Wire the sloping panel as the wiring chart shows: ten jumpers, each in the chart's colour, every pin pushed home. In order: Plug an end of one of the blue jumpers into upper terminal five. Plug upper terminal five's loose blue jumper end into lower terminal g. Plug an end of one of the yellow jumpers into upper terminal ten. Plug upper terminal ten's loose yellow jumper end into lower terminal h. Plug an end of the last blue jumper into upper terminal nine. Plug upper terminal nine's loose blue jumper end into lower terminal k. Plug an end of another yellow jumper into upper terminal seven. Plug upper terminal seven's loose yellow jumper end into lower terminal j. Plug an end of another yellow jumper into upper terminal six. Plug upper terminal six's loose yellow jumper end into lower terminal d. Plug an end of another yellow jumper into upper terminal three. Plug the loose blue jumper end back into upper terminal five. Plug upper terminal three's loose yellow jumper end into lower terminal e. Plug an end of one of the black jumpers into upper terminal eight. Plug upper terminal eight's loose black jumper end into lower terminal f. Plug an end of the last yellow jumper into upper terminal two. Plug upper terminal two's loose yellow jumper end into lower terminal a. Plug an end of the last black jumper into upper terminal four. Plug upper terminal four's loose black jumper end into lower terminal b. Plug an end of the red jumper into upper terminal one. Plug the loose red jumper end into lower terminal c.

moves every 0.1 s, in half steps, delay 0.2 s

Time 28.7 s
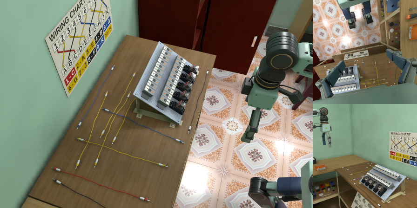C553 R574681371500600501473501404138e657633348

hold
R500496500
R500486500e500486500
R500472500e500470500
R500460500e500460500
R500450500e498458501
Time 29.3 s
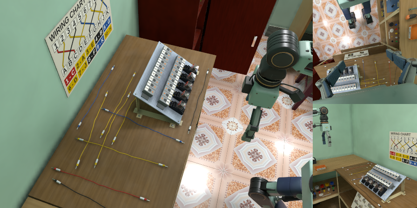C553 R574678371500600501473501404138e657630348

R500448500e498458501
R500454500e498458501
R500460500e500458500
R500460500e500458500
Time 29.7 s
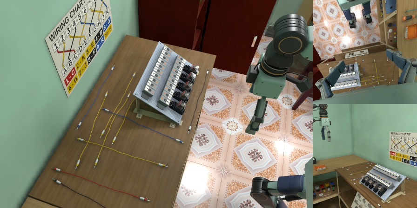C553 R574667371500600501473501404138e656621348

R500460500e500458500
R500460500e500458500
R500458500e500458500
R500460500e500458500
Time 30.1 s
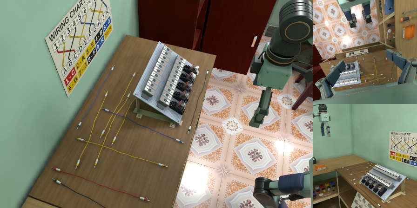C553 R574658371500600501473501404138e656611348

R500460500e500458500
R500460500e500458500
R500464500e502458499
R500476500e504462499
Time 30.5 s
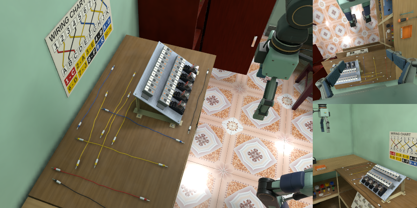C553 R574649371500600501473501404138e656602348

R500490500
hold
hold
hold
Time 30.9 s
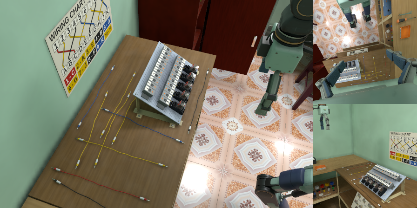C553 R574647371500600501473501404138e657598348

R500498500
hold
B506498500
B516493499
B527488497
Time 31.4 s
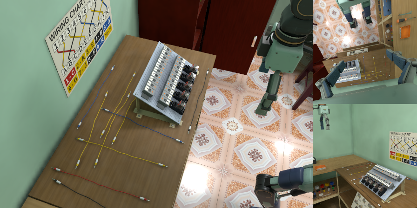C553 R574646371499600501473501404138e656598348

B537483496
B546480496
B552477496
B556475495
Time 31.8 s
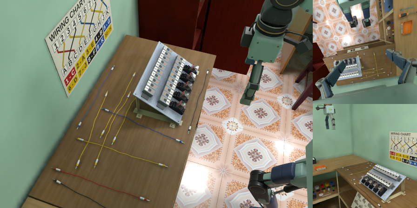C553 R559646385499600501472501404138e644598359

B560474495
B560474495
B557475495
B554476495
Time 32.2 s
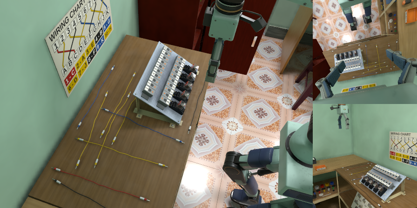C553 R540646402500600501471501404138e622598377

B548479496
B540482497
B530487498
B520491498
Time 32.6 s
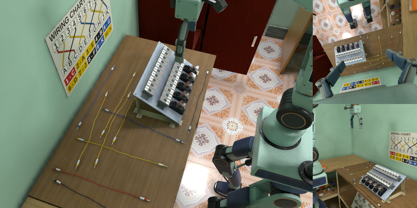C553 R523646418500600501470501405138e605598392

B509496499
hold
hold
hold
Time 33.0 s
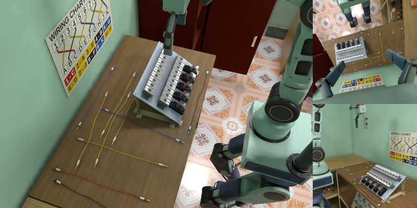C553 R519646423500600501470500405138e600598396

hold
hold
hold
R498536494498500492460
R495576489497498484460
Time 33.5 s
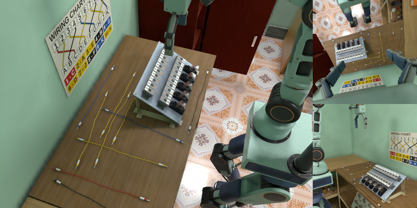C553 R519646422500600501470501405138e601598396

R492600488496498480460
R493604485496498480460
R493610485494496479460
R491608486494496479460
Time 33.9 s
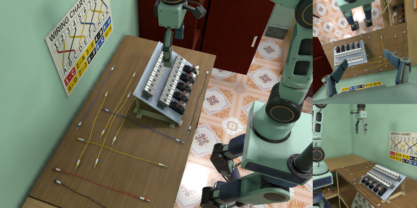C553 R518663420511599498471502404111e594599399

R493610485495498478460
R493608485495498478460
R493610485494498479500
R491610486494498479500
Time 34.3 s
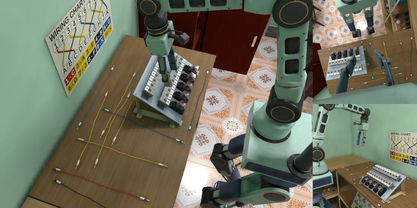C553 R517686417528596495473502404053e580604404

R495606485494498481500
R495608485494498481500
R493608485494498481500
R491610486496498480500
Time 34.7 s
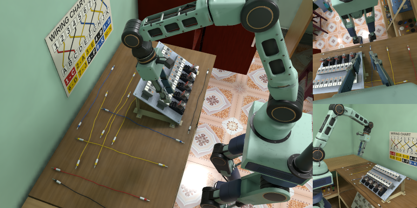C553 R515710413543590491475502403035e563613409

R493608485496496480500
R495608485494496481500
R498608486492498481500
R506604486494498481500
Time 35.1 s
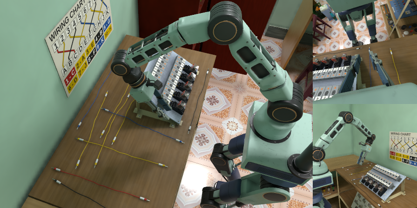C553 R514734410557581488478502403035e544631412

R524594484495498483500
R538572486496500489500
R529538493
R512512498500500500500
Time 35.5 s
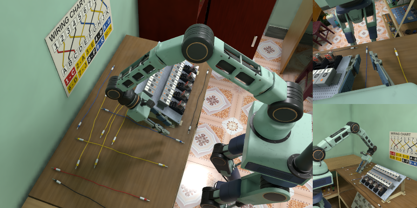C553 R517756407569571486479500402035e534647413

hold
hold
hold
R511516495500502500488
R524530489500504500500
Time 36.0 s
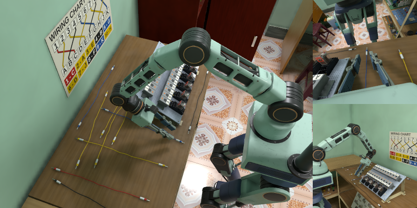C553 R520759406569571485479500402035e534647413

R528532489
R522526491500502500500
R517522495
R513514496
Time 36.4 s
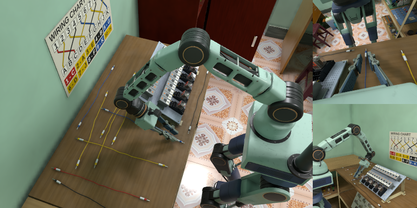C553 R524764404569571484477500403022e533648414

R508506498
R502502499
hold
R500502500500500500478
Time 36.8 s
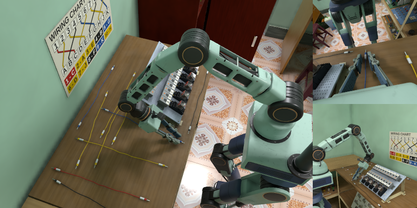C553 R527767404569571484477500403022e533648414

hold
hold
hold
hold
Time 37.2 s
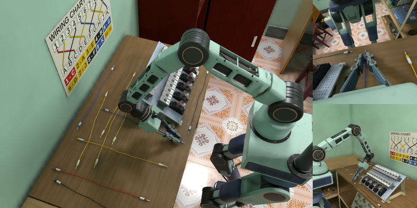C553 R527767404569571484477500403008e533649414

hold
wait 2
R471476509511510507500
R441448518522520512500e519462492
R423430521528526517500
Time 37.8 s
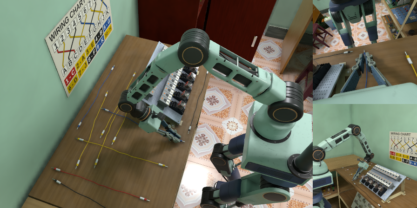C553 R524765404567572484474503403007e534647413

R417428523531530518500
R413426524531532518500
R411424525529534518500
R411424525527534519500
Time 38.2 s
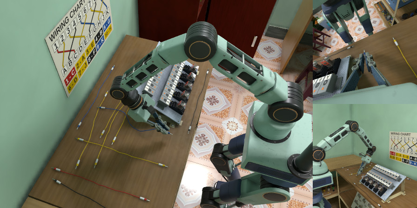C553 R509752409556582487455517412007e539638410

R413426524525536520500
R414426526523536520500
R414426526522536523500
R411424525522538523500
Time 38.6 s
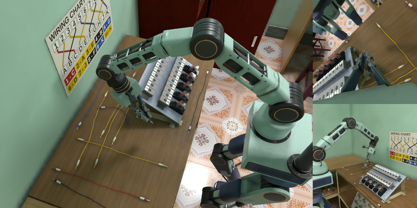C553 R490735414541591491431524431007e541634406

R411426525520540523500
R413428524518538524500
R412426527515538527500
R412426527514540531500
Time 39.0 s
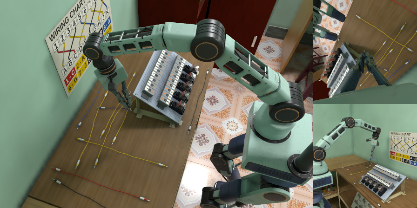C553 R471719420523597496411519458007e540635405

R412426527512542538500
R413426529511544543500
R416426534507546544500
R425432554503550545500
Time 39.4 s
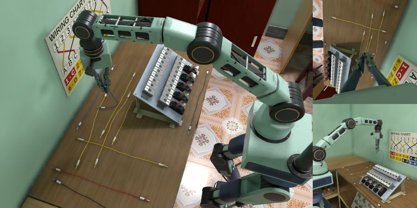C553 R452702426498600502401499489007e539635404

R437438576500554542500
R465454597497552537500
R488472610492550530500
R512488615488546522500
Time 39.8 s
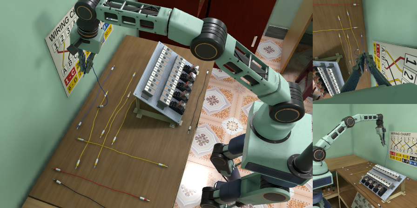C553 R437687442469594512411467530007e542632407

R527500617487540519500
R535506615487538521500
R538506612489536524500
R540508609487534527500
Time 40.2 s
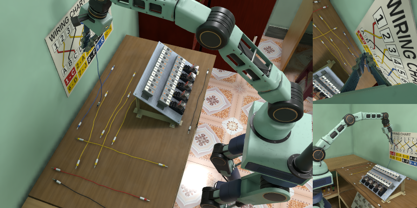C553 R442686467458590514432458560007e549627416

R545510607485534527500
R564516591481538520500
R583520567476542510500
R599526524472540492500
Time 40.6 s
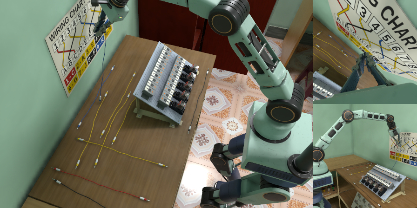C553 R452688489446582517458456580007e559621423

R607530486470536476500
R608534463471534465500
R607534455473532460500
R606534451475532460500
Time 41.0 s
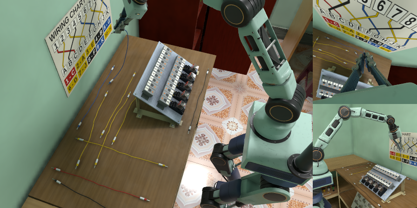C553 R472694491457589513478475594007e564616420

R608534450479532458500
R606534451481532458500
R606536451483534457500e495500489
R597544456486536454500
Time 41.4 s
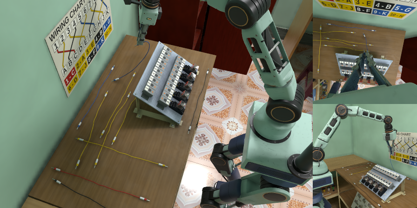C553 R495701481486599504498495600007e565614415

R579554463488536454500
R535568479490528461500
R495568497496518472500
R486546502497510484500
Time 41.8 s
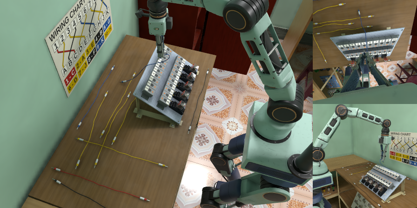C553 R513711472516599494524502597007e558619415

hold
hold
R500498500
hold
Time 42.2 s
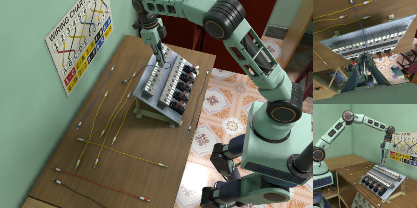C553 R512719472524597491530501595007e552625418

hold
hold
hold
hold
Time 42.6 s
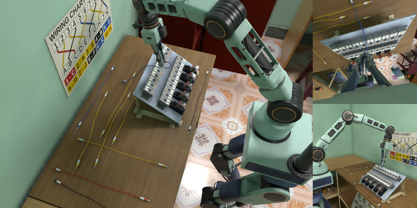C553 R511719472525597491530501595007e552625418

hold
R500502500
R497512503
R494524506
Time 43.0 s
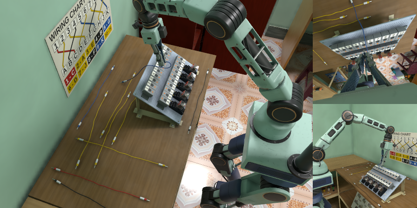C553 R511719472525597491530501595007e552625418

R492528507
R494526506
R493520504
R491516505
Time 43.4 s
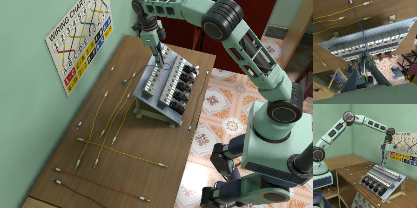C553 R510724473525596491530501595007e550628419

R490516503
R489516504
R487518504502500501500
R487520504
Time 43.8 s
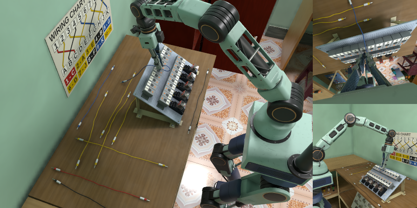C553 R509727474525596491530501595007e548630420

hold
hold
hold
hold
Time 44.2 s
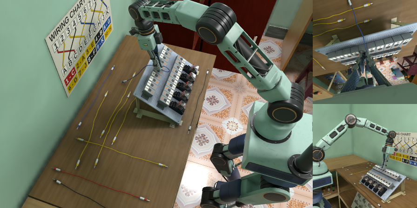C553 R508729474526596491530501595007e547632421

hold
hold
hold
R494504502
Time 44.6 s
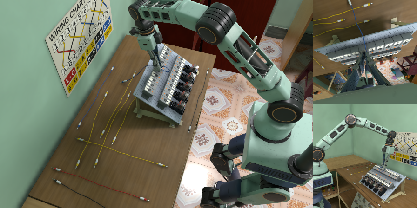C553 R508729474526596491530501595007e547631421

R496500501501500502510
hold
R498500501
hold
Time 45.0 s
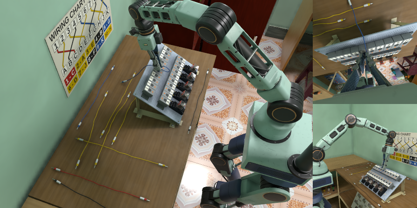C553 R507729474526596491530501595015e547631420

R500492500
R490470503
R478444509501500502513
R460432514502498506500
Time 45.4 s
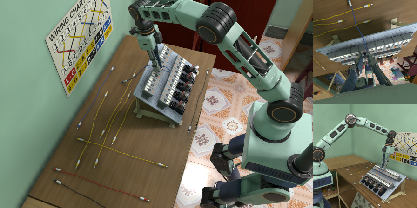C553 R507727474525596491530501595017e548631420

R444438515501496510500
R428478518501494518500
R417520521504492526500
R419554521507492529500
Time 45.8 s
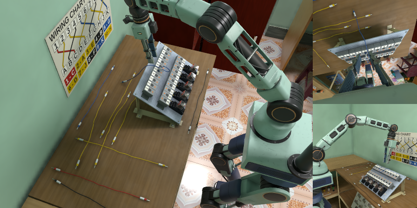C553 R498714477520598493528501596030e547633423

R430572517507492531500
R443584513507492531500
R452590513507492529500
R457592511509492529500
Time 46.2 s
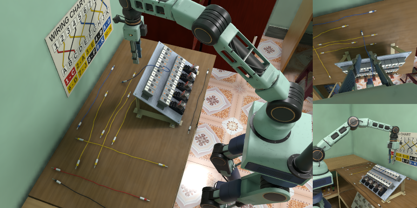C553 R482726482499600498522503597030e545636425

R461592510508492527500
R471588507507494523500
R480574504507496517500
R490544501
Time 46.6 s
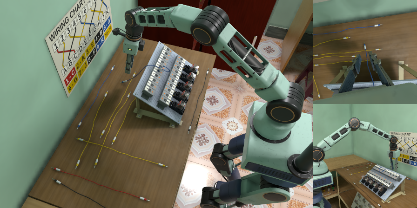C553 R472747484479598502516501599030e544639428

R498518499501500504500
hold
R500500500
hold
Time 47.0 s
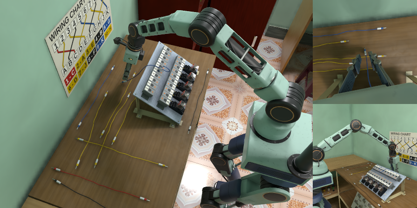C553 R471753484475597504515500599030e544641429

hold
hold
R494526502499504498488
R489550504499510498500
R486550502
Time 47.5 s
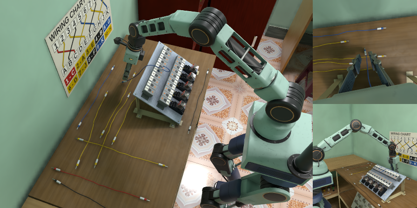C553 R471753484474597504515500599030e543642429

R490532501
R496514501
hold
hold
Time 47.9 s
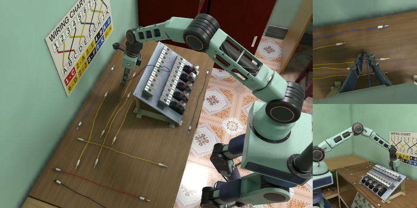C553 R468762484476597505519500598018e540648430

R500500500500502500482
hold
hold
hold
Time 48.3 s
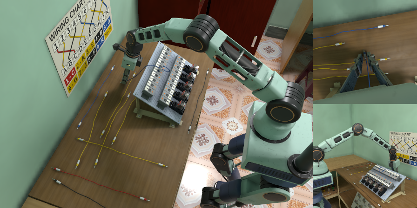C553 R468763485476597505520500598013e540648430

hold
hold
hold
hold
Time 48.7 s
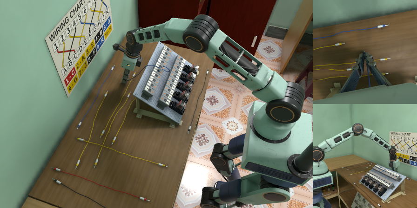C553 R468763485476597505520500598007e540648430

R502462499499500496500
R504424499498500492500
R503396497497502490500e515464487
R503394497497502490500
R506390498496502489500
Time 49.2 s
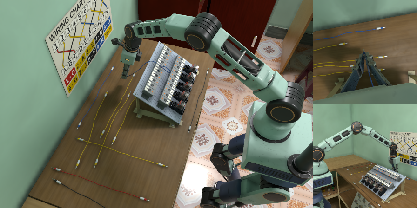C553 R469746484480598504521501598007e542643427

R511390496496500489500
R520390498496502489500
R534396496496502487500
R553406494494502487500
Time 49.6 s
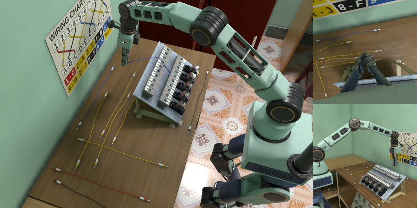C553 R471726484487599502522501598007e545637425

R571420493494502487500
R589438491495504485500
R600458490495502485500
R606476491496502487500
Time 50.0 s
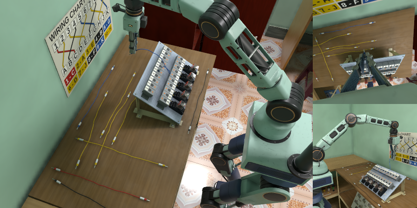C553 R486708482496600499524502597007e552627422

R612488491496502487500
R614496488496502487500
R614500488496502489500
R614500490496502489500
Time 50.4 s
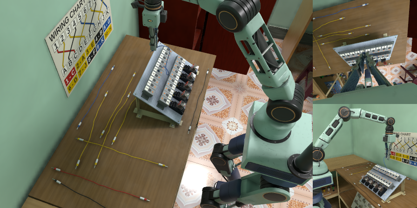C553 R509704480505600497526502597007e563616417

R612498491496502487500
R612498491496502487500
R612500489496502489500
R612500489496502489500
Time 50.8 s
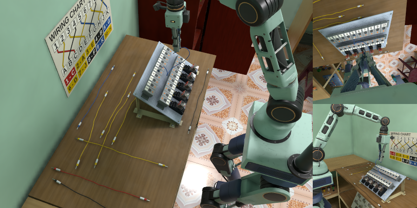C553 R533704478513599494527502596007e574608413

R612500491496502489500
R608506492496502487500
R594514494498502486500
R524534503499502490500
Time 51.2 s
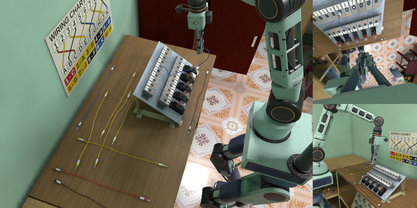C553 R557704476520598492529502596007e584603410

R450552513498500494500
R410560519
R403560519
R413560516502500501500
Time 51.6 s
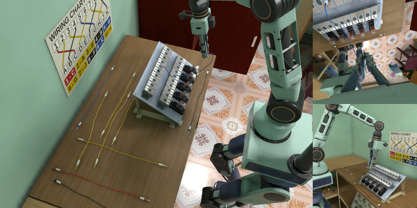C553 R550715478526596490530502595007e574609415

R421564516
R439568512e454542529
R459562510
R479540506
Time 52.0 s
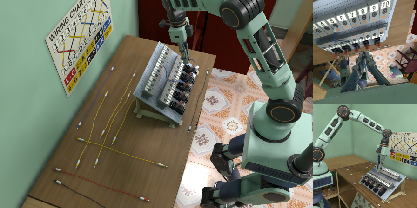C553 R536727481526596490530502595007e560619421

R492514502
hold
hold
hold
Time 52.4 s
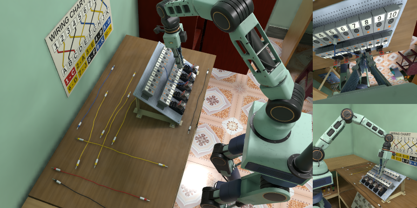C553 R533732482525597491530501595007e558622423

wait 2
R496512501
R492522502
R490522503
R489518504
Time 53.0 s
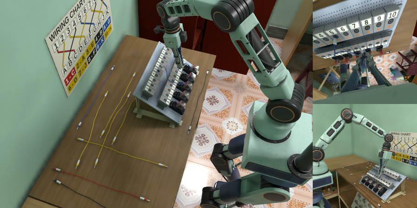C553 R533734482525596491530502595007e556623423

R489516504
R489518504
R489520504
R487520504
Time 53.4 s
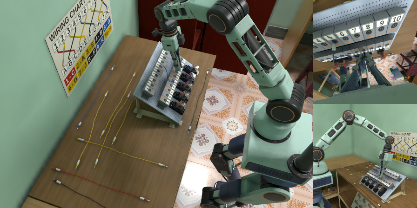C553 R531738482525596490530502595007e554626425

hold
hold
R492512502
hold
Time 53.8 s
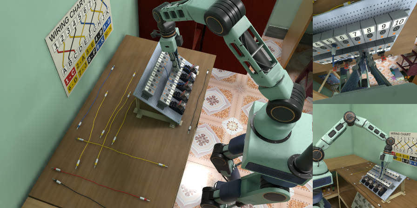C553 R530739483526596490530502595007e553627425

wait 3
R496506501
R498500501501500504510
hold
R500500500
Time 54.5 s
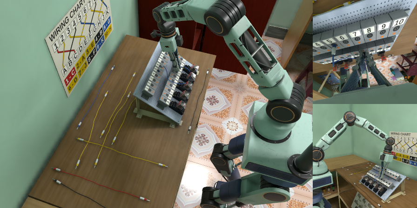C553 R530739483525596490530502595012e554627425

hold
R498492501
R489464504
R479430506
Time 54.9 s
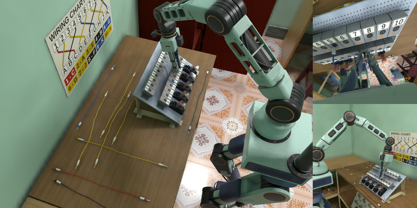C553 R530738483524597491530502595017e554626425

R473408508
R470398511500498500500
R467396510499494498500
R463400509498486501513
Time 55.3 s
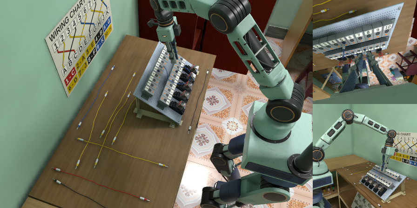C553 R525720485524597491529501596017e556623423

R456434505496462501500
R448468501494436502500
R443490497494422502500
R446500495494420502500
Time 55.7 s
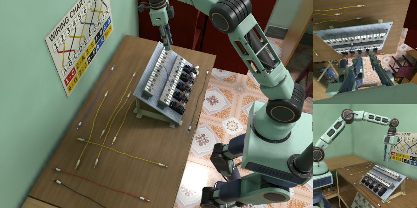C553 R515705486525597496503504600030e556624423

R451502496494422500500
R449502497493422498500
R449504497494422494500
R451506496496422493500
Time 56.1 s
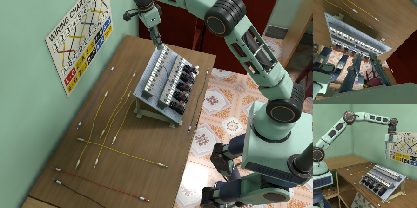C553 R504705485525597506446509584030e552627423

R455510497495422491500
R457514496495420489500
R461518497494424487500
R465524496493424485500
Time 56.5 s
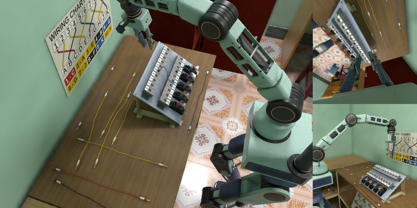C553 R494707484525595517410517539030e548631422

R468530497495422483500
R472536498494424481500
R476542497494424479500
R480544498495426476500
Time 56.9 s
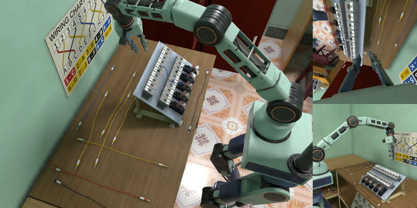C553 R487713484525593527406530484030e545634421

R482548497494426475500e490514501
R482548497494426473500
R483548499495426470500
R482548497494430468500
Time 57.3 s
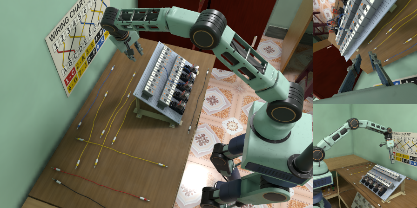C553 R483723483525590537437544436030e542638421

R482550497494430466500
R480548498494430466500
R482548497495430464500
R482550497496432459500
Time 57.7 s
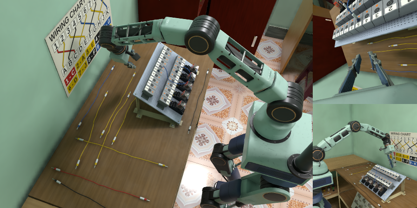C553 R479734483524585546489550414030e538643420

R482550497495432457500
R483548499493434458500
R486546502495436457500
R487548504495436456500
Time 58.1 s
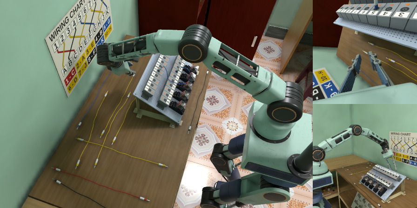C553 R474746482524579557554538425030e534651419

R492544509496438453500
R498542515496440451500
R503542524496452459500
R507538529497466470500
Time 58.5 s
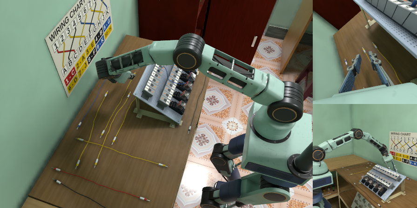C553 R473754484523573564587513453030e530659418

R507522523499480484500
R502506508
hold
hold
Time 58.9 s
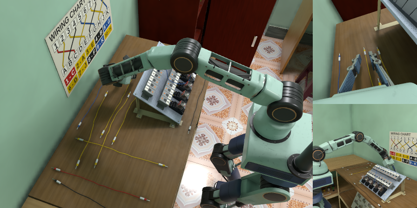C553 R474759488523571567595500468030e530663420

hold
R506520519500500500488
R511538536
R512540538
R505526524
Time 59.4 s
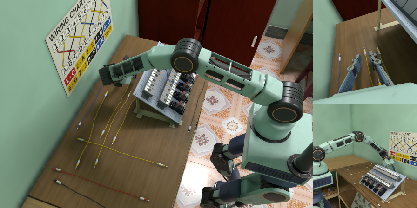C553 R475762490523571567595500468029e529666422

hold
R501504504
R501502502
R501502502500500500491
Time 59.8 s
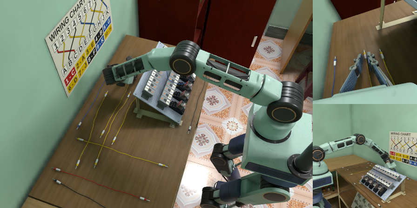C553 R476767495523571567595500468018e529668423

R501502502500500500482
hold
hold
hold
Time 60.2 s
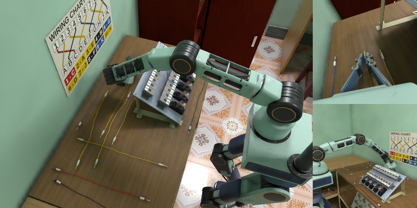C553 R477767495523571567595500468008e529668423

hold
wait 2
R492476500500516521500
R484450503503532543500
R483428505502542556500e526430511
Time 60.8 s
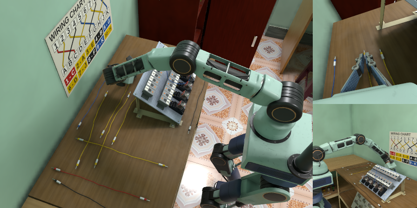C553 R476767495522571567594501467007e530667423

R483426505502548560500
R481426506499550559500
R481426506497552559500
R481426506495552560500
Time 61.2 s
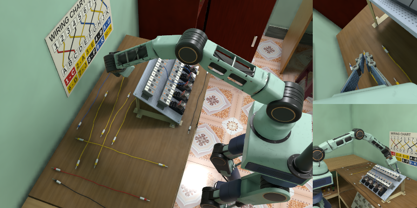C553 R472752496512577562570538440007e535652425

R479424506493554559500
R479426506490554555500
R479428506490554555500
R481426506487556554500
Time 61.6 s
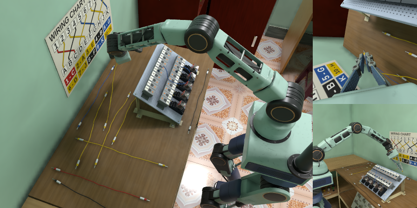C553 R468735497500583556520555419007e542641425

R481426506485556553500
R481428506482556551500
R479428506482556551500
R479426506480556550500
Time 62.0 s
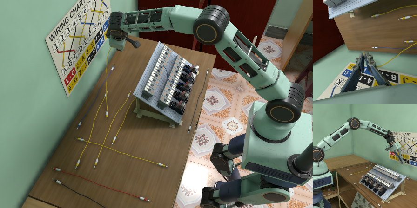C553 R463719499488586550463543418007e548634425

R479426506475558549500
R481430508473558548500
R483434512472556546500
R487440519472556544500
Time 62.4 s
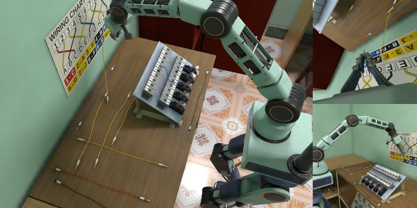C553 R459702500475587542418504443007e552630427

R492448523469556543500
R497460532465556542500
R502466539463558543500
R506476546462556541500
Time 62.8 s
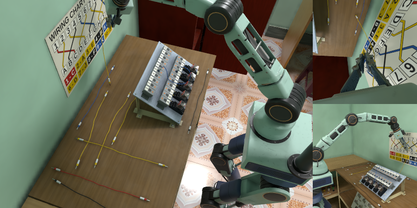C553 R457690505463586535407466486007e555629431

R510484553462556539500
R514492560457554538500
R520500567455554537500
R529508567453554531500
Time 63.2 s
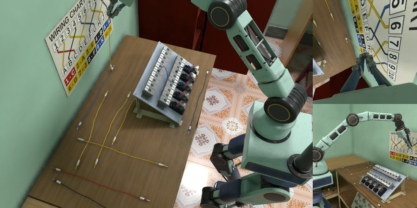C553 R459686515453583529422445531007e559631439

R540514561453554525500
R563522541454554512500
R585528518454554499500
R597530489459546483500
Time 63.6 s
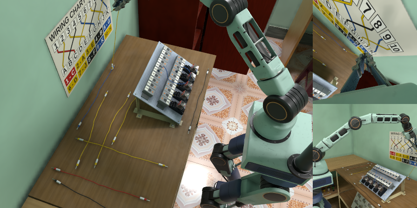C553 R466689528445581521456451575007e563636448

R601534467468536472500e513472488
R599536455475530466500e509470481
R603536454476530463500
R599536455478530463500
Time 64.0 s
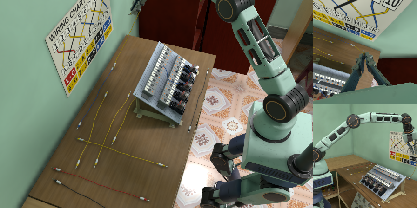C553 R487696525461591513480479596007e568630446

R601538454479532460500
R599536455483532459500
R600540457485532459500
R586550461487532458500
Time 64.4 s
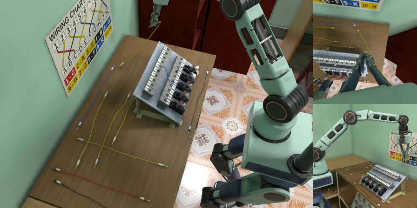C553 R511704514492600503504498600007e567626441

R569560466489532457500
R528568483493526464500
R493566498496516474500
R485542505498508486500
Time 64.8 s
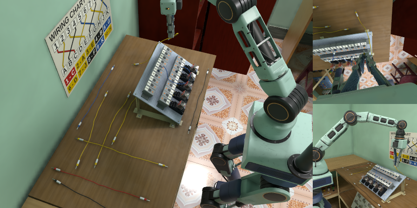C553 R525715508517598494525502597007e560631441

R492516502501502496500
hold
hold
hold
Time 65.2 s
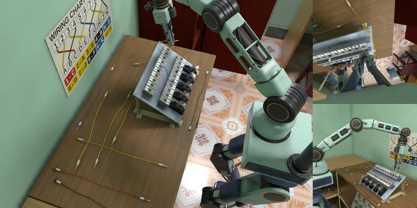C553 R523722508525596492531500595007e556638443

hold
hold
hold
hold
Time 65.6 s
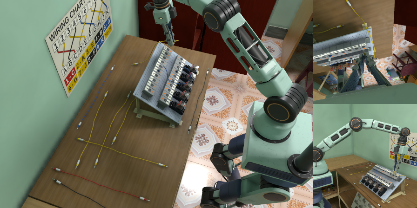C553 R523722508525597492530500595007e556638443

hold
hold
hold
hold
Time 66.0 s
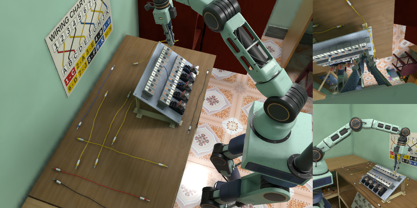C553 R523722508525597492530500595007e556638443

hold
R497510503
R494522506502502499500
R492524507
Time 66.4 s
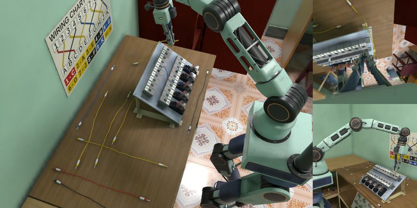C553 R523722508525597492530500595007e556639443

R490518503
R490516503
R489518504
R487520504501500502500
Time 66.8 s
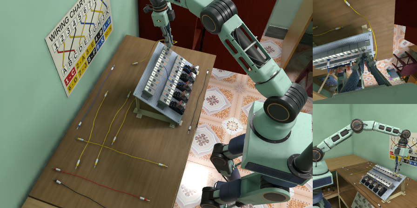C553 R521727509525596493531499595007e554642445

R487520504
hold
R490516503
hold
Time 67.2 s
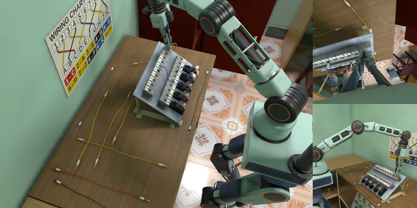C553 R520729510526596492531499595007e553645445

hold
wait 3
R496506501
R498500501501500502510
hold
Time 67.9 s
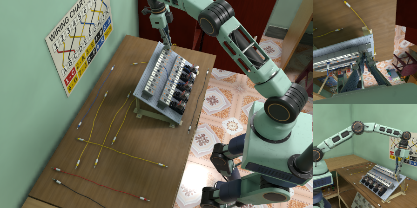C553 R520729510526596493531499595007e553644445

hold
hold
R500494500
R490470503501500502500
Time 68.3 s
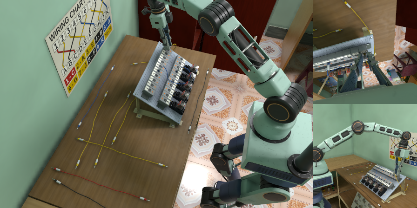C553 R520729510525597493531499595017e553644445

R478442505503500503513
R460430506507500508500
R444438507509500514500
R426476506510500520500
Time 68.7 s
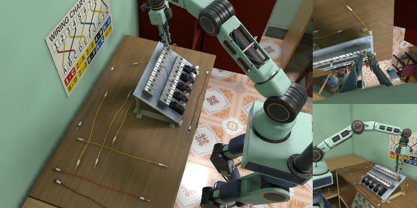C553 R517720511523597494532498595028e554643445

R414520505510502524500
R415552503506504525500
R426568504505504524500
R440580504505504524500
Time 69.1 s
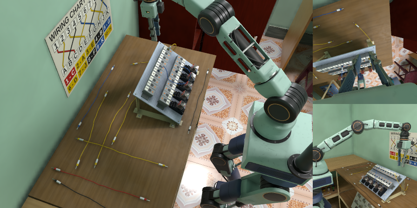C553 R498720512506600501534497594030e552645444

R446586502505504524500
R455590503507502523500
R461594503508502525500e504500505
R472586504506502521500e505504511
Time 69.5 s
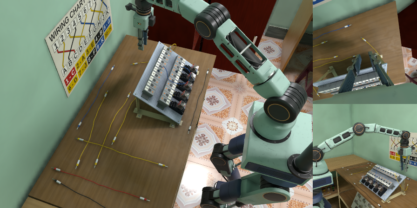C553 R488735512492600504536499593030e550648444

R483574507505502515500
R490546503
hold
hold
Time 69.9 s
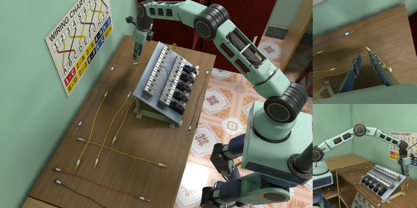C553 R482752513479597508537501593030e550650446

hold
hold
hold
R505498509501488502504
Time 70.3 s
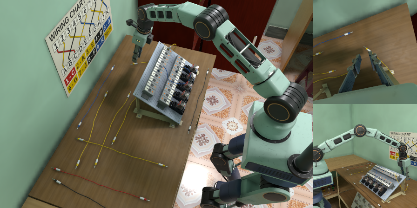C553 R482752513479597508537500593030e550650446

R509496516499474502500
R515494521497466505500
R515492521495464506500
R513490523495464506500
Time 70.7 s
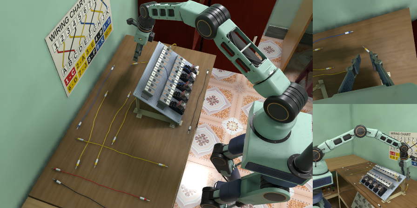C553 R484751516476597504522501598034e553651451

R513492523498462507500
R513494521499462509500
R512496519499462509500
R504506513499464509500
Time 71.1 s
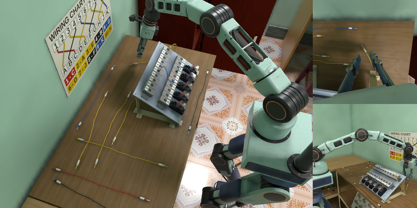C553 R487749522471596494490504599034e559657458

R497516505497462511500
R494522500500464513500
R493526496500464513500
R490530495499470511500
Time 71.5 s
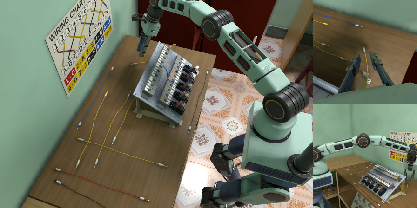C553 R487752523467593486466503594034e561667464

R488534493500478508500
R490524495
hold
R500500500500500500500
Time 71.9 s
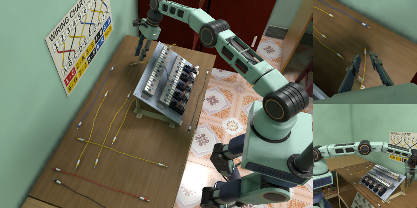C553 R485758522465591480451500587034e561678466

hold
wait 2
R491522497500500500488
R483542493
R483544493
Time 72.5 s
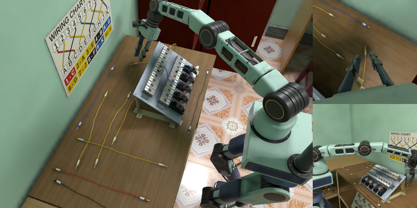C553 R485758522465591480451500587034e560680466

R489526497
R495512497
R498506499
hold
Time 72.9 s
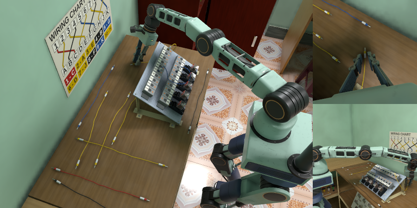C553 R482766520465591480451500587022e558688465

R500500500500500500478
hold
hold
hold
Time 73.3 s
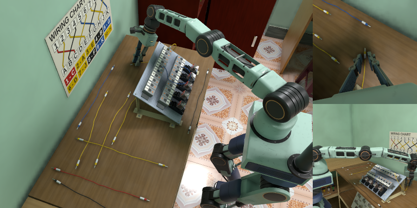C553 R482766520465591480451500587016e558688465

hold
hold
hold
hold
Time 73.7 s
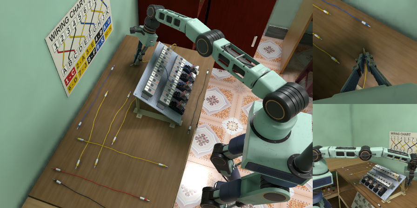C553 R482766520465591480451500587007e558688465

R505470515504504499500
R510436533510510497500
R515412543515514500500
R516410545519516500500
R518404545518516499500
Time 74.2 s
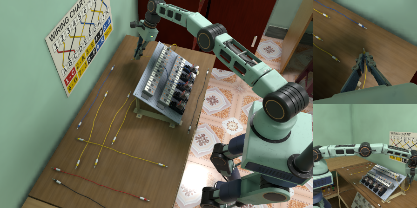C553 R483755526464593488456495590007e560675465

R516400539514516498500
R516400531512516498500
R515396523512516498500
R517392514510514497500
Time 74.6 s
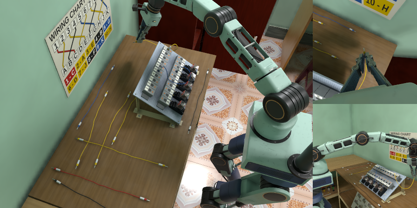C553 R487734534464593503467485593007e563657461

R516394505510514497500
R516396499508514498500
R518394490505514496500
R526398484502516493500
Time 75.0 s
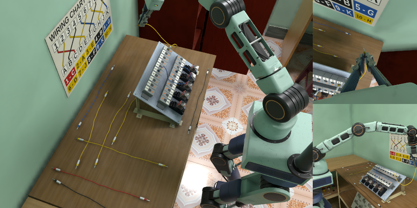C553 R490711536466593514477478595007e565642455

R536408474498516488500
R554426458494518481500
R570450449490518476500
R576478441485516473500
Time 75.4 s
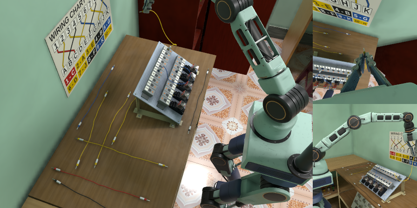C553 R499691530476596517488480597007e566632447

R576500441480514470500e504484486
R570514443477512467500e499502496
R567518446477512467500
R562520450477512467500
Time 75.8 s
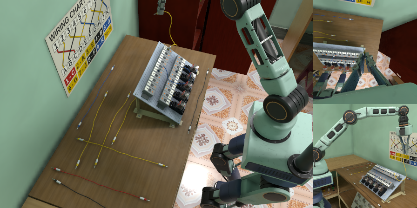C553 R516689517500600505496495600007e568626442

R562520450477510467500
R561522452478510469500
R563520452478510469500
R569522445482512470500
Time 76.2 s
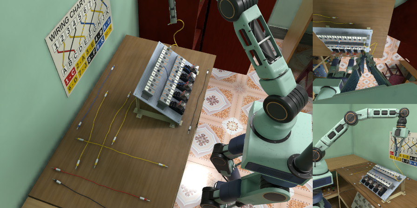C553 R529693506522597489506510599007e566628442

R576524439487512472500
R582522433495512476500
R584522433502510479500
R584522433504510480500
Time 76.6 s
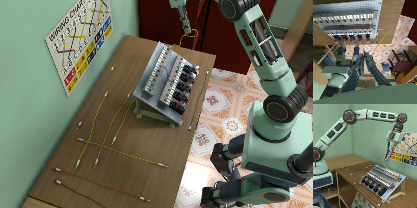C553 R543697495537591480515515598007e567622436

R580524434505510482500
R569534437505510482500e524470463
R549546447504510480500e506488479
R495554483502506487500
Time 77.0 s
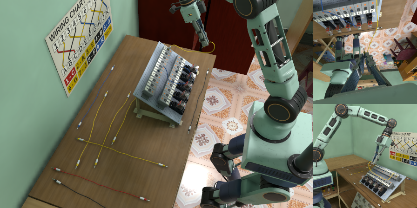C553 R560703480547586481524508597007e574613425

R443558518500502494500
R417558538
R416556540
R421560537
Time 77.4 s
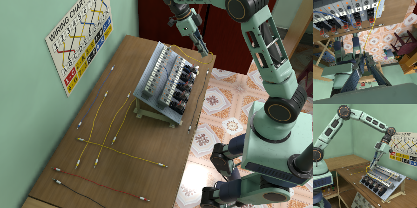C553 R553714482553582480528506596007e564621430

R432566531
R446568523
R462562514
R479538506
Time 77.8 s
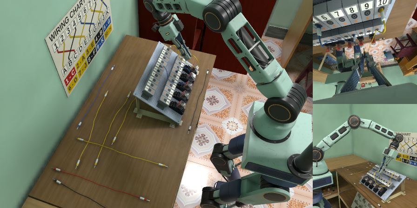C553 R538728488553582479528506596007e553637439

R492514502
hold
hold
hold
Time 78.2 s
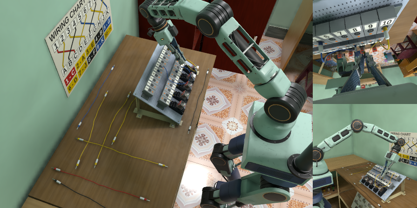C553 R535733489552583480528506596007e551641440

hold
hold
R492512502
R487522504
R487526504
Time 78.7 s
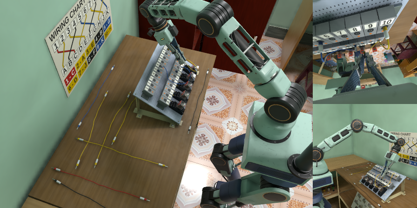C553 R535734489552583480528506596007e551642440

R490520503502500499500
hold
R496504501
hold
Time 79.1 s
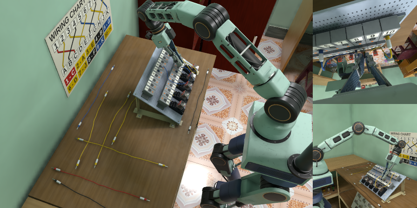C553 R533737490553583480528505596007e549646441

hold
R494508502
R489514504
R487520504
R487520504
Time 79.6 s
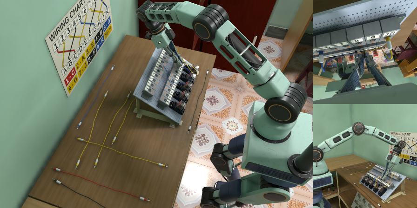C553 R532738490553582480528505596007e548647442

R487518504
hold
hold
hold
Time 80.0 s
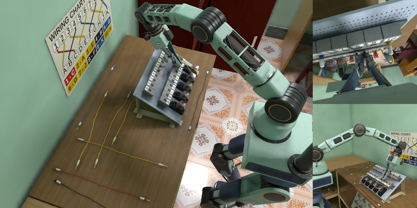C553 R532740490554582480528505596007e547650442

hold
hold
hold
R494506502
R498500501501500504510
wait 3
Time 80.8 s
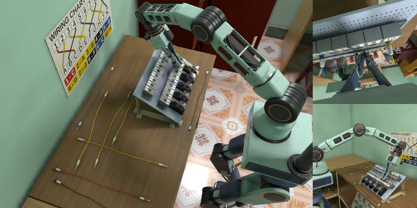C553 R531740490553583480528505596017e547648442

R498494501
R479470506
R460440514501498504500
R449420518509496510500e504488499
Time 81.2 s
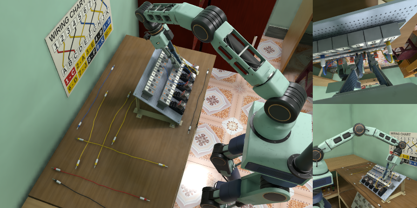C553 R530737491552583480528505596017e547649442

R445412517517496514500
R443408518520496519500
R440410516522496523521
R434420503514494525500
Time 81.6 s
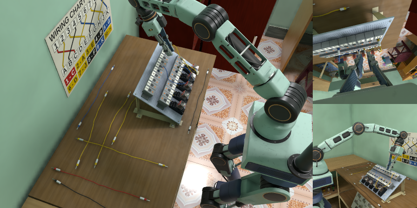C553 R518718495544589491525497597017e549644439

R426438485502488527500
R427470466491484526500
R431496452482482524500
R433512445478480525500
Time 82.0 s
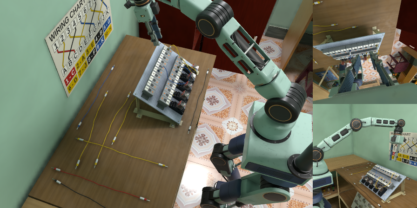C553 R503705492527596497518498598038e550639436

R433520445478478525500
R432524443478478525500
R432532443480478525500
R432540443480476525500
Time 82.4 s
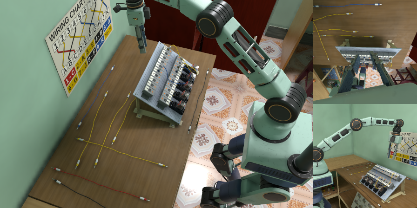C553 R486710478508598483498518598038e550639436

R432544443480476525500
R431552444483476526500
R429556444483476526500
R428560443485476527500
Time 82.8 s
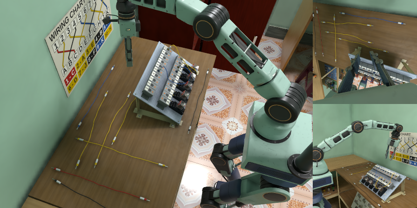C553 R473718468497596472479527594038e547643437

R428562443486476529500
R429560440488476531500
R430558442488478531500
R430560442491480532500
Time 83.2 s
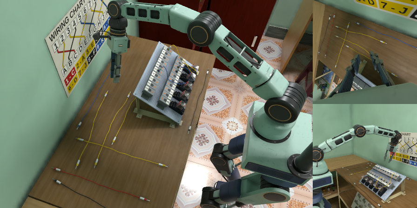C553 R458731455484590460457530585038e543652439

R431558446493480533500
R436556447497482537500e495530512
R438556448499484538500e500526515
R442556449499486538500
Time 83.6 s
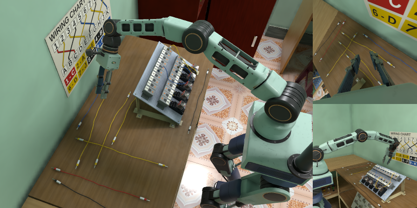C553 R443743443470583452438522576038e540661440

R445556450500488535500
R450560453501490531500
R461554460501492523500
R478534475502496512500
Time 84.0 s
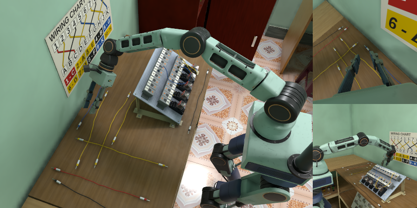C553 R431755432456573448428505569038e539669441

R491512492502500506500
hold
hold
hold
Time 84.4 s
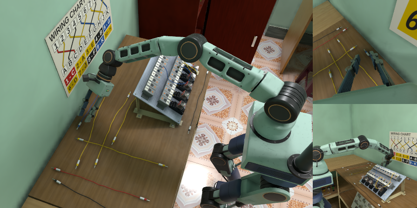C553 R428759429452571448426500568038e538673441

hold
R487516498500500500488
R474528496
R474532491500498500500
R484520490
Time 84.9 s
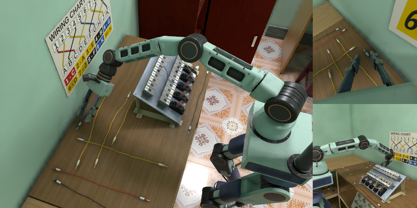C553 R426761429452571448426500568036e535678439

R488516489
R490514488
R494510494
hold
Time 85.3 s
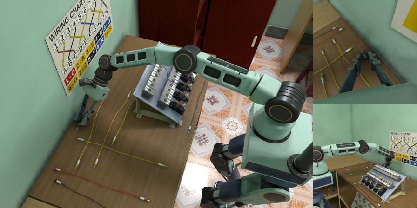C553 R422766426453571448426500567026e533685436

hold
R500502500500500500474
hold
hold
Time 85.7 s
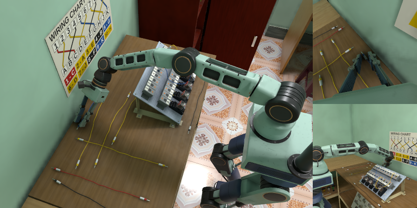C553 R422766426452571448426500567026e533685436

hold
hold
hold
hold
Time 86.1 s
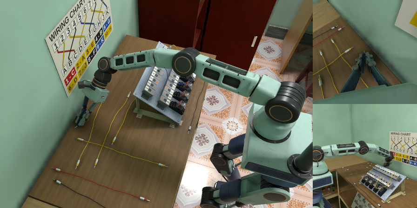C553 R422767426452571448426500567007e533685436

hold
R507464515504504499500
R516428531508508498500
R522400544510508499500
R524402543512508498500
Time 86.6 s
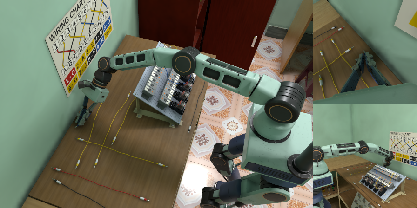C553 R423762428451572450428499569007e535675438

R524396545512508498500
R526396542511508496500
R524394545512510498500
R524396543510510499500
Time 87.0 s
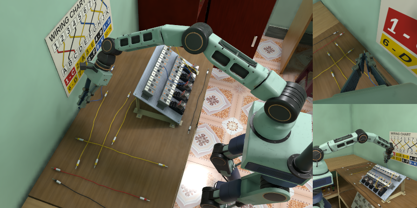C553 R428740437449576460432493573007e543653439

R524396543510510499500
R522396544512510498500
R524396543512508498500
R524396545511508501500
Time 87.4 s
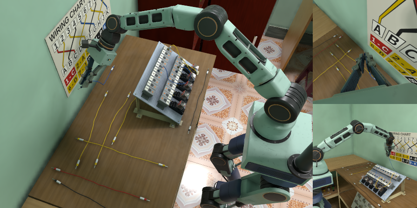C553 R433717447446579470438487577007e550637435

R525402555511510501500
R528410565513512500500
R531424574513512502500
R535436588515512502500e530480510
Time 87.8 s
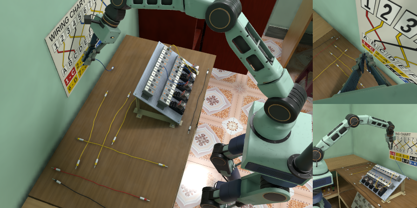C553 R440693460444581483445479581007e557628431

R537458600513512502500e524490518
R535478607513512502500e519498521
R536496610513512502500e516504524
R536506610512512505500
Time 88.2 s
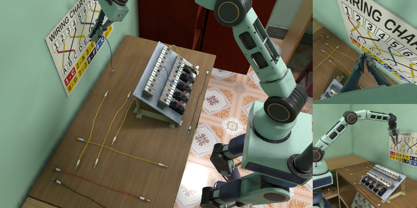C553 R447683477442581495452471582007e562625434

R536512610512510505500
R535516608511510503500
R537516608511512503500
R544516604509514501500
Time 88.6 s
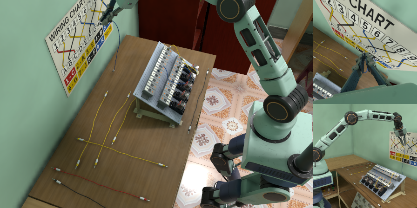C553 R456685504440580508460461583007e565628441

R563522583502516493500
R578528558493520485500
R582530517485522479500
R581528486482524474500
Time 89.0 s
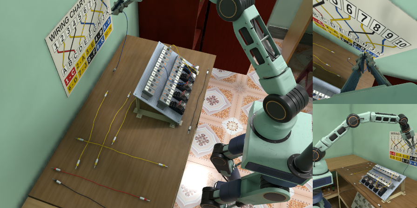C553 R467689521443581515467461586007e567631447

R579528470479524473500
R577526464479524473500
R579528463480524470500
R577528464482522470500
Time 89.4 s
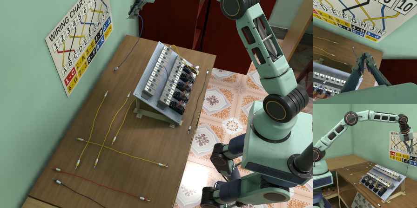C553 R484695519461591512478478595007e569626442

R577530464482524470500
R577530464482524470500
R577530464484524469500
R575530465486524469500e500498492
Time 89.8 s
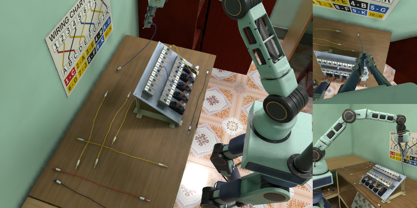C553 R501702511482598505492493599007e568623439

R577530464488526468500
R575532465490526467500
R554538473493524469500
R532550482493524469500
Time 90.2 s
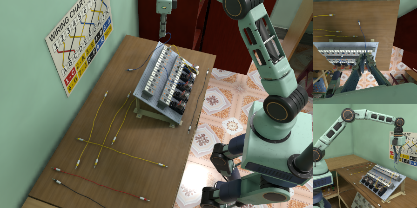C553 R517708504504600497511503599007e568623437

R505560494494520473500
R484560503496512480500
R483538505499506490500
hold
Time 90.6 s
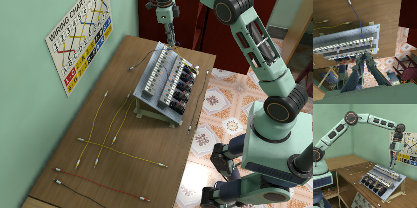C553 R522719501523597490527503596007e558634441

R500500500
hold
hold
hold
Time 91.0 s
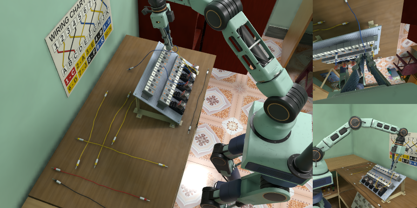C553 R521722501525596490529503596007e557635442

hold
R495512504
R488522508
R487524506
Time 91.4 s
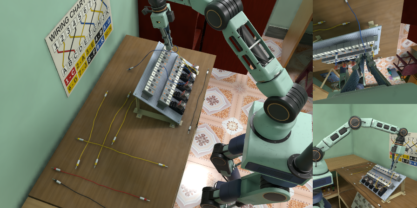C553 R521723501525596490529503596007e557636442

R489520504
R489516504
R489516504
R487520504
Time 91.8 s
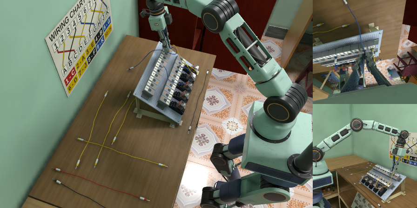C553 R519727502526596489529503596007e554641444

R485520505
R487520504501500504500
hold
hold
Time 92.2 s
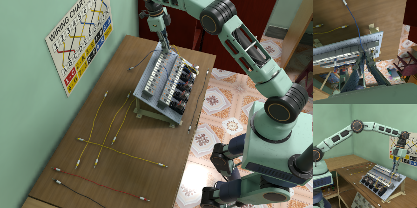C553 R518728503527596489530503596007e553643445

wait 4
R484522503
R482526503
hold
R485524505
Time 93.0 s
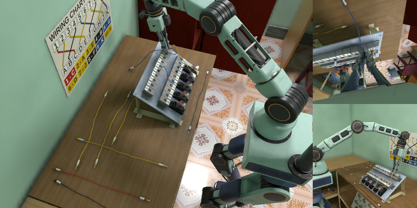C553 R518728503527596489530502595007e553644445

hold
hold
hold
R492508500
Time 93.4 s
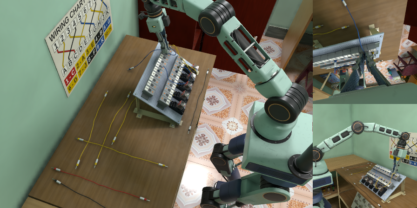C553 R517730503527596489530503595007e553644445

R496500499501498504510
R496498499
hold
R502500501
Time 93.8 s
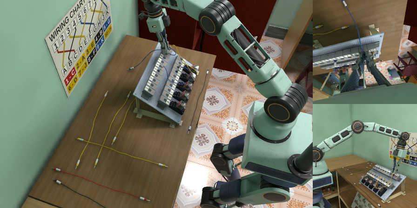C553 R517729503526596490529503596015e553642444

R501496502
R489468505501500502500
R475440508503500503513
R459428510505498509500
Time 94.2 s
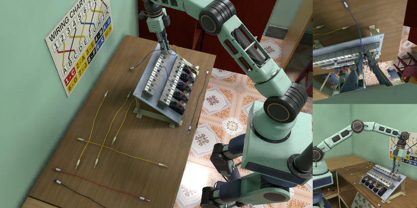C553 R516727503525596490529503596017e554642444

R445436511507494517500
R430472509505488524500
R423516507502484529500
R425554508501482529500
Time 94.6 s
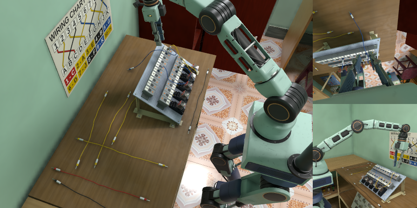C553 R504714505514599495524502597030e553642444

R431572506501480529500
R439584506501480529500
R447590506502480529500
R453592504504482528500
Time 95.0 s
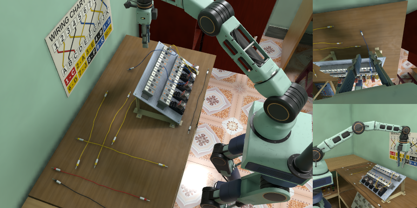C553 R491726507497600496511505599030e553646446

R457592503507482529500
R467590502506486525500e515512523
R477578501506490519500e513516523
R487548500504494511500
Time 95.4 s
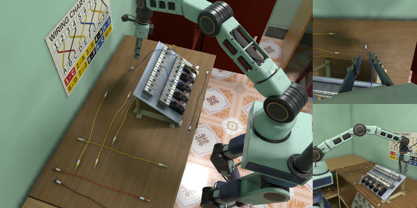C553 R481745507478597497497503600030e555649450

hold
hold
R500500500
R500502500
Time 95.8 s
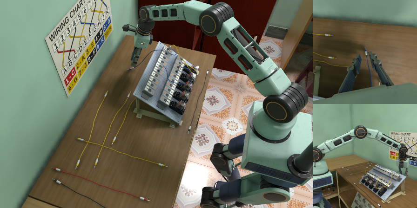C553 R479753507471596498493501600030e556650452

hold
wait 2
R492528502502500493488
R487552506502500487500
R486554502501500489500
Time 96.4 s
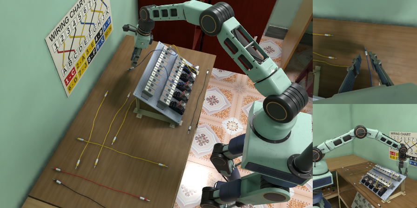C553 R478755508473596498493500600028e554653452

R492534502501500496500
R498516501
hold
hold
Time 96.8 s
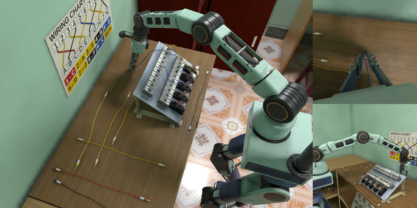C553 R476763508478598498493500600018e550662452

R500498500500500500482
hold
hold
hold
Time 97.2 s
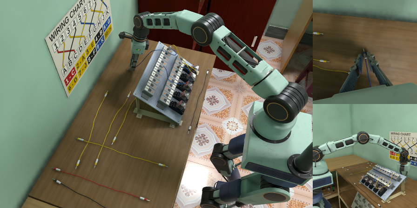C553 R476764508478598498493500600011e550662452

hold
hold
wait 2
R500464500499502496500
R500426500498506494500
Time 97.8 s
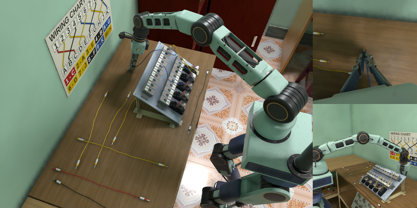C553 R476764508478598498493500600007e550662452

R501400498500506492500
R501396498500506492500
R501392496503506495500
R505392496504506499500
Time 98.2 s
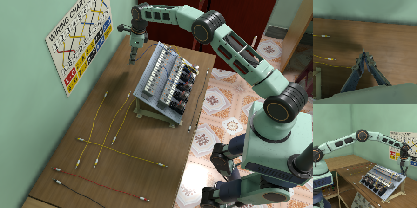C553 R477747508482598499497501600007e550655449

R505388496506508500500
R505392496506508500500
R505392496506508500500
R513394496506506498500
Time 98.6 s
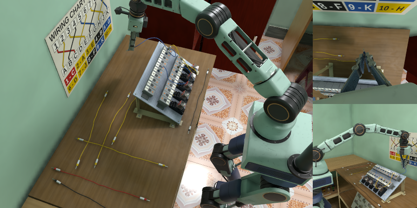C553 R477724507483598503502497600007e552643443

R528398496503508495500
R546406492499510490500
R570426489495510485500
R590450487494508479500
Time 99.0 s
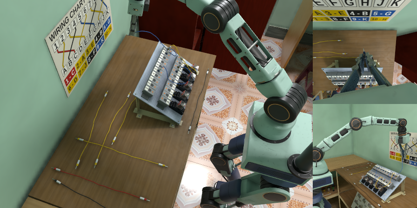C553 R482701507485599508508493599007e556635439

R605476487488508474500
R609498486482508470500
R611514487482508470500
R611518487483508472500e523484508
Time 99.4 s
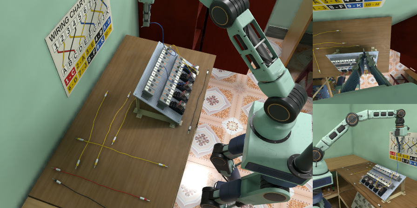C553 R501691504501600502514498599007e561629438

R613520486489508476500e534468496
R609518486495506483500e540458479
R608518484498506486500
R610516483498506488500
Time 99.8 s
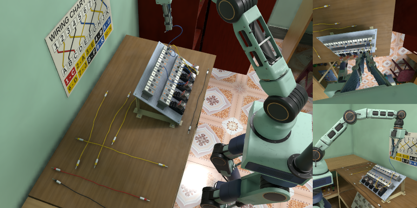C553 R525695501518598492520504598007e568622436

R609516486498506488500
R609516486500508487500
R609516486500508487500
R606518484500506487500
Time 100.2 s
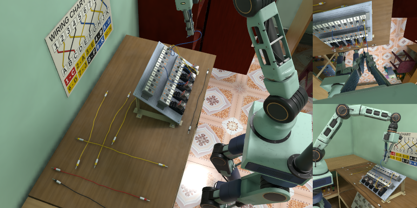C553 R549699497526596490525503597007e577613429

R591530489498506488500
R560542496500506487500
R497552509
R437552519501502496500
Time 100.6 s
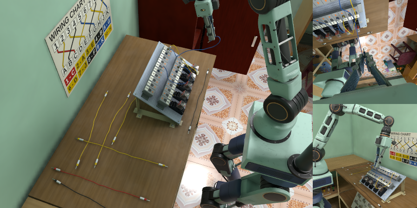C553 R570704494534594489530501595007e581610427

R407552524
R405552525e446556544
R414556520501498502500
R422564520
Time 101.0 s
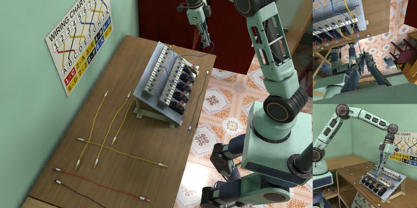C553 R557715499537592488531500595007e569621436

R442566516
R460562512
R479538506
hold
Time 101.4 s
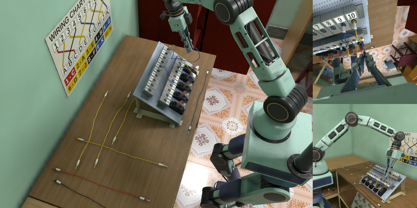C553 R542729502537592488531500595007e560633442

hold
hold
hold
hold
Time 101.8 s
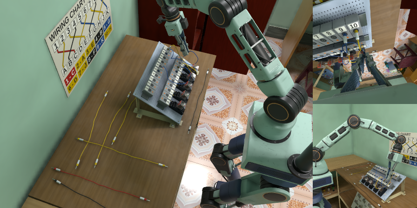C553 R541732503536593489531500595007e560633442

hold
R496508495
R495516489
R493518492
R493514498
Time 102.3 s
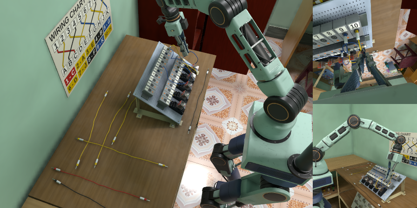C553 R540734502536593489531500595007e559634442

R497510503
R500504506
R504500513
R506500521
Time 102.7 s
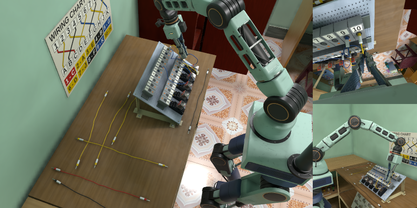C553 R539736502536592489531500595007e559635443

R508500525
R508500525
hold
R499500502
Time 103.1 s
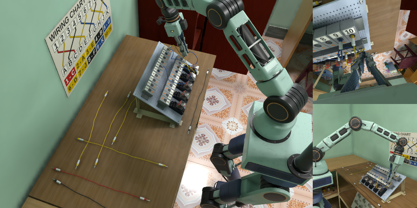C553 R541736507536593488531500595007e559638446

R495498489
R492496480
R492498480
R494498487
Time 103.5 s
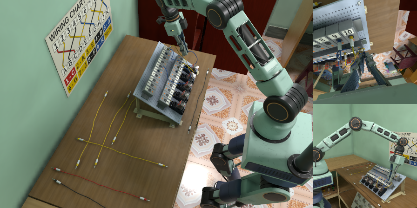C553 R540735505536593489531500595007e559637444

R496500495
R498502499
R496506501
R496508501
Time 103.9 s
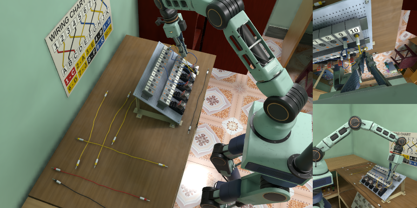C553 R539736503536593489531500595007e558636443

R496506501
hold
hold
hold
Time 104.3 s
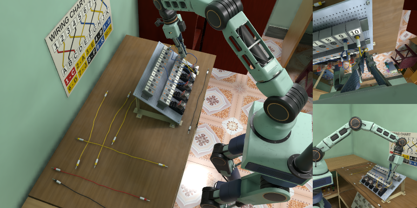C553 R539737503537592488531500595007e558637444

hold
R494508502
R492512502
R490514503
R490514503
R489516505
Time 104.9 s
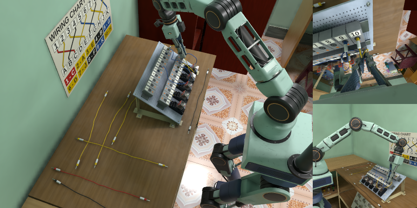C553 R538738504537592488531500595007e557639444

R487520506
hold
hold
hold
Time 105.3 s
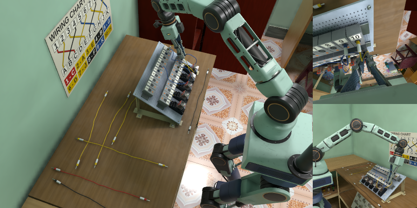C553 R537739504538592488531500595007e556641445

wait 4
R494506502
R498500501501500502510
hold
hold
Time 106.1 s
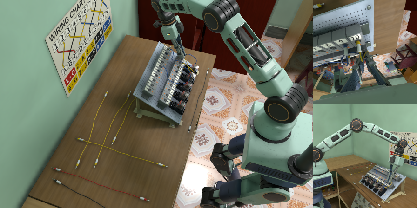C553 R537739504537592488531500595008e556640445

R502498499
R498494501
R487468504
R473436508
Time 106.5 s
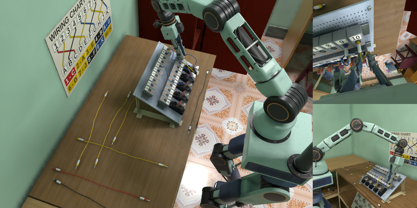C553 R537739504537592488531500595017e556640445

R462414512
R457408511502500501500
R457406509503498503500
R457406503504496505513
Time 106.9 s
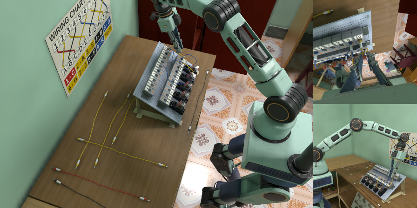C553 R531724506536593489531499595017e556640444

R449424478496490507500
R442450449488482510500
R443478430481478512500
R446494420476476511500e497492490
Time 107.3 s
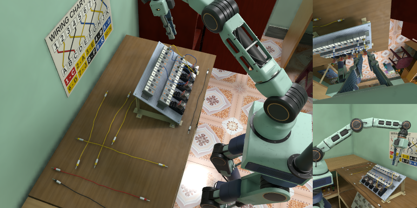C553 R520707504532594490526501597028e555639443

R448502418474474510500
R447502416474474512500
R447502416477474513500
R449500415477474515500
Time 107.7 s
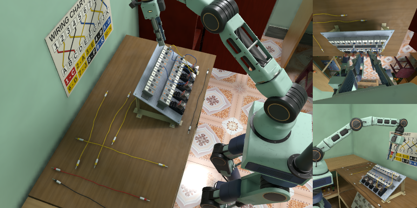C553 R508705487527594480506519598030e553638440

R446502414478474517500
R446502414481476518500
R449504415481476520500
R448504413481474520500
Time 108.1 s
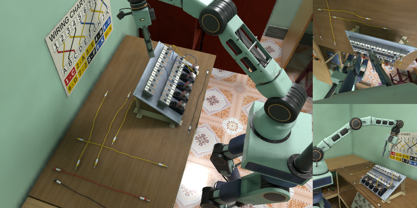C553 R495705466520593469482535592030e552636435

R447510416482474522500
R448516420484476522500
R451524421484476524500
R451532423484476524500
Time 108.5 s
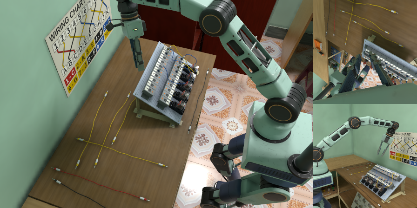C553 R485707450514591461461541582030e551634431

R454538424484476524500
R457544427485476526500e495508504
R457554429485476526500e494514508
R459560433487478525500
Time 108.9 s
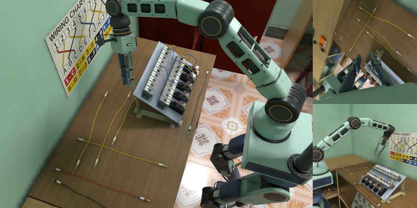C553 R474716431505587452437541566030e549635430

R456566432487478527500
R458566431488478529500
R459566433488478529500
R459568433490478528500
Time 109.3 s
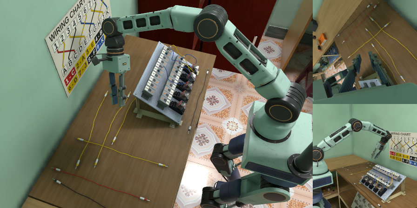C553 R466727418499583445422534552030e545641431

R459570433490478530500
R459568433490480530500
R461568434490480530500
R465568433490482530500
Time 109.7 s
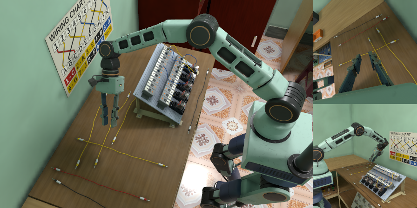C553 R457742403492578438409520535030e539651432

R473564439493486525500
R482556447495490518500
R491534469497494511500
R497512490
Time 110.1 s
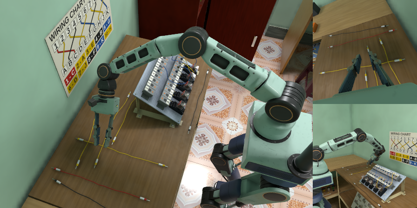C553 R450756389487572432403503522030e535663432

hold
hold
hold
R490516495500502500488
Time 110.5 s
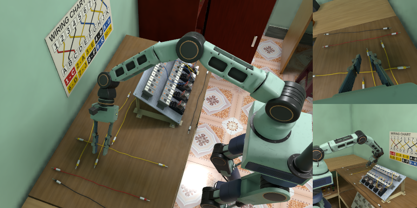C553 R449759386485571431402500521030e534664432

R479532487
R480534483
R488524483
R495516485
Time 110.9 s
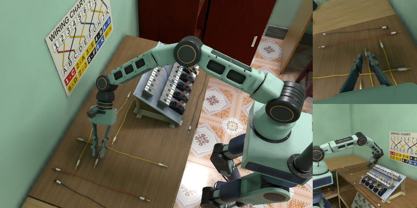C553 R446764384485571431402500521018e532669429

R496514487
R497508490
hold
hold
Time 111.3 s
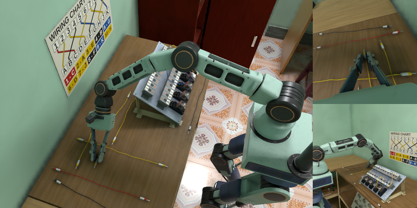C553 R445766382485571431402500521018e531671428

R502502499500500500482
hold
hold
R500502500
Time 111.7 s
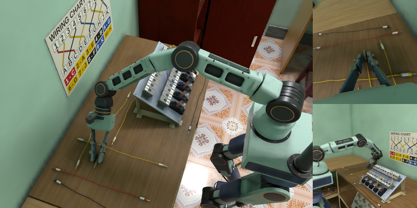C553 R445766381485571431402500522012e531671428

hold
hold
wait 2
R497468524506506498500
R492434550511512496500
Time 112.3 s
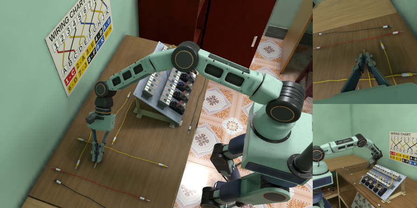C553 R445767381485571431402500522007e531671428

R489408568514516498500e530420508
R491406572516516497500e531424507
R492402576516516497500e533424498
R491400574515518500500
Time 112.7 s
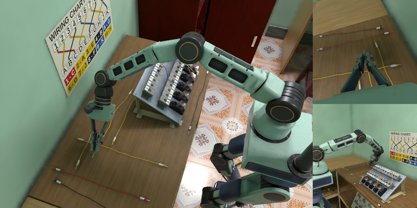C553 R444753392479576438405499531007e536656430

R491404572515518500500
R489404574515518500500
R489404574515518500500
R489406572513520500500
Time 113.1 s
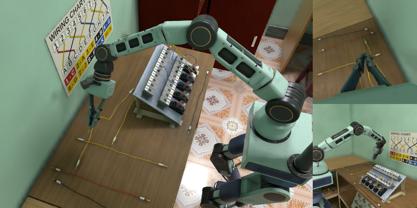C553 R442731409472582451410495543007e543641428

R489404572513520502500
R491404572513520502500
R491404574514520504500
R492408576512520505500
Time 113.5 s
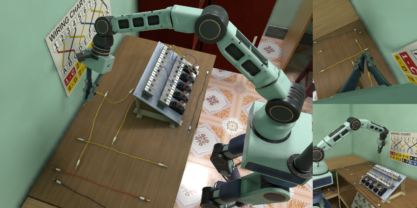C553 R440710425465586464417490555007e548633425

R497416585512520505500
R502424596512522507500
R509440604512524507500
R517454612513524509500
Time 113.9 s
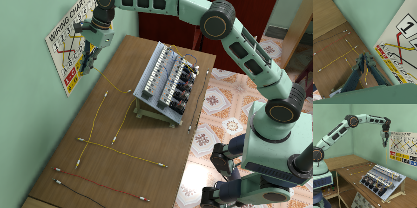C553 R439689445457588480429480567007e550630425

R525474616513524509500
R531492616511522509500
R534506617512522511500
R538512618512520511500
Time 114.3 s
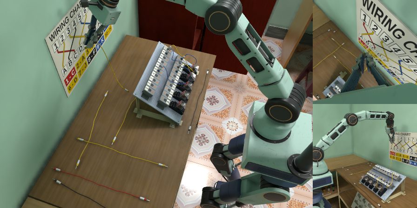C553 R443682466450586494441471575007e556627429

R540514617509520510500e535492531
R542516617507520510500
R550522610507522508500
R560524595501526504500
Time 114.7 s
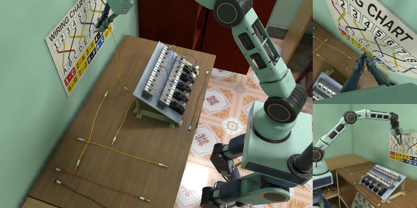C553 R452685492444582507455462581007e563625435

R578526556493528492500
R589530517484528482500
R590528485480526475500
R586528467479524471500
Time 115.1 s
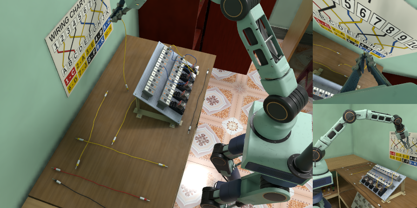C553 R466691508447583516471464589007e568622436

R584530462478524469500
R582530460480526468500
R583530462482526468500
R582530460482526470500
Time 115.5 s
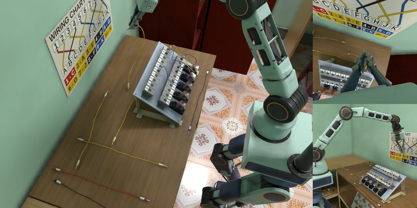C553 R485697502466594511484483597007e569618431

R584530460484526469500
R584530462486526467500
R582532460488528466500
R579534463488528466500e492502494
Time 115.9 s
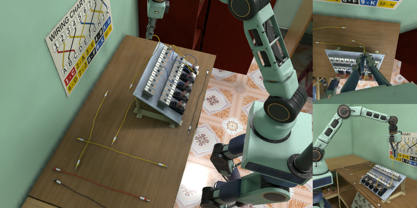C553 R503703494489599504501496600007e569616427

R565540467489526466500e482514503
R545550478492526467500
R510560491496522472500
R484560501498514480500
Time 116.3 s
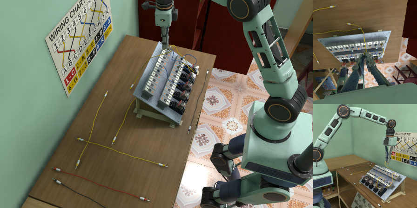C553 R519713487515599495524501597007e565618427

R484540503498508488500
R494516502
R500500500501500502500
hold
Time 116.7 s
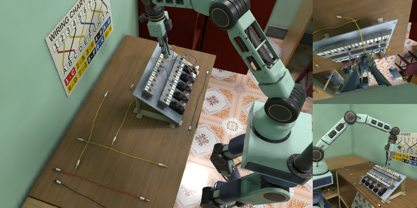C553 R517722487525597492531500595007e557627431

hold
hold
hold
R493510504
R486522509
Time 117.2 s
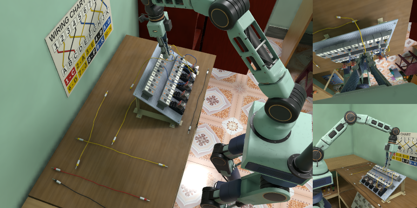C553 R517722487524597492531500595007e557626431

R484524509
R489518504
R490514503
R489516504
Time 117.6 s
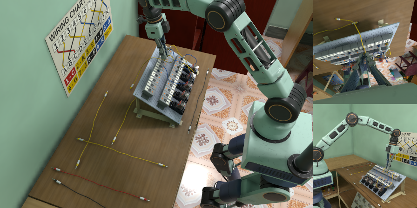C553 R514726488524597492531500595007e555630433

R487520504
R487520504
R487522504
hold
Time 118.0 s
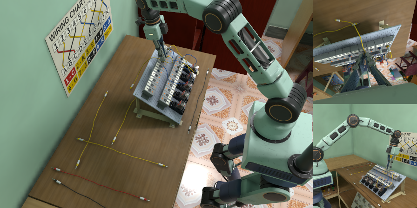C553 R513727488525596492531500595007e553633434

hold
hold
hold
hold
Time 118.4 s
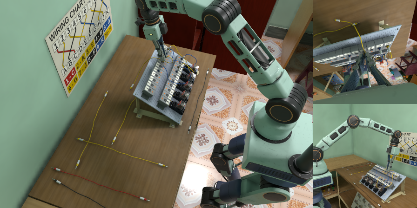C553 R513727488526596492531500595007e553633434

hold
R485524505
R483528505
hold
hold
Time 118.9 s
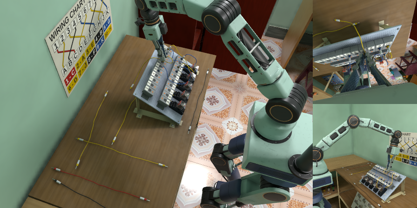C553 R513728489526596491531500595008e552634434

hold
hold
hold
hold
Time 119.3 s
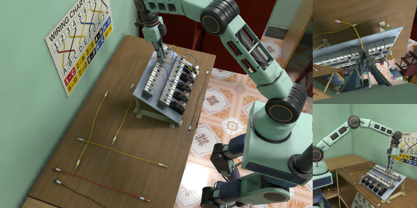C553 R513729489525596492531500595007e552634434

R492506502
R496500501501500504510
R496498501
R498498501
hold
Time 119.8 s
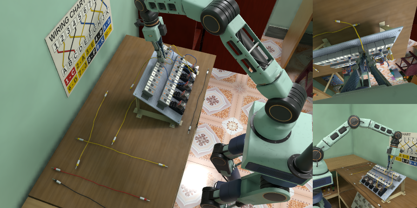C553 R512729489525597492531500595011e553633434

R500494500
R490470503
R476442505500498500517
R459428502497492503500
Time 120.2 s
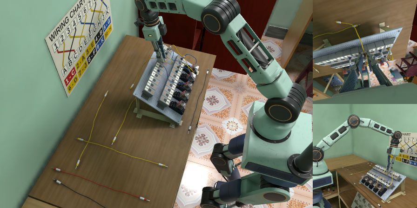C553 R512728489524597492531500595017e553633434

R445436498494486506500
R437466492490478509500
R435500486487472512500
R441524485486470515500
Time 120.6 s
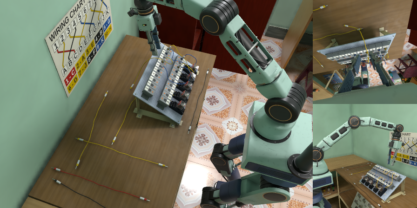C553 R502714489521597491524504597034e551637436

R448534487486470517500
R455542489489470518500
R460548491491472517500
R464556492491472517500
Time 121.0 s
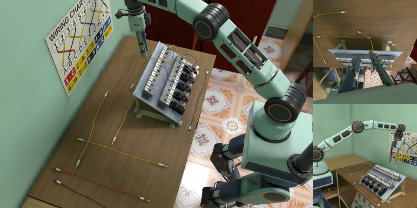C553 R489720486512598485497516599034e548645440

R467562493491470519500
R473566494491470519500
R475568493491470519500
R479570492493472519500
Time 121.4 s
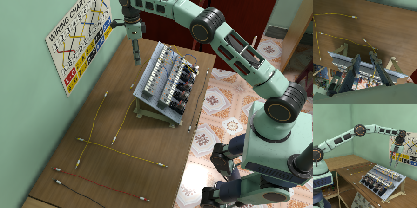C553 R482733484503598480473520594034e547651443

R480570489493472519500
R486566488495476516500
R492560488498484513500
R497536490500492508500
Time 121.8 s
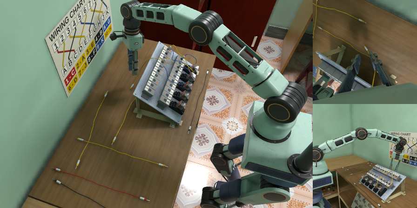C553 R478746482496597475454521586034e547657446

hold
R501500502500500500500
hold
hold
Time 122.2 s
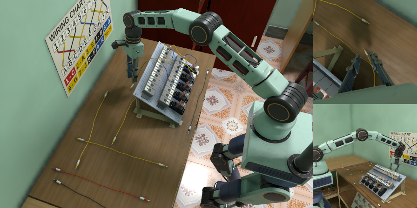C553 R477753481493596474448519584034e547657447

R500498500
hold
hold
R497528497502498493488
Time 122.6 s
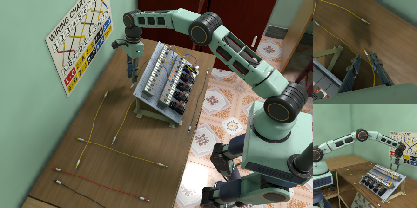C553 R478753481493596474449519584034e547657447

R494554494503496489500
R495558491501496491500
R498538494501498496500
R501516498
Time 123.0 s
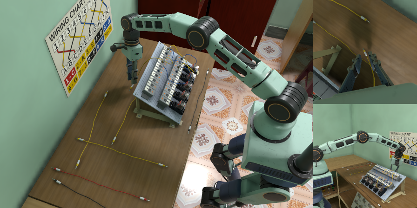C553 R477760480499597475448521583022e543665446

hold
hold
R500498500500500500478
hold
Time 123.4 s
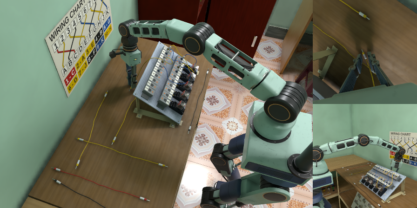C553 R477764479500597475448521583022e542667446

hold
hold
hold
hold
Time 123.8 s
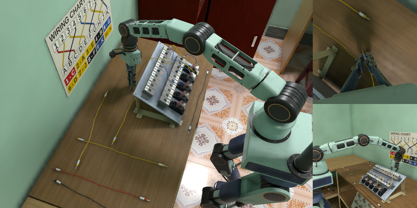C553 R477763479500597475448521583008e542667446

hold
hold
R500502500500500500522
hold
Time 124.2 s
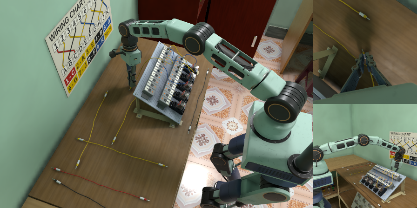C553 R477763479500597475448522583008e542667446

hold
hold
hold
hold
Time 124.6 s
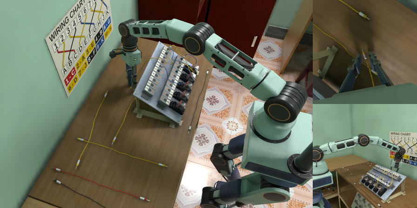C553 R477764479500597475448522583030e542667446

hold
hold
R499480504
R500462508
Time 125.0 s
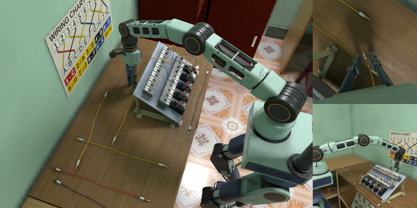C553 R477764479500597475448522583030e542667446

R500452513
R501458510
R500474506
hold
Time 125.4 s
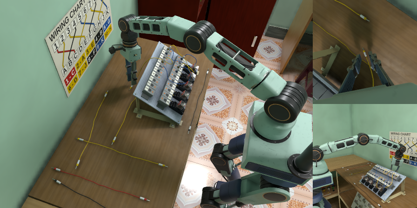C553 R477755481500597475448521583030e543664446

R500502500500500500500
hold
hold
R500528494502504499493
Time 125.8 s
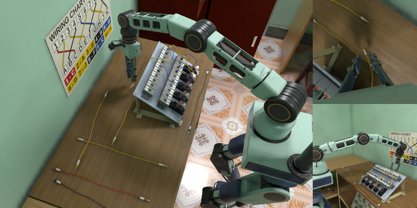C553 R477754482500597475448521583030e543664446

R499552490503508497500e500508500
R498552488501508498500e501512502
R498532492e500508500
R501516496
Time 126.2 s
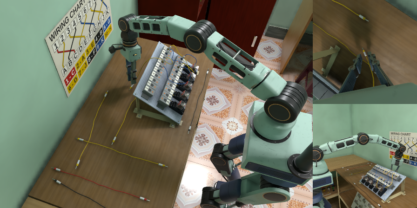C553 R477761480501597476451521585023e543666446

hold
hold
R500500500500500500477
hold
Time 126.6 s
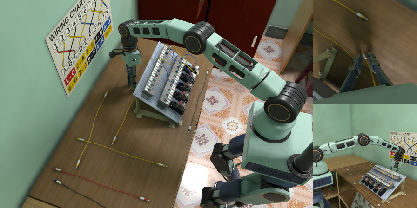C553 R477764479500597476452521585023e543666446

hold
hold
hold
hold
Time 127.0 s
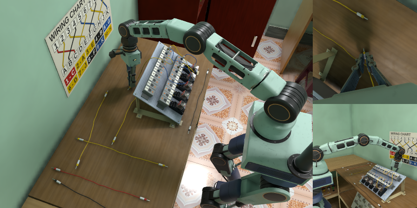C553 R477764479500597476452521585008e543666446

hold
hold
R502464499501504498500
R503426497502510493500
R505400496503514491500
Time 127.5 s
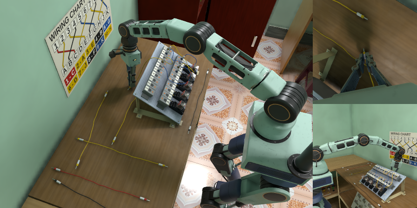C553 R477762479500597476453521586007e543665446

R507396496505514488500
R507392496505514490500
R510392497506516492500
R518392499503516491500
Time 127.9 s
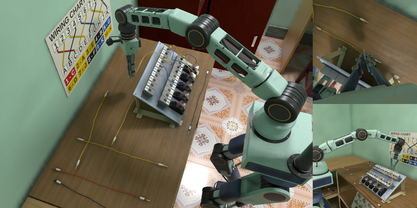C553 R478739479504598480464520591007e544654441

R529396499505516488500
R545406503504518484500
R564414503503520482500
R582434508502520479500
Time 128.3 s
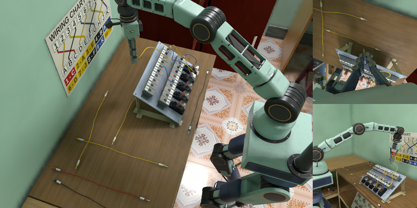C553 R484717479510598483478519596007e547644438

R595452511502520479500
R604472512502518480500
R610484512504516484500
R610494512504516486500
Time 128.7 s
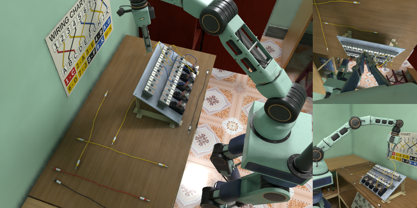C553 R504706481521596483495519598007e555632434

R608498513504516486500
R608498513506514486500e548454485
R608498513507514488500e548458485
R610498512507514488500
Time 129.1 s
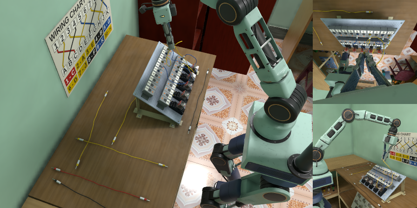C553 R527705483528595483508515599007e565620431

R608498513507514488500
R608496513507514488500
R608498513507514488500
R603506517509516487500
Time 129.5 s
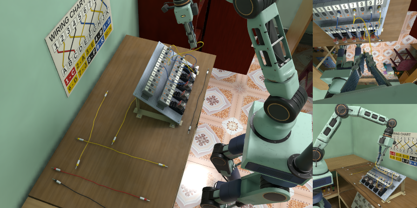C553 R551704486534593485519509598007e574613427

R581518519510516486500
R517536520507510489500
R446550521503504495500
R408558520
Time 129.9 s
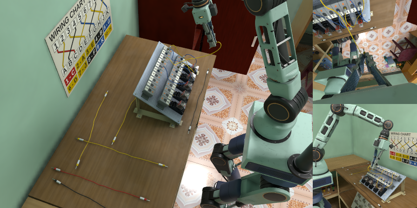C553 R566708490539591486530502595007e577612427

R407558516
R415560516e452556534
R425564515e457556532
R441568514e462552526
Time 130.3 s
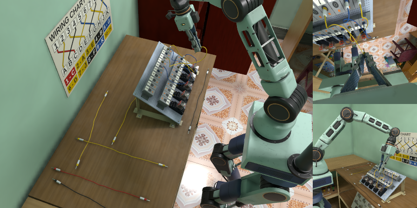C553 R545722494541590486531501595007e564624435

R459562508e470542520
R478538505e486524510
Re497506503
hold
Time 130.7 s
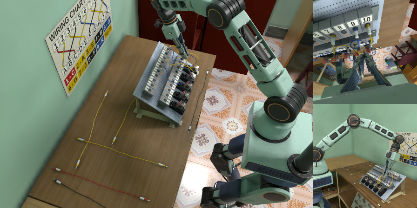C553 R538733496541590486530501595007e557634440

R500498500
hold
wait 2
R494512502
R489524504
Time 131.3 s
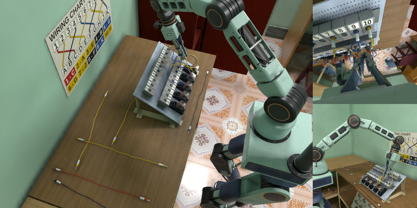C553 R538733496540591486530501595007e557633440

R487526504
R489520504
R490516503
R489518504502500501500
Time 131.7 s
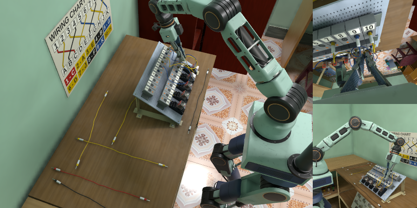C553 R536737496541590486531501595007e555637441

R487520504
R485520505
R487520504
hold
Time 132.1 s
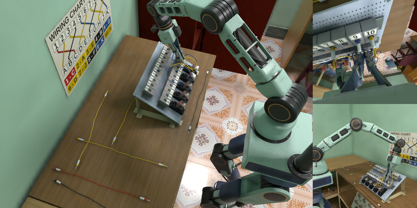C553 R535739497541590486531500595007e553640442

hold
hold
hold
hold
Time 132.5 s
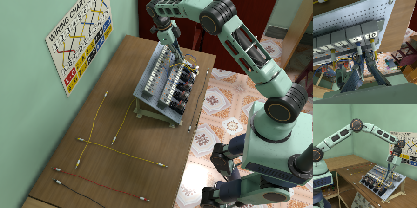C553 R535740497541590486531500595007e553640442

hold
R494504502
R496500501501500504510
R496498501
hold
R502498499500500500500
R501494502
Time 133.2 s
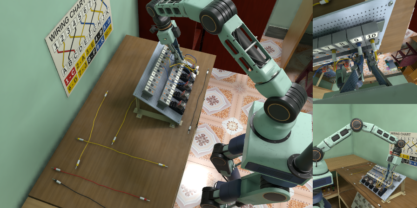C553 R534740497540591487531501595017e554639442

R485468507
R467436510
R458414513
R454406514501498502500
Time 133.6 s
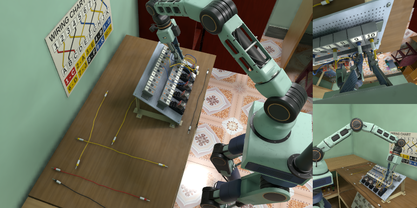C553 R532735498540591487531501595017e553639441

R452404513503498503500
R450404507506498506513
R442422480505500511500
R434446449505500515500
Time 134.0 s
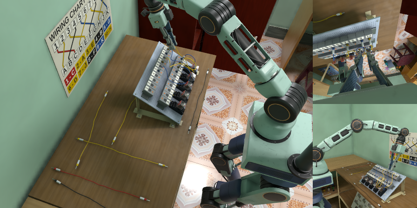C553 R522714501538592489530499595017e552641442

R431474425503500518500
R434492414503502518500e511444446
R435502411504502520500
R435502409505500524500
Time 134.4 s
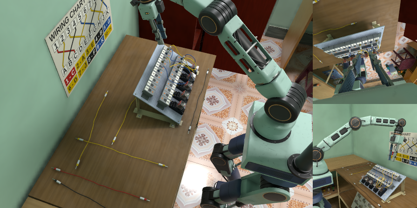C553 R508705489527596492530499595030e553632432

R436500407506500525500
R436500409508502527500
R436506409508502527500
R438512408508500527500
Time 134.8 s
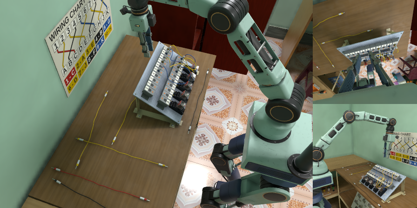C553 R492705467508600498531500595030e558620419

R437522410508500527500
R440528414508500525500
R441538416508500525500
R441546418508500527500
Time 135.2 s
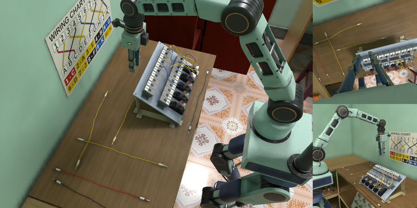C553 R480709450491600503531500595030e562614408

R444554421508502527500
R447560424508502527500
R448564426508500527500
R449566428508500525500
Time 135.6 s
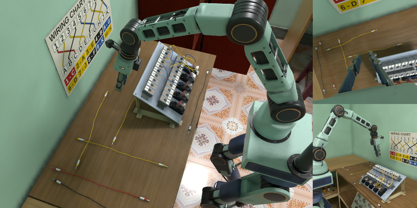C553 R467719432473596509531500595030e560614393

R449566428510500524500e468532430
R449566428510500524500e467538426
R449566428508500525500e465544433
R448568432508500525500e461548449
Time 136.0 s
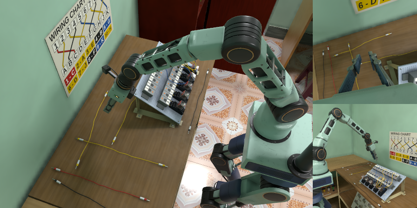C553 R456733416456588515531500595030e553620379

R445572435508500527500
R443576442510500526500e449554509
R442572468508500520500e443558540
R449564491505500515500
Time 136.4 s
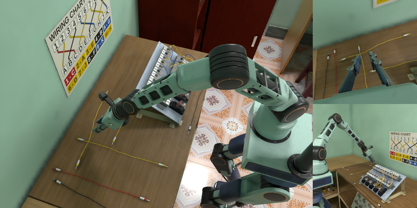C553 R445748401440578520532500595030e544631372

R467536502
R485512500499498504500
hold
hold
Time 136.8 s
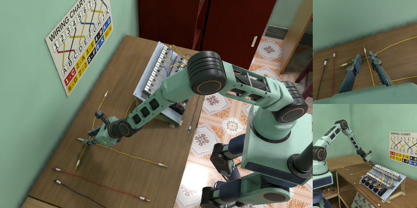C553 R436759398433571523532500595030e537639379

hold
hold
R484512509500498500488
R469526516500496500500
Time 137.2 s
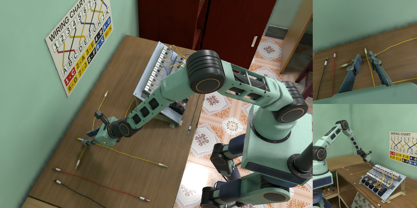C553 R436759398433571522532500595030e536639380

R467532516e475536528
R471524509500496500500e480530531
R479518506
R485516507
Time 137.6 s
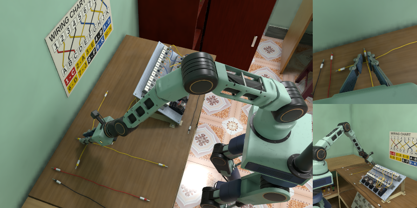C553 R431764401433571521530500595018e532646384

R492508502
hold
hold
R500500500500500500482
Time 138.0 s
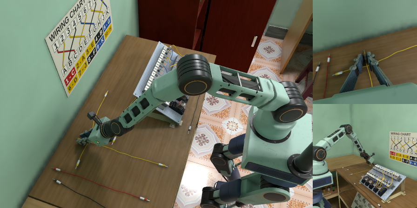C553 R428766402432571521529500596018e531648386

hold
hold
hold
hold
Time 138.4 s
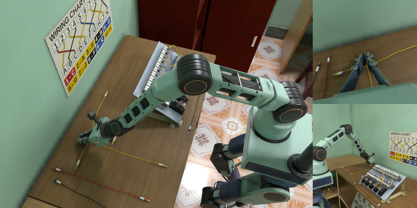C553 R428766402432571521529500596008e531648386

hold
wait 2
R498460494
R497418490502498499500
R496392489503496497500
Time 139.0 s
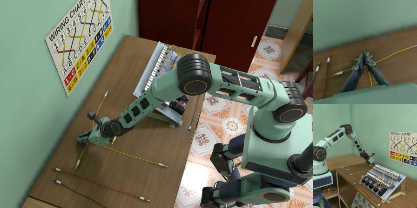C553 R428764402432571521529500596007e532646385

R496392487503496497500
R493386485503496497500e551482372
R495378483506496498500
R496378487506498498500
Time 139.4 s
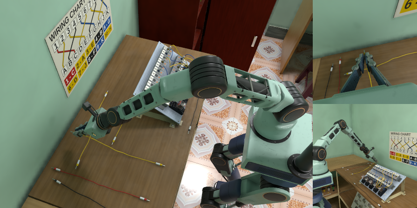C553 R427744400433572519526498597007e541637365

R496382489506498498500
R496384495505496496500
R499382504505496496500
R503390524505494496500
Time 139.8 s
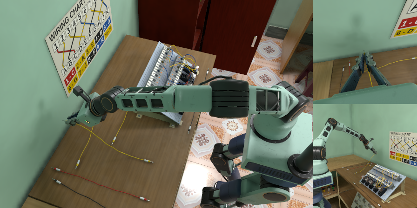C553 R426714397434572520523493597007e550634353

R506396546503494497500
R512418574503494497500
R516442593503494497500
R520462607504496499500
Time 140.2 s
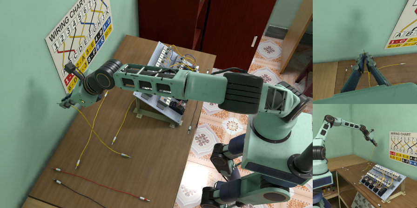C553 R427694404435573520519490598007e554627359

R524476612504496499500
R528486611504496499500
R528490613505496496500
R531494614505496496500
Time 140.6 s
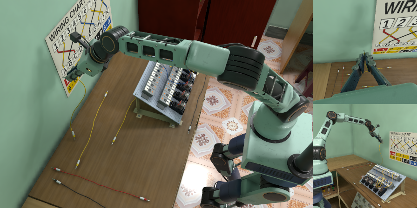C553 R432686427436574520515487598007e554621372

R533498613503496497500e494496562
R535500613504496499500e494500562
R535502613504494499500e493502565
R535504613504494499500
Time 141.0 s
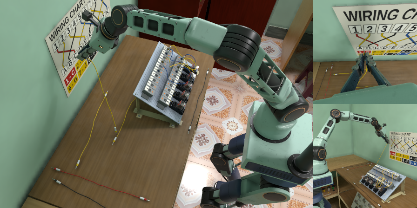C553 R439686452437575520512484598007e552620386

R534506611503496497500
R535506615503496497500
R536506612503496497500
R544508610503496497500
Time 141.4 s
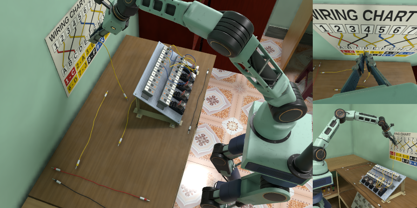C553 R447687479438576519507481598007e550622401

R554510601502498493500
R573518568495502483500
R593528532487506472500
R603534496484510467500e499500496
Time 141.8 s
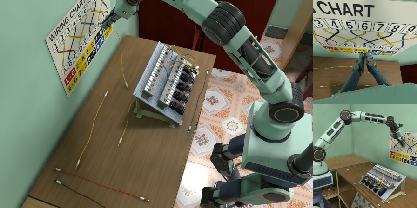C553 R457689498441579518504480598007e550625414

R602534471483512465500
R599534455483514464500
R599534453482514462500
R599536455482514462500
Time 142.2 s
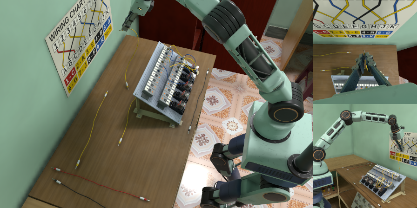C553 R482697495465593511510492599007e551623411

R599538455484514461500
R599538455486514460500
R597538454486514460500e479514479
R582546460486514460500e469528487
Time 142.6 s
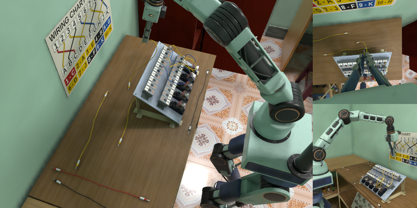C553 R503704486492600502519499598007e550623407

R563554468488514462500e462540499
R526564484492512467500
R493568498494508475500
R482548503496504487500
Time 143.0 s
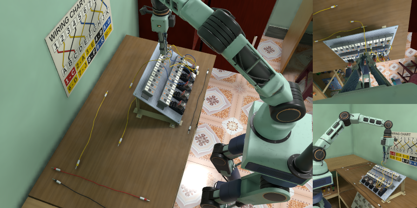C553 R516714479515599494528501596007e543631406

R492520502
hold
hold
hold
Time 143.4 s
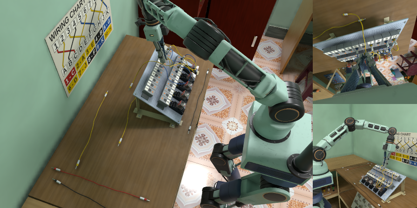C553 R514722480523597491530501595007e539637409

hold
hold
R495512504
R490524507
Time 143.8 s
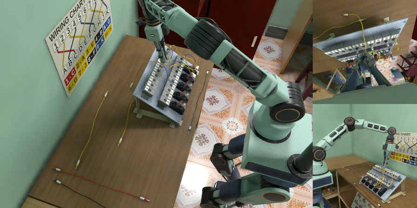C553 R514722480523597491530501595007e539637409

R488524508
R489518505
R490516503
R489518504
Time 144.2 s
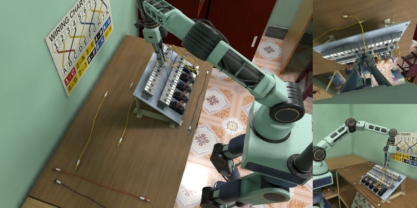C553 R512726481523597491530502595007e537640411

R487520504
R487520504
R487520504
hold
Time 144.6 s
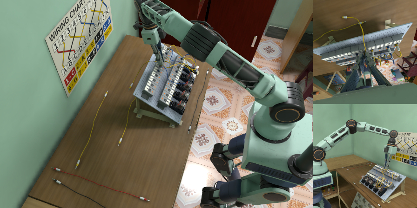C553 R511728481524597491531501595007e536642413

hold
hold
hold
hold
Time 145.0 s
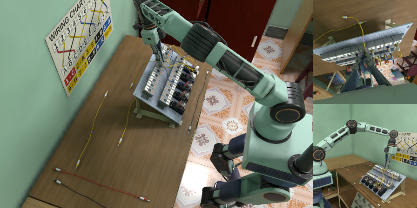C553 R511728481525596491531501595007e536643413

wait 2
R485522505
R483526505
hold
R486518502
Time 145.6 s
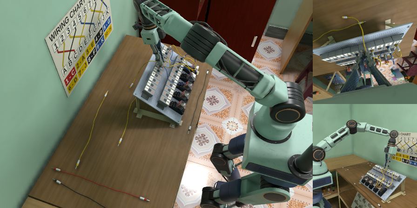C553 R511729482525596490531502595007e536644414

hold
hold
hold
R492508500
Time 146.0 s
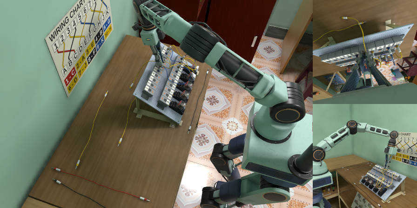C553 R511729482525596491531501595007e536644413

R496502499501498504510
R498500499
hold
hold
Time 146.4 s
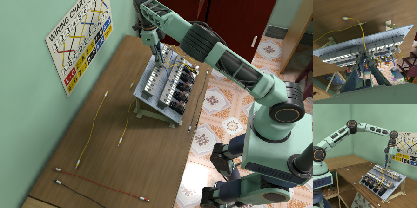C553 R510729481524597491530501595017e536643412

R499494502
R487466504
R475438508500500500513
R460430506499490502500
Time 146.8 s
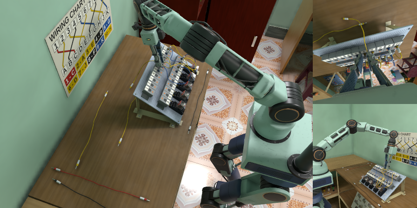C553 R509726482523597491530501595017e537642413

R447440504495480506500
R445468498494472508500
R448496495493468511500
R454512493493466512500
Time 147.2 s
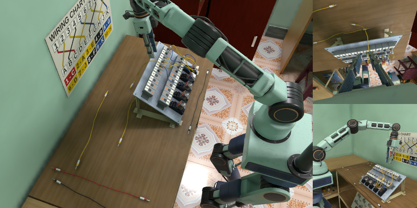C553 R499714483521597492517504598030e538642418

R456518494493466512500
R460524493495466512500
R463530495495464512500
R469534495495466512500
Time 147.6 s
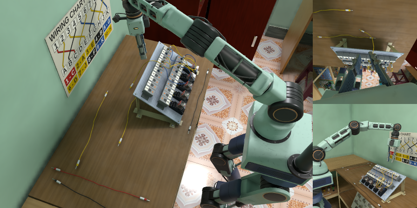C553 R489717481515599492491509599030e537645421

R472540498498466513500
R476544497498466513500
R480548496497464511500
R482550497499466511500
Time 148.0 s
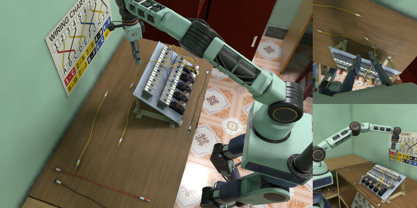C553 R483726480508599492465510593030e536647421

R483552499500466513500
R482552497500466513500e492508494
R485552498499464511500
R487554498501464510500
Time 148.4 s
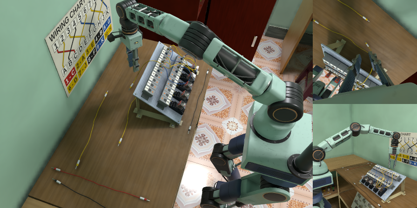C553 R480737480502600493441507580030e535649420

R489554497502466512500
R494554495501474510500
R497550497502480508500
R498532499
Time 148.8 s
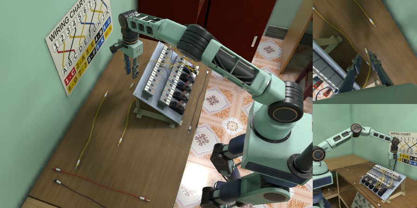C553 R477749479497600493423502564030e534651421

hold
R500500500500500500500
hold
hold
R501520504500496500488
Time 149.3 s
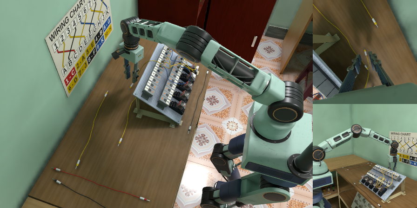C553 R477753479495600493420500560030e534651421

R502540506498492501500
R502546506498492501500
R499536504501494502500
R498526501
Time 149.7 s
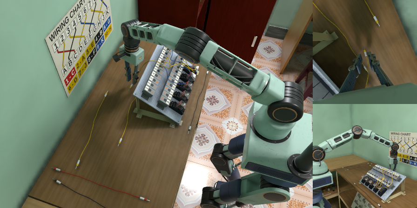C553 R477759480496600492417501556018e533655423

R500522500
R500512500
hold
hold
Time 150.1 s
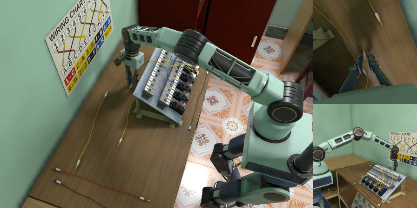C553 R477764480495600492417500555018e533657424

R500500500500500500482
hold
hold
hold
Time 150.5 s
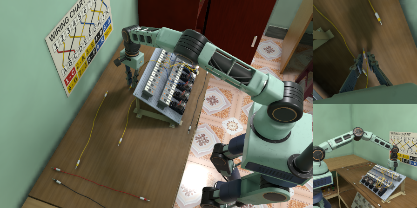C553 R477764480495600493417500555011e533657424

hold
hold
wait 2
R502464499498508494500
R504428499499516490500
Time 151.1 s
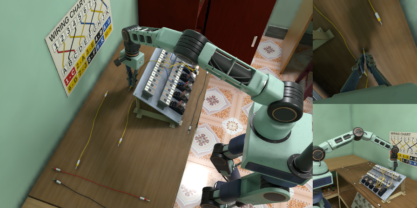C553 R477764480495600493417500555007e533657424

R503404497498522486500
R503400497497526484500
R504396499497526484500
R507394496497526484500
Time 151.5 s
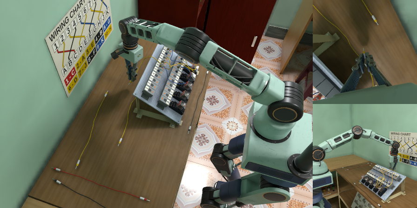C553 R478746480503600492427508567007e534653423

R515396493499528484500
R522400491501530483500
R535408485500530481500
R548418479502532480500e505478488
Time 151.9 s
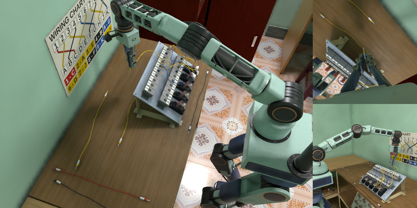C553 R481723478512599490443515581007e536650424

R561434475502532479500e506468471
R572450470502530479500
R583464464504530478500
R593476461504530480500
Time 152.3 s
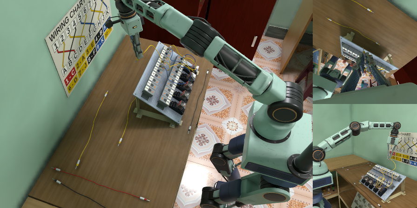C553 R493708473523597488466520592007e538642418

R598488458506528479500
R600496459506526479500
R598498458506524479500
R598500458507524481500
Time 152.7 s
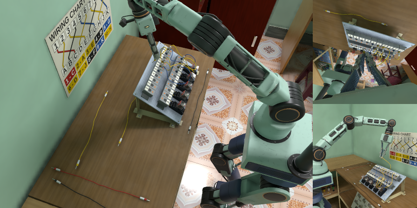C553 R511705466532594486487519597007e543630404

R602500456507524481500
R602500458509524481500e526472448
R600500459509524481500
R598500458511524480500
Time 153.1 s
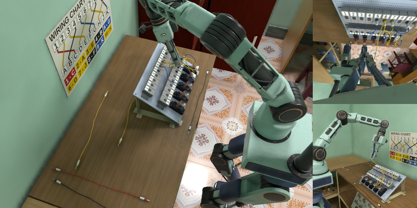C553 R535704456542589485509513599007e550621393

R586510465511524480500
R562524477511522480500
R503540503508516485500
R447550527
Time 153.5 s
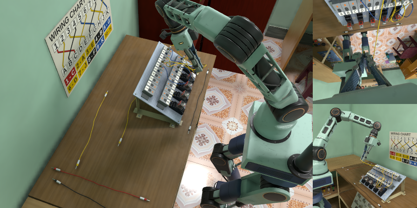C553 R552706448551585483528503596007e554618385

R420554539
R418554540500500500500
R425558535
R434564531
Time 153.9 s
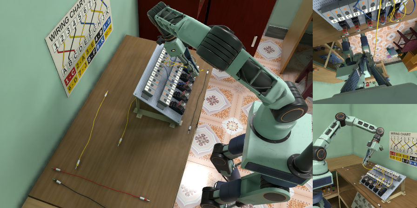C553 R541716454554582482531500595007e540633393

R448566522
R462562514
R479538506
R492514502
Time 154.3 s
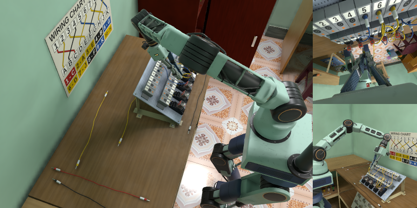C553 R528729460554582482531500595007e533645400

hold
hold
hold
hold
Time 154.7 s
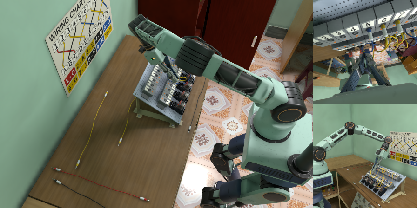C553 R526733460553583482531500595007e532646401

hold
R494510502
R490518503
R490518503
R492514502
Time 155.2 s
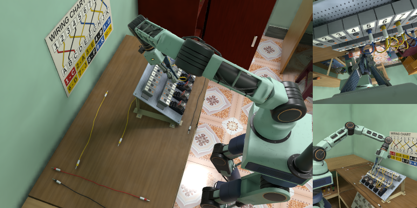C553 R525735461553583482531500595007e531647401

R494512502
R494510502
R494508502
hold
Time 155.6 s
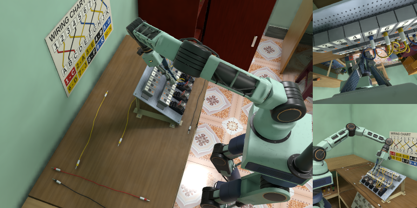C553 R524736461554583482531500595007e531649402

hold
hold
R496510501
R490516503
R489520504
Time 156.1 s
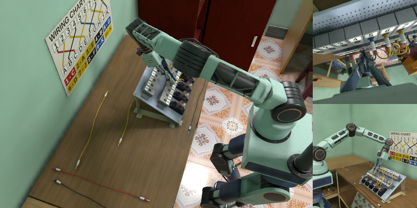C553 R524737461553583482531500595007e530650403

R489520504
R489520504
hold
hold
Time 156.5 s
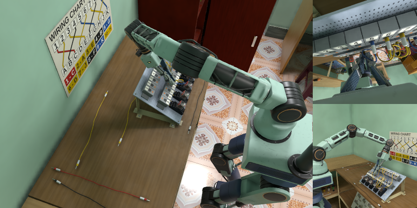C553 R523739462554582482531500595007e529652404

hold
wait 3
R494504500
R498500499501498504510
hold
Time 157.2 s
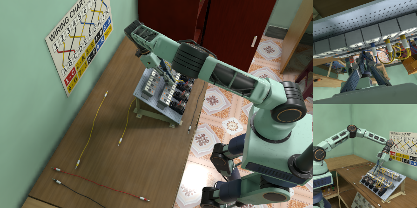C553 R523739462554582482531500595007e529652404

hold
R501498502
R497494503
R480470508
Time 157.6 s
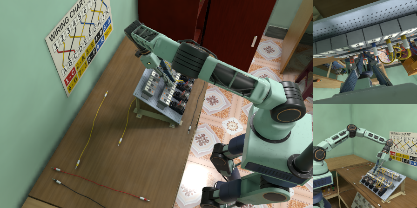C553 R522739461553583483530500595017e530651403

R460440512
R446420516
R441412518
R439410519504500505500
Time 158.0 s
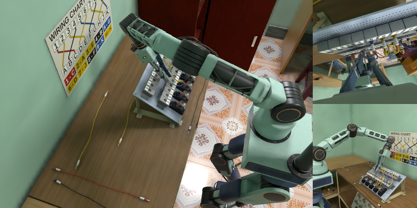C553 R513726464553583483530500595017e531651407

R438408515508498512517
R432402496506494521500
R426410477500488527500
R436466461489482526500
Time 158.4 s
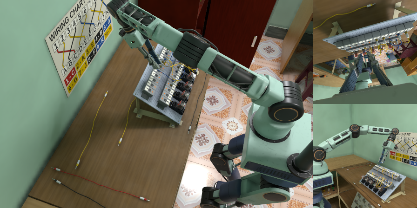C553 R501709466546588486529500596028e533649415

R444494446480480523500
R447502435475478522500
R447506437476478524500
R448508439478476523500
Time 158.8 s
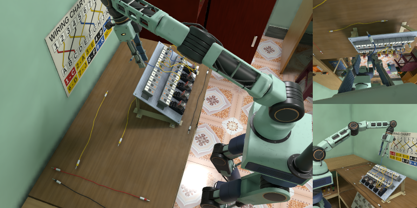C553 R488705455532593481513516598035e535646414

R450512438479476521500
R447520437478476523500e493506485
R447526437478476523500e493508485
R450532440480476523500
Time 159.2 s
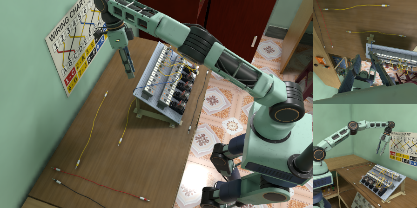C553 R477708442521593470492532594035e534646411

R451538442482476522500
R451544442482476522500
R451548442482476524500
R451552444483476526500
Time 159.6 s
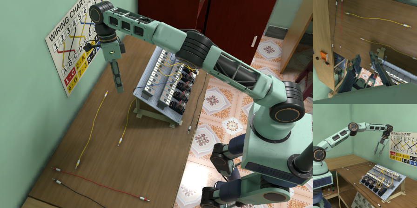C553 R465717427512590459466542584035e532649410

R451552444485478527500
R454550445486478529500
R456550446488480531500
R457550448491482532500
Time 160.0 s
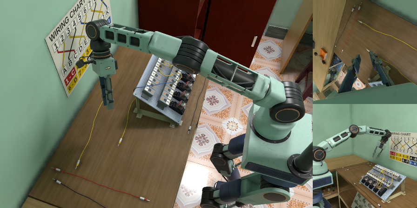C553 R456727416503587451446542573035e530653408

R457548448492482534500
R457550448492480534500
R457550448492482534500e491516486
R456552446493482533500
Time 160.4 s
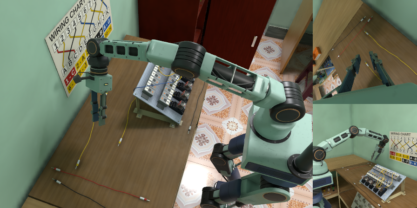C553 R447738405490583445427532560035e529655406

R459550448494482535500
R459552448494484535500
R461554449496486535500
R468554449498488528500
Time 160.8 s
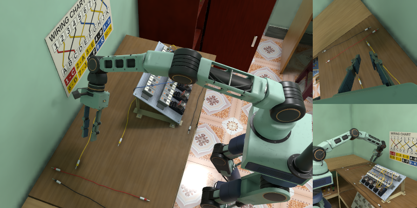C553 R437749393478576439413514548035e526660404

R476548455498490521500
R487530472498494513500
hold
hold
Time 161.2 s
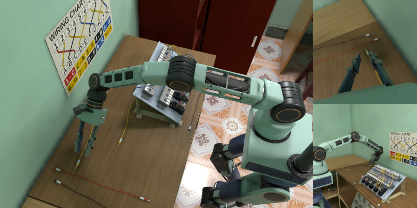C553 R432759384472571435409501541035e525667403

hold
hold
R488516495500500500488
R476530491
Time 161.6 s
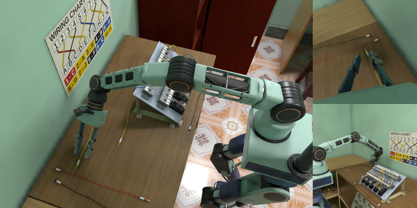C553 R432759384471570435409500541035e525666403

R478534488500498500500
R488522487
R493514485
R493512485
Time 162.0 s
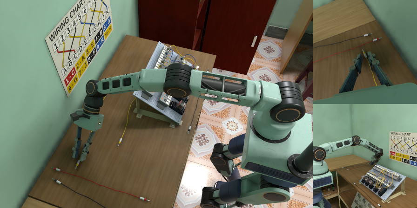C553 R428765382472571435408500540023e523676403

R496508493
R499504498
hold
R500500500500500500477
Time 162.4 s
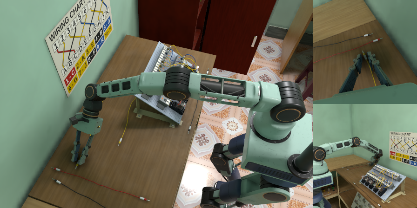C553 R427766380471570435408500540023e523677403

hold
hold
hold
hold
hold
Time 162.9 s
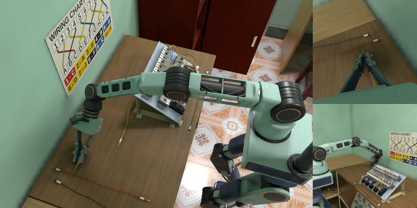C553 R427766380471570435408500540008e523677403

hold
hold
R500500500500500500523
hold
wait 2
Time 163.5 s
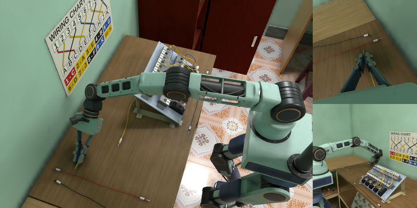C553 R427766380471570435408500540009e523677403

hold
hold
hold
hold
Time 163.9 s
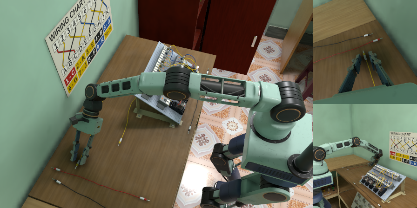C553 R427766380471570435408500540030e523677403

R506486513
R510472526
R514464531
R513470528
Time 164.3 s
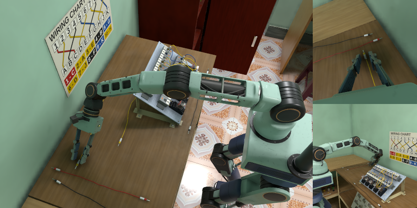C553 R429763384471570435409500540030e523674404

R507480517
hold
R500500500
hold
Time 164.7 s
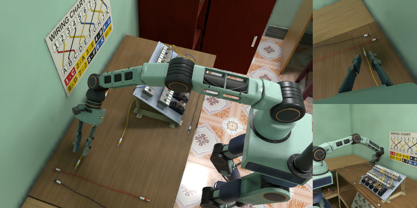C553 R430759387471570435409500540030e524670405

hold
hold
R495518483500510500492
R490536467500518500500e496494466
R488538466502514499500e494506473
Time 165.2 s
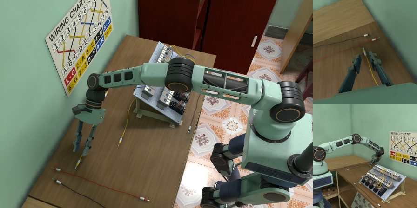C553 R430760387471570435409500541030e524670404

R489526478e495514483
R495512491e498508492
R499504496
hold
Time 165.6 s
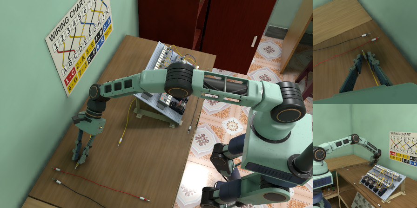C553 R428766380466571438412500548022e523671400

R500500500500500500478
hold
hold
hold
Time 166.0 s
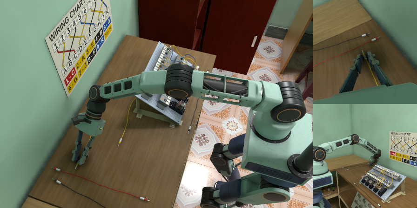C553 R428767380466571438412500548017e523671400

hold
hold
hold
hold
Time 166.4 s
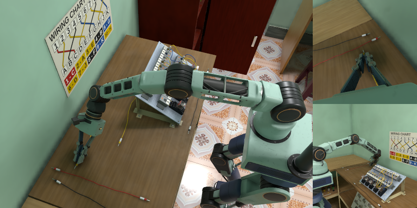C553 R428767380466571438412500548007e523671400

R501466516504504499500
R500430534508510498500
R501402544511512496500
R501400544511514496500
R499396546512514498500
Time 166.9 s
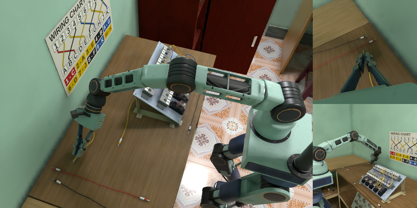C553 R428751387463575445416498554007e526660399

R500394548512514498500
R500394548512514498500e529440479
R500396548512514498500
R499398546512516498500
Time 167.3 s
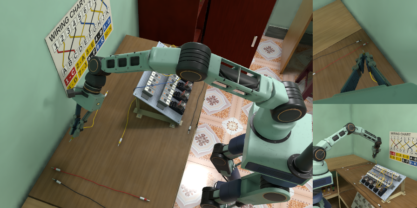C553 R428731396458579455422494562007e533644395

R498398549512516498500
R499398546513514500500
R500398548511516501500
R502400556511518503500
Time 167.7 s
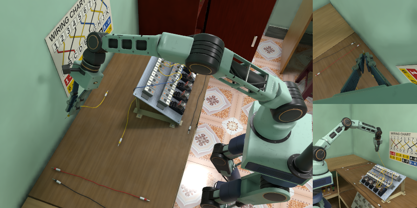C553 R428709407454583467429488570007e539634393

R508408567513518502500
R513422578513518502500
R517436591514520504500
R525456601512520505500e517482507
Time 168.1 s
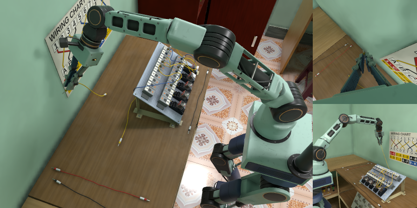C553 R429689421449584482440480577007e544628394

R531476608512518505500
R533494609512518505500
R534506611512518507500
R536512610511516507500
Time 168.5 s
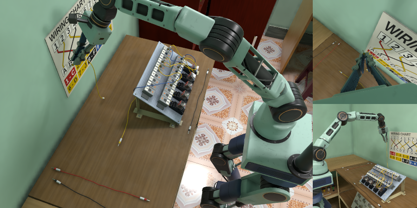C553 R436683443445583497452471583007e548624396

R537514608510516505500
R537516608510518505500
R542516602507518504500e503498516
R562522586501522498500
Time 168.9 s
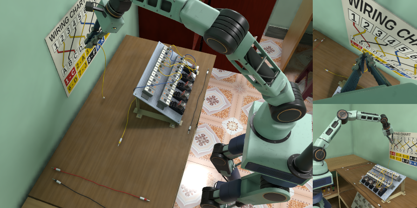C553 R444686467441580509463463586007e550622401

R577528560495526489500
R581528519488526481500
R581528486484524476500
R580530469483524472500
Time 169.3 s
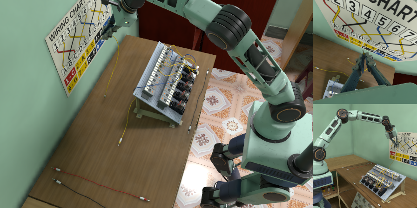C553 R459691480449584516477468592007e552620402

R579528463481524472500
R577528464482524470500
R579528463484524469500
R578530461484526469500
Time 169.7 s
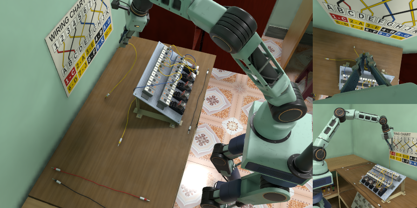C553 R476697473468594513490483598007e553619396

R578530461485526471500e490510474
R579530463489526470500e488512474
R577530464490526467500e487512477
R577530464490526467500e485514479
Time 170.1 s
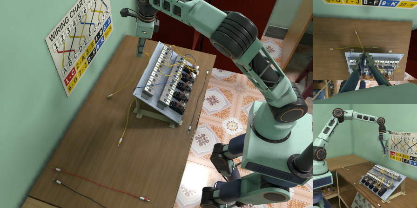C553 R493703466490599507506493600007e552619391

R574534463493526469500
R558540472494526468500
R536548481494526468500
R505560494496520474500
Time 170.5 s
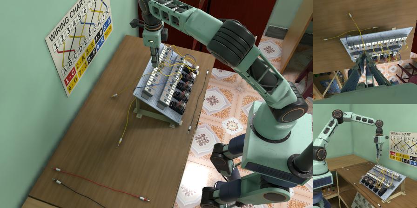C553 R509712458516599501527495596007e549623386

R484560503499514482500
R484538503500508492500
hold
R500500500501500502500
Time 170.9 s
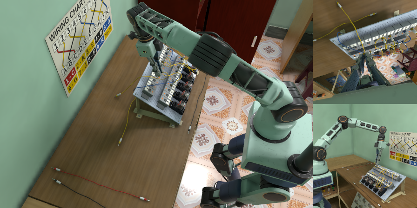C553 R507722458527596498535492593007e539634390

hold
hold
hold
hold
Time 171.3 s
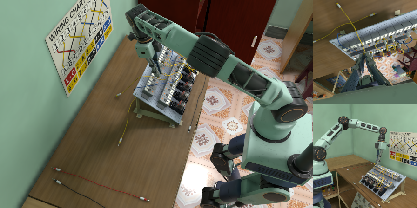C553 R507722458527596498535492593007e539634389

R493512504
R485522507
R485524507
R489518504
R490516503
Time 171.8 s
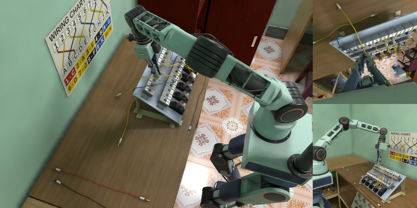C553 R505725459527596498535492593007e537637391

R489518504
R487520504
R487520504
R487520504
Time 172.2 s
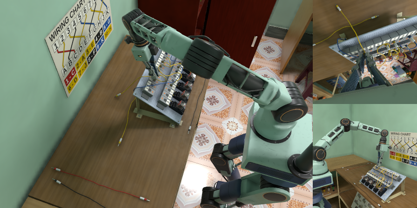C553 R504728460528596497535492593007e535639393

hold
hold
hold
hold
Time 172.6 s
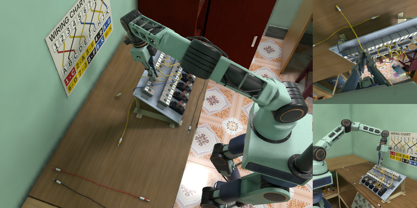C553 R503728460528596497535492593007e535640393

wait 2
R496504501
R500496500
R502496499
hold
R500496500
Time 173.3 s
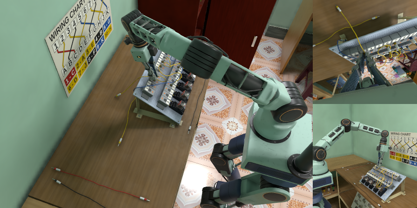C553 R503728460526596498535493593007e536639392

hold
hold
R498500501
R496504501
R494508502
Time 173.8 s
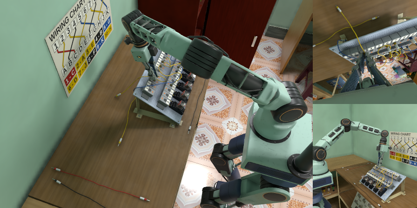C553 R503728460527596498535493593007e536639392

R492512502
R492514502
hold
hold
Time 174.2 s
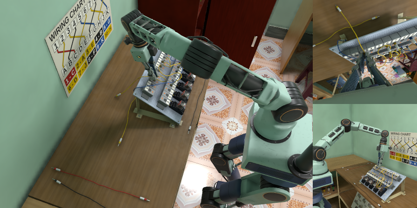C553 R503728460528596497535492593007e535640393

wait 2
R496506501
R498502501501500502510
R500500500
hold
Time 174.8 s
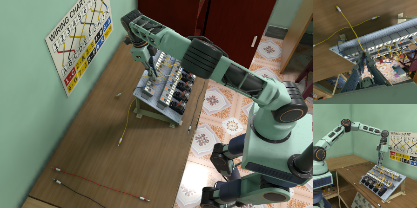C553 R503729460527596497535492593010e535640393

hold
R498494501
R486466502
R475438499501498502500
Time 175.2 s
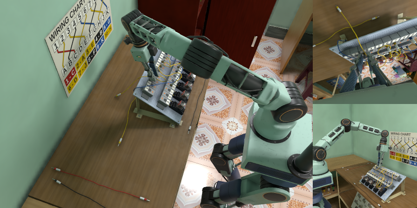C553 R503727460527596497535493593017e535639393

R467436487499490509500
R463450474496482516500
R464476463496476522500
R466498458497472524500e529464464
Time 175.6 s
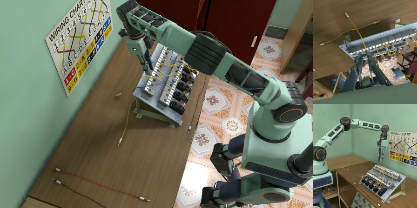C553 R496716457521598498529495596017e539634392

R470512457499472523500e528468462
R471522459499474523500
R481540472499482517500
R491554486500492508500
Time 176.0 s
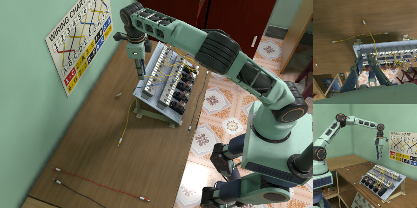C553 R489717448504600500509500600017e545627385

R497540497
hold
R500500500
hold
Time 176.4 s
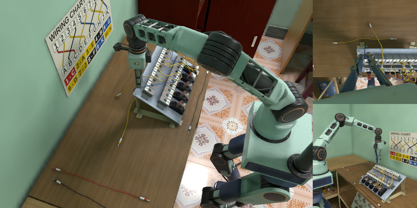C553 R488725447500600500505500600017e544628384

hold
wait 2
R501512502
R499522502
R499528502
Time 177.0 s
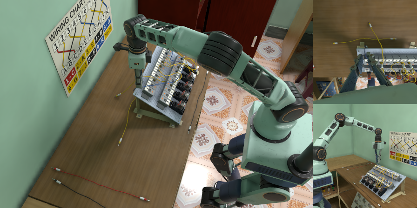C553 R488725447500600500505500600017e544628384

R499526502
R498516501
hold
R500500500
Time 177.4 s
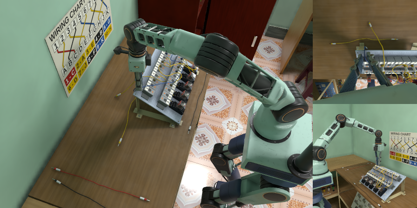C553 R488731447501600500505500600017e542630385

R500500500501498502483
hold
R500498500500500500500
hold
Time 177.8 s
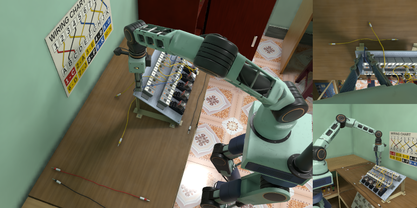C553 R488731447500600500505500600012e543630385

hold
hold
hold
hold
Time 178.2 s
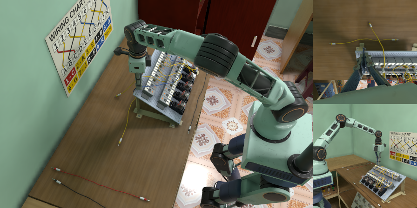C553 R488731447500600500505500600001e543630385

R506488498
R513476496
R522478495
R526492496
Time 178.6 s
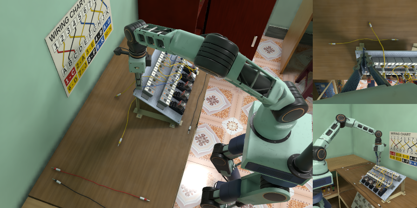C553 R489729447500600500505500600001e544628384

R527498498
R525500501
R516500499
hold
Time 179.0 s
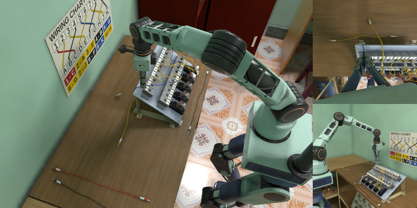C553 R494727446500600500505500600001e548624383

hold
hold
hold
hold
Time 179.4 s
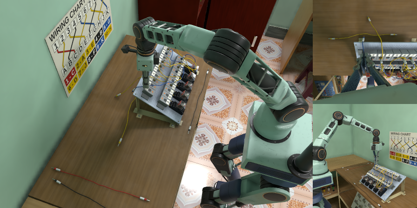C553 R495727446500600500505500600001e548624383

hold
hold
hold
hold
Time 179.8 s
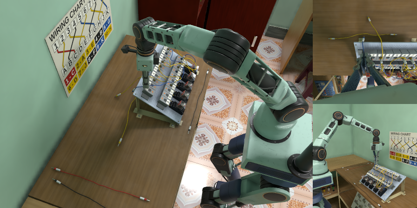C553 R495727446500600500505500600001e548624383

R500502500
R500502500500500500516
R500502500
hold
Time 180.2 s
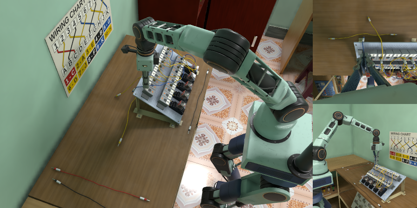C553 R495727446500600500505500600003e548624383

hold
R498498501500502500500
R496484501500508494503
R488472502502514487500
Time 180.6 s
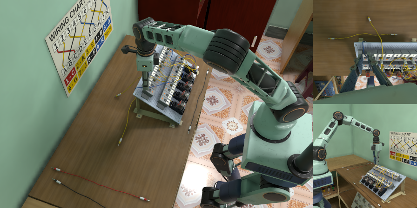C553 R495727446500600500505500600017e548624383

R468480504505518482500
R452496506506520479500
R442506507506520479500
R444508507507520481500
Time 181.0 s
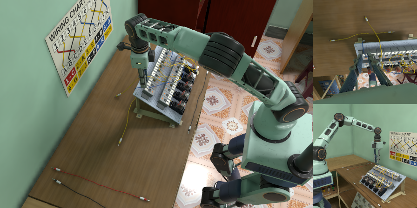C553 R491723447510599502516497599020e540633384

R450514507506518486500
R459518504505514488500
R478512503
R492504500
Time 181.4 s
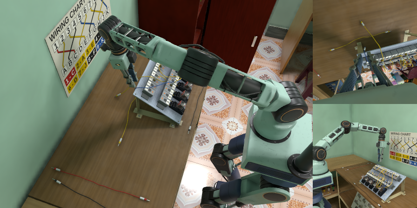C553 R479726448524597504529489595020e530648391

R500500500501500502500
hold
R498500501500500500500
hold
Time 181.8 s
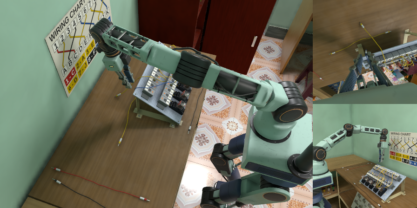C553 R477727448525597504530488595020e530650392

hold
hold
hold
R501514502503498489497
R501530502506494477500
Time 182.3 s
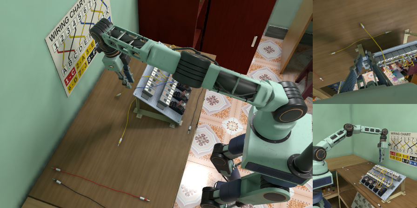C553 R477727448525597504530488595020e530650392

R501542502506494473500
R502540501507494475500
R507534504505496482500
R509532503501498489500
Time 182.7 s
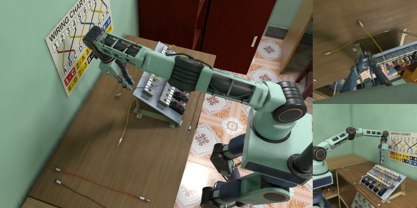C553 R477733449540591509525480595017e525664398

R511526503498500494500
R511522503498500494500
R507514502
hold
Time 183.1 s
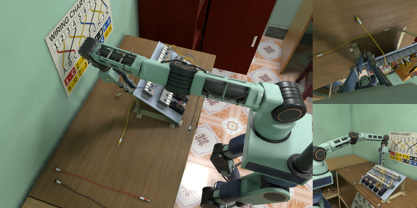C553 R479739449547588510521477595017e524669400

hold
R500500500500500500483
hold
hold
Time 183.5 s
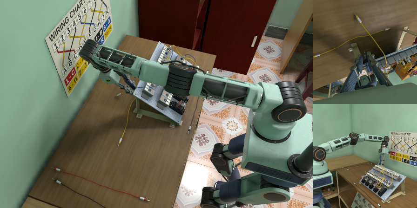C553 R480740449548587510521477595015e524670401

hold
hold
hold
hold
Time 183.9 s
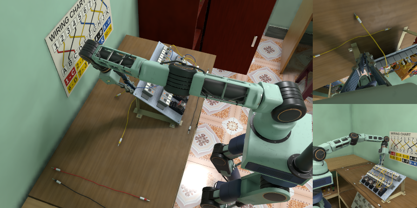C553 R480740449548587510521477595007e524670401

hold
R489472499499502509500
R480442496498502520500
R490418495497500530500e526402448
R511412496498500536500e542376426
R542414500498502534500e561370425
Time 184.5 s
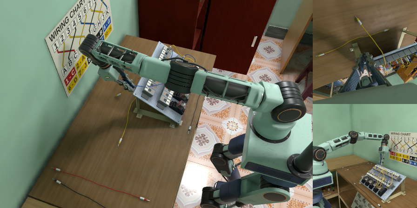C553 R477730449536593508524482595007e526658396

R571426501499502530500
R591448504498502521500
R604460506498502513500
R608470519499502511500
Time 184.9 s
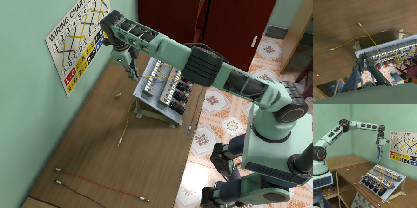C553 R488715449515599507528489595007e542631381

R605480529499500511500
R598492545497500511500
R582504563498502513500
R542522581498502515500
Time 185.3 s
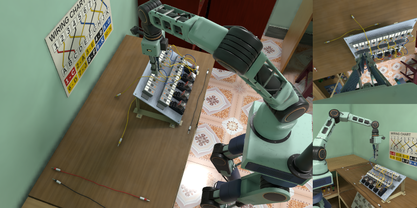C553 R510710453505600506530493595007e558615381

R497538585500500515500
R471552563501500510500
R468558533500502508500
R478538511
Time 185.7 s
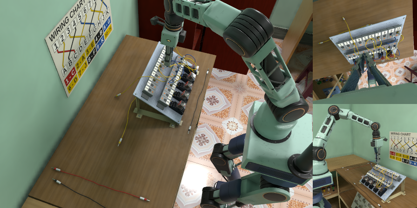C553 R516717471494600504531498595007e556617393

hold
hold
hold
R500500500
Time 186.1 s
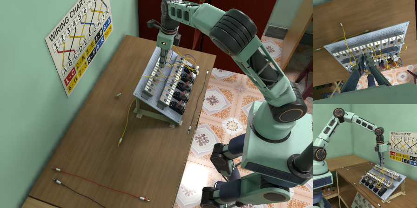C553 R513722473491600504531499595007e553619395

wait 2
R495506497
R490512495
R489514497
R494512500
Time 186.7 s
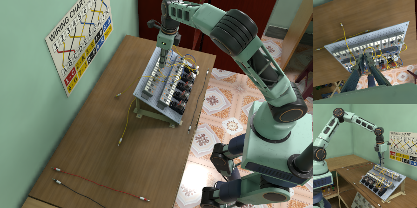C553 R513723472491600504532499595007e552619395

R499508502
R503504503
R509504508
R513506509
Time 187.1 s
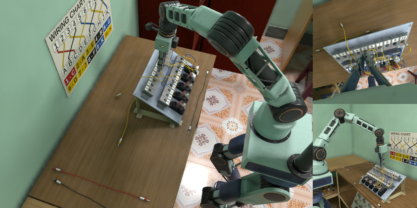C553 R511725472491600504531499595007e551620395

R513506509
R511504507
hold
R498500501
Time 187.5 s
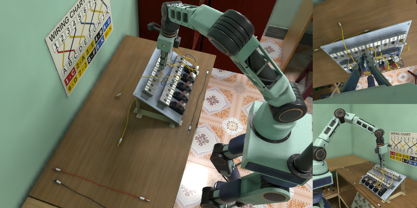C553 R514726474491600504531499595007e552620397

R492498494
R487494491
R488494493
hold
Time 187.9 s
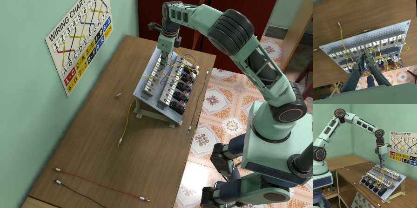C553 R513726473492600504532499595007e552620396

hold
R500502500
R496506501
R494508502
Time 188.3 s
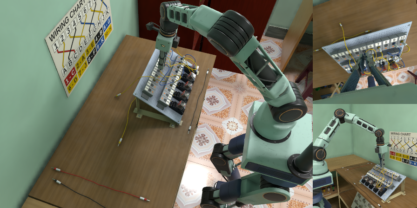C553 R512725473491600504532499595007e551620396

hold
R498504501
hold
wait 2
R496508501
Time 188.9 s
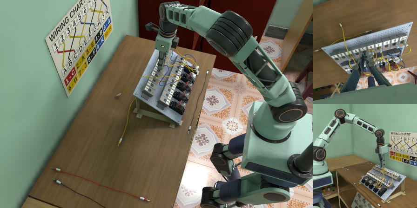C553 R512726473492600504532499595007e551621396

R492514502
R490516503
R490516503
R489518504
R487522504
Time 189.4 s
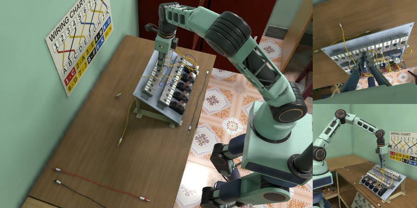C553 R511727473492600504532499595007e549622397

hold
hold
hold
hold
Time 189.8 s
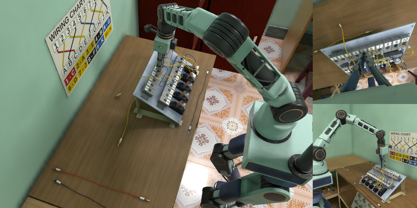C553 R510728473492600504532499595007e549623397

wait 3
R489520504
R487522504
R487524504
hold
hold
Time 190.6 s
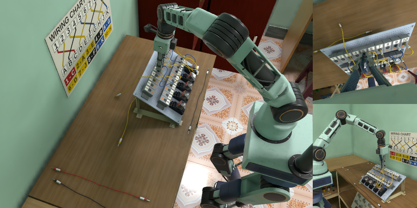C553 R510728474492600504532499595007e548623398

hold
hold
R486524502
R484528503
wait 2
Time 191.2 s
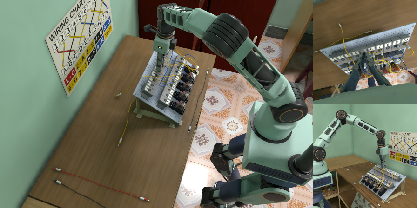C553 R510729474492600504532499595008e548624398

R487522504
hold
hold
R490516503e496504495
R494510502e500500492
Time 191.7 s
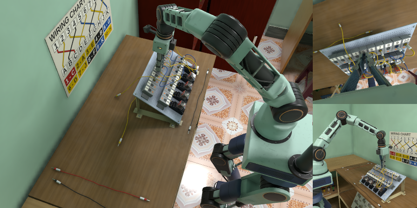C553 R510729474493600504532499595007e548624398

R498502501
R500498500
R502496499
hold
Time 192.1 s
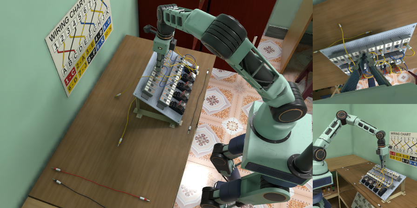C553 R510729474492600504532499595007e548623397

hold
R496502501
R492508502
R490516503
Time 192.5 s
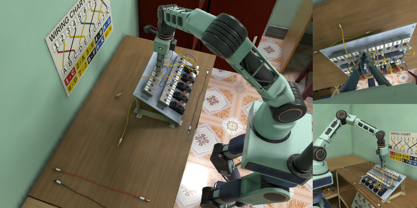C553 R510729474492600504532499595007e548623397

R487522504
hold
hold
hold
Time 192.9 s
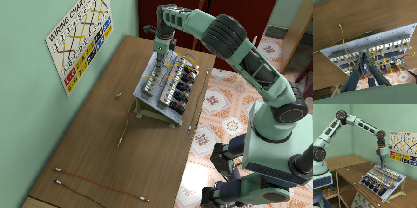C553 R510729474492600504532499595007e547624397

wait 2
R492512502
R498502501501500504510
hold
R502500499
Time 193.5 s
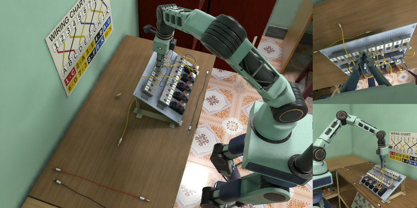C553 R510729474492600504532499595008e548624397

hold
R500494500
R499464498
R495432497500498500513
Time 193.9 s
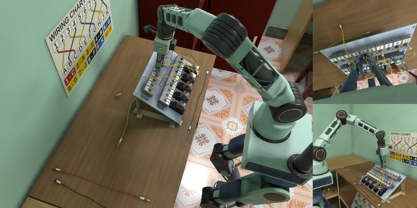C553 R510729474491600504532499595017e549623397

R470426492496496501500
R439444492492494500500
R414482491487492500500
R401516491486490502500
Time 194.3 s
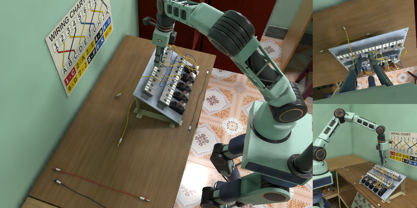C553 R505716473490599502530501595030e551621397

R401546491485488505500
R407560491483488507500
R416576492483490507500
R427586493485490507500e459582550
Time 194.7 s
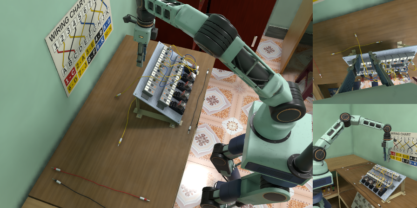C553 R485720471489599491522511597030e541634407

R435594493485490507500
R443598490485490507500
R459594488490494507500
R474582485492496507500
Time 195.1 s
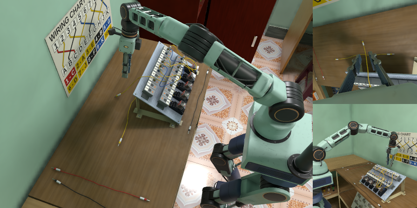C553 R470738469487597479514523596030e533652419

R486550490
hold
R499502498
hold
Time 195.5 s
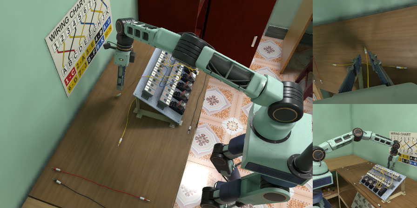C553 R465752467485595474511528595030e531659422

hold
hold
R495520497501500502488
R492540494499502504500
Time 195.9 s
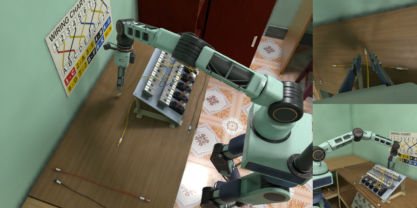C553 R465752467485595474511528595030e531659422

R491544492
R494534494501502502500
R494528494
R496520495
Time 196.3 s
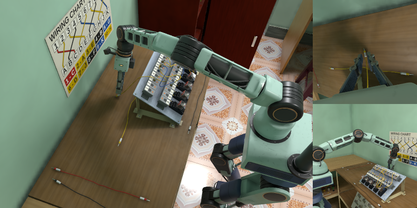C553 R463760465482595474511528595018e530663422

R498510499
hold
hold
R500500500500500500482
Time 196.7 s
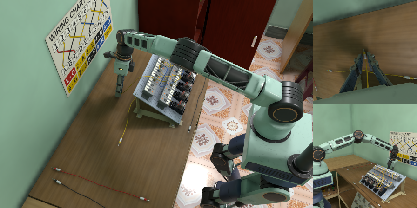C553 R462763465482595474512528595018e530664422

hold
hold
hold
hold
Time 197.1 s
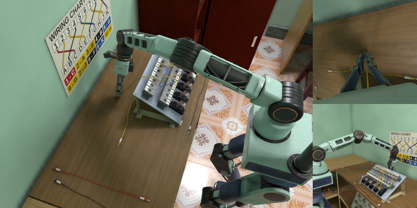C553 R462763465482595474512528595008e530664422

hold
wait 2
R502464499501500498500
R503424497503502495500
R505396496501502491500e509460481
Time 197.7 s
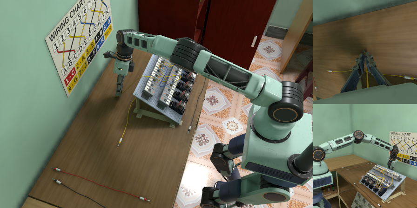C553 R463763465482595474512528595007e530662421

R507394496501502489500
R507390496503502489500
R511388496503502489500
R522390497503502489500
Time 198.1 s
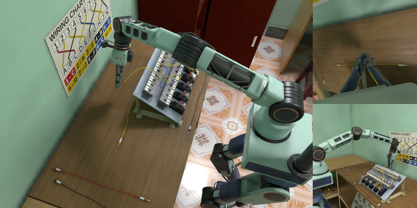C553 R464738464488597477515525596007e532653417

R535396498503502489500
R555406496502502487500
R572420495504502486500
R589438496504502486500e528440456
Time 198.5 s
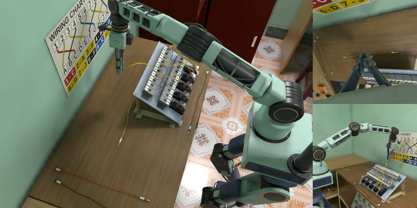C553 R471716463496598480519521596007e537643415

R601458494504502486500e529442451
R610478496502504487500e536444453
R612490497503502489500e537448457
R612496497503502489500
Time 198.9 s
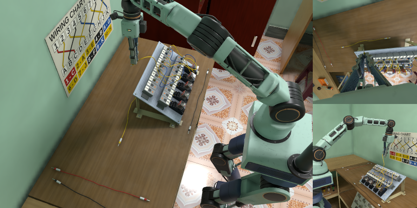C553 R489706462502598483522516596007e544629405

R614498497505502488500
R614500497505502488500
R612500497503502489500
R614500497503502489500
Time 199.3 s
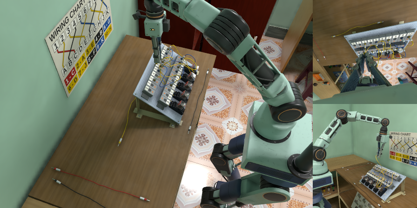C553 R513704462509599485525512596007e554618397

R613500499505502488500
R614500497505502488500
R614500497505502488500
R611504500505502488500
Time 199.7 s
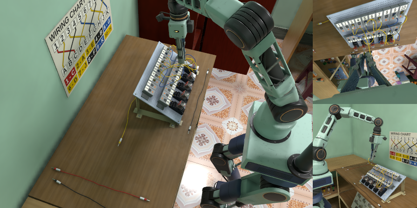C553 R538704461516598488528507596007e565610392

R595514502504502486500
R526534509
R451554517502500493500
R410562519
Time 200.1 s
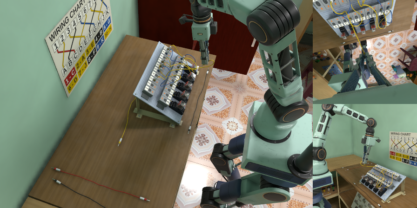C553 R559706461522597490530503595007e571607391

R403560519
R412560519
R421564516
R439568512
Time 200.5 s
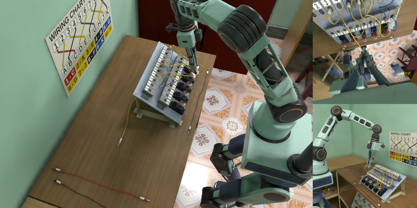C553 R541719465526596490530502595007e552620396

R457564511
R477540507
R492514502
R500500500
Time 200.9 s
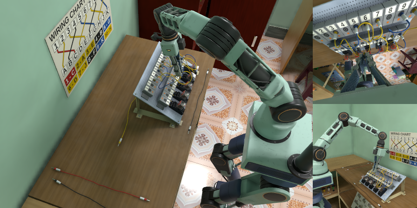C553 R530732467526596490530502595007e544629400

hold
hold
hold
hold
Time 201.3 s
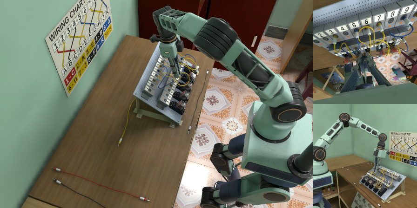C553 R529733467525596491530502595007e544628400

R494510502
R489522504
R487524504
R490518503
R490516503
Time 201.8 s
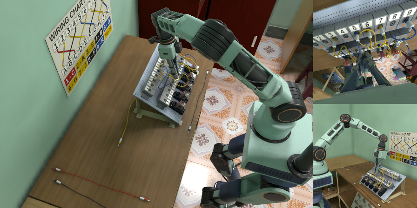C553 R527736468525596491530502595007e542631401

R489516504
R487520504
R487520504
hold
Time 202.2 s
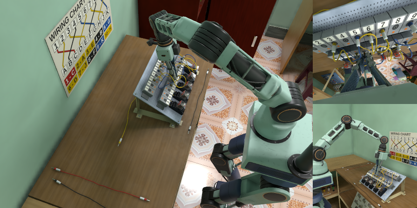C553 R526738468526596490530502595007e540633402

hold
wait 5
R494506502
R496500501503500503510
R498500501
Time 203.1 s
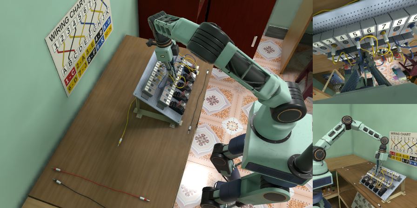C553 R526739468526596490530502595007e540634402

R498500501501500502500
hold
R498494501
R490464503
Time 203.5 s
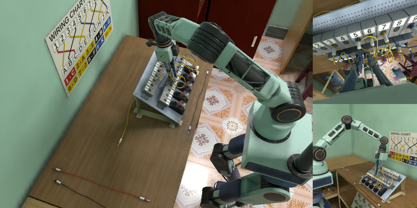C553 R525739469525596491530501595017e540633402

R481430508
R474408510
R469400509e513484500
R468398506e511488503
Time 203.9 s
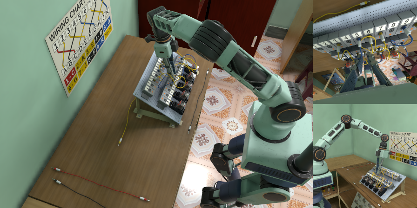C553 R522726470524597491530501595017e543630402

R463402495499498502521e513486502
R450428467500498508500
R439460437500498515500
R433486416500496519500
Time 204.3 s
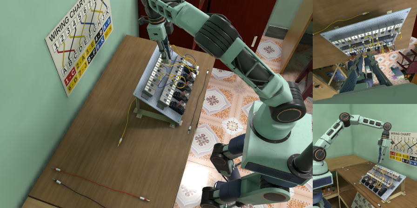C553 R515708470523597492529501596023e546626400

R435498411500496521500
R437506410502496520500
R435508409503496522500
R435514411502496520500
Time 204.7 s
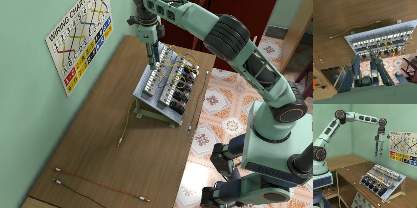C553 R499705450507600493526505596038e552620389

R435518411500494521500
R436526413503494522500
R438530414503496522500
R441534416502496520500
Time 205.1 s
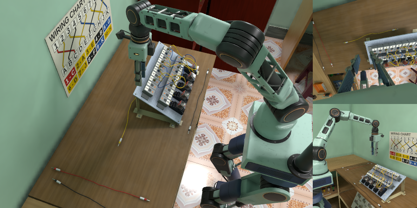C553 R486709433494600495522506597038e556617379

R439540416502496520500e506506458
R439544416503496522500e504510457
R441546418505496522500
R442546421505496522500
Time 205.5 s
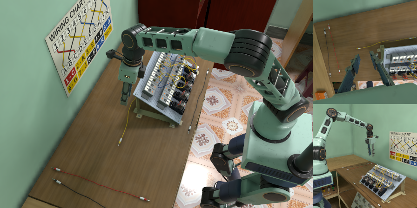C553 R473717414479598497518507598038e558618370

R440548420505496522500
R442546419505496522500
R441548418505496522500
R440546420505496522500
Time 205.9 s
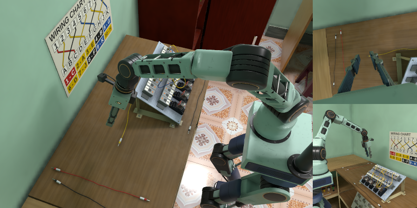C553 R459728395463593499513506599038e557622363

R439548418504496520500
R442546419504496520500
R442548419505496522500
R440548420505496522500
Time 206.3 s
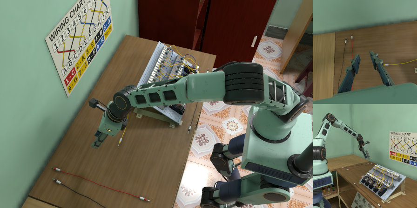C553 R446738377450586501510505599038e553630355

R438548421505496522500
R435550426505496522500
R436554434506496521500
R437558457506496519500
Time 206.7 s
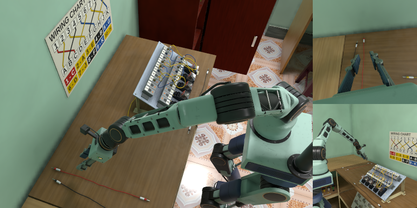C553 R433749360437578502507502600038e547641350

R442554476502496514500
R461530495500498508500
R485510498
hold
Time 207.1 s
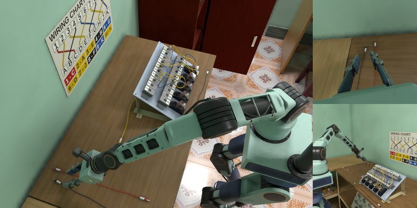C553 R423759354430571503505500600038e539652352

R498500501
hold
hold
hold
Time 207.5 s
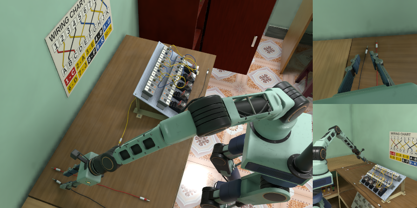C553 R422759354429571503504500600038e538652353

R481512506500500500488
R463524509
R460530506
R465524502
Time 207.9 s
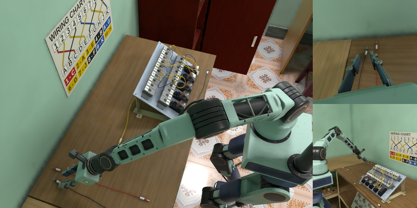C553 R418762355430571503504500600026e537658351

R475518501
R484516501
R492508500
R496502501
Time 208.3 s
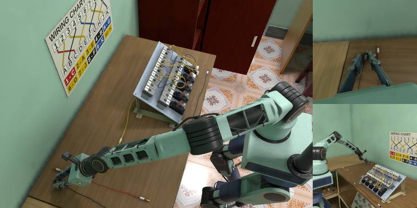C553 R413767356430571503504500600026e535668348

hold
R498502501500500500474
hold
hold
hold
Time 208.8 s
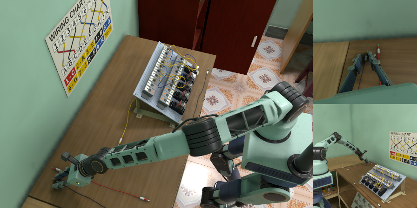C553 R412767356430571503505500600021e535669348

hold
hold
hold
hold
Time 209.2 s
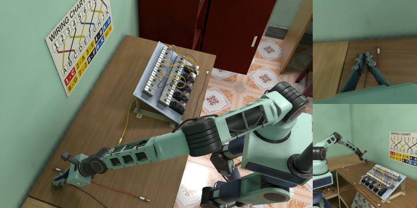C553 R412767356430571503505500600007e535669348

R515456516
R529410535502500499500
R540380548501500498500
R545380551503502495500
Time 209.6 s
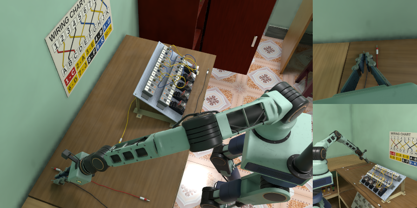C553 R416754360429570504504499600007e537658351

R545378553505502496500
R545374551
R545376551503502497500
R544374554503502495500
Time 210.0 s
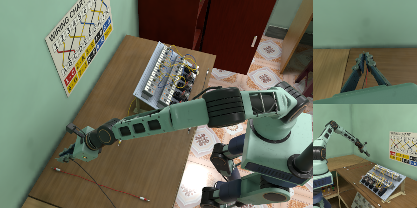C553 R425728371430571505505497600007e548637353

R543376552505502494500
R541376552e558450497
R538376555505502496500
R523380562
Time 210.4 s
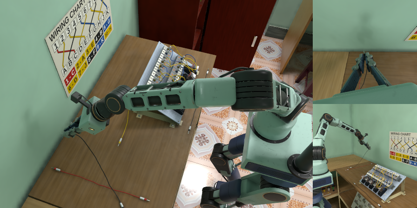C553 R433704380432573507505495600007e561623353

R485408576505500496500
R452440590505500496500
R450480609505500496500
R472502628504500501500
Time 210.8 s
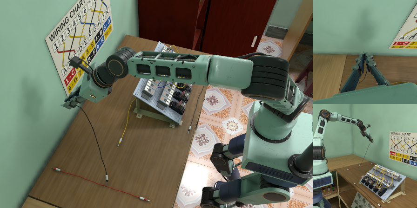C553 R431684396434574510505491599007e560621359

R502508637504500501500
R524504639
R537504635504502499500e496488562
R542504638e495492560
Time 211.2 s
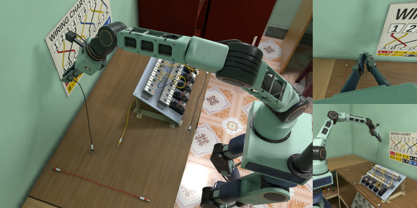C553 R431685428435575513505488599007e553621373

R543504633504500499500
R543504633503500497500
R543504635503502497500
R541504634504502499500
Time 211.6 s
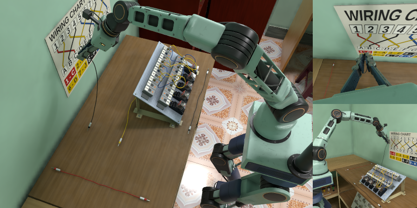C553 R441686457436576514506486599007e552620388

R540504632506500498500
R543504633e487522575
R543502635504500499500e487528579
R543504635504502499500e490532585
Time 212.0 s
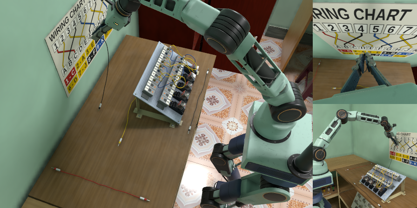C553 R449687482437576516506483598007e549623404

R548506630503502497500e495536587
R560512620500502492500e501538585
R586522576494508481500e502522556
R609534529486512469500
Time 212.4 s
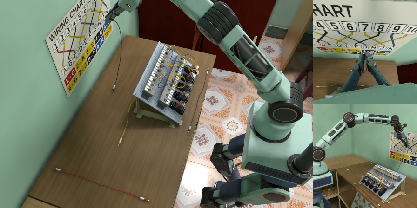C553 R462689513442580517506483598007e548631423

R619538485484514461500
R618540462481516458500
R614542448482516455500
R615544446482518453500
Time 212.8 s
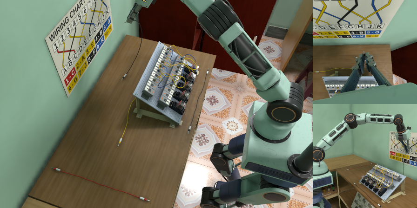C553 R484697511463592513512491599007e549630423

R613544445483518453500e479508471
R611546447483518453500e475516472
R604552449486516454500e471524480
R588558459488516455500
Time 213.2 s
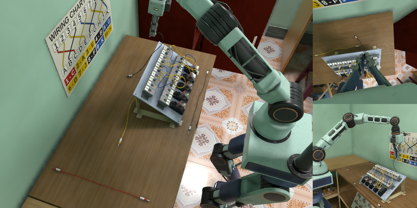C553 R509706500496600504523497597007e546630416

R543572476490514459500
R498576492493510469500
R485556500497506482500
R494520500
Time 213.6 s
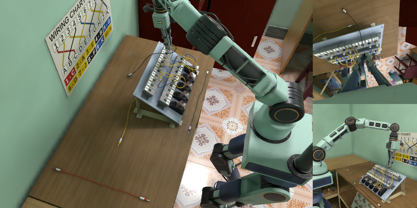C553 R519720494524597495532497595007e538642418

R502500499501500502500
hold
hold
hold
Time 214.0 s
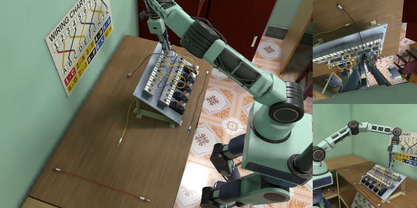C553 R518723495526596495533496594007e537644419

hold
R494512502
R490522503
R490524503
R490518503
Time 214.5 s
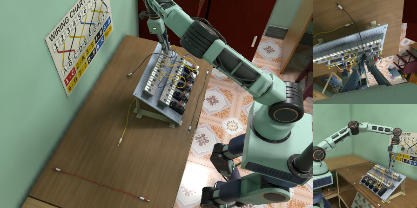C553 R517725495526596495533496594007e536646419

R490516503
R489518504
R487520504
R487520504
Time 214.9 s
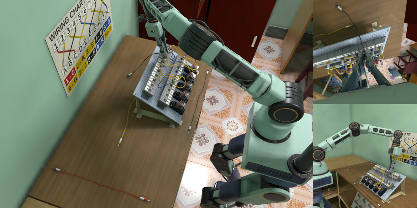C553 R516728495527596495533496594007e536649421

R487520504
hold
hold
hold
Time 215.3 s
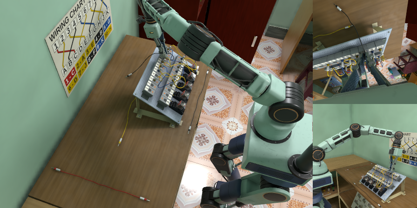C553 R515730496528596494533496594007e535650422

hold
hold
hold
hold
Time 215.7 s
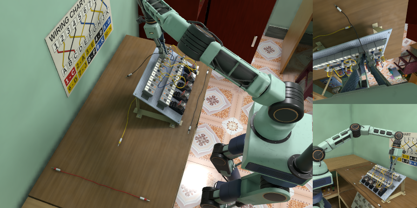C553 R515730496527596494533496594007e535650422

hold
hold
hold
hold
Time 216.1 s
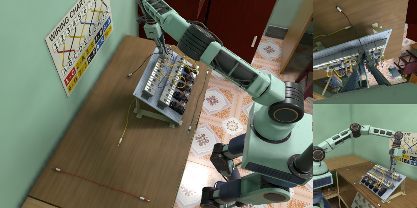C553 R515730496527596494533496594007e535650422

R494502500
R498496499
R499494498
hold
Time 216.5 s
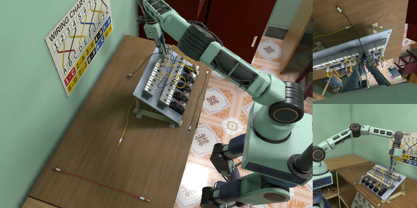C553 R515730495527596494533496594007e535649421

hold
R498496501
R494502502
R490510503
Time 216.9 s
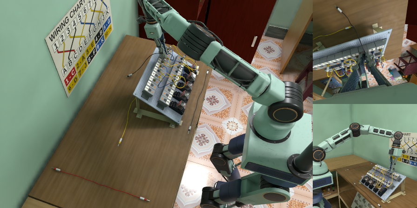C553 R515730495526596495533496594007e535649421

hold
hold
hold
hold
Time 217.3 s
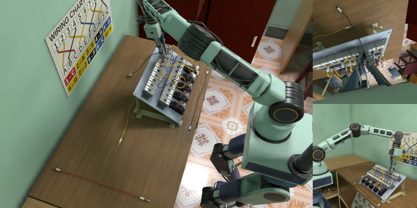C553 R515730495527596494533496594007e535650422

hold
R494506502
R496500501501500502510
hold
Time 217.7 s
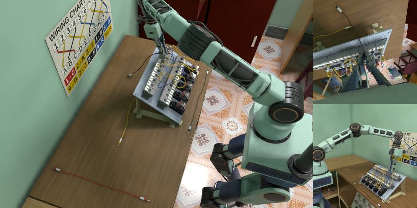C553 R515730495527596494533496594007e535650422

R498500499
R500502500
R498498501
R489472504
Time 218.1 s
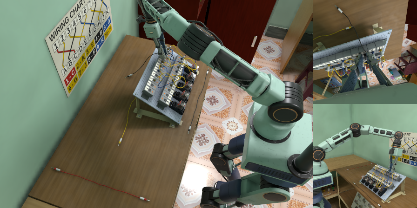C553 R515729495526596494533496594017e535649421

R476442505500498500513
R461426510497496505500
R447434512495494512500
R440466514493492519500
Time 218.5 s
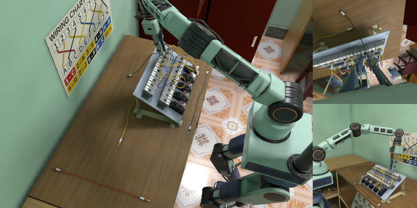C553 R511721496526596495532497595020e538648425

R437504513492488528500
R442532516488484531500
R446546514489484533500
R450560515489484533500
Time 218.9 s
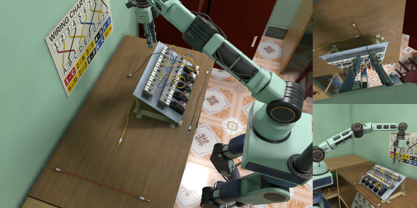C553 R498716499511599491525506597030e541651434

R455568512488484531500
R458578513487484531500
R462584512487484531500e507546538
R464586507487484531500
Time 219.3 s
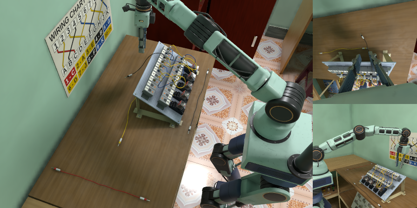C553 R488729502491598482510519598030e543657442

R467588502488484529500
R472582496488486522500
R478570488490490516500
R486544490495496510500
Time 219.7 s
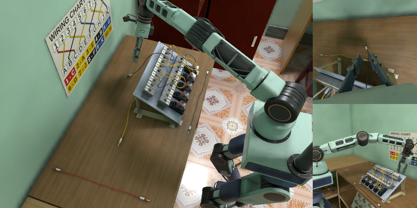C553 R481747503474592470493529596030e545670451

hold
R500500500501500502500
hold
hold
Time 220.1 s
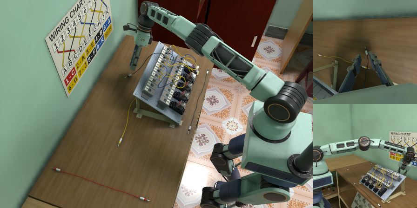C553 R478754501470589466489532594030e546673452

hold
hold
R495522497499500504488
R492540494497500511500
R492544494497500511500
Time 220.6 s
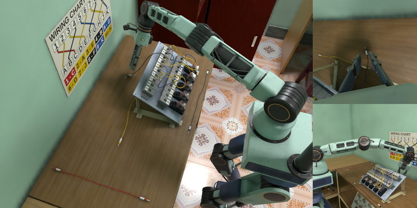C553 R478757500468588466488532594023e546674452

R490532495499500509500
R491526492499500504500
R494520494
hold
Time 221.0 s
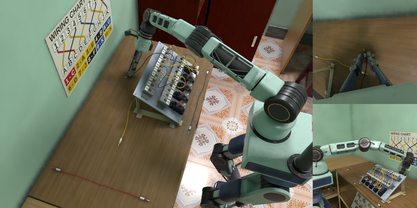C553 R476764499463586465486532594018e546677452

R498502499
R498500501500500500482
hold
hold
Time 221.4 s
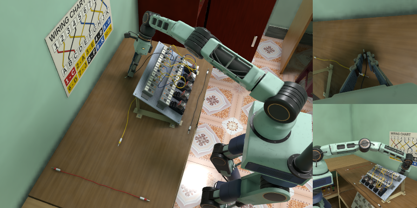C553 R475765499463586465486532594018e545677452

hold
hold
hold
hold
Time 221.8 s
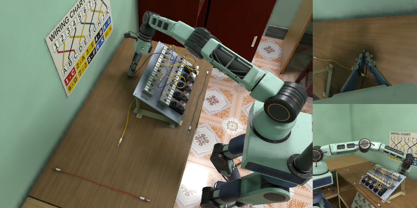C553 R475765499463586465486532594007e545678452

hold
R502464499501502496500
R503426497503504491500
R505398496505506488500
R507396496506506486500e491442469
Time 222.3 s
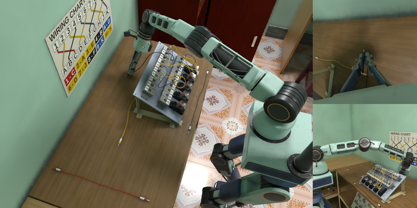C553 R476757499465587466488532594007e545671450

R507392496506506486500e493446471
R506390492506506486500e498450473
R516392491506506486500
R526396488504508484500
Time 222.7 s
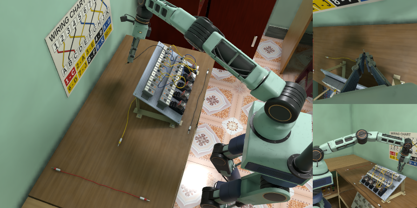C553 R477731497474593473497527596007e544659444

R540404481502508480500
R558414476503506476500
R575430466503508474500
R586450461503508476500
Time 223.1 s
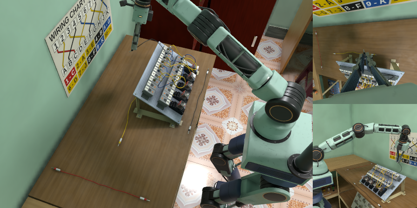C553 R485713494484596477505525597007e545646436

R596470458504508478500e508434422
R602484456504506480500e511440421
R603494454505506482500e518442423
R604498456505506482500e525444430
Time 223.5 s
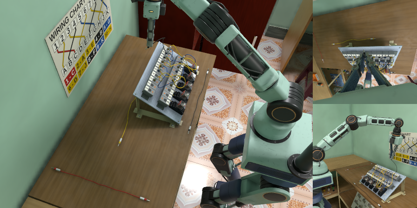C553 R505705485497598480515520597007e548631420

R602498456505506482500e528450435
R604500456505506482500e533454438
R604500456505506484500e536458441
R602500456507506483500
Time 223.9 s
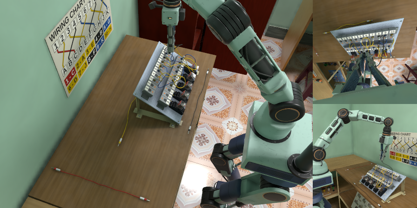C553 R527704475507599485522514597007e555619406

R604500456507506483500
R602500456507506483500
R598508459507506481500
R582520467507506481500
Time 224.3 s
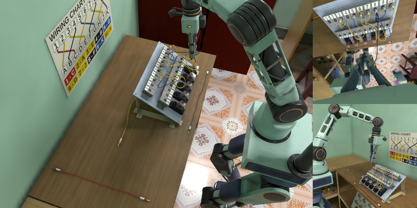C553 R549704466517598490528505596007e566609393

R517536495506506486500
R451550525
R417558542501500496500
R415558543
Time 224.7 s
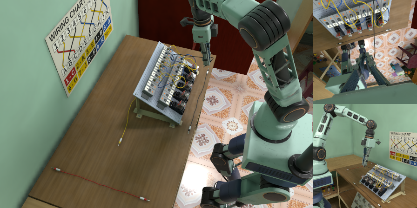C553 R554711464526596492532499595007e562612391

R421558537
R428564532
R442568524
R460562514
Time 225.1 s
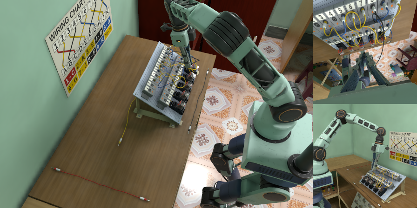C553 R537724472527596492531499595007e546625400

R479538506
R492514502
hold
hold
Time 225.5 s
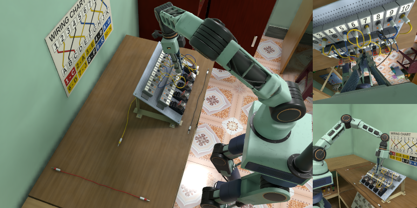C553 R532733474526596493531499595007e542631403

hold
hold
hold
hold
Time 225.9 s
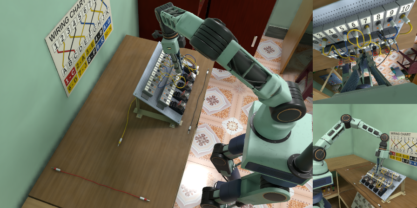C553 R532733474526596493531499595007e542631402

hold
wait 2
R497506503
R493512504
R493514504
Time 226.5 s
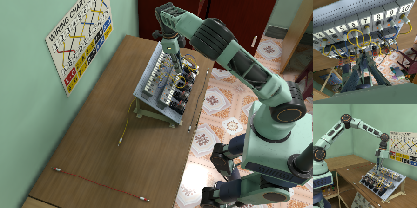C553 R532733474526596493531499595007e542631403

R494512502
R494508500
R495504497
hold
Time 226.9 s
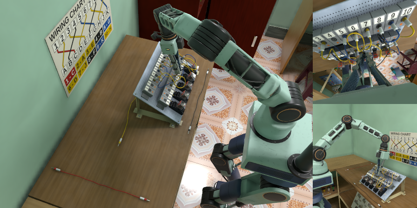C553 R530735475526596493531499595007e540633404

R499502498
R498504501
R496508501
R496506501
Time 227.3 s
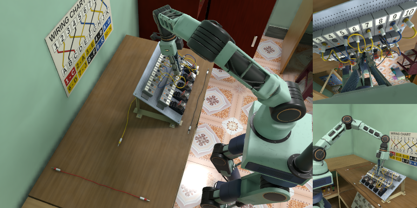C553 R530736475526596493531499595007e540633404

hold
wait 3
R496506501
R492510502
R490514503
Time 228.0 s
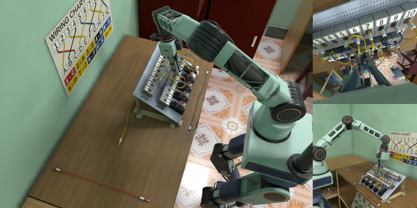C553 R529737475526596493531499595007e540634404

R490516503
R490516503
R489518504
R489516504
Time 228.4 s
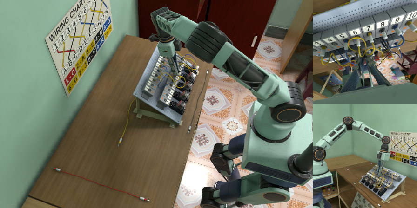C553 R529738475526596492531499595007e539636405

hold
hold
hold
hold
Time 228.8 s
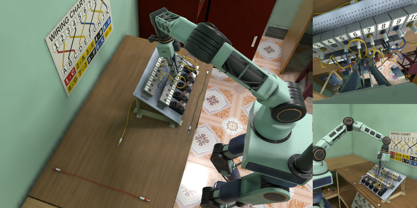C553 R528739475527596492531499595007e538637405

hold
hold
R496506501
R498500501501500504510
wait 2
R502498499500500500500
R500494500
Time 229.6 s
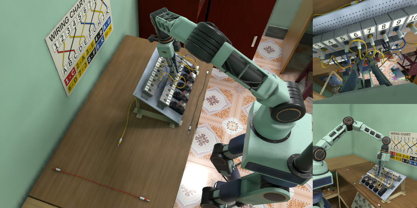C553 R528739475526596493531499595017e539636405

R490466503
R479434506
R473410508
R471404507
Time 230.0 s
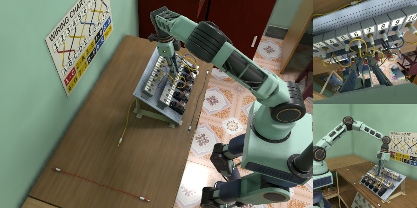C553 R526734476526596493531499595017e540634404

R468398506
R466404498496496501513
R459430477491486505500e509490501
R452460454486476509500
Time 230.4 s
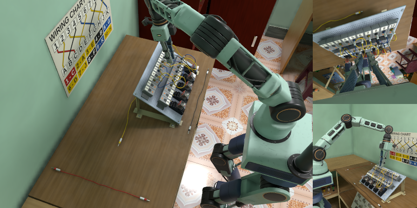C553 R520713477525596493531499595017e544629406

R449482436485470511500
R452494433483468513500
R457502434483468513500
R455504434483470513500
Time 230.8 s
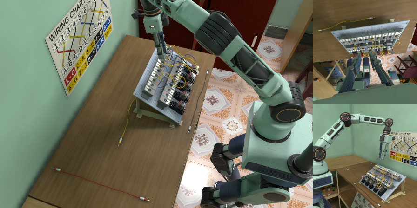C553 R509705467521597488513509599030e546626403

R454504432485470513500
R455502436486470515500
R458504438486468517500
R458510439486470517500
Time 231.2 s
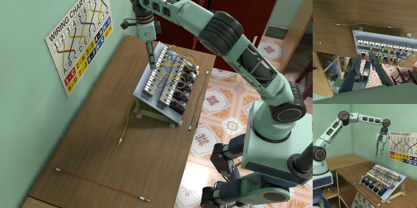C553 R500705452515597481488521597030e548624400

R459518441486470517500
R462524445487470519500
R466532450489470518500
R468538451489470520500
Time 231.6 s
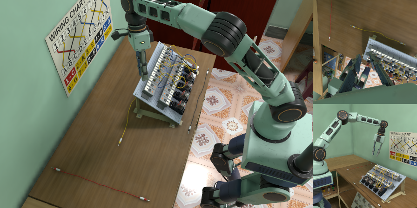C553 R491708440508596474463527589030e548623398

R469550455489470520500
R471554461489470520500e489512497
R474562462491470519500
R474566464492472521500
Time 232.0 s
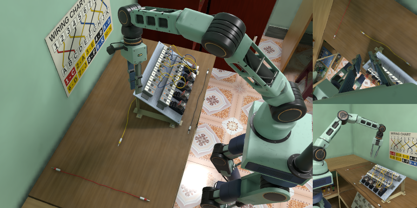C553 R483719428501594466438527574030e547625398

R477570465492472523500
R478570469492470523500
R477570467494470523500
R477570467494472523500
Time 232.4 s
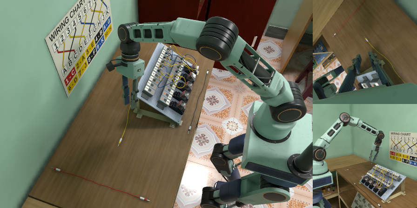C553 R478732421495592461421520559030e543629400

R479570467495474525500
R479568467495474525500
R483566465496478520500
R489558470498484513500
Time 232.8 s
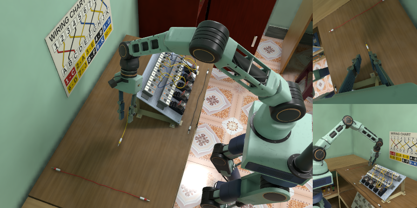C553 R474747414488589455408508539030e539635403

R495534483499492509500
R498510494
hold
hold
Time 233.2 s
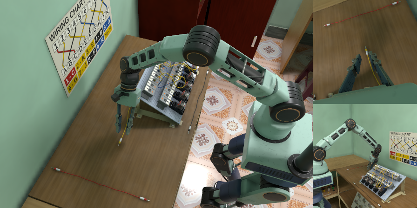C553 R472757409485587452404500529030e537639405

R500500500
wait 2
R491526490500500500488
R483548484500498500500
R484548482e479538492
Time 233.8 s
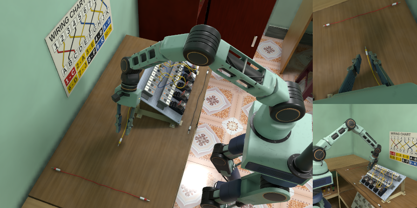C553 R471758409485587452405500530030e536640405

R491532486
R497514490
hold
hold
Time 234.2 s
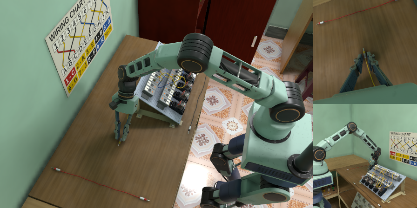C553 R469767405486586452404500529018e533646404

R500500500500500500482
hold
hold
hold
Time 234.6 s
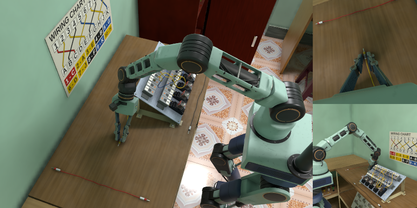C553 R469767405486586452404500529008e533646404

hold
hold
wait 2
R488460502504506501500
R476418503509512501500
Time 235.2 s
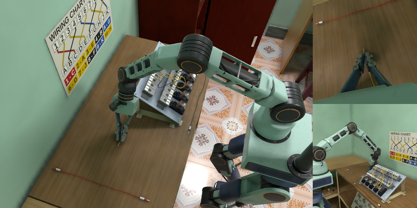C553 R469767405486586452404500529007e533646404

R470390503511516501500
R465386502511518503500
R463384503511518503500
R463382501509518503500
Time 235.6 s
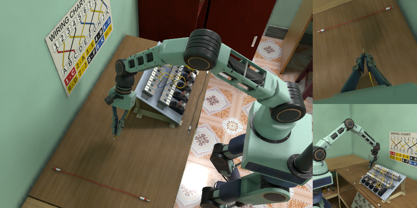C553 R463749406480589459408497538007e540633397

R463382501510518505500
R461380503510518505500e531466465
R461384503508518506500
R457384505508518506500
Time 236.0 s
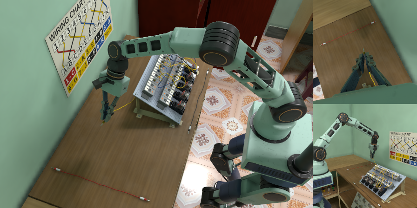C553 R454720407471591471415489551007e548624390

R450388507508518506500
R442394509509520508500
R427404514509520510500
R423420528509520510500
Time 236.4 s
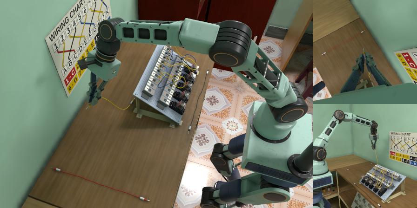C553 R445698408465591480422483561007e550622387

R436446564510524512500
R464472601509526514500
R497490620507524517500
R522504625509522514500e522476510
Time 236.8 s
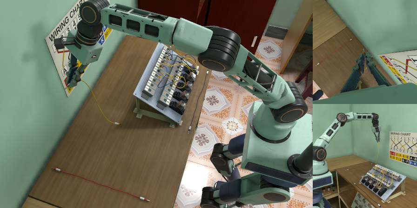C553 R431683418456590494435473571007e544628390

R535514621508520512500e524474509
R538516618506518513500e524476516
R541516619506518513500
R543516619505518511500
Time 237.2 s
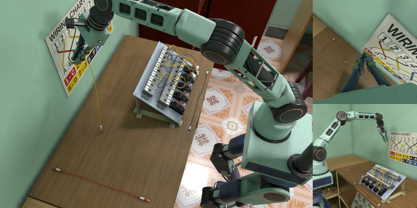C553 R437684447446584506451463579007e549623394

R550520610502520506500
R563524596498524501500
R574526557490526488500
R579526511482524476500
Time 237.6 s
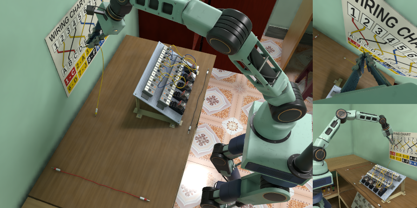C553 R446688468443581515464459584007e552620400

R578528482478524469500
R575528471479522467500
R574526467481522466500
R571526466481522466500
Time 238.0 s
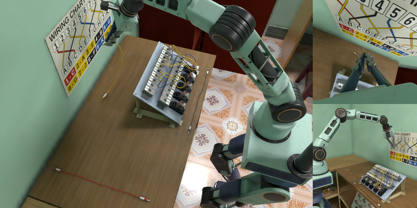C553 R463693471459590513475475594007e553619398

R572528463481524464500
R573528465483524464500e478520490
R571528466484522463500
R571528466486522462500
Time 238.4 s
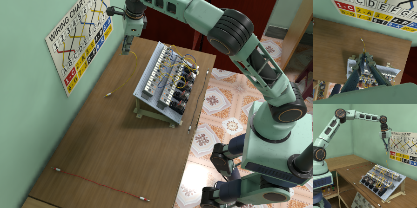C553 R479699464483598505488493599007e550621396

R571528466488524462500
R573528465491524463500
R573528465493524462500
R567530467495522462500
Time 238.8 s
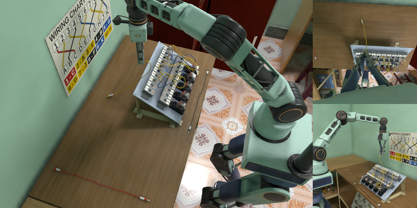C553 R494705457509599497505503600007e546625394

R553540473494522460500
R530548482497522461500
R503560495496518468500
R483560505499512477500
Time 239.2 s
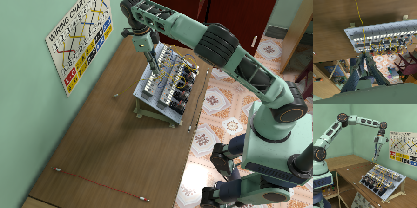C553 R507712451535593489523503597007e539634394

R483540505501506489500
R492514502499502498500
hold
hold
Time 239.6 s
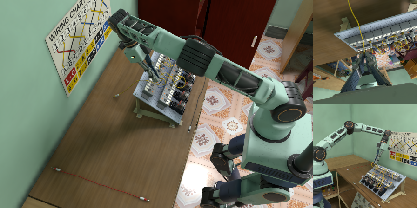C553 R505723451547587485531500595007e532645399

hold
hold
hold
R495508504
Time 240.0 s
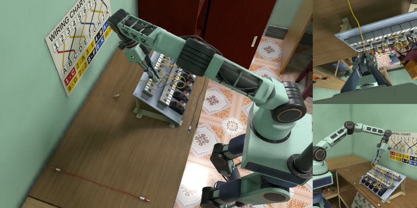C553 R505722451546587485531500595007e533645399

R489516505
R487520506
R489516505
R492512502
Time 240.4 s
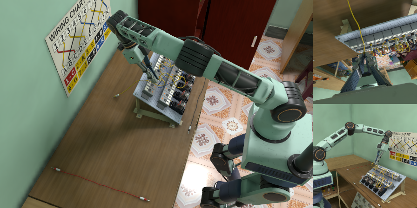C553 R503725452547587485531500595007e531647401

R494510502
R496506501
hold
hold
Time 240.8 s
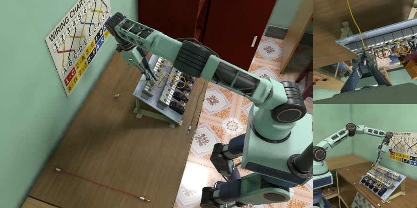C553 R502727453547587485531500595007e531649402

R494510502
R489516504
R487520504
R487520504
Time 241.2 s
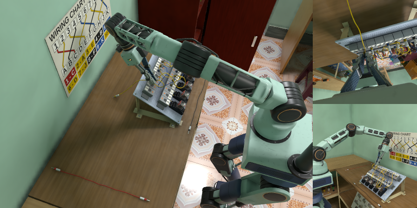C553 R501728453547587485531500595007e530650403

R487518504
hold
hold
hold
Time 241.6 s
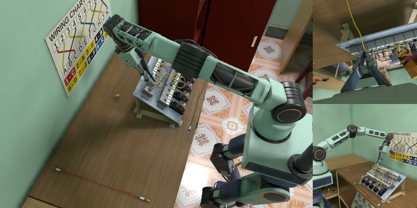C553 R500729453548586484531500595007e529653404

hold
hold
hold
hold
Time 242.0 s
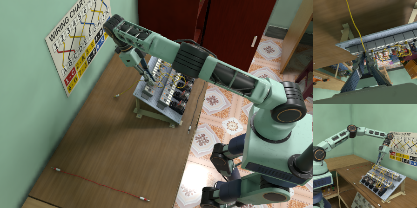C553 R500729453548587484531500595007e529653404

hold
R496506501
R498500501501500504510
hold
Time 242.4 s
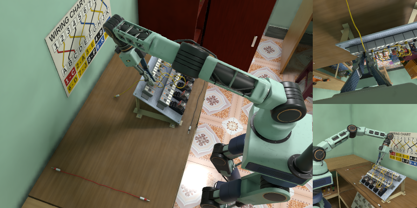C553 R500729453547587484531500595007e530652404

hold
hold
R498494501
R483470505
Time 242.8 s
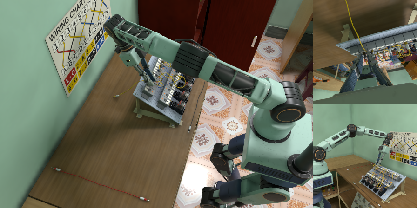C553 R500729453546587485531500595017e530651403

R464442511503500503513
R444432515505498511500
R434438516506496519500
R427476516504494528500
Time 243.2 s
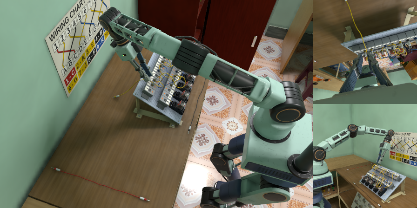C553 R491717456541590488530499595030e531651408

R426518516504490534500
R427554514502488535500
R430574511502488535500e495502476
R441586512505488536500
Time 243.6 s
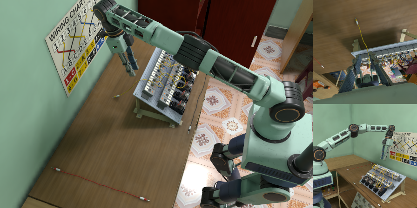C553 R476722459520598492523503597030e531651411

R451586511507488538500
R459584508509488537500
R464584507511490536500
R474584504509492531500
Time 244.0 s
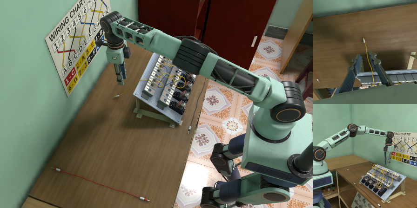C553 R466738461498600497514504599030e531650404

R484574501509494522500
R492546502506496513500
R498516501
hold
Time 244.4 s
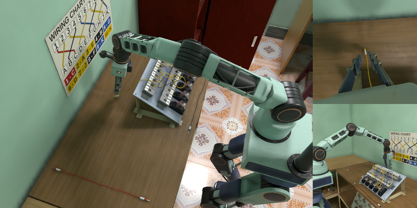C553 R462753461482598501509500600030e531649401

hold
hold
hold
R498528501500502506488
R496552501502504512500
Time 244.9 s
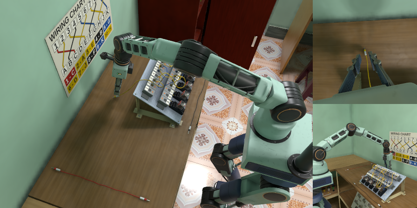C553 R462753461481598502509500600030e531648401

R496552501500502508500
R496532501499500504500
R496516501501500502500
hold
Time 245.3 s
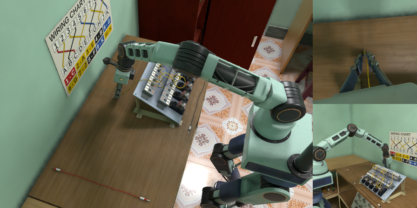C553 R461762461476597502510501599018e530651403

hold
R500500500500500500482
hold
hold
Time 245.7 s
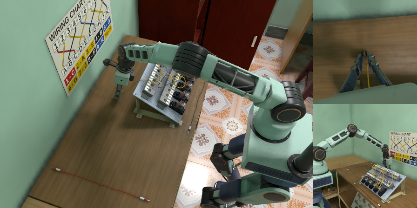C553 R461763461475597502510500599017e530651403

hold
hold
hold
hold
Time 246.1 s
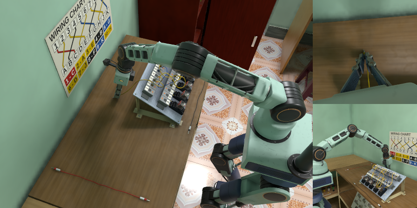C553 R461763461475597502510500599007e530651403

hold
R502464499499502498500
R502426499498502494500
R501400498498502492500
R501396498497502490500e512474490
R502392499497504490500e513476494
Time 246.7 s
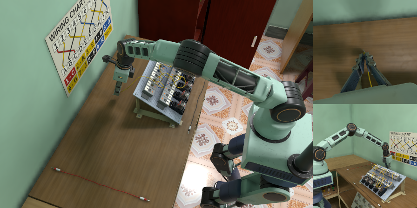C553 R461753461478597502511501599007e532646401

R504390499497504490500e513476502
R504388499497504490500e513478509
R504390499495502491500e511486515
R506394498495502491500e509490522
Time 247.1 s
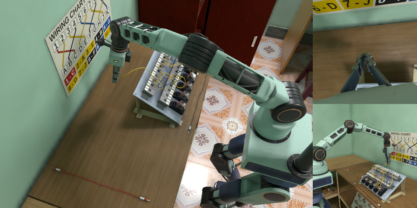C553 R462729461484599501514501599007e535640400

R511394496496504489500
R526396490496504489500
R545408482496504489500
R570430475496504487500
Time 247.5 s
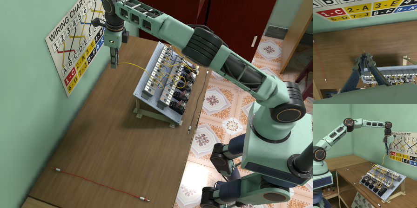C553 R464706460491600499517502599007e538637404

R588452465496504487500
R597480462496504487500
R603498460496504487500
R603512460496504489500
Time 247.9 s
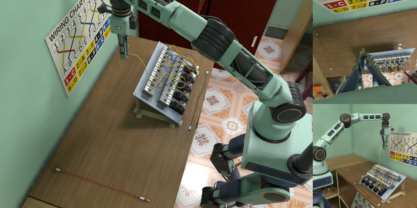C553 R482692453500600497521503598007e547625396

R605518460498504488500e555452448
R605518460498504488500e557458453
R603518460498502488500
R605518460496502489500
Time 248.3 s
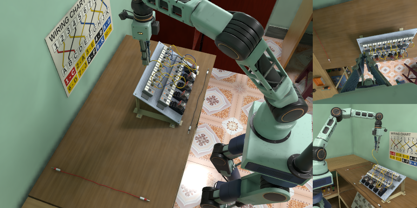C553 R501694446506600495524503597007e560614385

R603518460496504489500
R603518460498504488500
R603518460498502488500
R602516463499502490500
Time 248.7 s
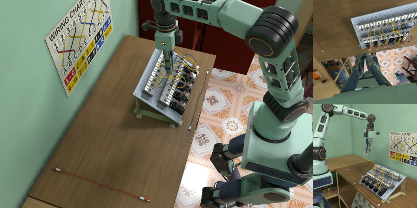C553 R523698437513599493526503596007e577605381

R600520463499504490500e602470532
R584532468496504489500e562484517
R559544476496502489500e500502479
R514542491500502492500e443516450
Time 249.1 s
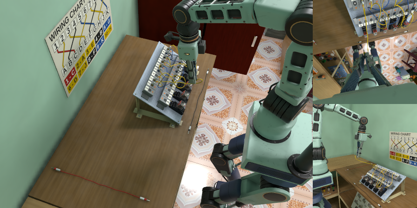C553 R547703429520598492529502596007e596598386

R471532509e407530449
R450530520e398540462
R439534525e402544482
R425540529
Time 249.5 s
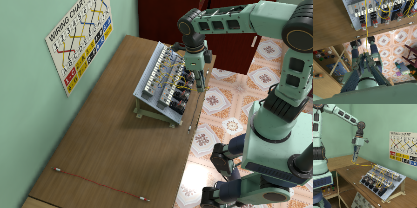C553 R545710429524597491530501595007e579604376

R416550534
R420560531
R432564525
R449564518
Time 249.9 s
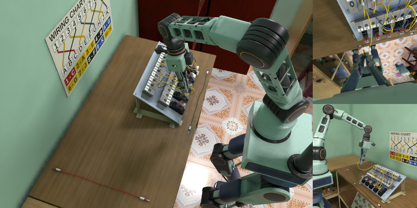C553 R528722436525596490530502595007e557617378

R467550510
R485526505
hold
hold
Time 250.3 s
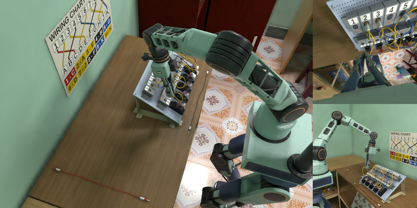C553 R520733439525596490530502595007e548624381

hold
hold
hold
hold
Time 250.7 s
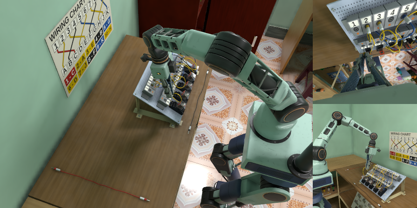C553 R520733439524597491530502595007e548624381

R492510502
R487520504
R485522505
R489518504
R490516503
R490516503
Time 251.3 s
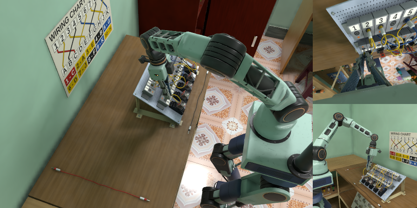C553 R518737440524597491530502595007e545627382

R489520504
R489520504
R489518504
R492510502502500501500
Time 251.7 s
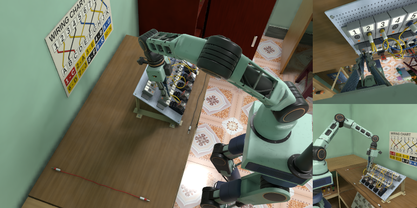C553 R516739440524596490530502595007e543630383

hold
hold
hold
hold
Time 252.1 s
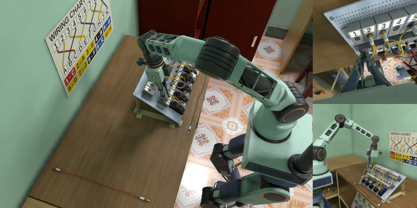C553 R516739440525596491530501595007e543630382

hold
R496506501
R498500501501500504510
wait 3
R500492500
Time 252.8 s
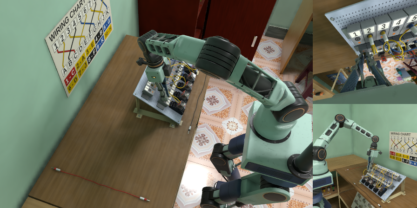C553 R516739440524597491530501595017e543629382

R490464503
R481432506
R476408510
R474398510500500500517
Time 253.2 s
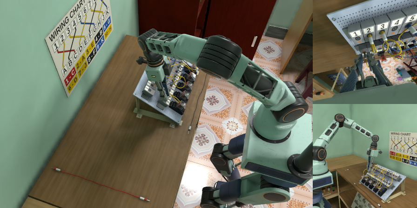C553 R514732441523597491530501595017e546627382

R476394510498498501500
R485400507494494502500
R513434500488486508500
R542470493483476513500
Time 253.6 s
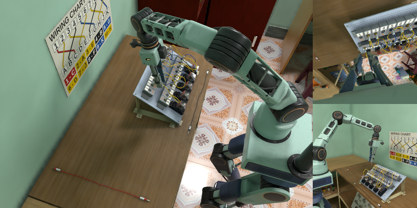C553 R509712442523597491529502596033e551621385

R559498486481472518500
R560510484481472520500
R559516486483472520500
R555520489483472520500
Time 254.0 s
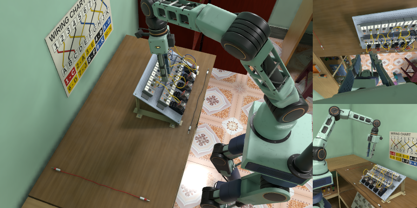C553 R518706441514597483511516598034e564611388

R549526489483474520500
R545530490486474521500
R541536490486474523500
R538540493486474523500
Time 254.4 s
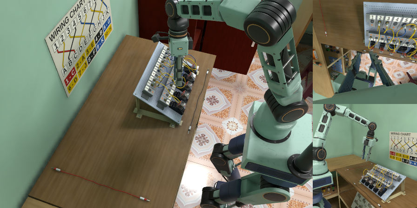C553 R529711438504596472488528595034e574605393

R534548494489474524500
R530552495491474526500
R530556495489474526500
R529556498489474526500
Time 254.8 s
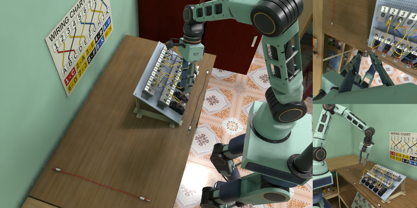C553 R537721436493593463464532587034e576605400

R527556498492474528500
R528556496494476527500
R528556496494476529500e468530552
R528556496494476529500e468536560
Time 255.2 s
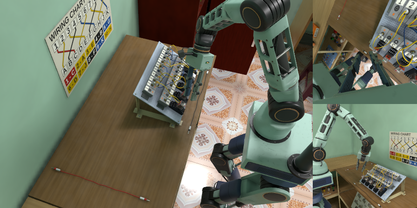C553 R544733435483587453441529576034e570609410

R525558494495476531500
R522556491497478530500
R515554489497478530500
R509554483497478530500
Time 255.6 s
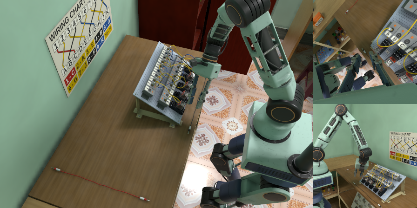C553 R549746434473579445424518563034e564618424

R497550478499484525500
R489544472500488519500
R492526480
hold
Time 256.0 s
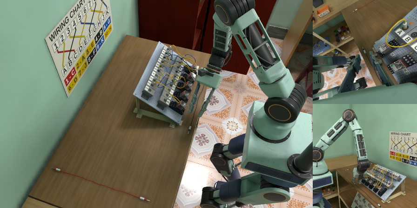C553 R550757429466572439414502551034e560628437

hold
R500498500501500502500
hold
R500500500500500500500
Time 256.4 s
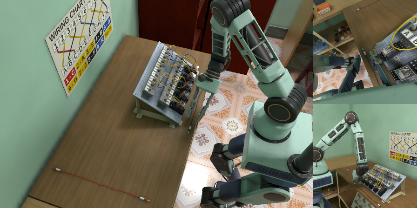C553 R549759427465571439413500550034e560629437

hold
hold
R492520481500500500488
R483538465
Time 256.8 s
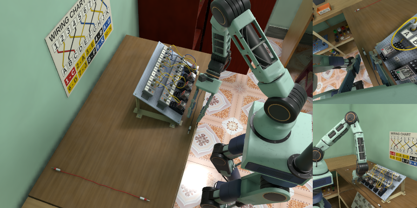C553 R549759427465571439413500550034e560629437

R483538465
R489526476
R495514489
hold
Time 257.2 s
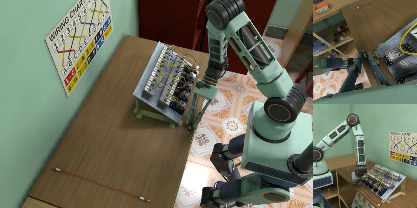C553 R546766421465571438413500549022e556634438

R499502498500500500490
R500502500500500500490
R500502500500500500480
R500500500
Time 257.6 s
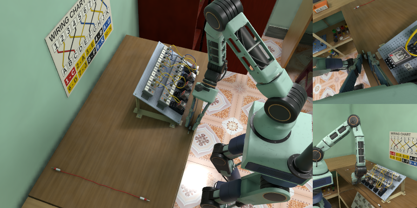C553 R546767420465570438413500549012e556634438

hold
hold
hold
hold
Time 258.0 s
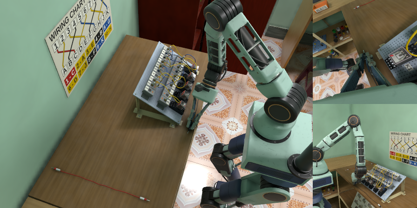C553 R546767420465570438413500549007e556634438

Re489504491
Re478508482
Re470512478
R497492497
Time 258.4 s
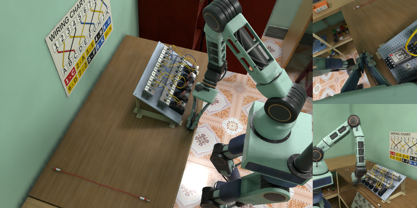C553 R546767420465571438413500549007e554635437

R493464483501502496500
R489432470504502493500
R485412459503500491500
R484404455501500489500
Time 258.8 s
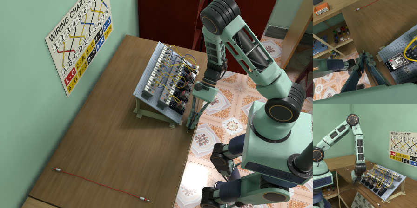C553 R545759417466572440414502550007e555627427

R482402455501500489500
R482400453501500489500
R483400453501500489500
R483400453500502487500
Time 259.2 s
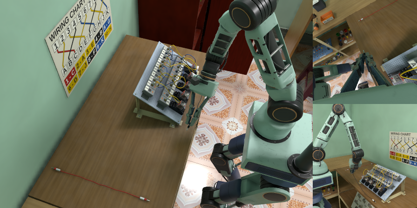C553 R541738408472577442414507551007e573607407

R484400455500502487500
R484400455503500489500
R484402455501500489500
R480402456501502489500
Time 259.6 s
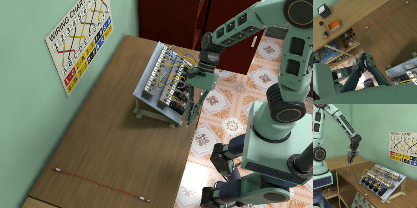C553 R537716398478581445416513552007e601598397

R474400458503502489500
R468404464503504489500
R451410475505506490500
R431420488506508494500
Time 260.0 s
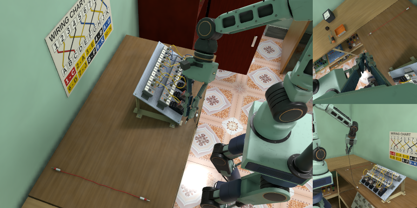C553 R532695389483584448418517555007e617597396

R415440503510508497500
R403458519511510501500
R397478532509512503500
R393492541510512505500
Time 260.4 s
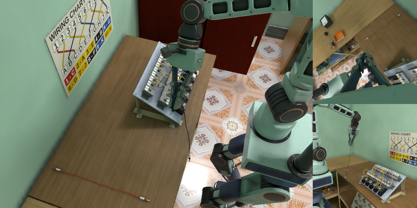C553 R515681390483588456422515561007e608597395

R394500545511512507500
R397502546513512509500
R396502549513512509500
R396502549511512509500e422524492
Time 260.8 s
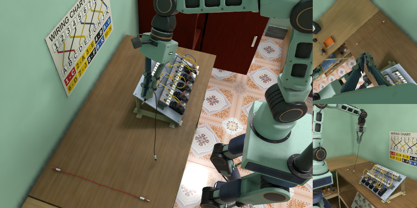C553 R492679399477591465427508568007e590600394

R394502549511512509500e420530493
R397502546511512509500e424532498
R396502549512512511500e425538502
R396504549512512511500
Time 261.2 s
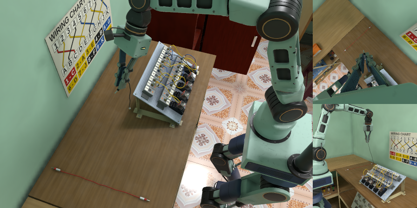C553 R470679409470592474433498574007e572606393

R396504551512512511500
R400504556512512511500
R412506569512512513500
R428508572510512512500
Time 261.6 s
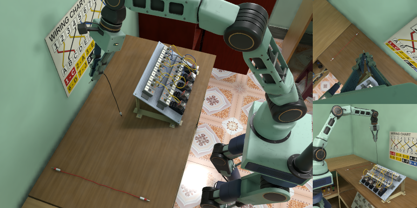C553 R448679419462591485439488579007e556617395

R458506548507508508500
hold
hold
hold
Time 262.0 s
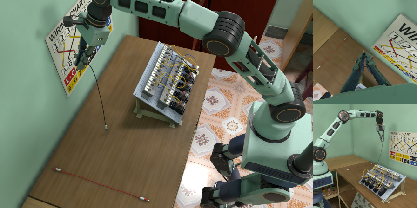C553 R438680429457590492445481581007e549623398

hold
hold
hold
hold
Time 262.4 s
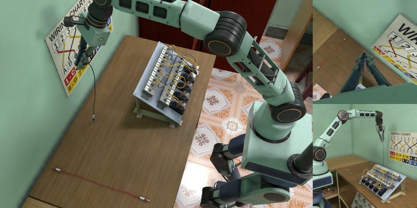C553 R438680429456590492445480581007e549623398

hold
R489506545504506505500
R482510591509512510500
R493514615510514514500
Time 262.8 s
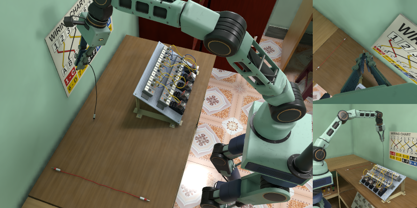C553 R437681435454589495448478582007e549623399

R514514613510512514500
R529512608510512514500
R535514607509510510500
R535514607509510510500
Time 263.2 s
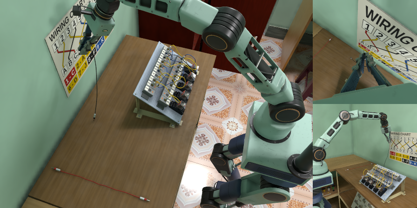C553 R439683456447585504456469584007e551622405

R537514606509512510500
R543516600507512508500
R553518591503514503500
R569524562496520495500
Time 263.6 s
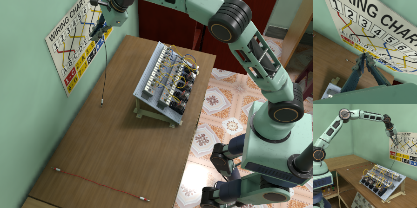C553 R449687481442580514467461586007e555620412

R582530527487522485500
R582530496483524478500
R577526479482522474500
R575526466481522472500
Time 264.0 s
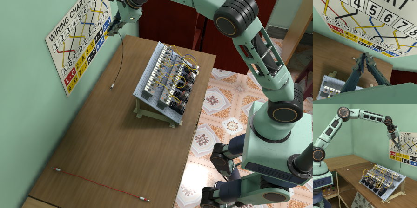C553 R464693486451586516476470592007e558618412

R577526464482524470500e494498473
R573526465483524472500e490500474
R573530465485524471500
R575528466485524471500
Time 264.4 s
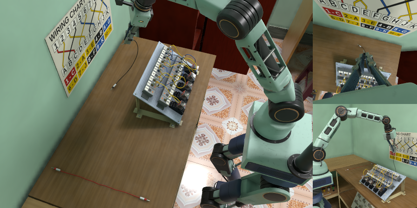C553 R480698480471595511489485598007e558616407

R575528465486524469500
R575528465488524468500
R573530465489524470500
R573528465491526469500
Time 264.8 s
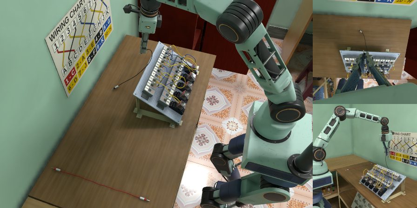C553 R498705471495600504507496600007e557616403

R570530468493526469500
R551540474494524468500
R531550484495524470500
R503558495496518474500
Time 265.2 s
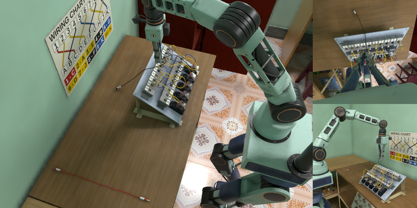C553 R511713466517599498525498597007e553619400

R482558503499512482500
R483538505500506492500
hold
hold
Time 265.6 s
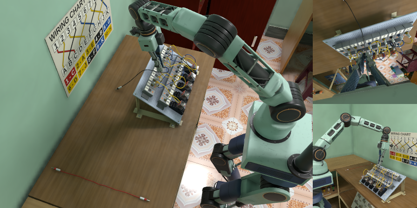C553 R509723466528596494532496594007e543630403

hold
hold
hold
hold
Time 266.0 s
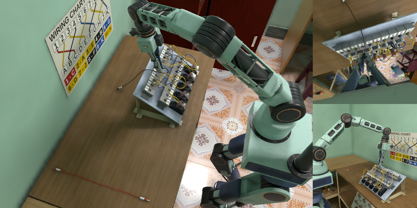C553 R509722466527596495532496595007e543630403

hold
hold
R500498500
hold
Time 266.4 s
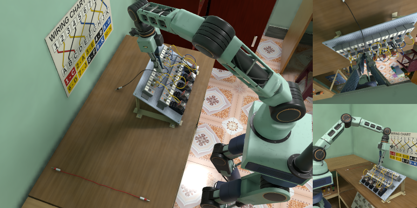C553 R509722466527596495532496595007e543630403

hold
hold
R494510502
R489522505
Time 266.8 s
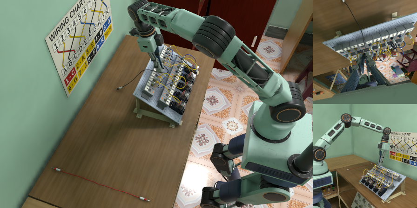C553 R509722466527596495532496595007e543630403

R487524506
R489518504
R490514501
R489516504
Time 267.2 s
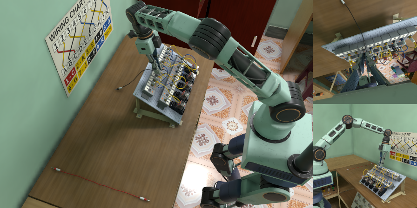C553 R507726467527596494532496595007e541633405

R487520504
R489520504
R489518504
hold
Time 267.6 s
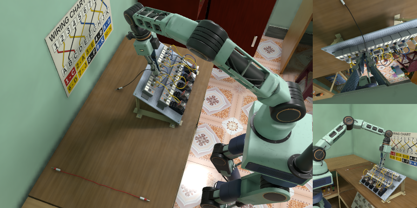C553 R506728467529596494532496594007e539635406

hold
hold
hold
hold
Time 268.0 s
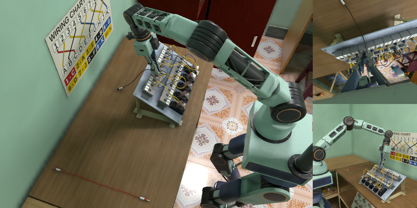C553 R506728467529596494533496594007e539636406

hold
hold
hold
hold
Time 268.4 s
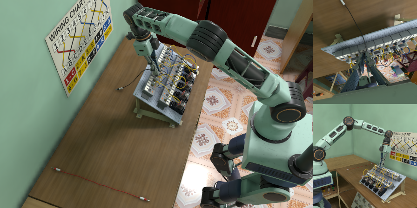C553 R506728467529596494533496594007e539636406

hold
hold
hold
R487520504
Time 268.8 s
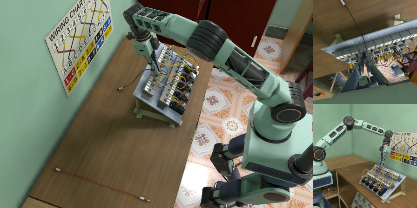C553 R506728467529596494533496594007e539636406

R485524505
hold
hold
hold
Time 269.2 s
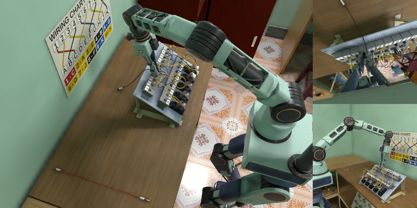C553 R505729467529595494533496594007e538637407

hold
hold
hold
R492508502
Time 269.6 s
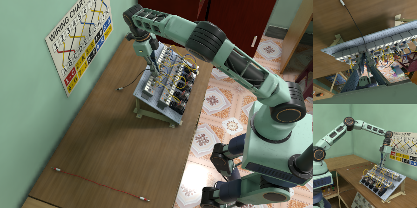C553 R506729467529595494533496594007e539637407

R496500501501500504510
R498498501
hold
hold
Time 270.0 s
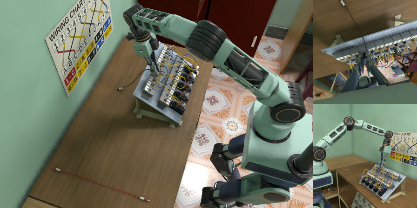C553 R505729467528596494533496594015e539635406

R498494501
R486468502
R471438507501500502513
R452430515498498507500
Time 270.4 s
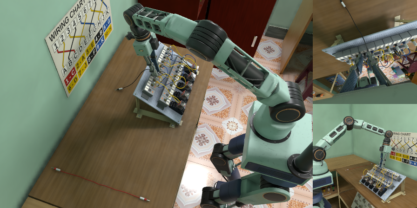C553 R503724467527596494533496594017e540635406

R437442521493496512500
R428484526488494522500
R425524529486492529500
R432556529485492534500
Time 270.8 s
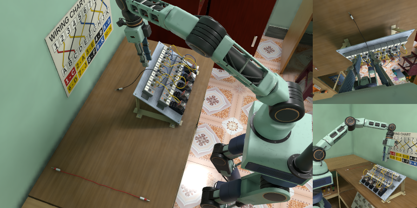C553 R491715471518598491530503595030e540638415

R437574528486490536500
R447586525486490538500
R451590519488492537500
R457596515488492537500
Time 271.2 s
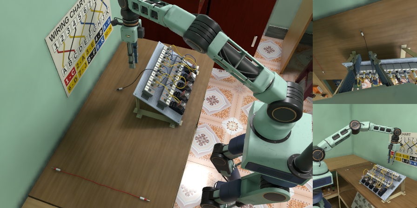C553 R478729477495598481521520596030e540645426

R457598511490492536500
R465592502492494530500
R472580490494496523500
R484550490498498513500
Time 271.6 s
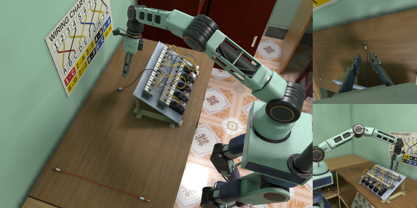C553 R469749479474592472509531595030e540652435

R496518495500500506500
R502502499
hold
hold
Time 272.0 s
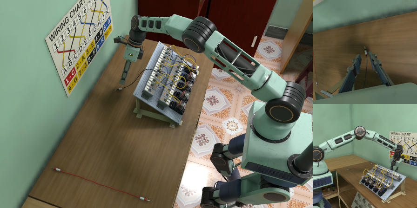C553 R468755478468590471506532594030e540654436

hold
R492528494499504504488
R486554490500508506500
R486554490499506504500
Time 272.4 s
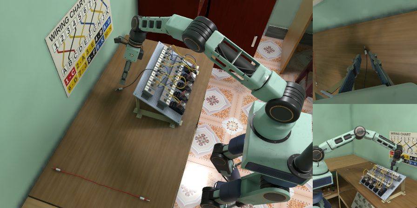C553 R467757478467590471507533594030e540655436

R489534491
R494516495e492512494
hold
hold
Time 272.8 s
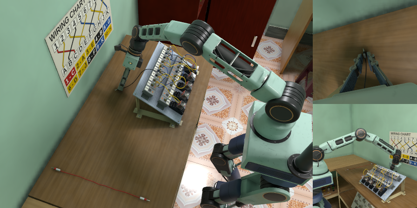C553 R465765476464589472509533594018e538659436

R500500500500500500482
R500500500
hold
hold
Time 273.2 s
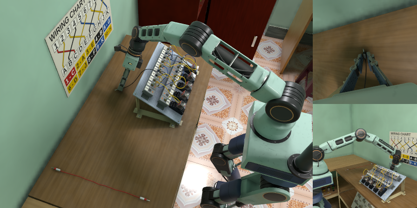C553 R465765476464589472509533594008e538659436

hold
hold
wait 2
R502462499501500496500
R503424497503502489500
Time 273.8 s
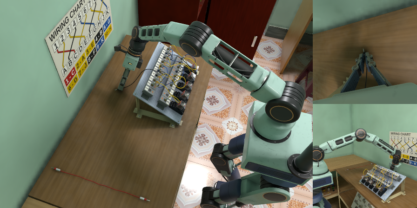C553 R465765476464589472509533594007e538659436

R503396495504502486500
R505394494502502485500
R506390498501500483500
R507388496503500482500
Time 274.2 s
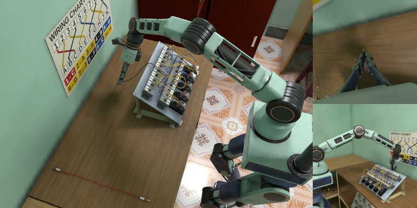C553 R465749475470592474512530595007e539650430

R514392491503502482500
R525392486502502480500
R542402479502502479500
R558412470504502478500
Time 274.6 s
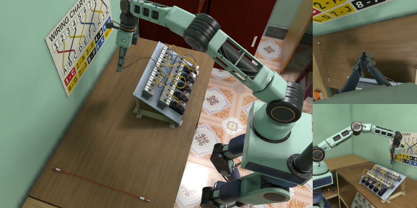C553 R468722474483596477518526595007e541643427

R576432460504502478500
R589450456504502478500
R597472454502502480500e532438434
R602486450502502480500
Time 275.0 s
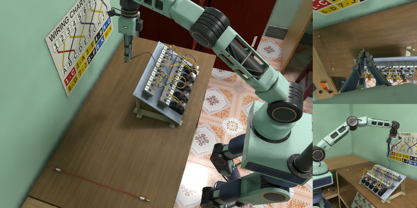C553 R483707466497598481523519595007e546630416

R603494448502502480500
R602498450502502480500
R602500452502500480500
R602500450502500480500
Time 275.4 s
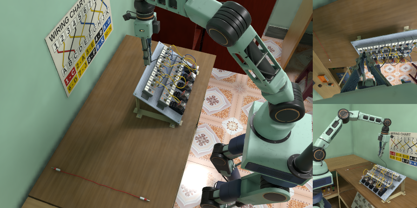C553 R505704455509598483527514595007e557617403

R604500449503502482500
R606500449505502482500
R604500449505502482500
R601500448502502480500
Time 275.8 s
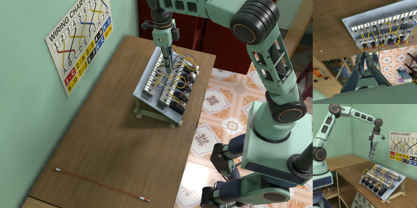C553 R524704446519597486529508595007e571607394

R602504450502502480500
R591512455502500480500
R529534485504500484500
R458554519
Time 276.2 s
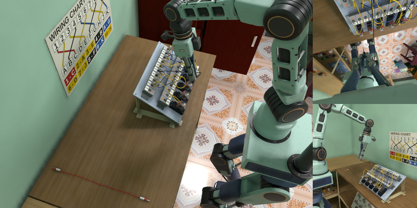C553 R546704435531594489532501595007e587601392

R417564538500500494500
R412560541
R422560539
R428566532
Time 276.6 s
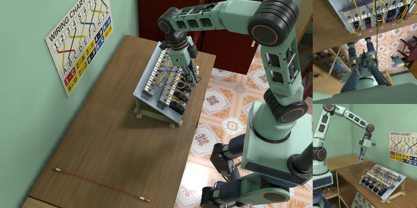C553 R538715439538592489532498595007e563611391

R442568524
R459564515
R477542507
hold
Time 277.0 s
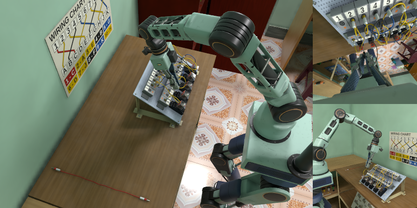C553 R524729445538592489532498595007e548623395

hold
hold
hold
hold
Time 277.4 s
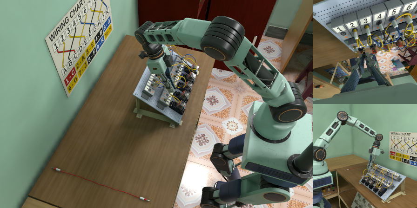C553 R522732446537592489532499595007e547624395

hold
R492512502
R486522502
R484524503
R489520504
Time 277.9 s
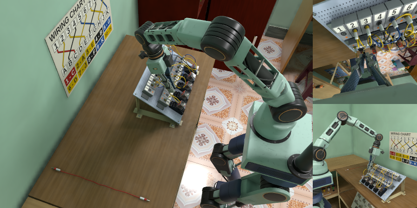C553 R521734446537592489532499595007e546626396

R490516503
R489516504
R487520504502500501500
R487520504
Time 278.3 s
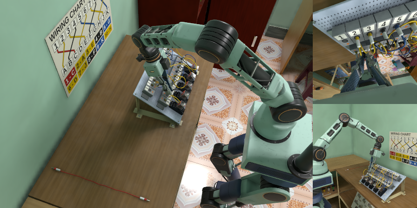C553 R519738447537592489532499595007e543629397

R487518504
hold
hold
hold
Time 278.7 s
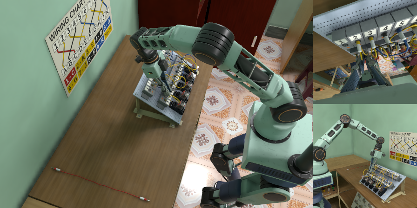C553 R518739447538592489532498595007e542631397

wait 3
R496502501
R500496500
R500494500
hold
hold
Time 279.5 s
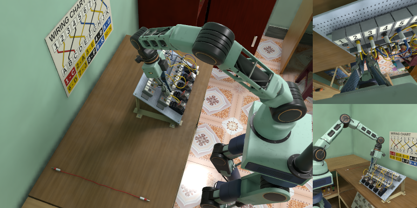C553 R518739447537592490532498595007e543629397

R496504501
R492510502
R490512503
hold
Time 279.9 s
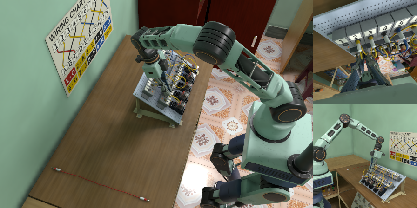C553 R518739447537592490532498595007e542630397

hold
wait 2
R496506501
R498502501501500504510
R498500501
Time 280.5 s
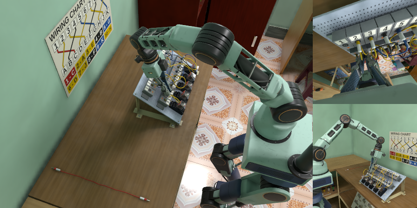C553 R518739447538592489532498595007e542630397

hold
R501500498500500500500
R498496499
R487468504
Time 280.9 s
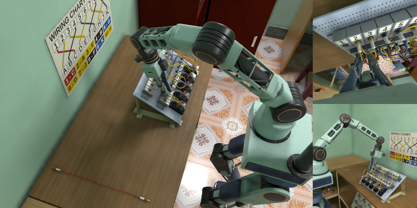C553 R518739447536593490532498595017e543630397

R473436508
R463414509
R459408510
R457404511
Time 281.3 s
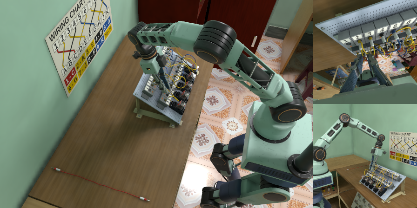C553 R514730448536593490532498595017e544628397

R454404508498500501517
R445426485500498508500
R435454459501496516500
R428482434503496522500
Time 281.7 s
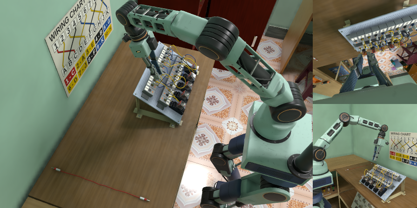C553 R504710450535593490532498595022e545627399

R429506425504496526500
R430522421502496529500
R432530420502496529500
R430536423504496528500
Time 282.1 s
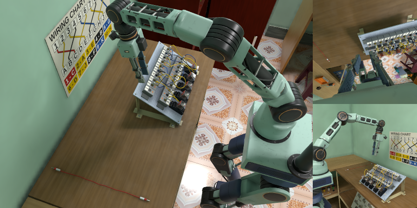C553 R489707436519598493529501596034e548623391

R431540425505496530500
R434544426505496530500
R436546428504496528500
R437548429504496528500
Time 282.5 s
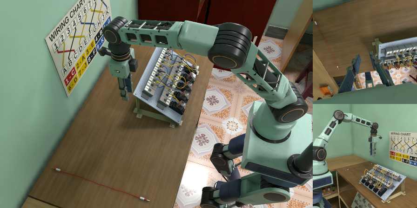C553 R472717417496600497524504597034e551621383

R434550426505496530500
R435548426507496529500
R436548428506496527500e494518454
R437548429504496528500e489526449
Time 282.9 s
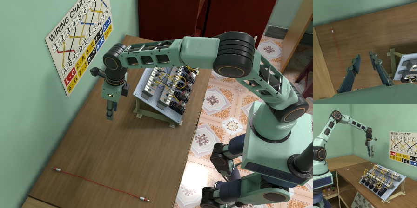C553 R460726403478598499521505598034e551623375

R435550430507496529500e487534445
R435548432507496529500e486538448
R436550428507496529500
R435550430506496527500e481546458
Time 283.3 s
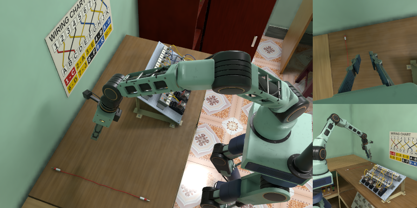C553 R446736388459591503517505598034e548630363

R435552430506496527500e477556459
R432554435509496529500
R432558441509496529500
R434558464507496523500
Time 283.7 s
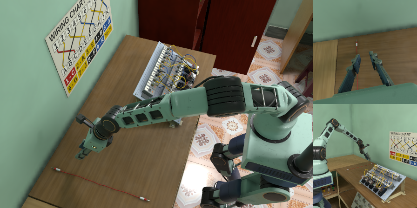C553 R432747373442581506514503599034e543642354

R443554486505496517500
R464534498502498512500
hold
R498498501
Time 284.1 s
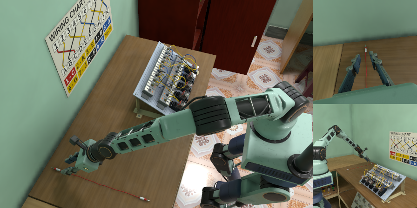C553 R419759366431572508511500599034e537654355

R500500500
hold
hold
hold
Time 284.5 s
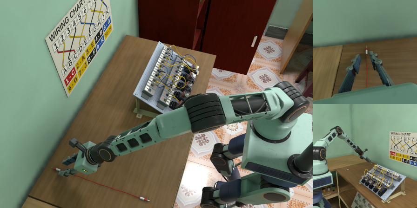C553 R419759366429570508511500599034e536653357

R483514505500500500488
R467528510500498500500
R464534511
R469526509
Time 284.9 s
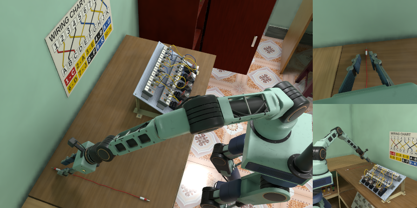C553 R415762367430571507511500599023e534658357

R478520505
R484516501
R490508501
hold
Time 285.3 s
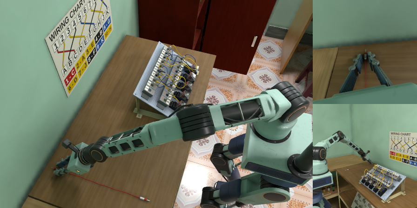C553 R410767368430571507510500599022e531667356

hold
R500504500500500500478
hold
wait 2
R499504498
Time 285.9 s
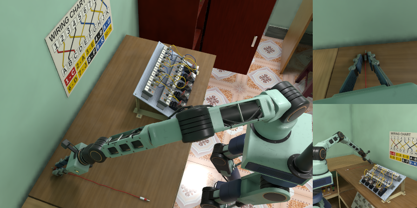C553 R410767369429570507511500599020e531667356

hold
hold
hold
hold
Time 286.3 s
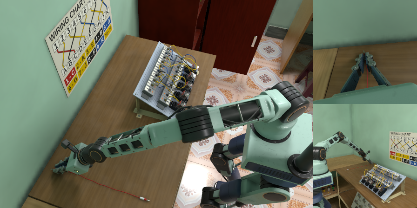C553 R409767369429570507510500599007e531667356

hold
R507468515501500498500
R511432530
R515404541503500497500e523428506
R518402545505498496500e527432500
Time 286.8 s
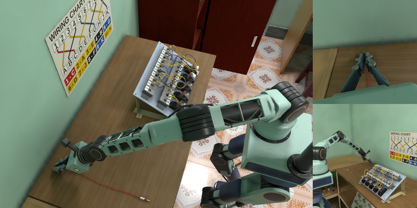C553 R411760371430571508510499599007e533661357

R518396545
R518396545503500497500
R517396547505500496500
R515398543505500496500
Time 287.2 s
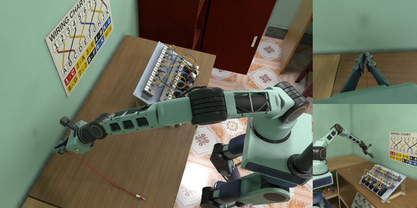C553 R414738381431572509509497600007e539646359

R516396545506500498500
R518396547505500496500
R517398547505500496500
R517400549
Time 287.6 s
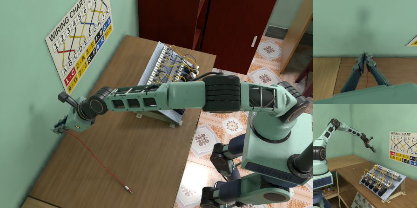C553 R418716390433573511508493599007e546635360

R519404557504500499500
R522414566505500496500
R526428580505498496500
R529442589505498496500
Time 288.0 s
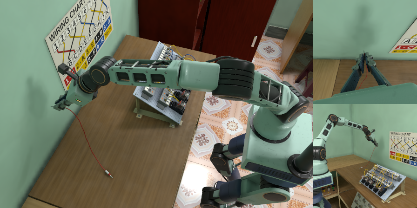C553 R423696402434574513508489599007e551627365

R532458599505500496500
R533474601505500496500
R532490605506498498500
R533500607504498499500
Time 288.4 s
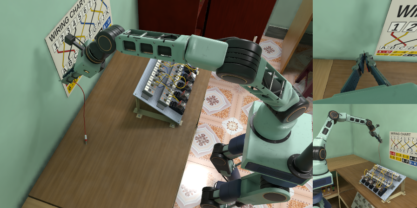C553 R430686426436575516507485599007e554621375

R533504607503500497500
R535506607503500497500
R537506608505500496500
R541508600503500495500
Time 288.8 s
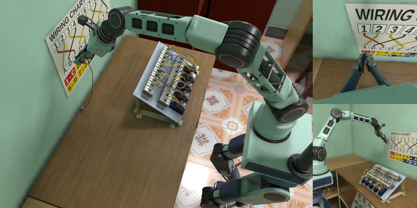C553 R437687446437576517506482598007e554619386

R559514584498502486500e494502535
R577522560494506479500e498502520
R588528521489508472500e503498503
R593532488486510467500e505496488
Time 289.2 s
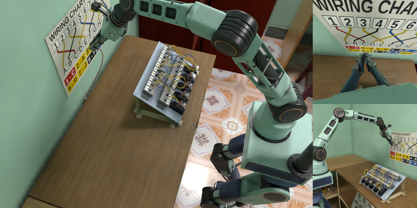C553 R450690464445582517506483598007e553618394

R591532468485512465500
R590534460484514463500
R592534457484514463500
R590536458484512463500
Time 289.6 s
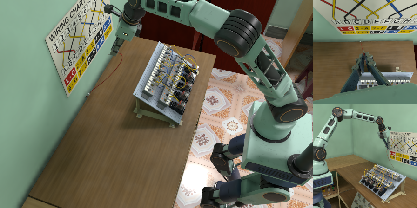C553 R472698459470595510512493599007e555617391

R590536458484512463500
R588536459486514462500
R590536458488514462500
R586538459489514464500
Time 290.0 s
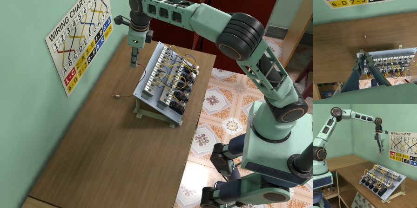C553 R488704451492600503519499598007e555617388

R571546466491514463500
R551554474491512463500
R514562490493510469500
R486562502495506478500
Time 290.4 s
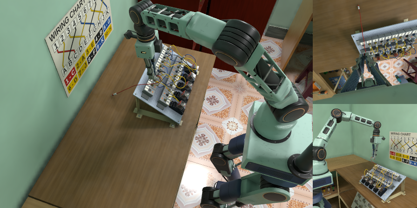C553 R504714444518598495529499596007e550622386

R485544505
R494516502499502498500
hold
hold
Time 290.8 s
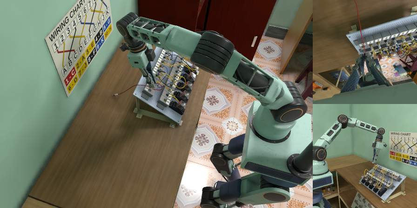C553 R502723444528596492532498595007e541631389

hold
hold
hold
R493504504
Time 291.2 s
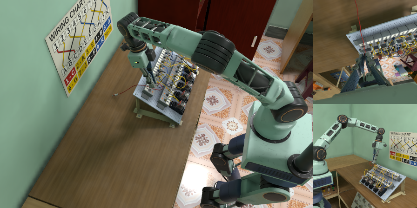C553 R502723444528596492532499595007e541631389

R485510507
R484510509
R485504511
R491502513
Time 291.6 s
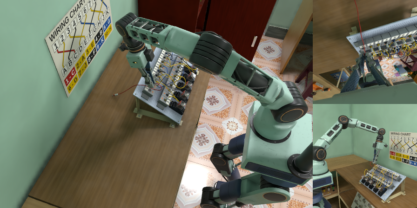C553 R499724445528596492532498595007e540633390

R496500516
R500500513
R502500508
hold
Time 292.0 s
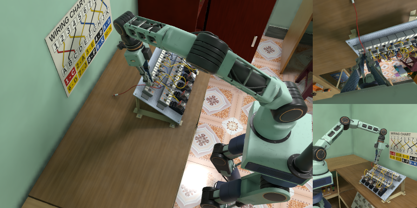C553 R498724448528596492532499595007e538635393

R502500499
R501502491
R501504483
R505506482
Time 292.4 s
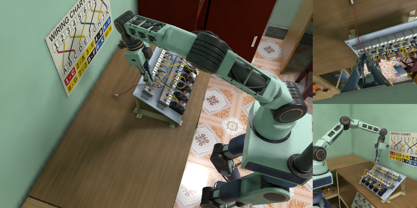C553 R499725448528596492532499595007e539634392

R507508488
hold
R500504500
R498506501
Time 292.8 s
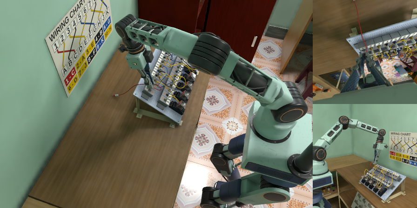C553 R500726445528596492532498595007e539633390

R496508501
hold
hold
hold
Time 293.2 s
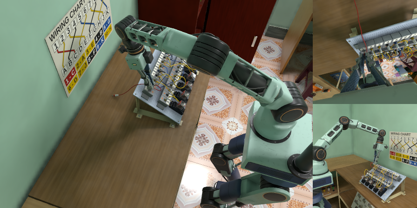C553 R499727445529595492532499595007e539634391

hold
hold
R494506502
R490510503
R489514504
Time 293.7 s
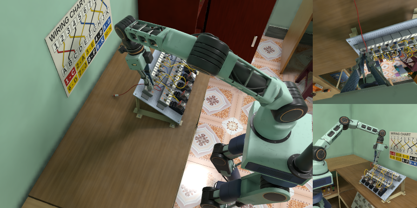C553 R499727445529595492532499595007e538635391

R489516504
R489516504
R487520504
R487518504
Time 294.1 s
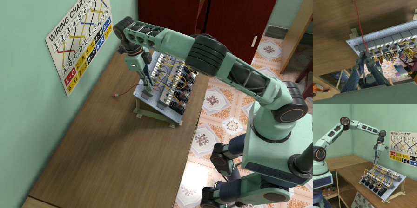C553 R499728446529595491532499595007e537636392

hold
hold
hold
hold
hold
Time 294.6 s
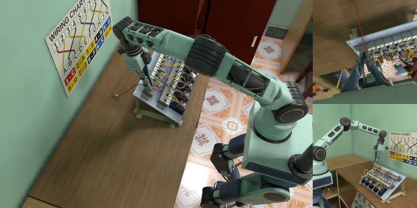C553 R498729446530595491532499595007e537637392

hold
R485522505
R483524505
R483524505
hold
R489516504502498506500
hold
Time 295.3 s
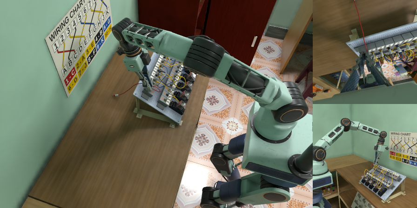C553 R498730446530595491532498595007e536638392

hold
R492508502
R496500501501500504510e504494486
Re503494489
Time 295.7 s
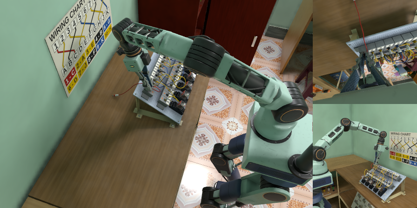C553 R498730446530595491532499595007e536638392

R496498501
hold
R497498503501498502500
R487472504
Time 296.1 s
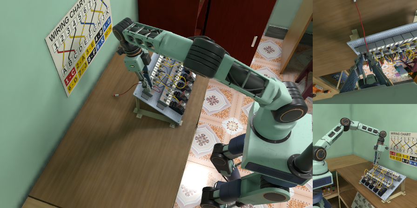C553 R498729446529595492532499595017e537637391

R475444506501500502513
R460428512501500504500
R447434518502500508500
R433472529505500517500
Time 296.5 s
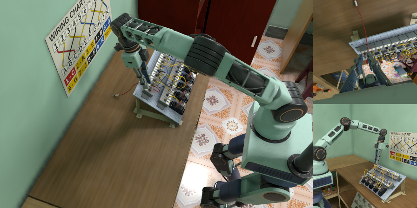C553 R494721447527596492532499595028e537636393

R425518534508500527500
R426552533510500533500
R433570529511500534500
R445582525510500533500
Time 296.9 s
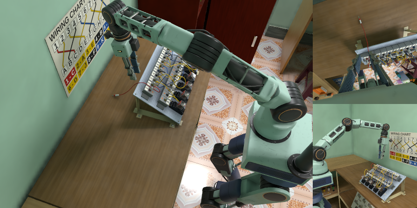C553 R479718453513599497532499595030e536639398

R454588520510500533500
R460592519510500533500
R464592517509500531500
R471586515508500525500e489520499
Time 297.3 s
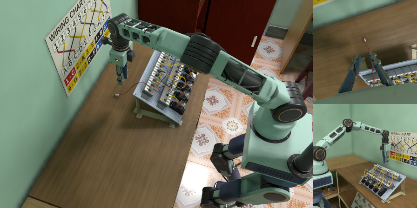C553 R468736458490599503532500595030e535640396

R480574510505502517500e488522502
R490544503505502509500
R499516502503500503500
hold
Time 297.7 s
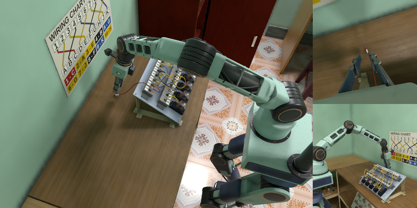C553 R462752461475597508532501595030e533644397

hold
hold
R502518506501488502488
R502536512501478504500
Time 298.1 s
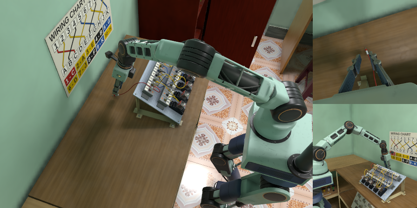C553 R462753461474596508532500595030e533644397

R500542515501478504500
R495538510501484504500
R494532506501492502500
R495526504
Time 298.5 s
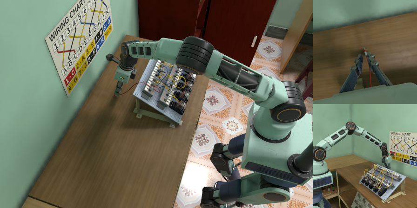C553 R462760463471596505519500598018e532647404

R496514501
hold
hold
R500500500500500500482
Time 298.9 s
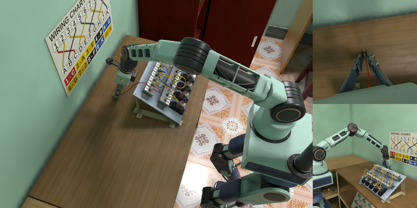C553 R461764464471596505517500599018e531649405

hold
hold
hold
hold
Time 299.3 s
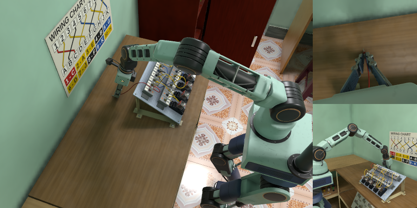C553 R461764464471596505517500599008e531649405

hold
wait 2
R494470481499500496500
R490438459498500492500
R486418446497502490500
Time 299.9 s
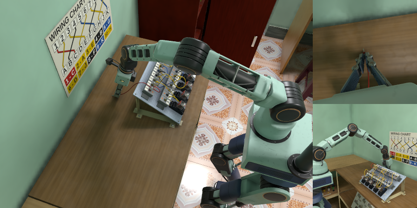C553 R461764463471596505517500599007e531648404

R484412442496502489500
R486406446496502489500
R489404449496502489500
R493400456494502487500
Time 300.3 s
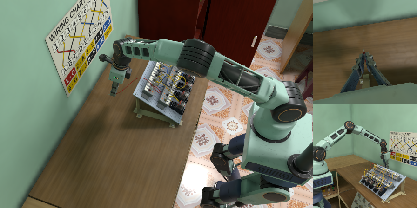C553 R457744451479598503518501598007e534642394

R498398465496502487500
R503396476496502489500
R509394483496502489500
R514394490496502489500
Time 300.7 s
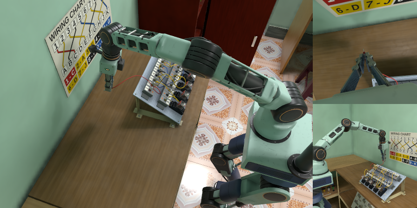C553 R457721443487599501520501598007e537637392

R517394495496502487500
R532400496496502487500
R549408497495502485500e512486517
R575430500495504485500e523472499
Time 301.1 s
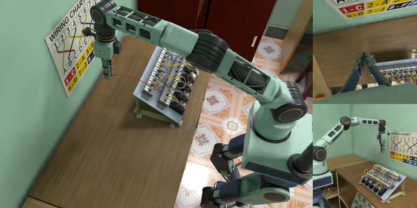C553 R461699441496600499522502598007e539634395

R593458503495504485500e535458483
R604486504495502485500e542452474
R609506507495502485500e544452472
R609518507496502487500e544456474
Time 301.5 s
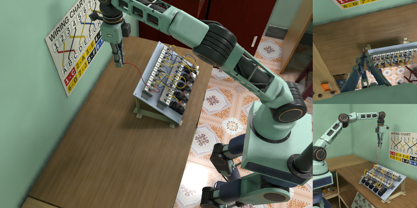C553 R477688441505600497524502597007e547625392

R609522507498502486500
R609522507498502486500
R611524508498502486500
R609524507498502488500
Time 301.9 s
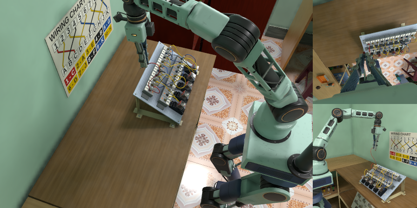C553 R500692442514599494526502596007e557615387

R609522507498502488500
R609522507498502486500
R607522507498502486500
R609522507498502486500
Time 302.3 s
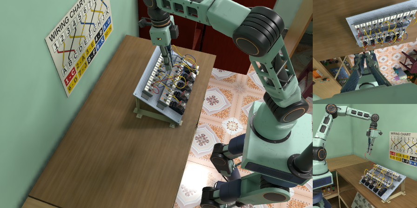C553 R523696444522597492528502596007e568608386

R606524505498502488500
R597532508498502488500
R575542513498502486500
R512552517
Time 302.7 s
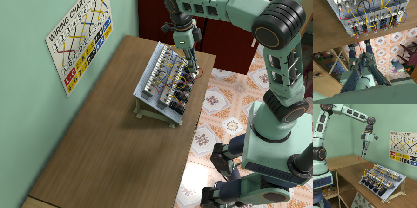C553 R546701445530595490530501595007e577604387

R445558519
R409558517
R405556517
R415558516501500502500
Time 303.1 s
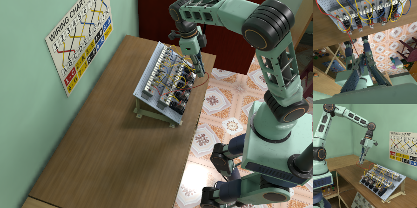C553 R542714449536593488531500595007e560613389

R423564515
R440566514
R459562510
R478538505
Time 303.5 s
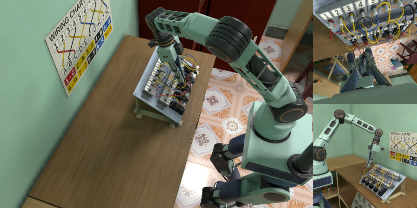C553 R528726452537592488531500595007e545626393

hold
hold
hold
hold
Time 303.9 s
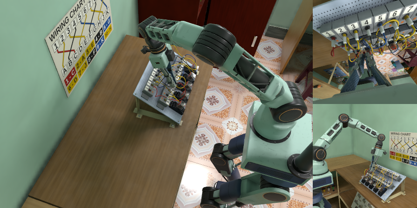C553 R524733453535593488531500595007e543629394

hold
hold
R494512502
R490522503
R489522504
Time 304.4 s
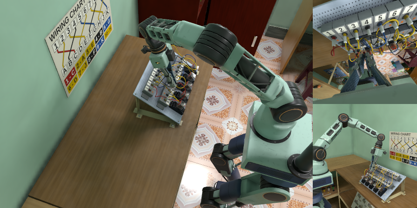C553 R524733453535593489531500595007e542630395

R491518505
R491516505
R489516504
R487520504
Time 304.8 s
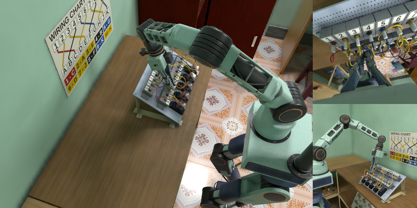C553 R522737454536593488531500595007e540633396

R487520504
R489518504
hold
hold
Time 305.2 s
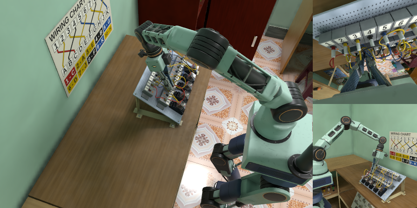C553 R521739454537592488531500595007e538635397

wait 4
R496504501
R500496500
R502494499
hold
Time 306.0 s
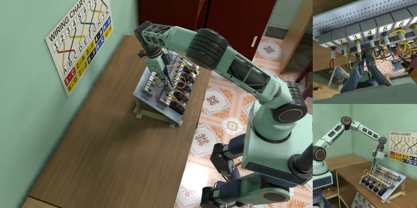C553 R521739454536592488531500595007e539634396

hold
R496504501
R492510502
R492512502
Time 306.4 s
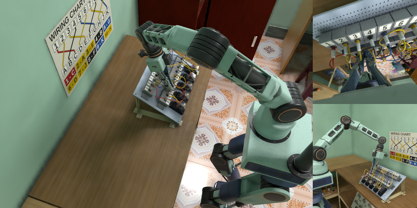C553 R521739454535593488531500595007e539634396

R492512502
hold
hold
hold
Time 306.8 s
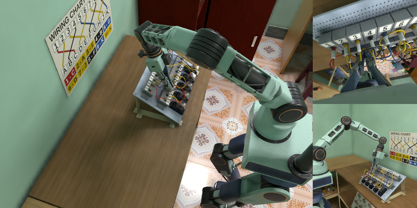C553 R521739454536592488531500595007e539635397

R496506501
R500502500503500503510
R500500500
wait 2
R498494501
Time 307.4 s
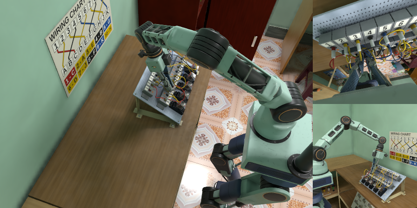C553 R521739454535593489531499595017e539634396

R487468504
R473436508
R464414511
R460404512498500499500
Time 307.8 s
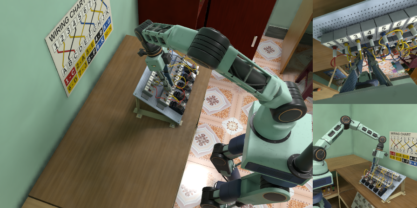C553 R518732455535593489531499595017e541632396

R460400512
R462400514500500500540
R478400517500500500540
R496398522499500498540
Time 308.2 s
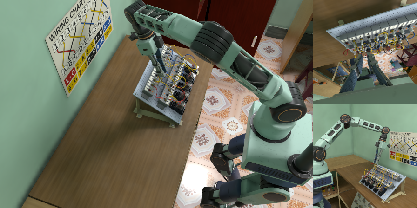C553 R510713458535593489531500595017e542630400

R521402527498500499540
R538406530498500501540
R547416530500500500540
R539430526500500500528
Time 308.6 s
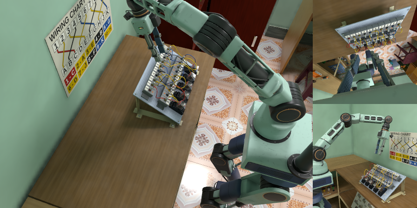C553 R511692463535593489531500595056e547626405

R523460514
R507488504
hold
hold
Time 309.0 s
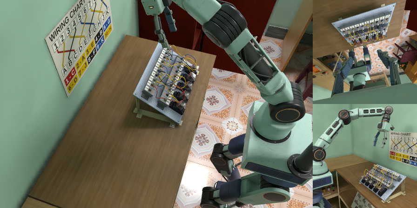C553 R518679467535593489531500595091e550623407

hold
hold
hold
hold
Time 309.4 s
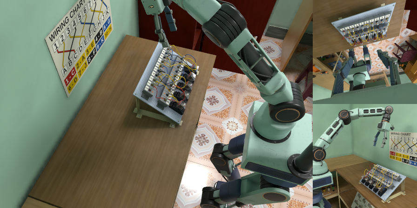C553 R517680467535593489531500595091e550623407

hold
hold
hold
hold
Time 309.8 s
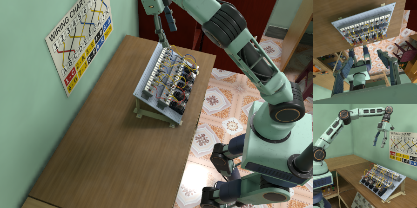C553 R517680467535593489531500595091e550623407

hold
hold
hold
hold
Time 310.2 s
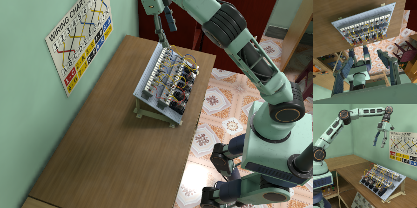C553 R517680467535593489531500595091e550623407

done
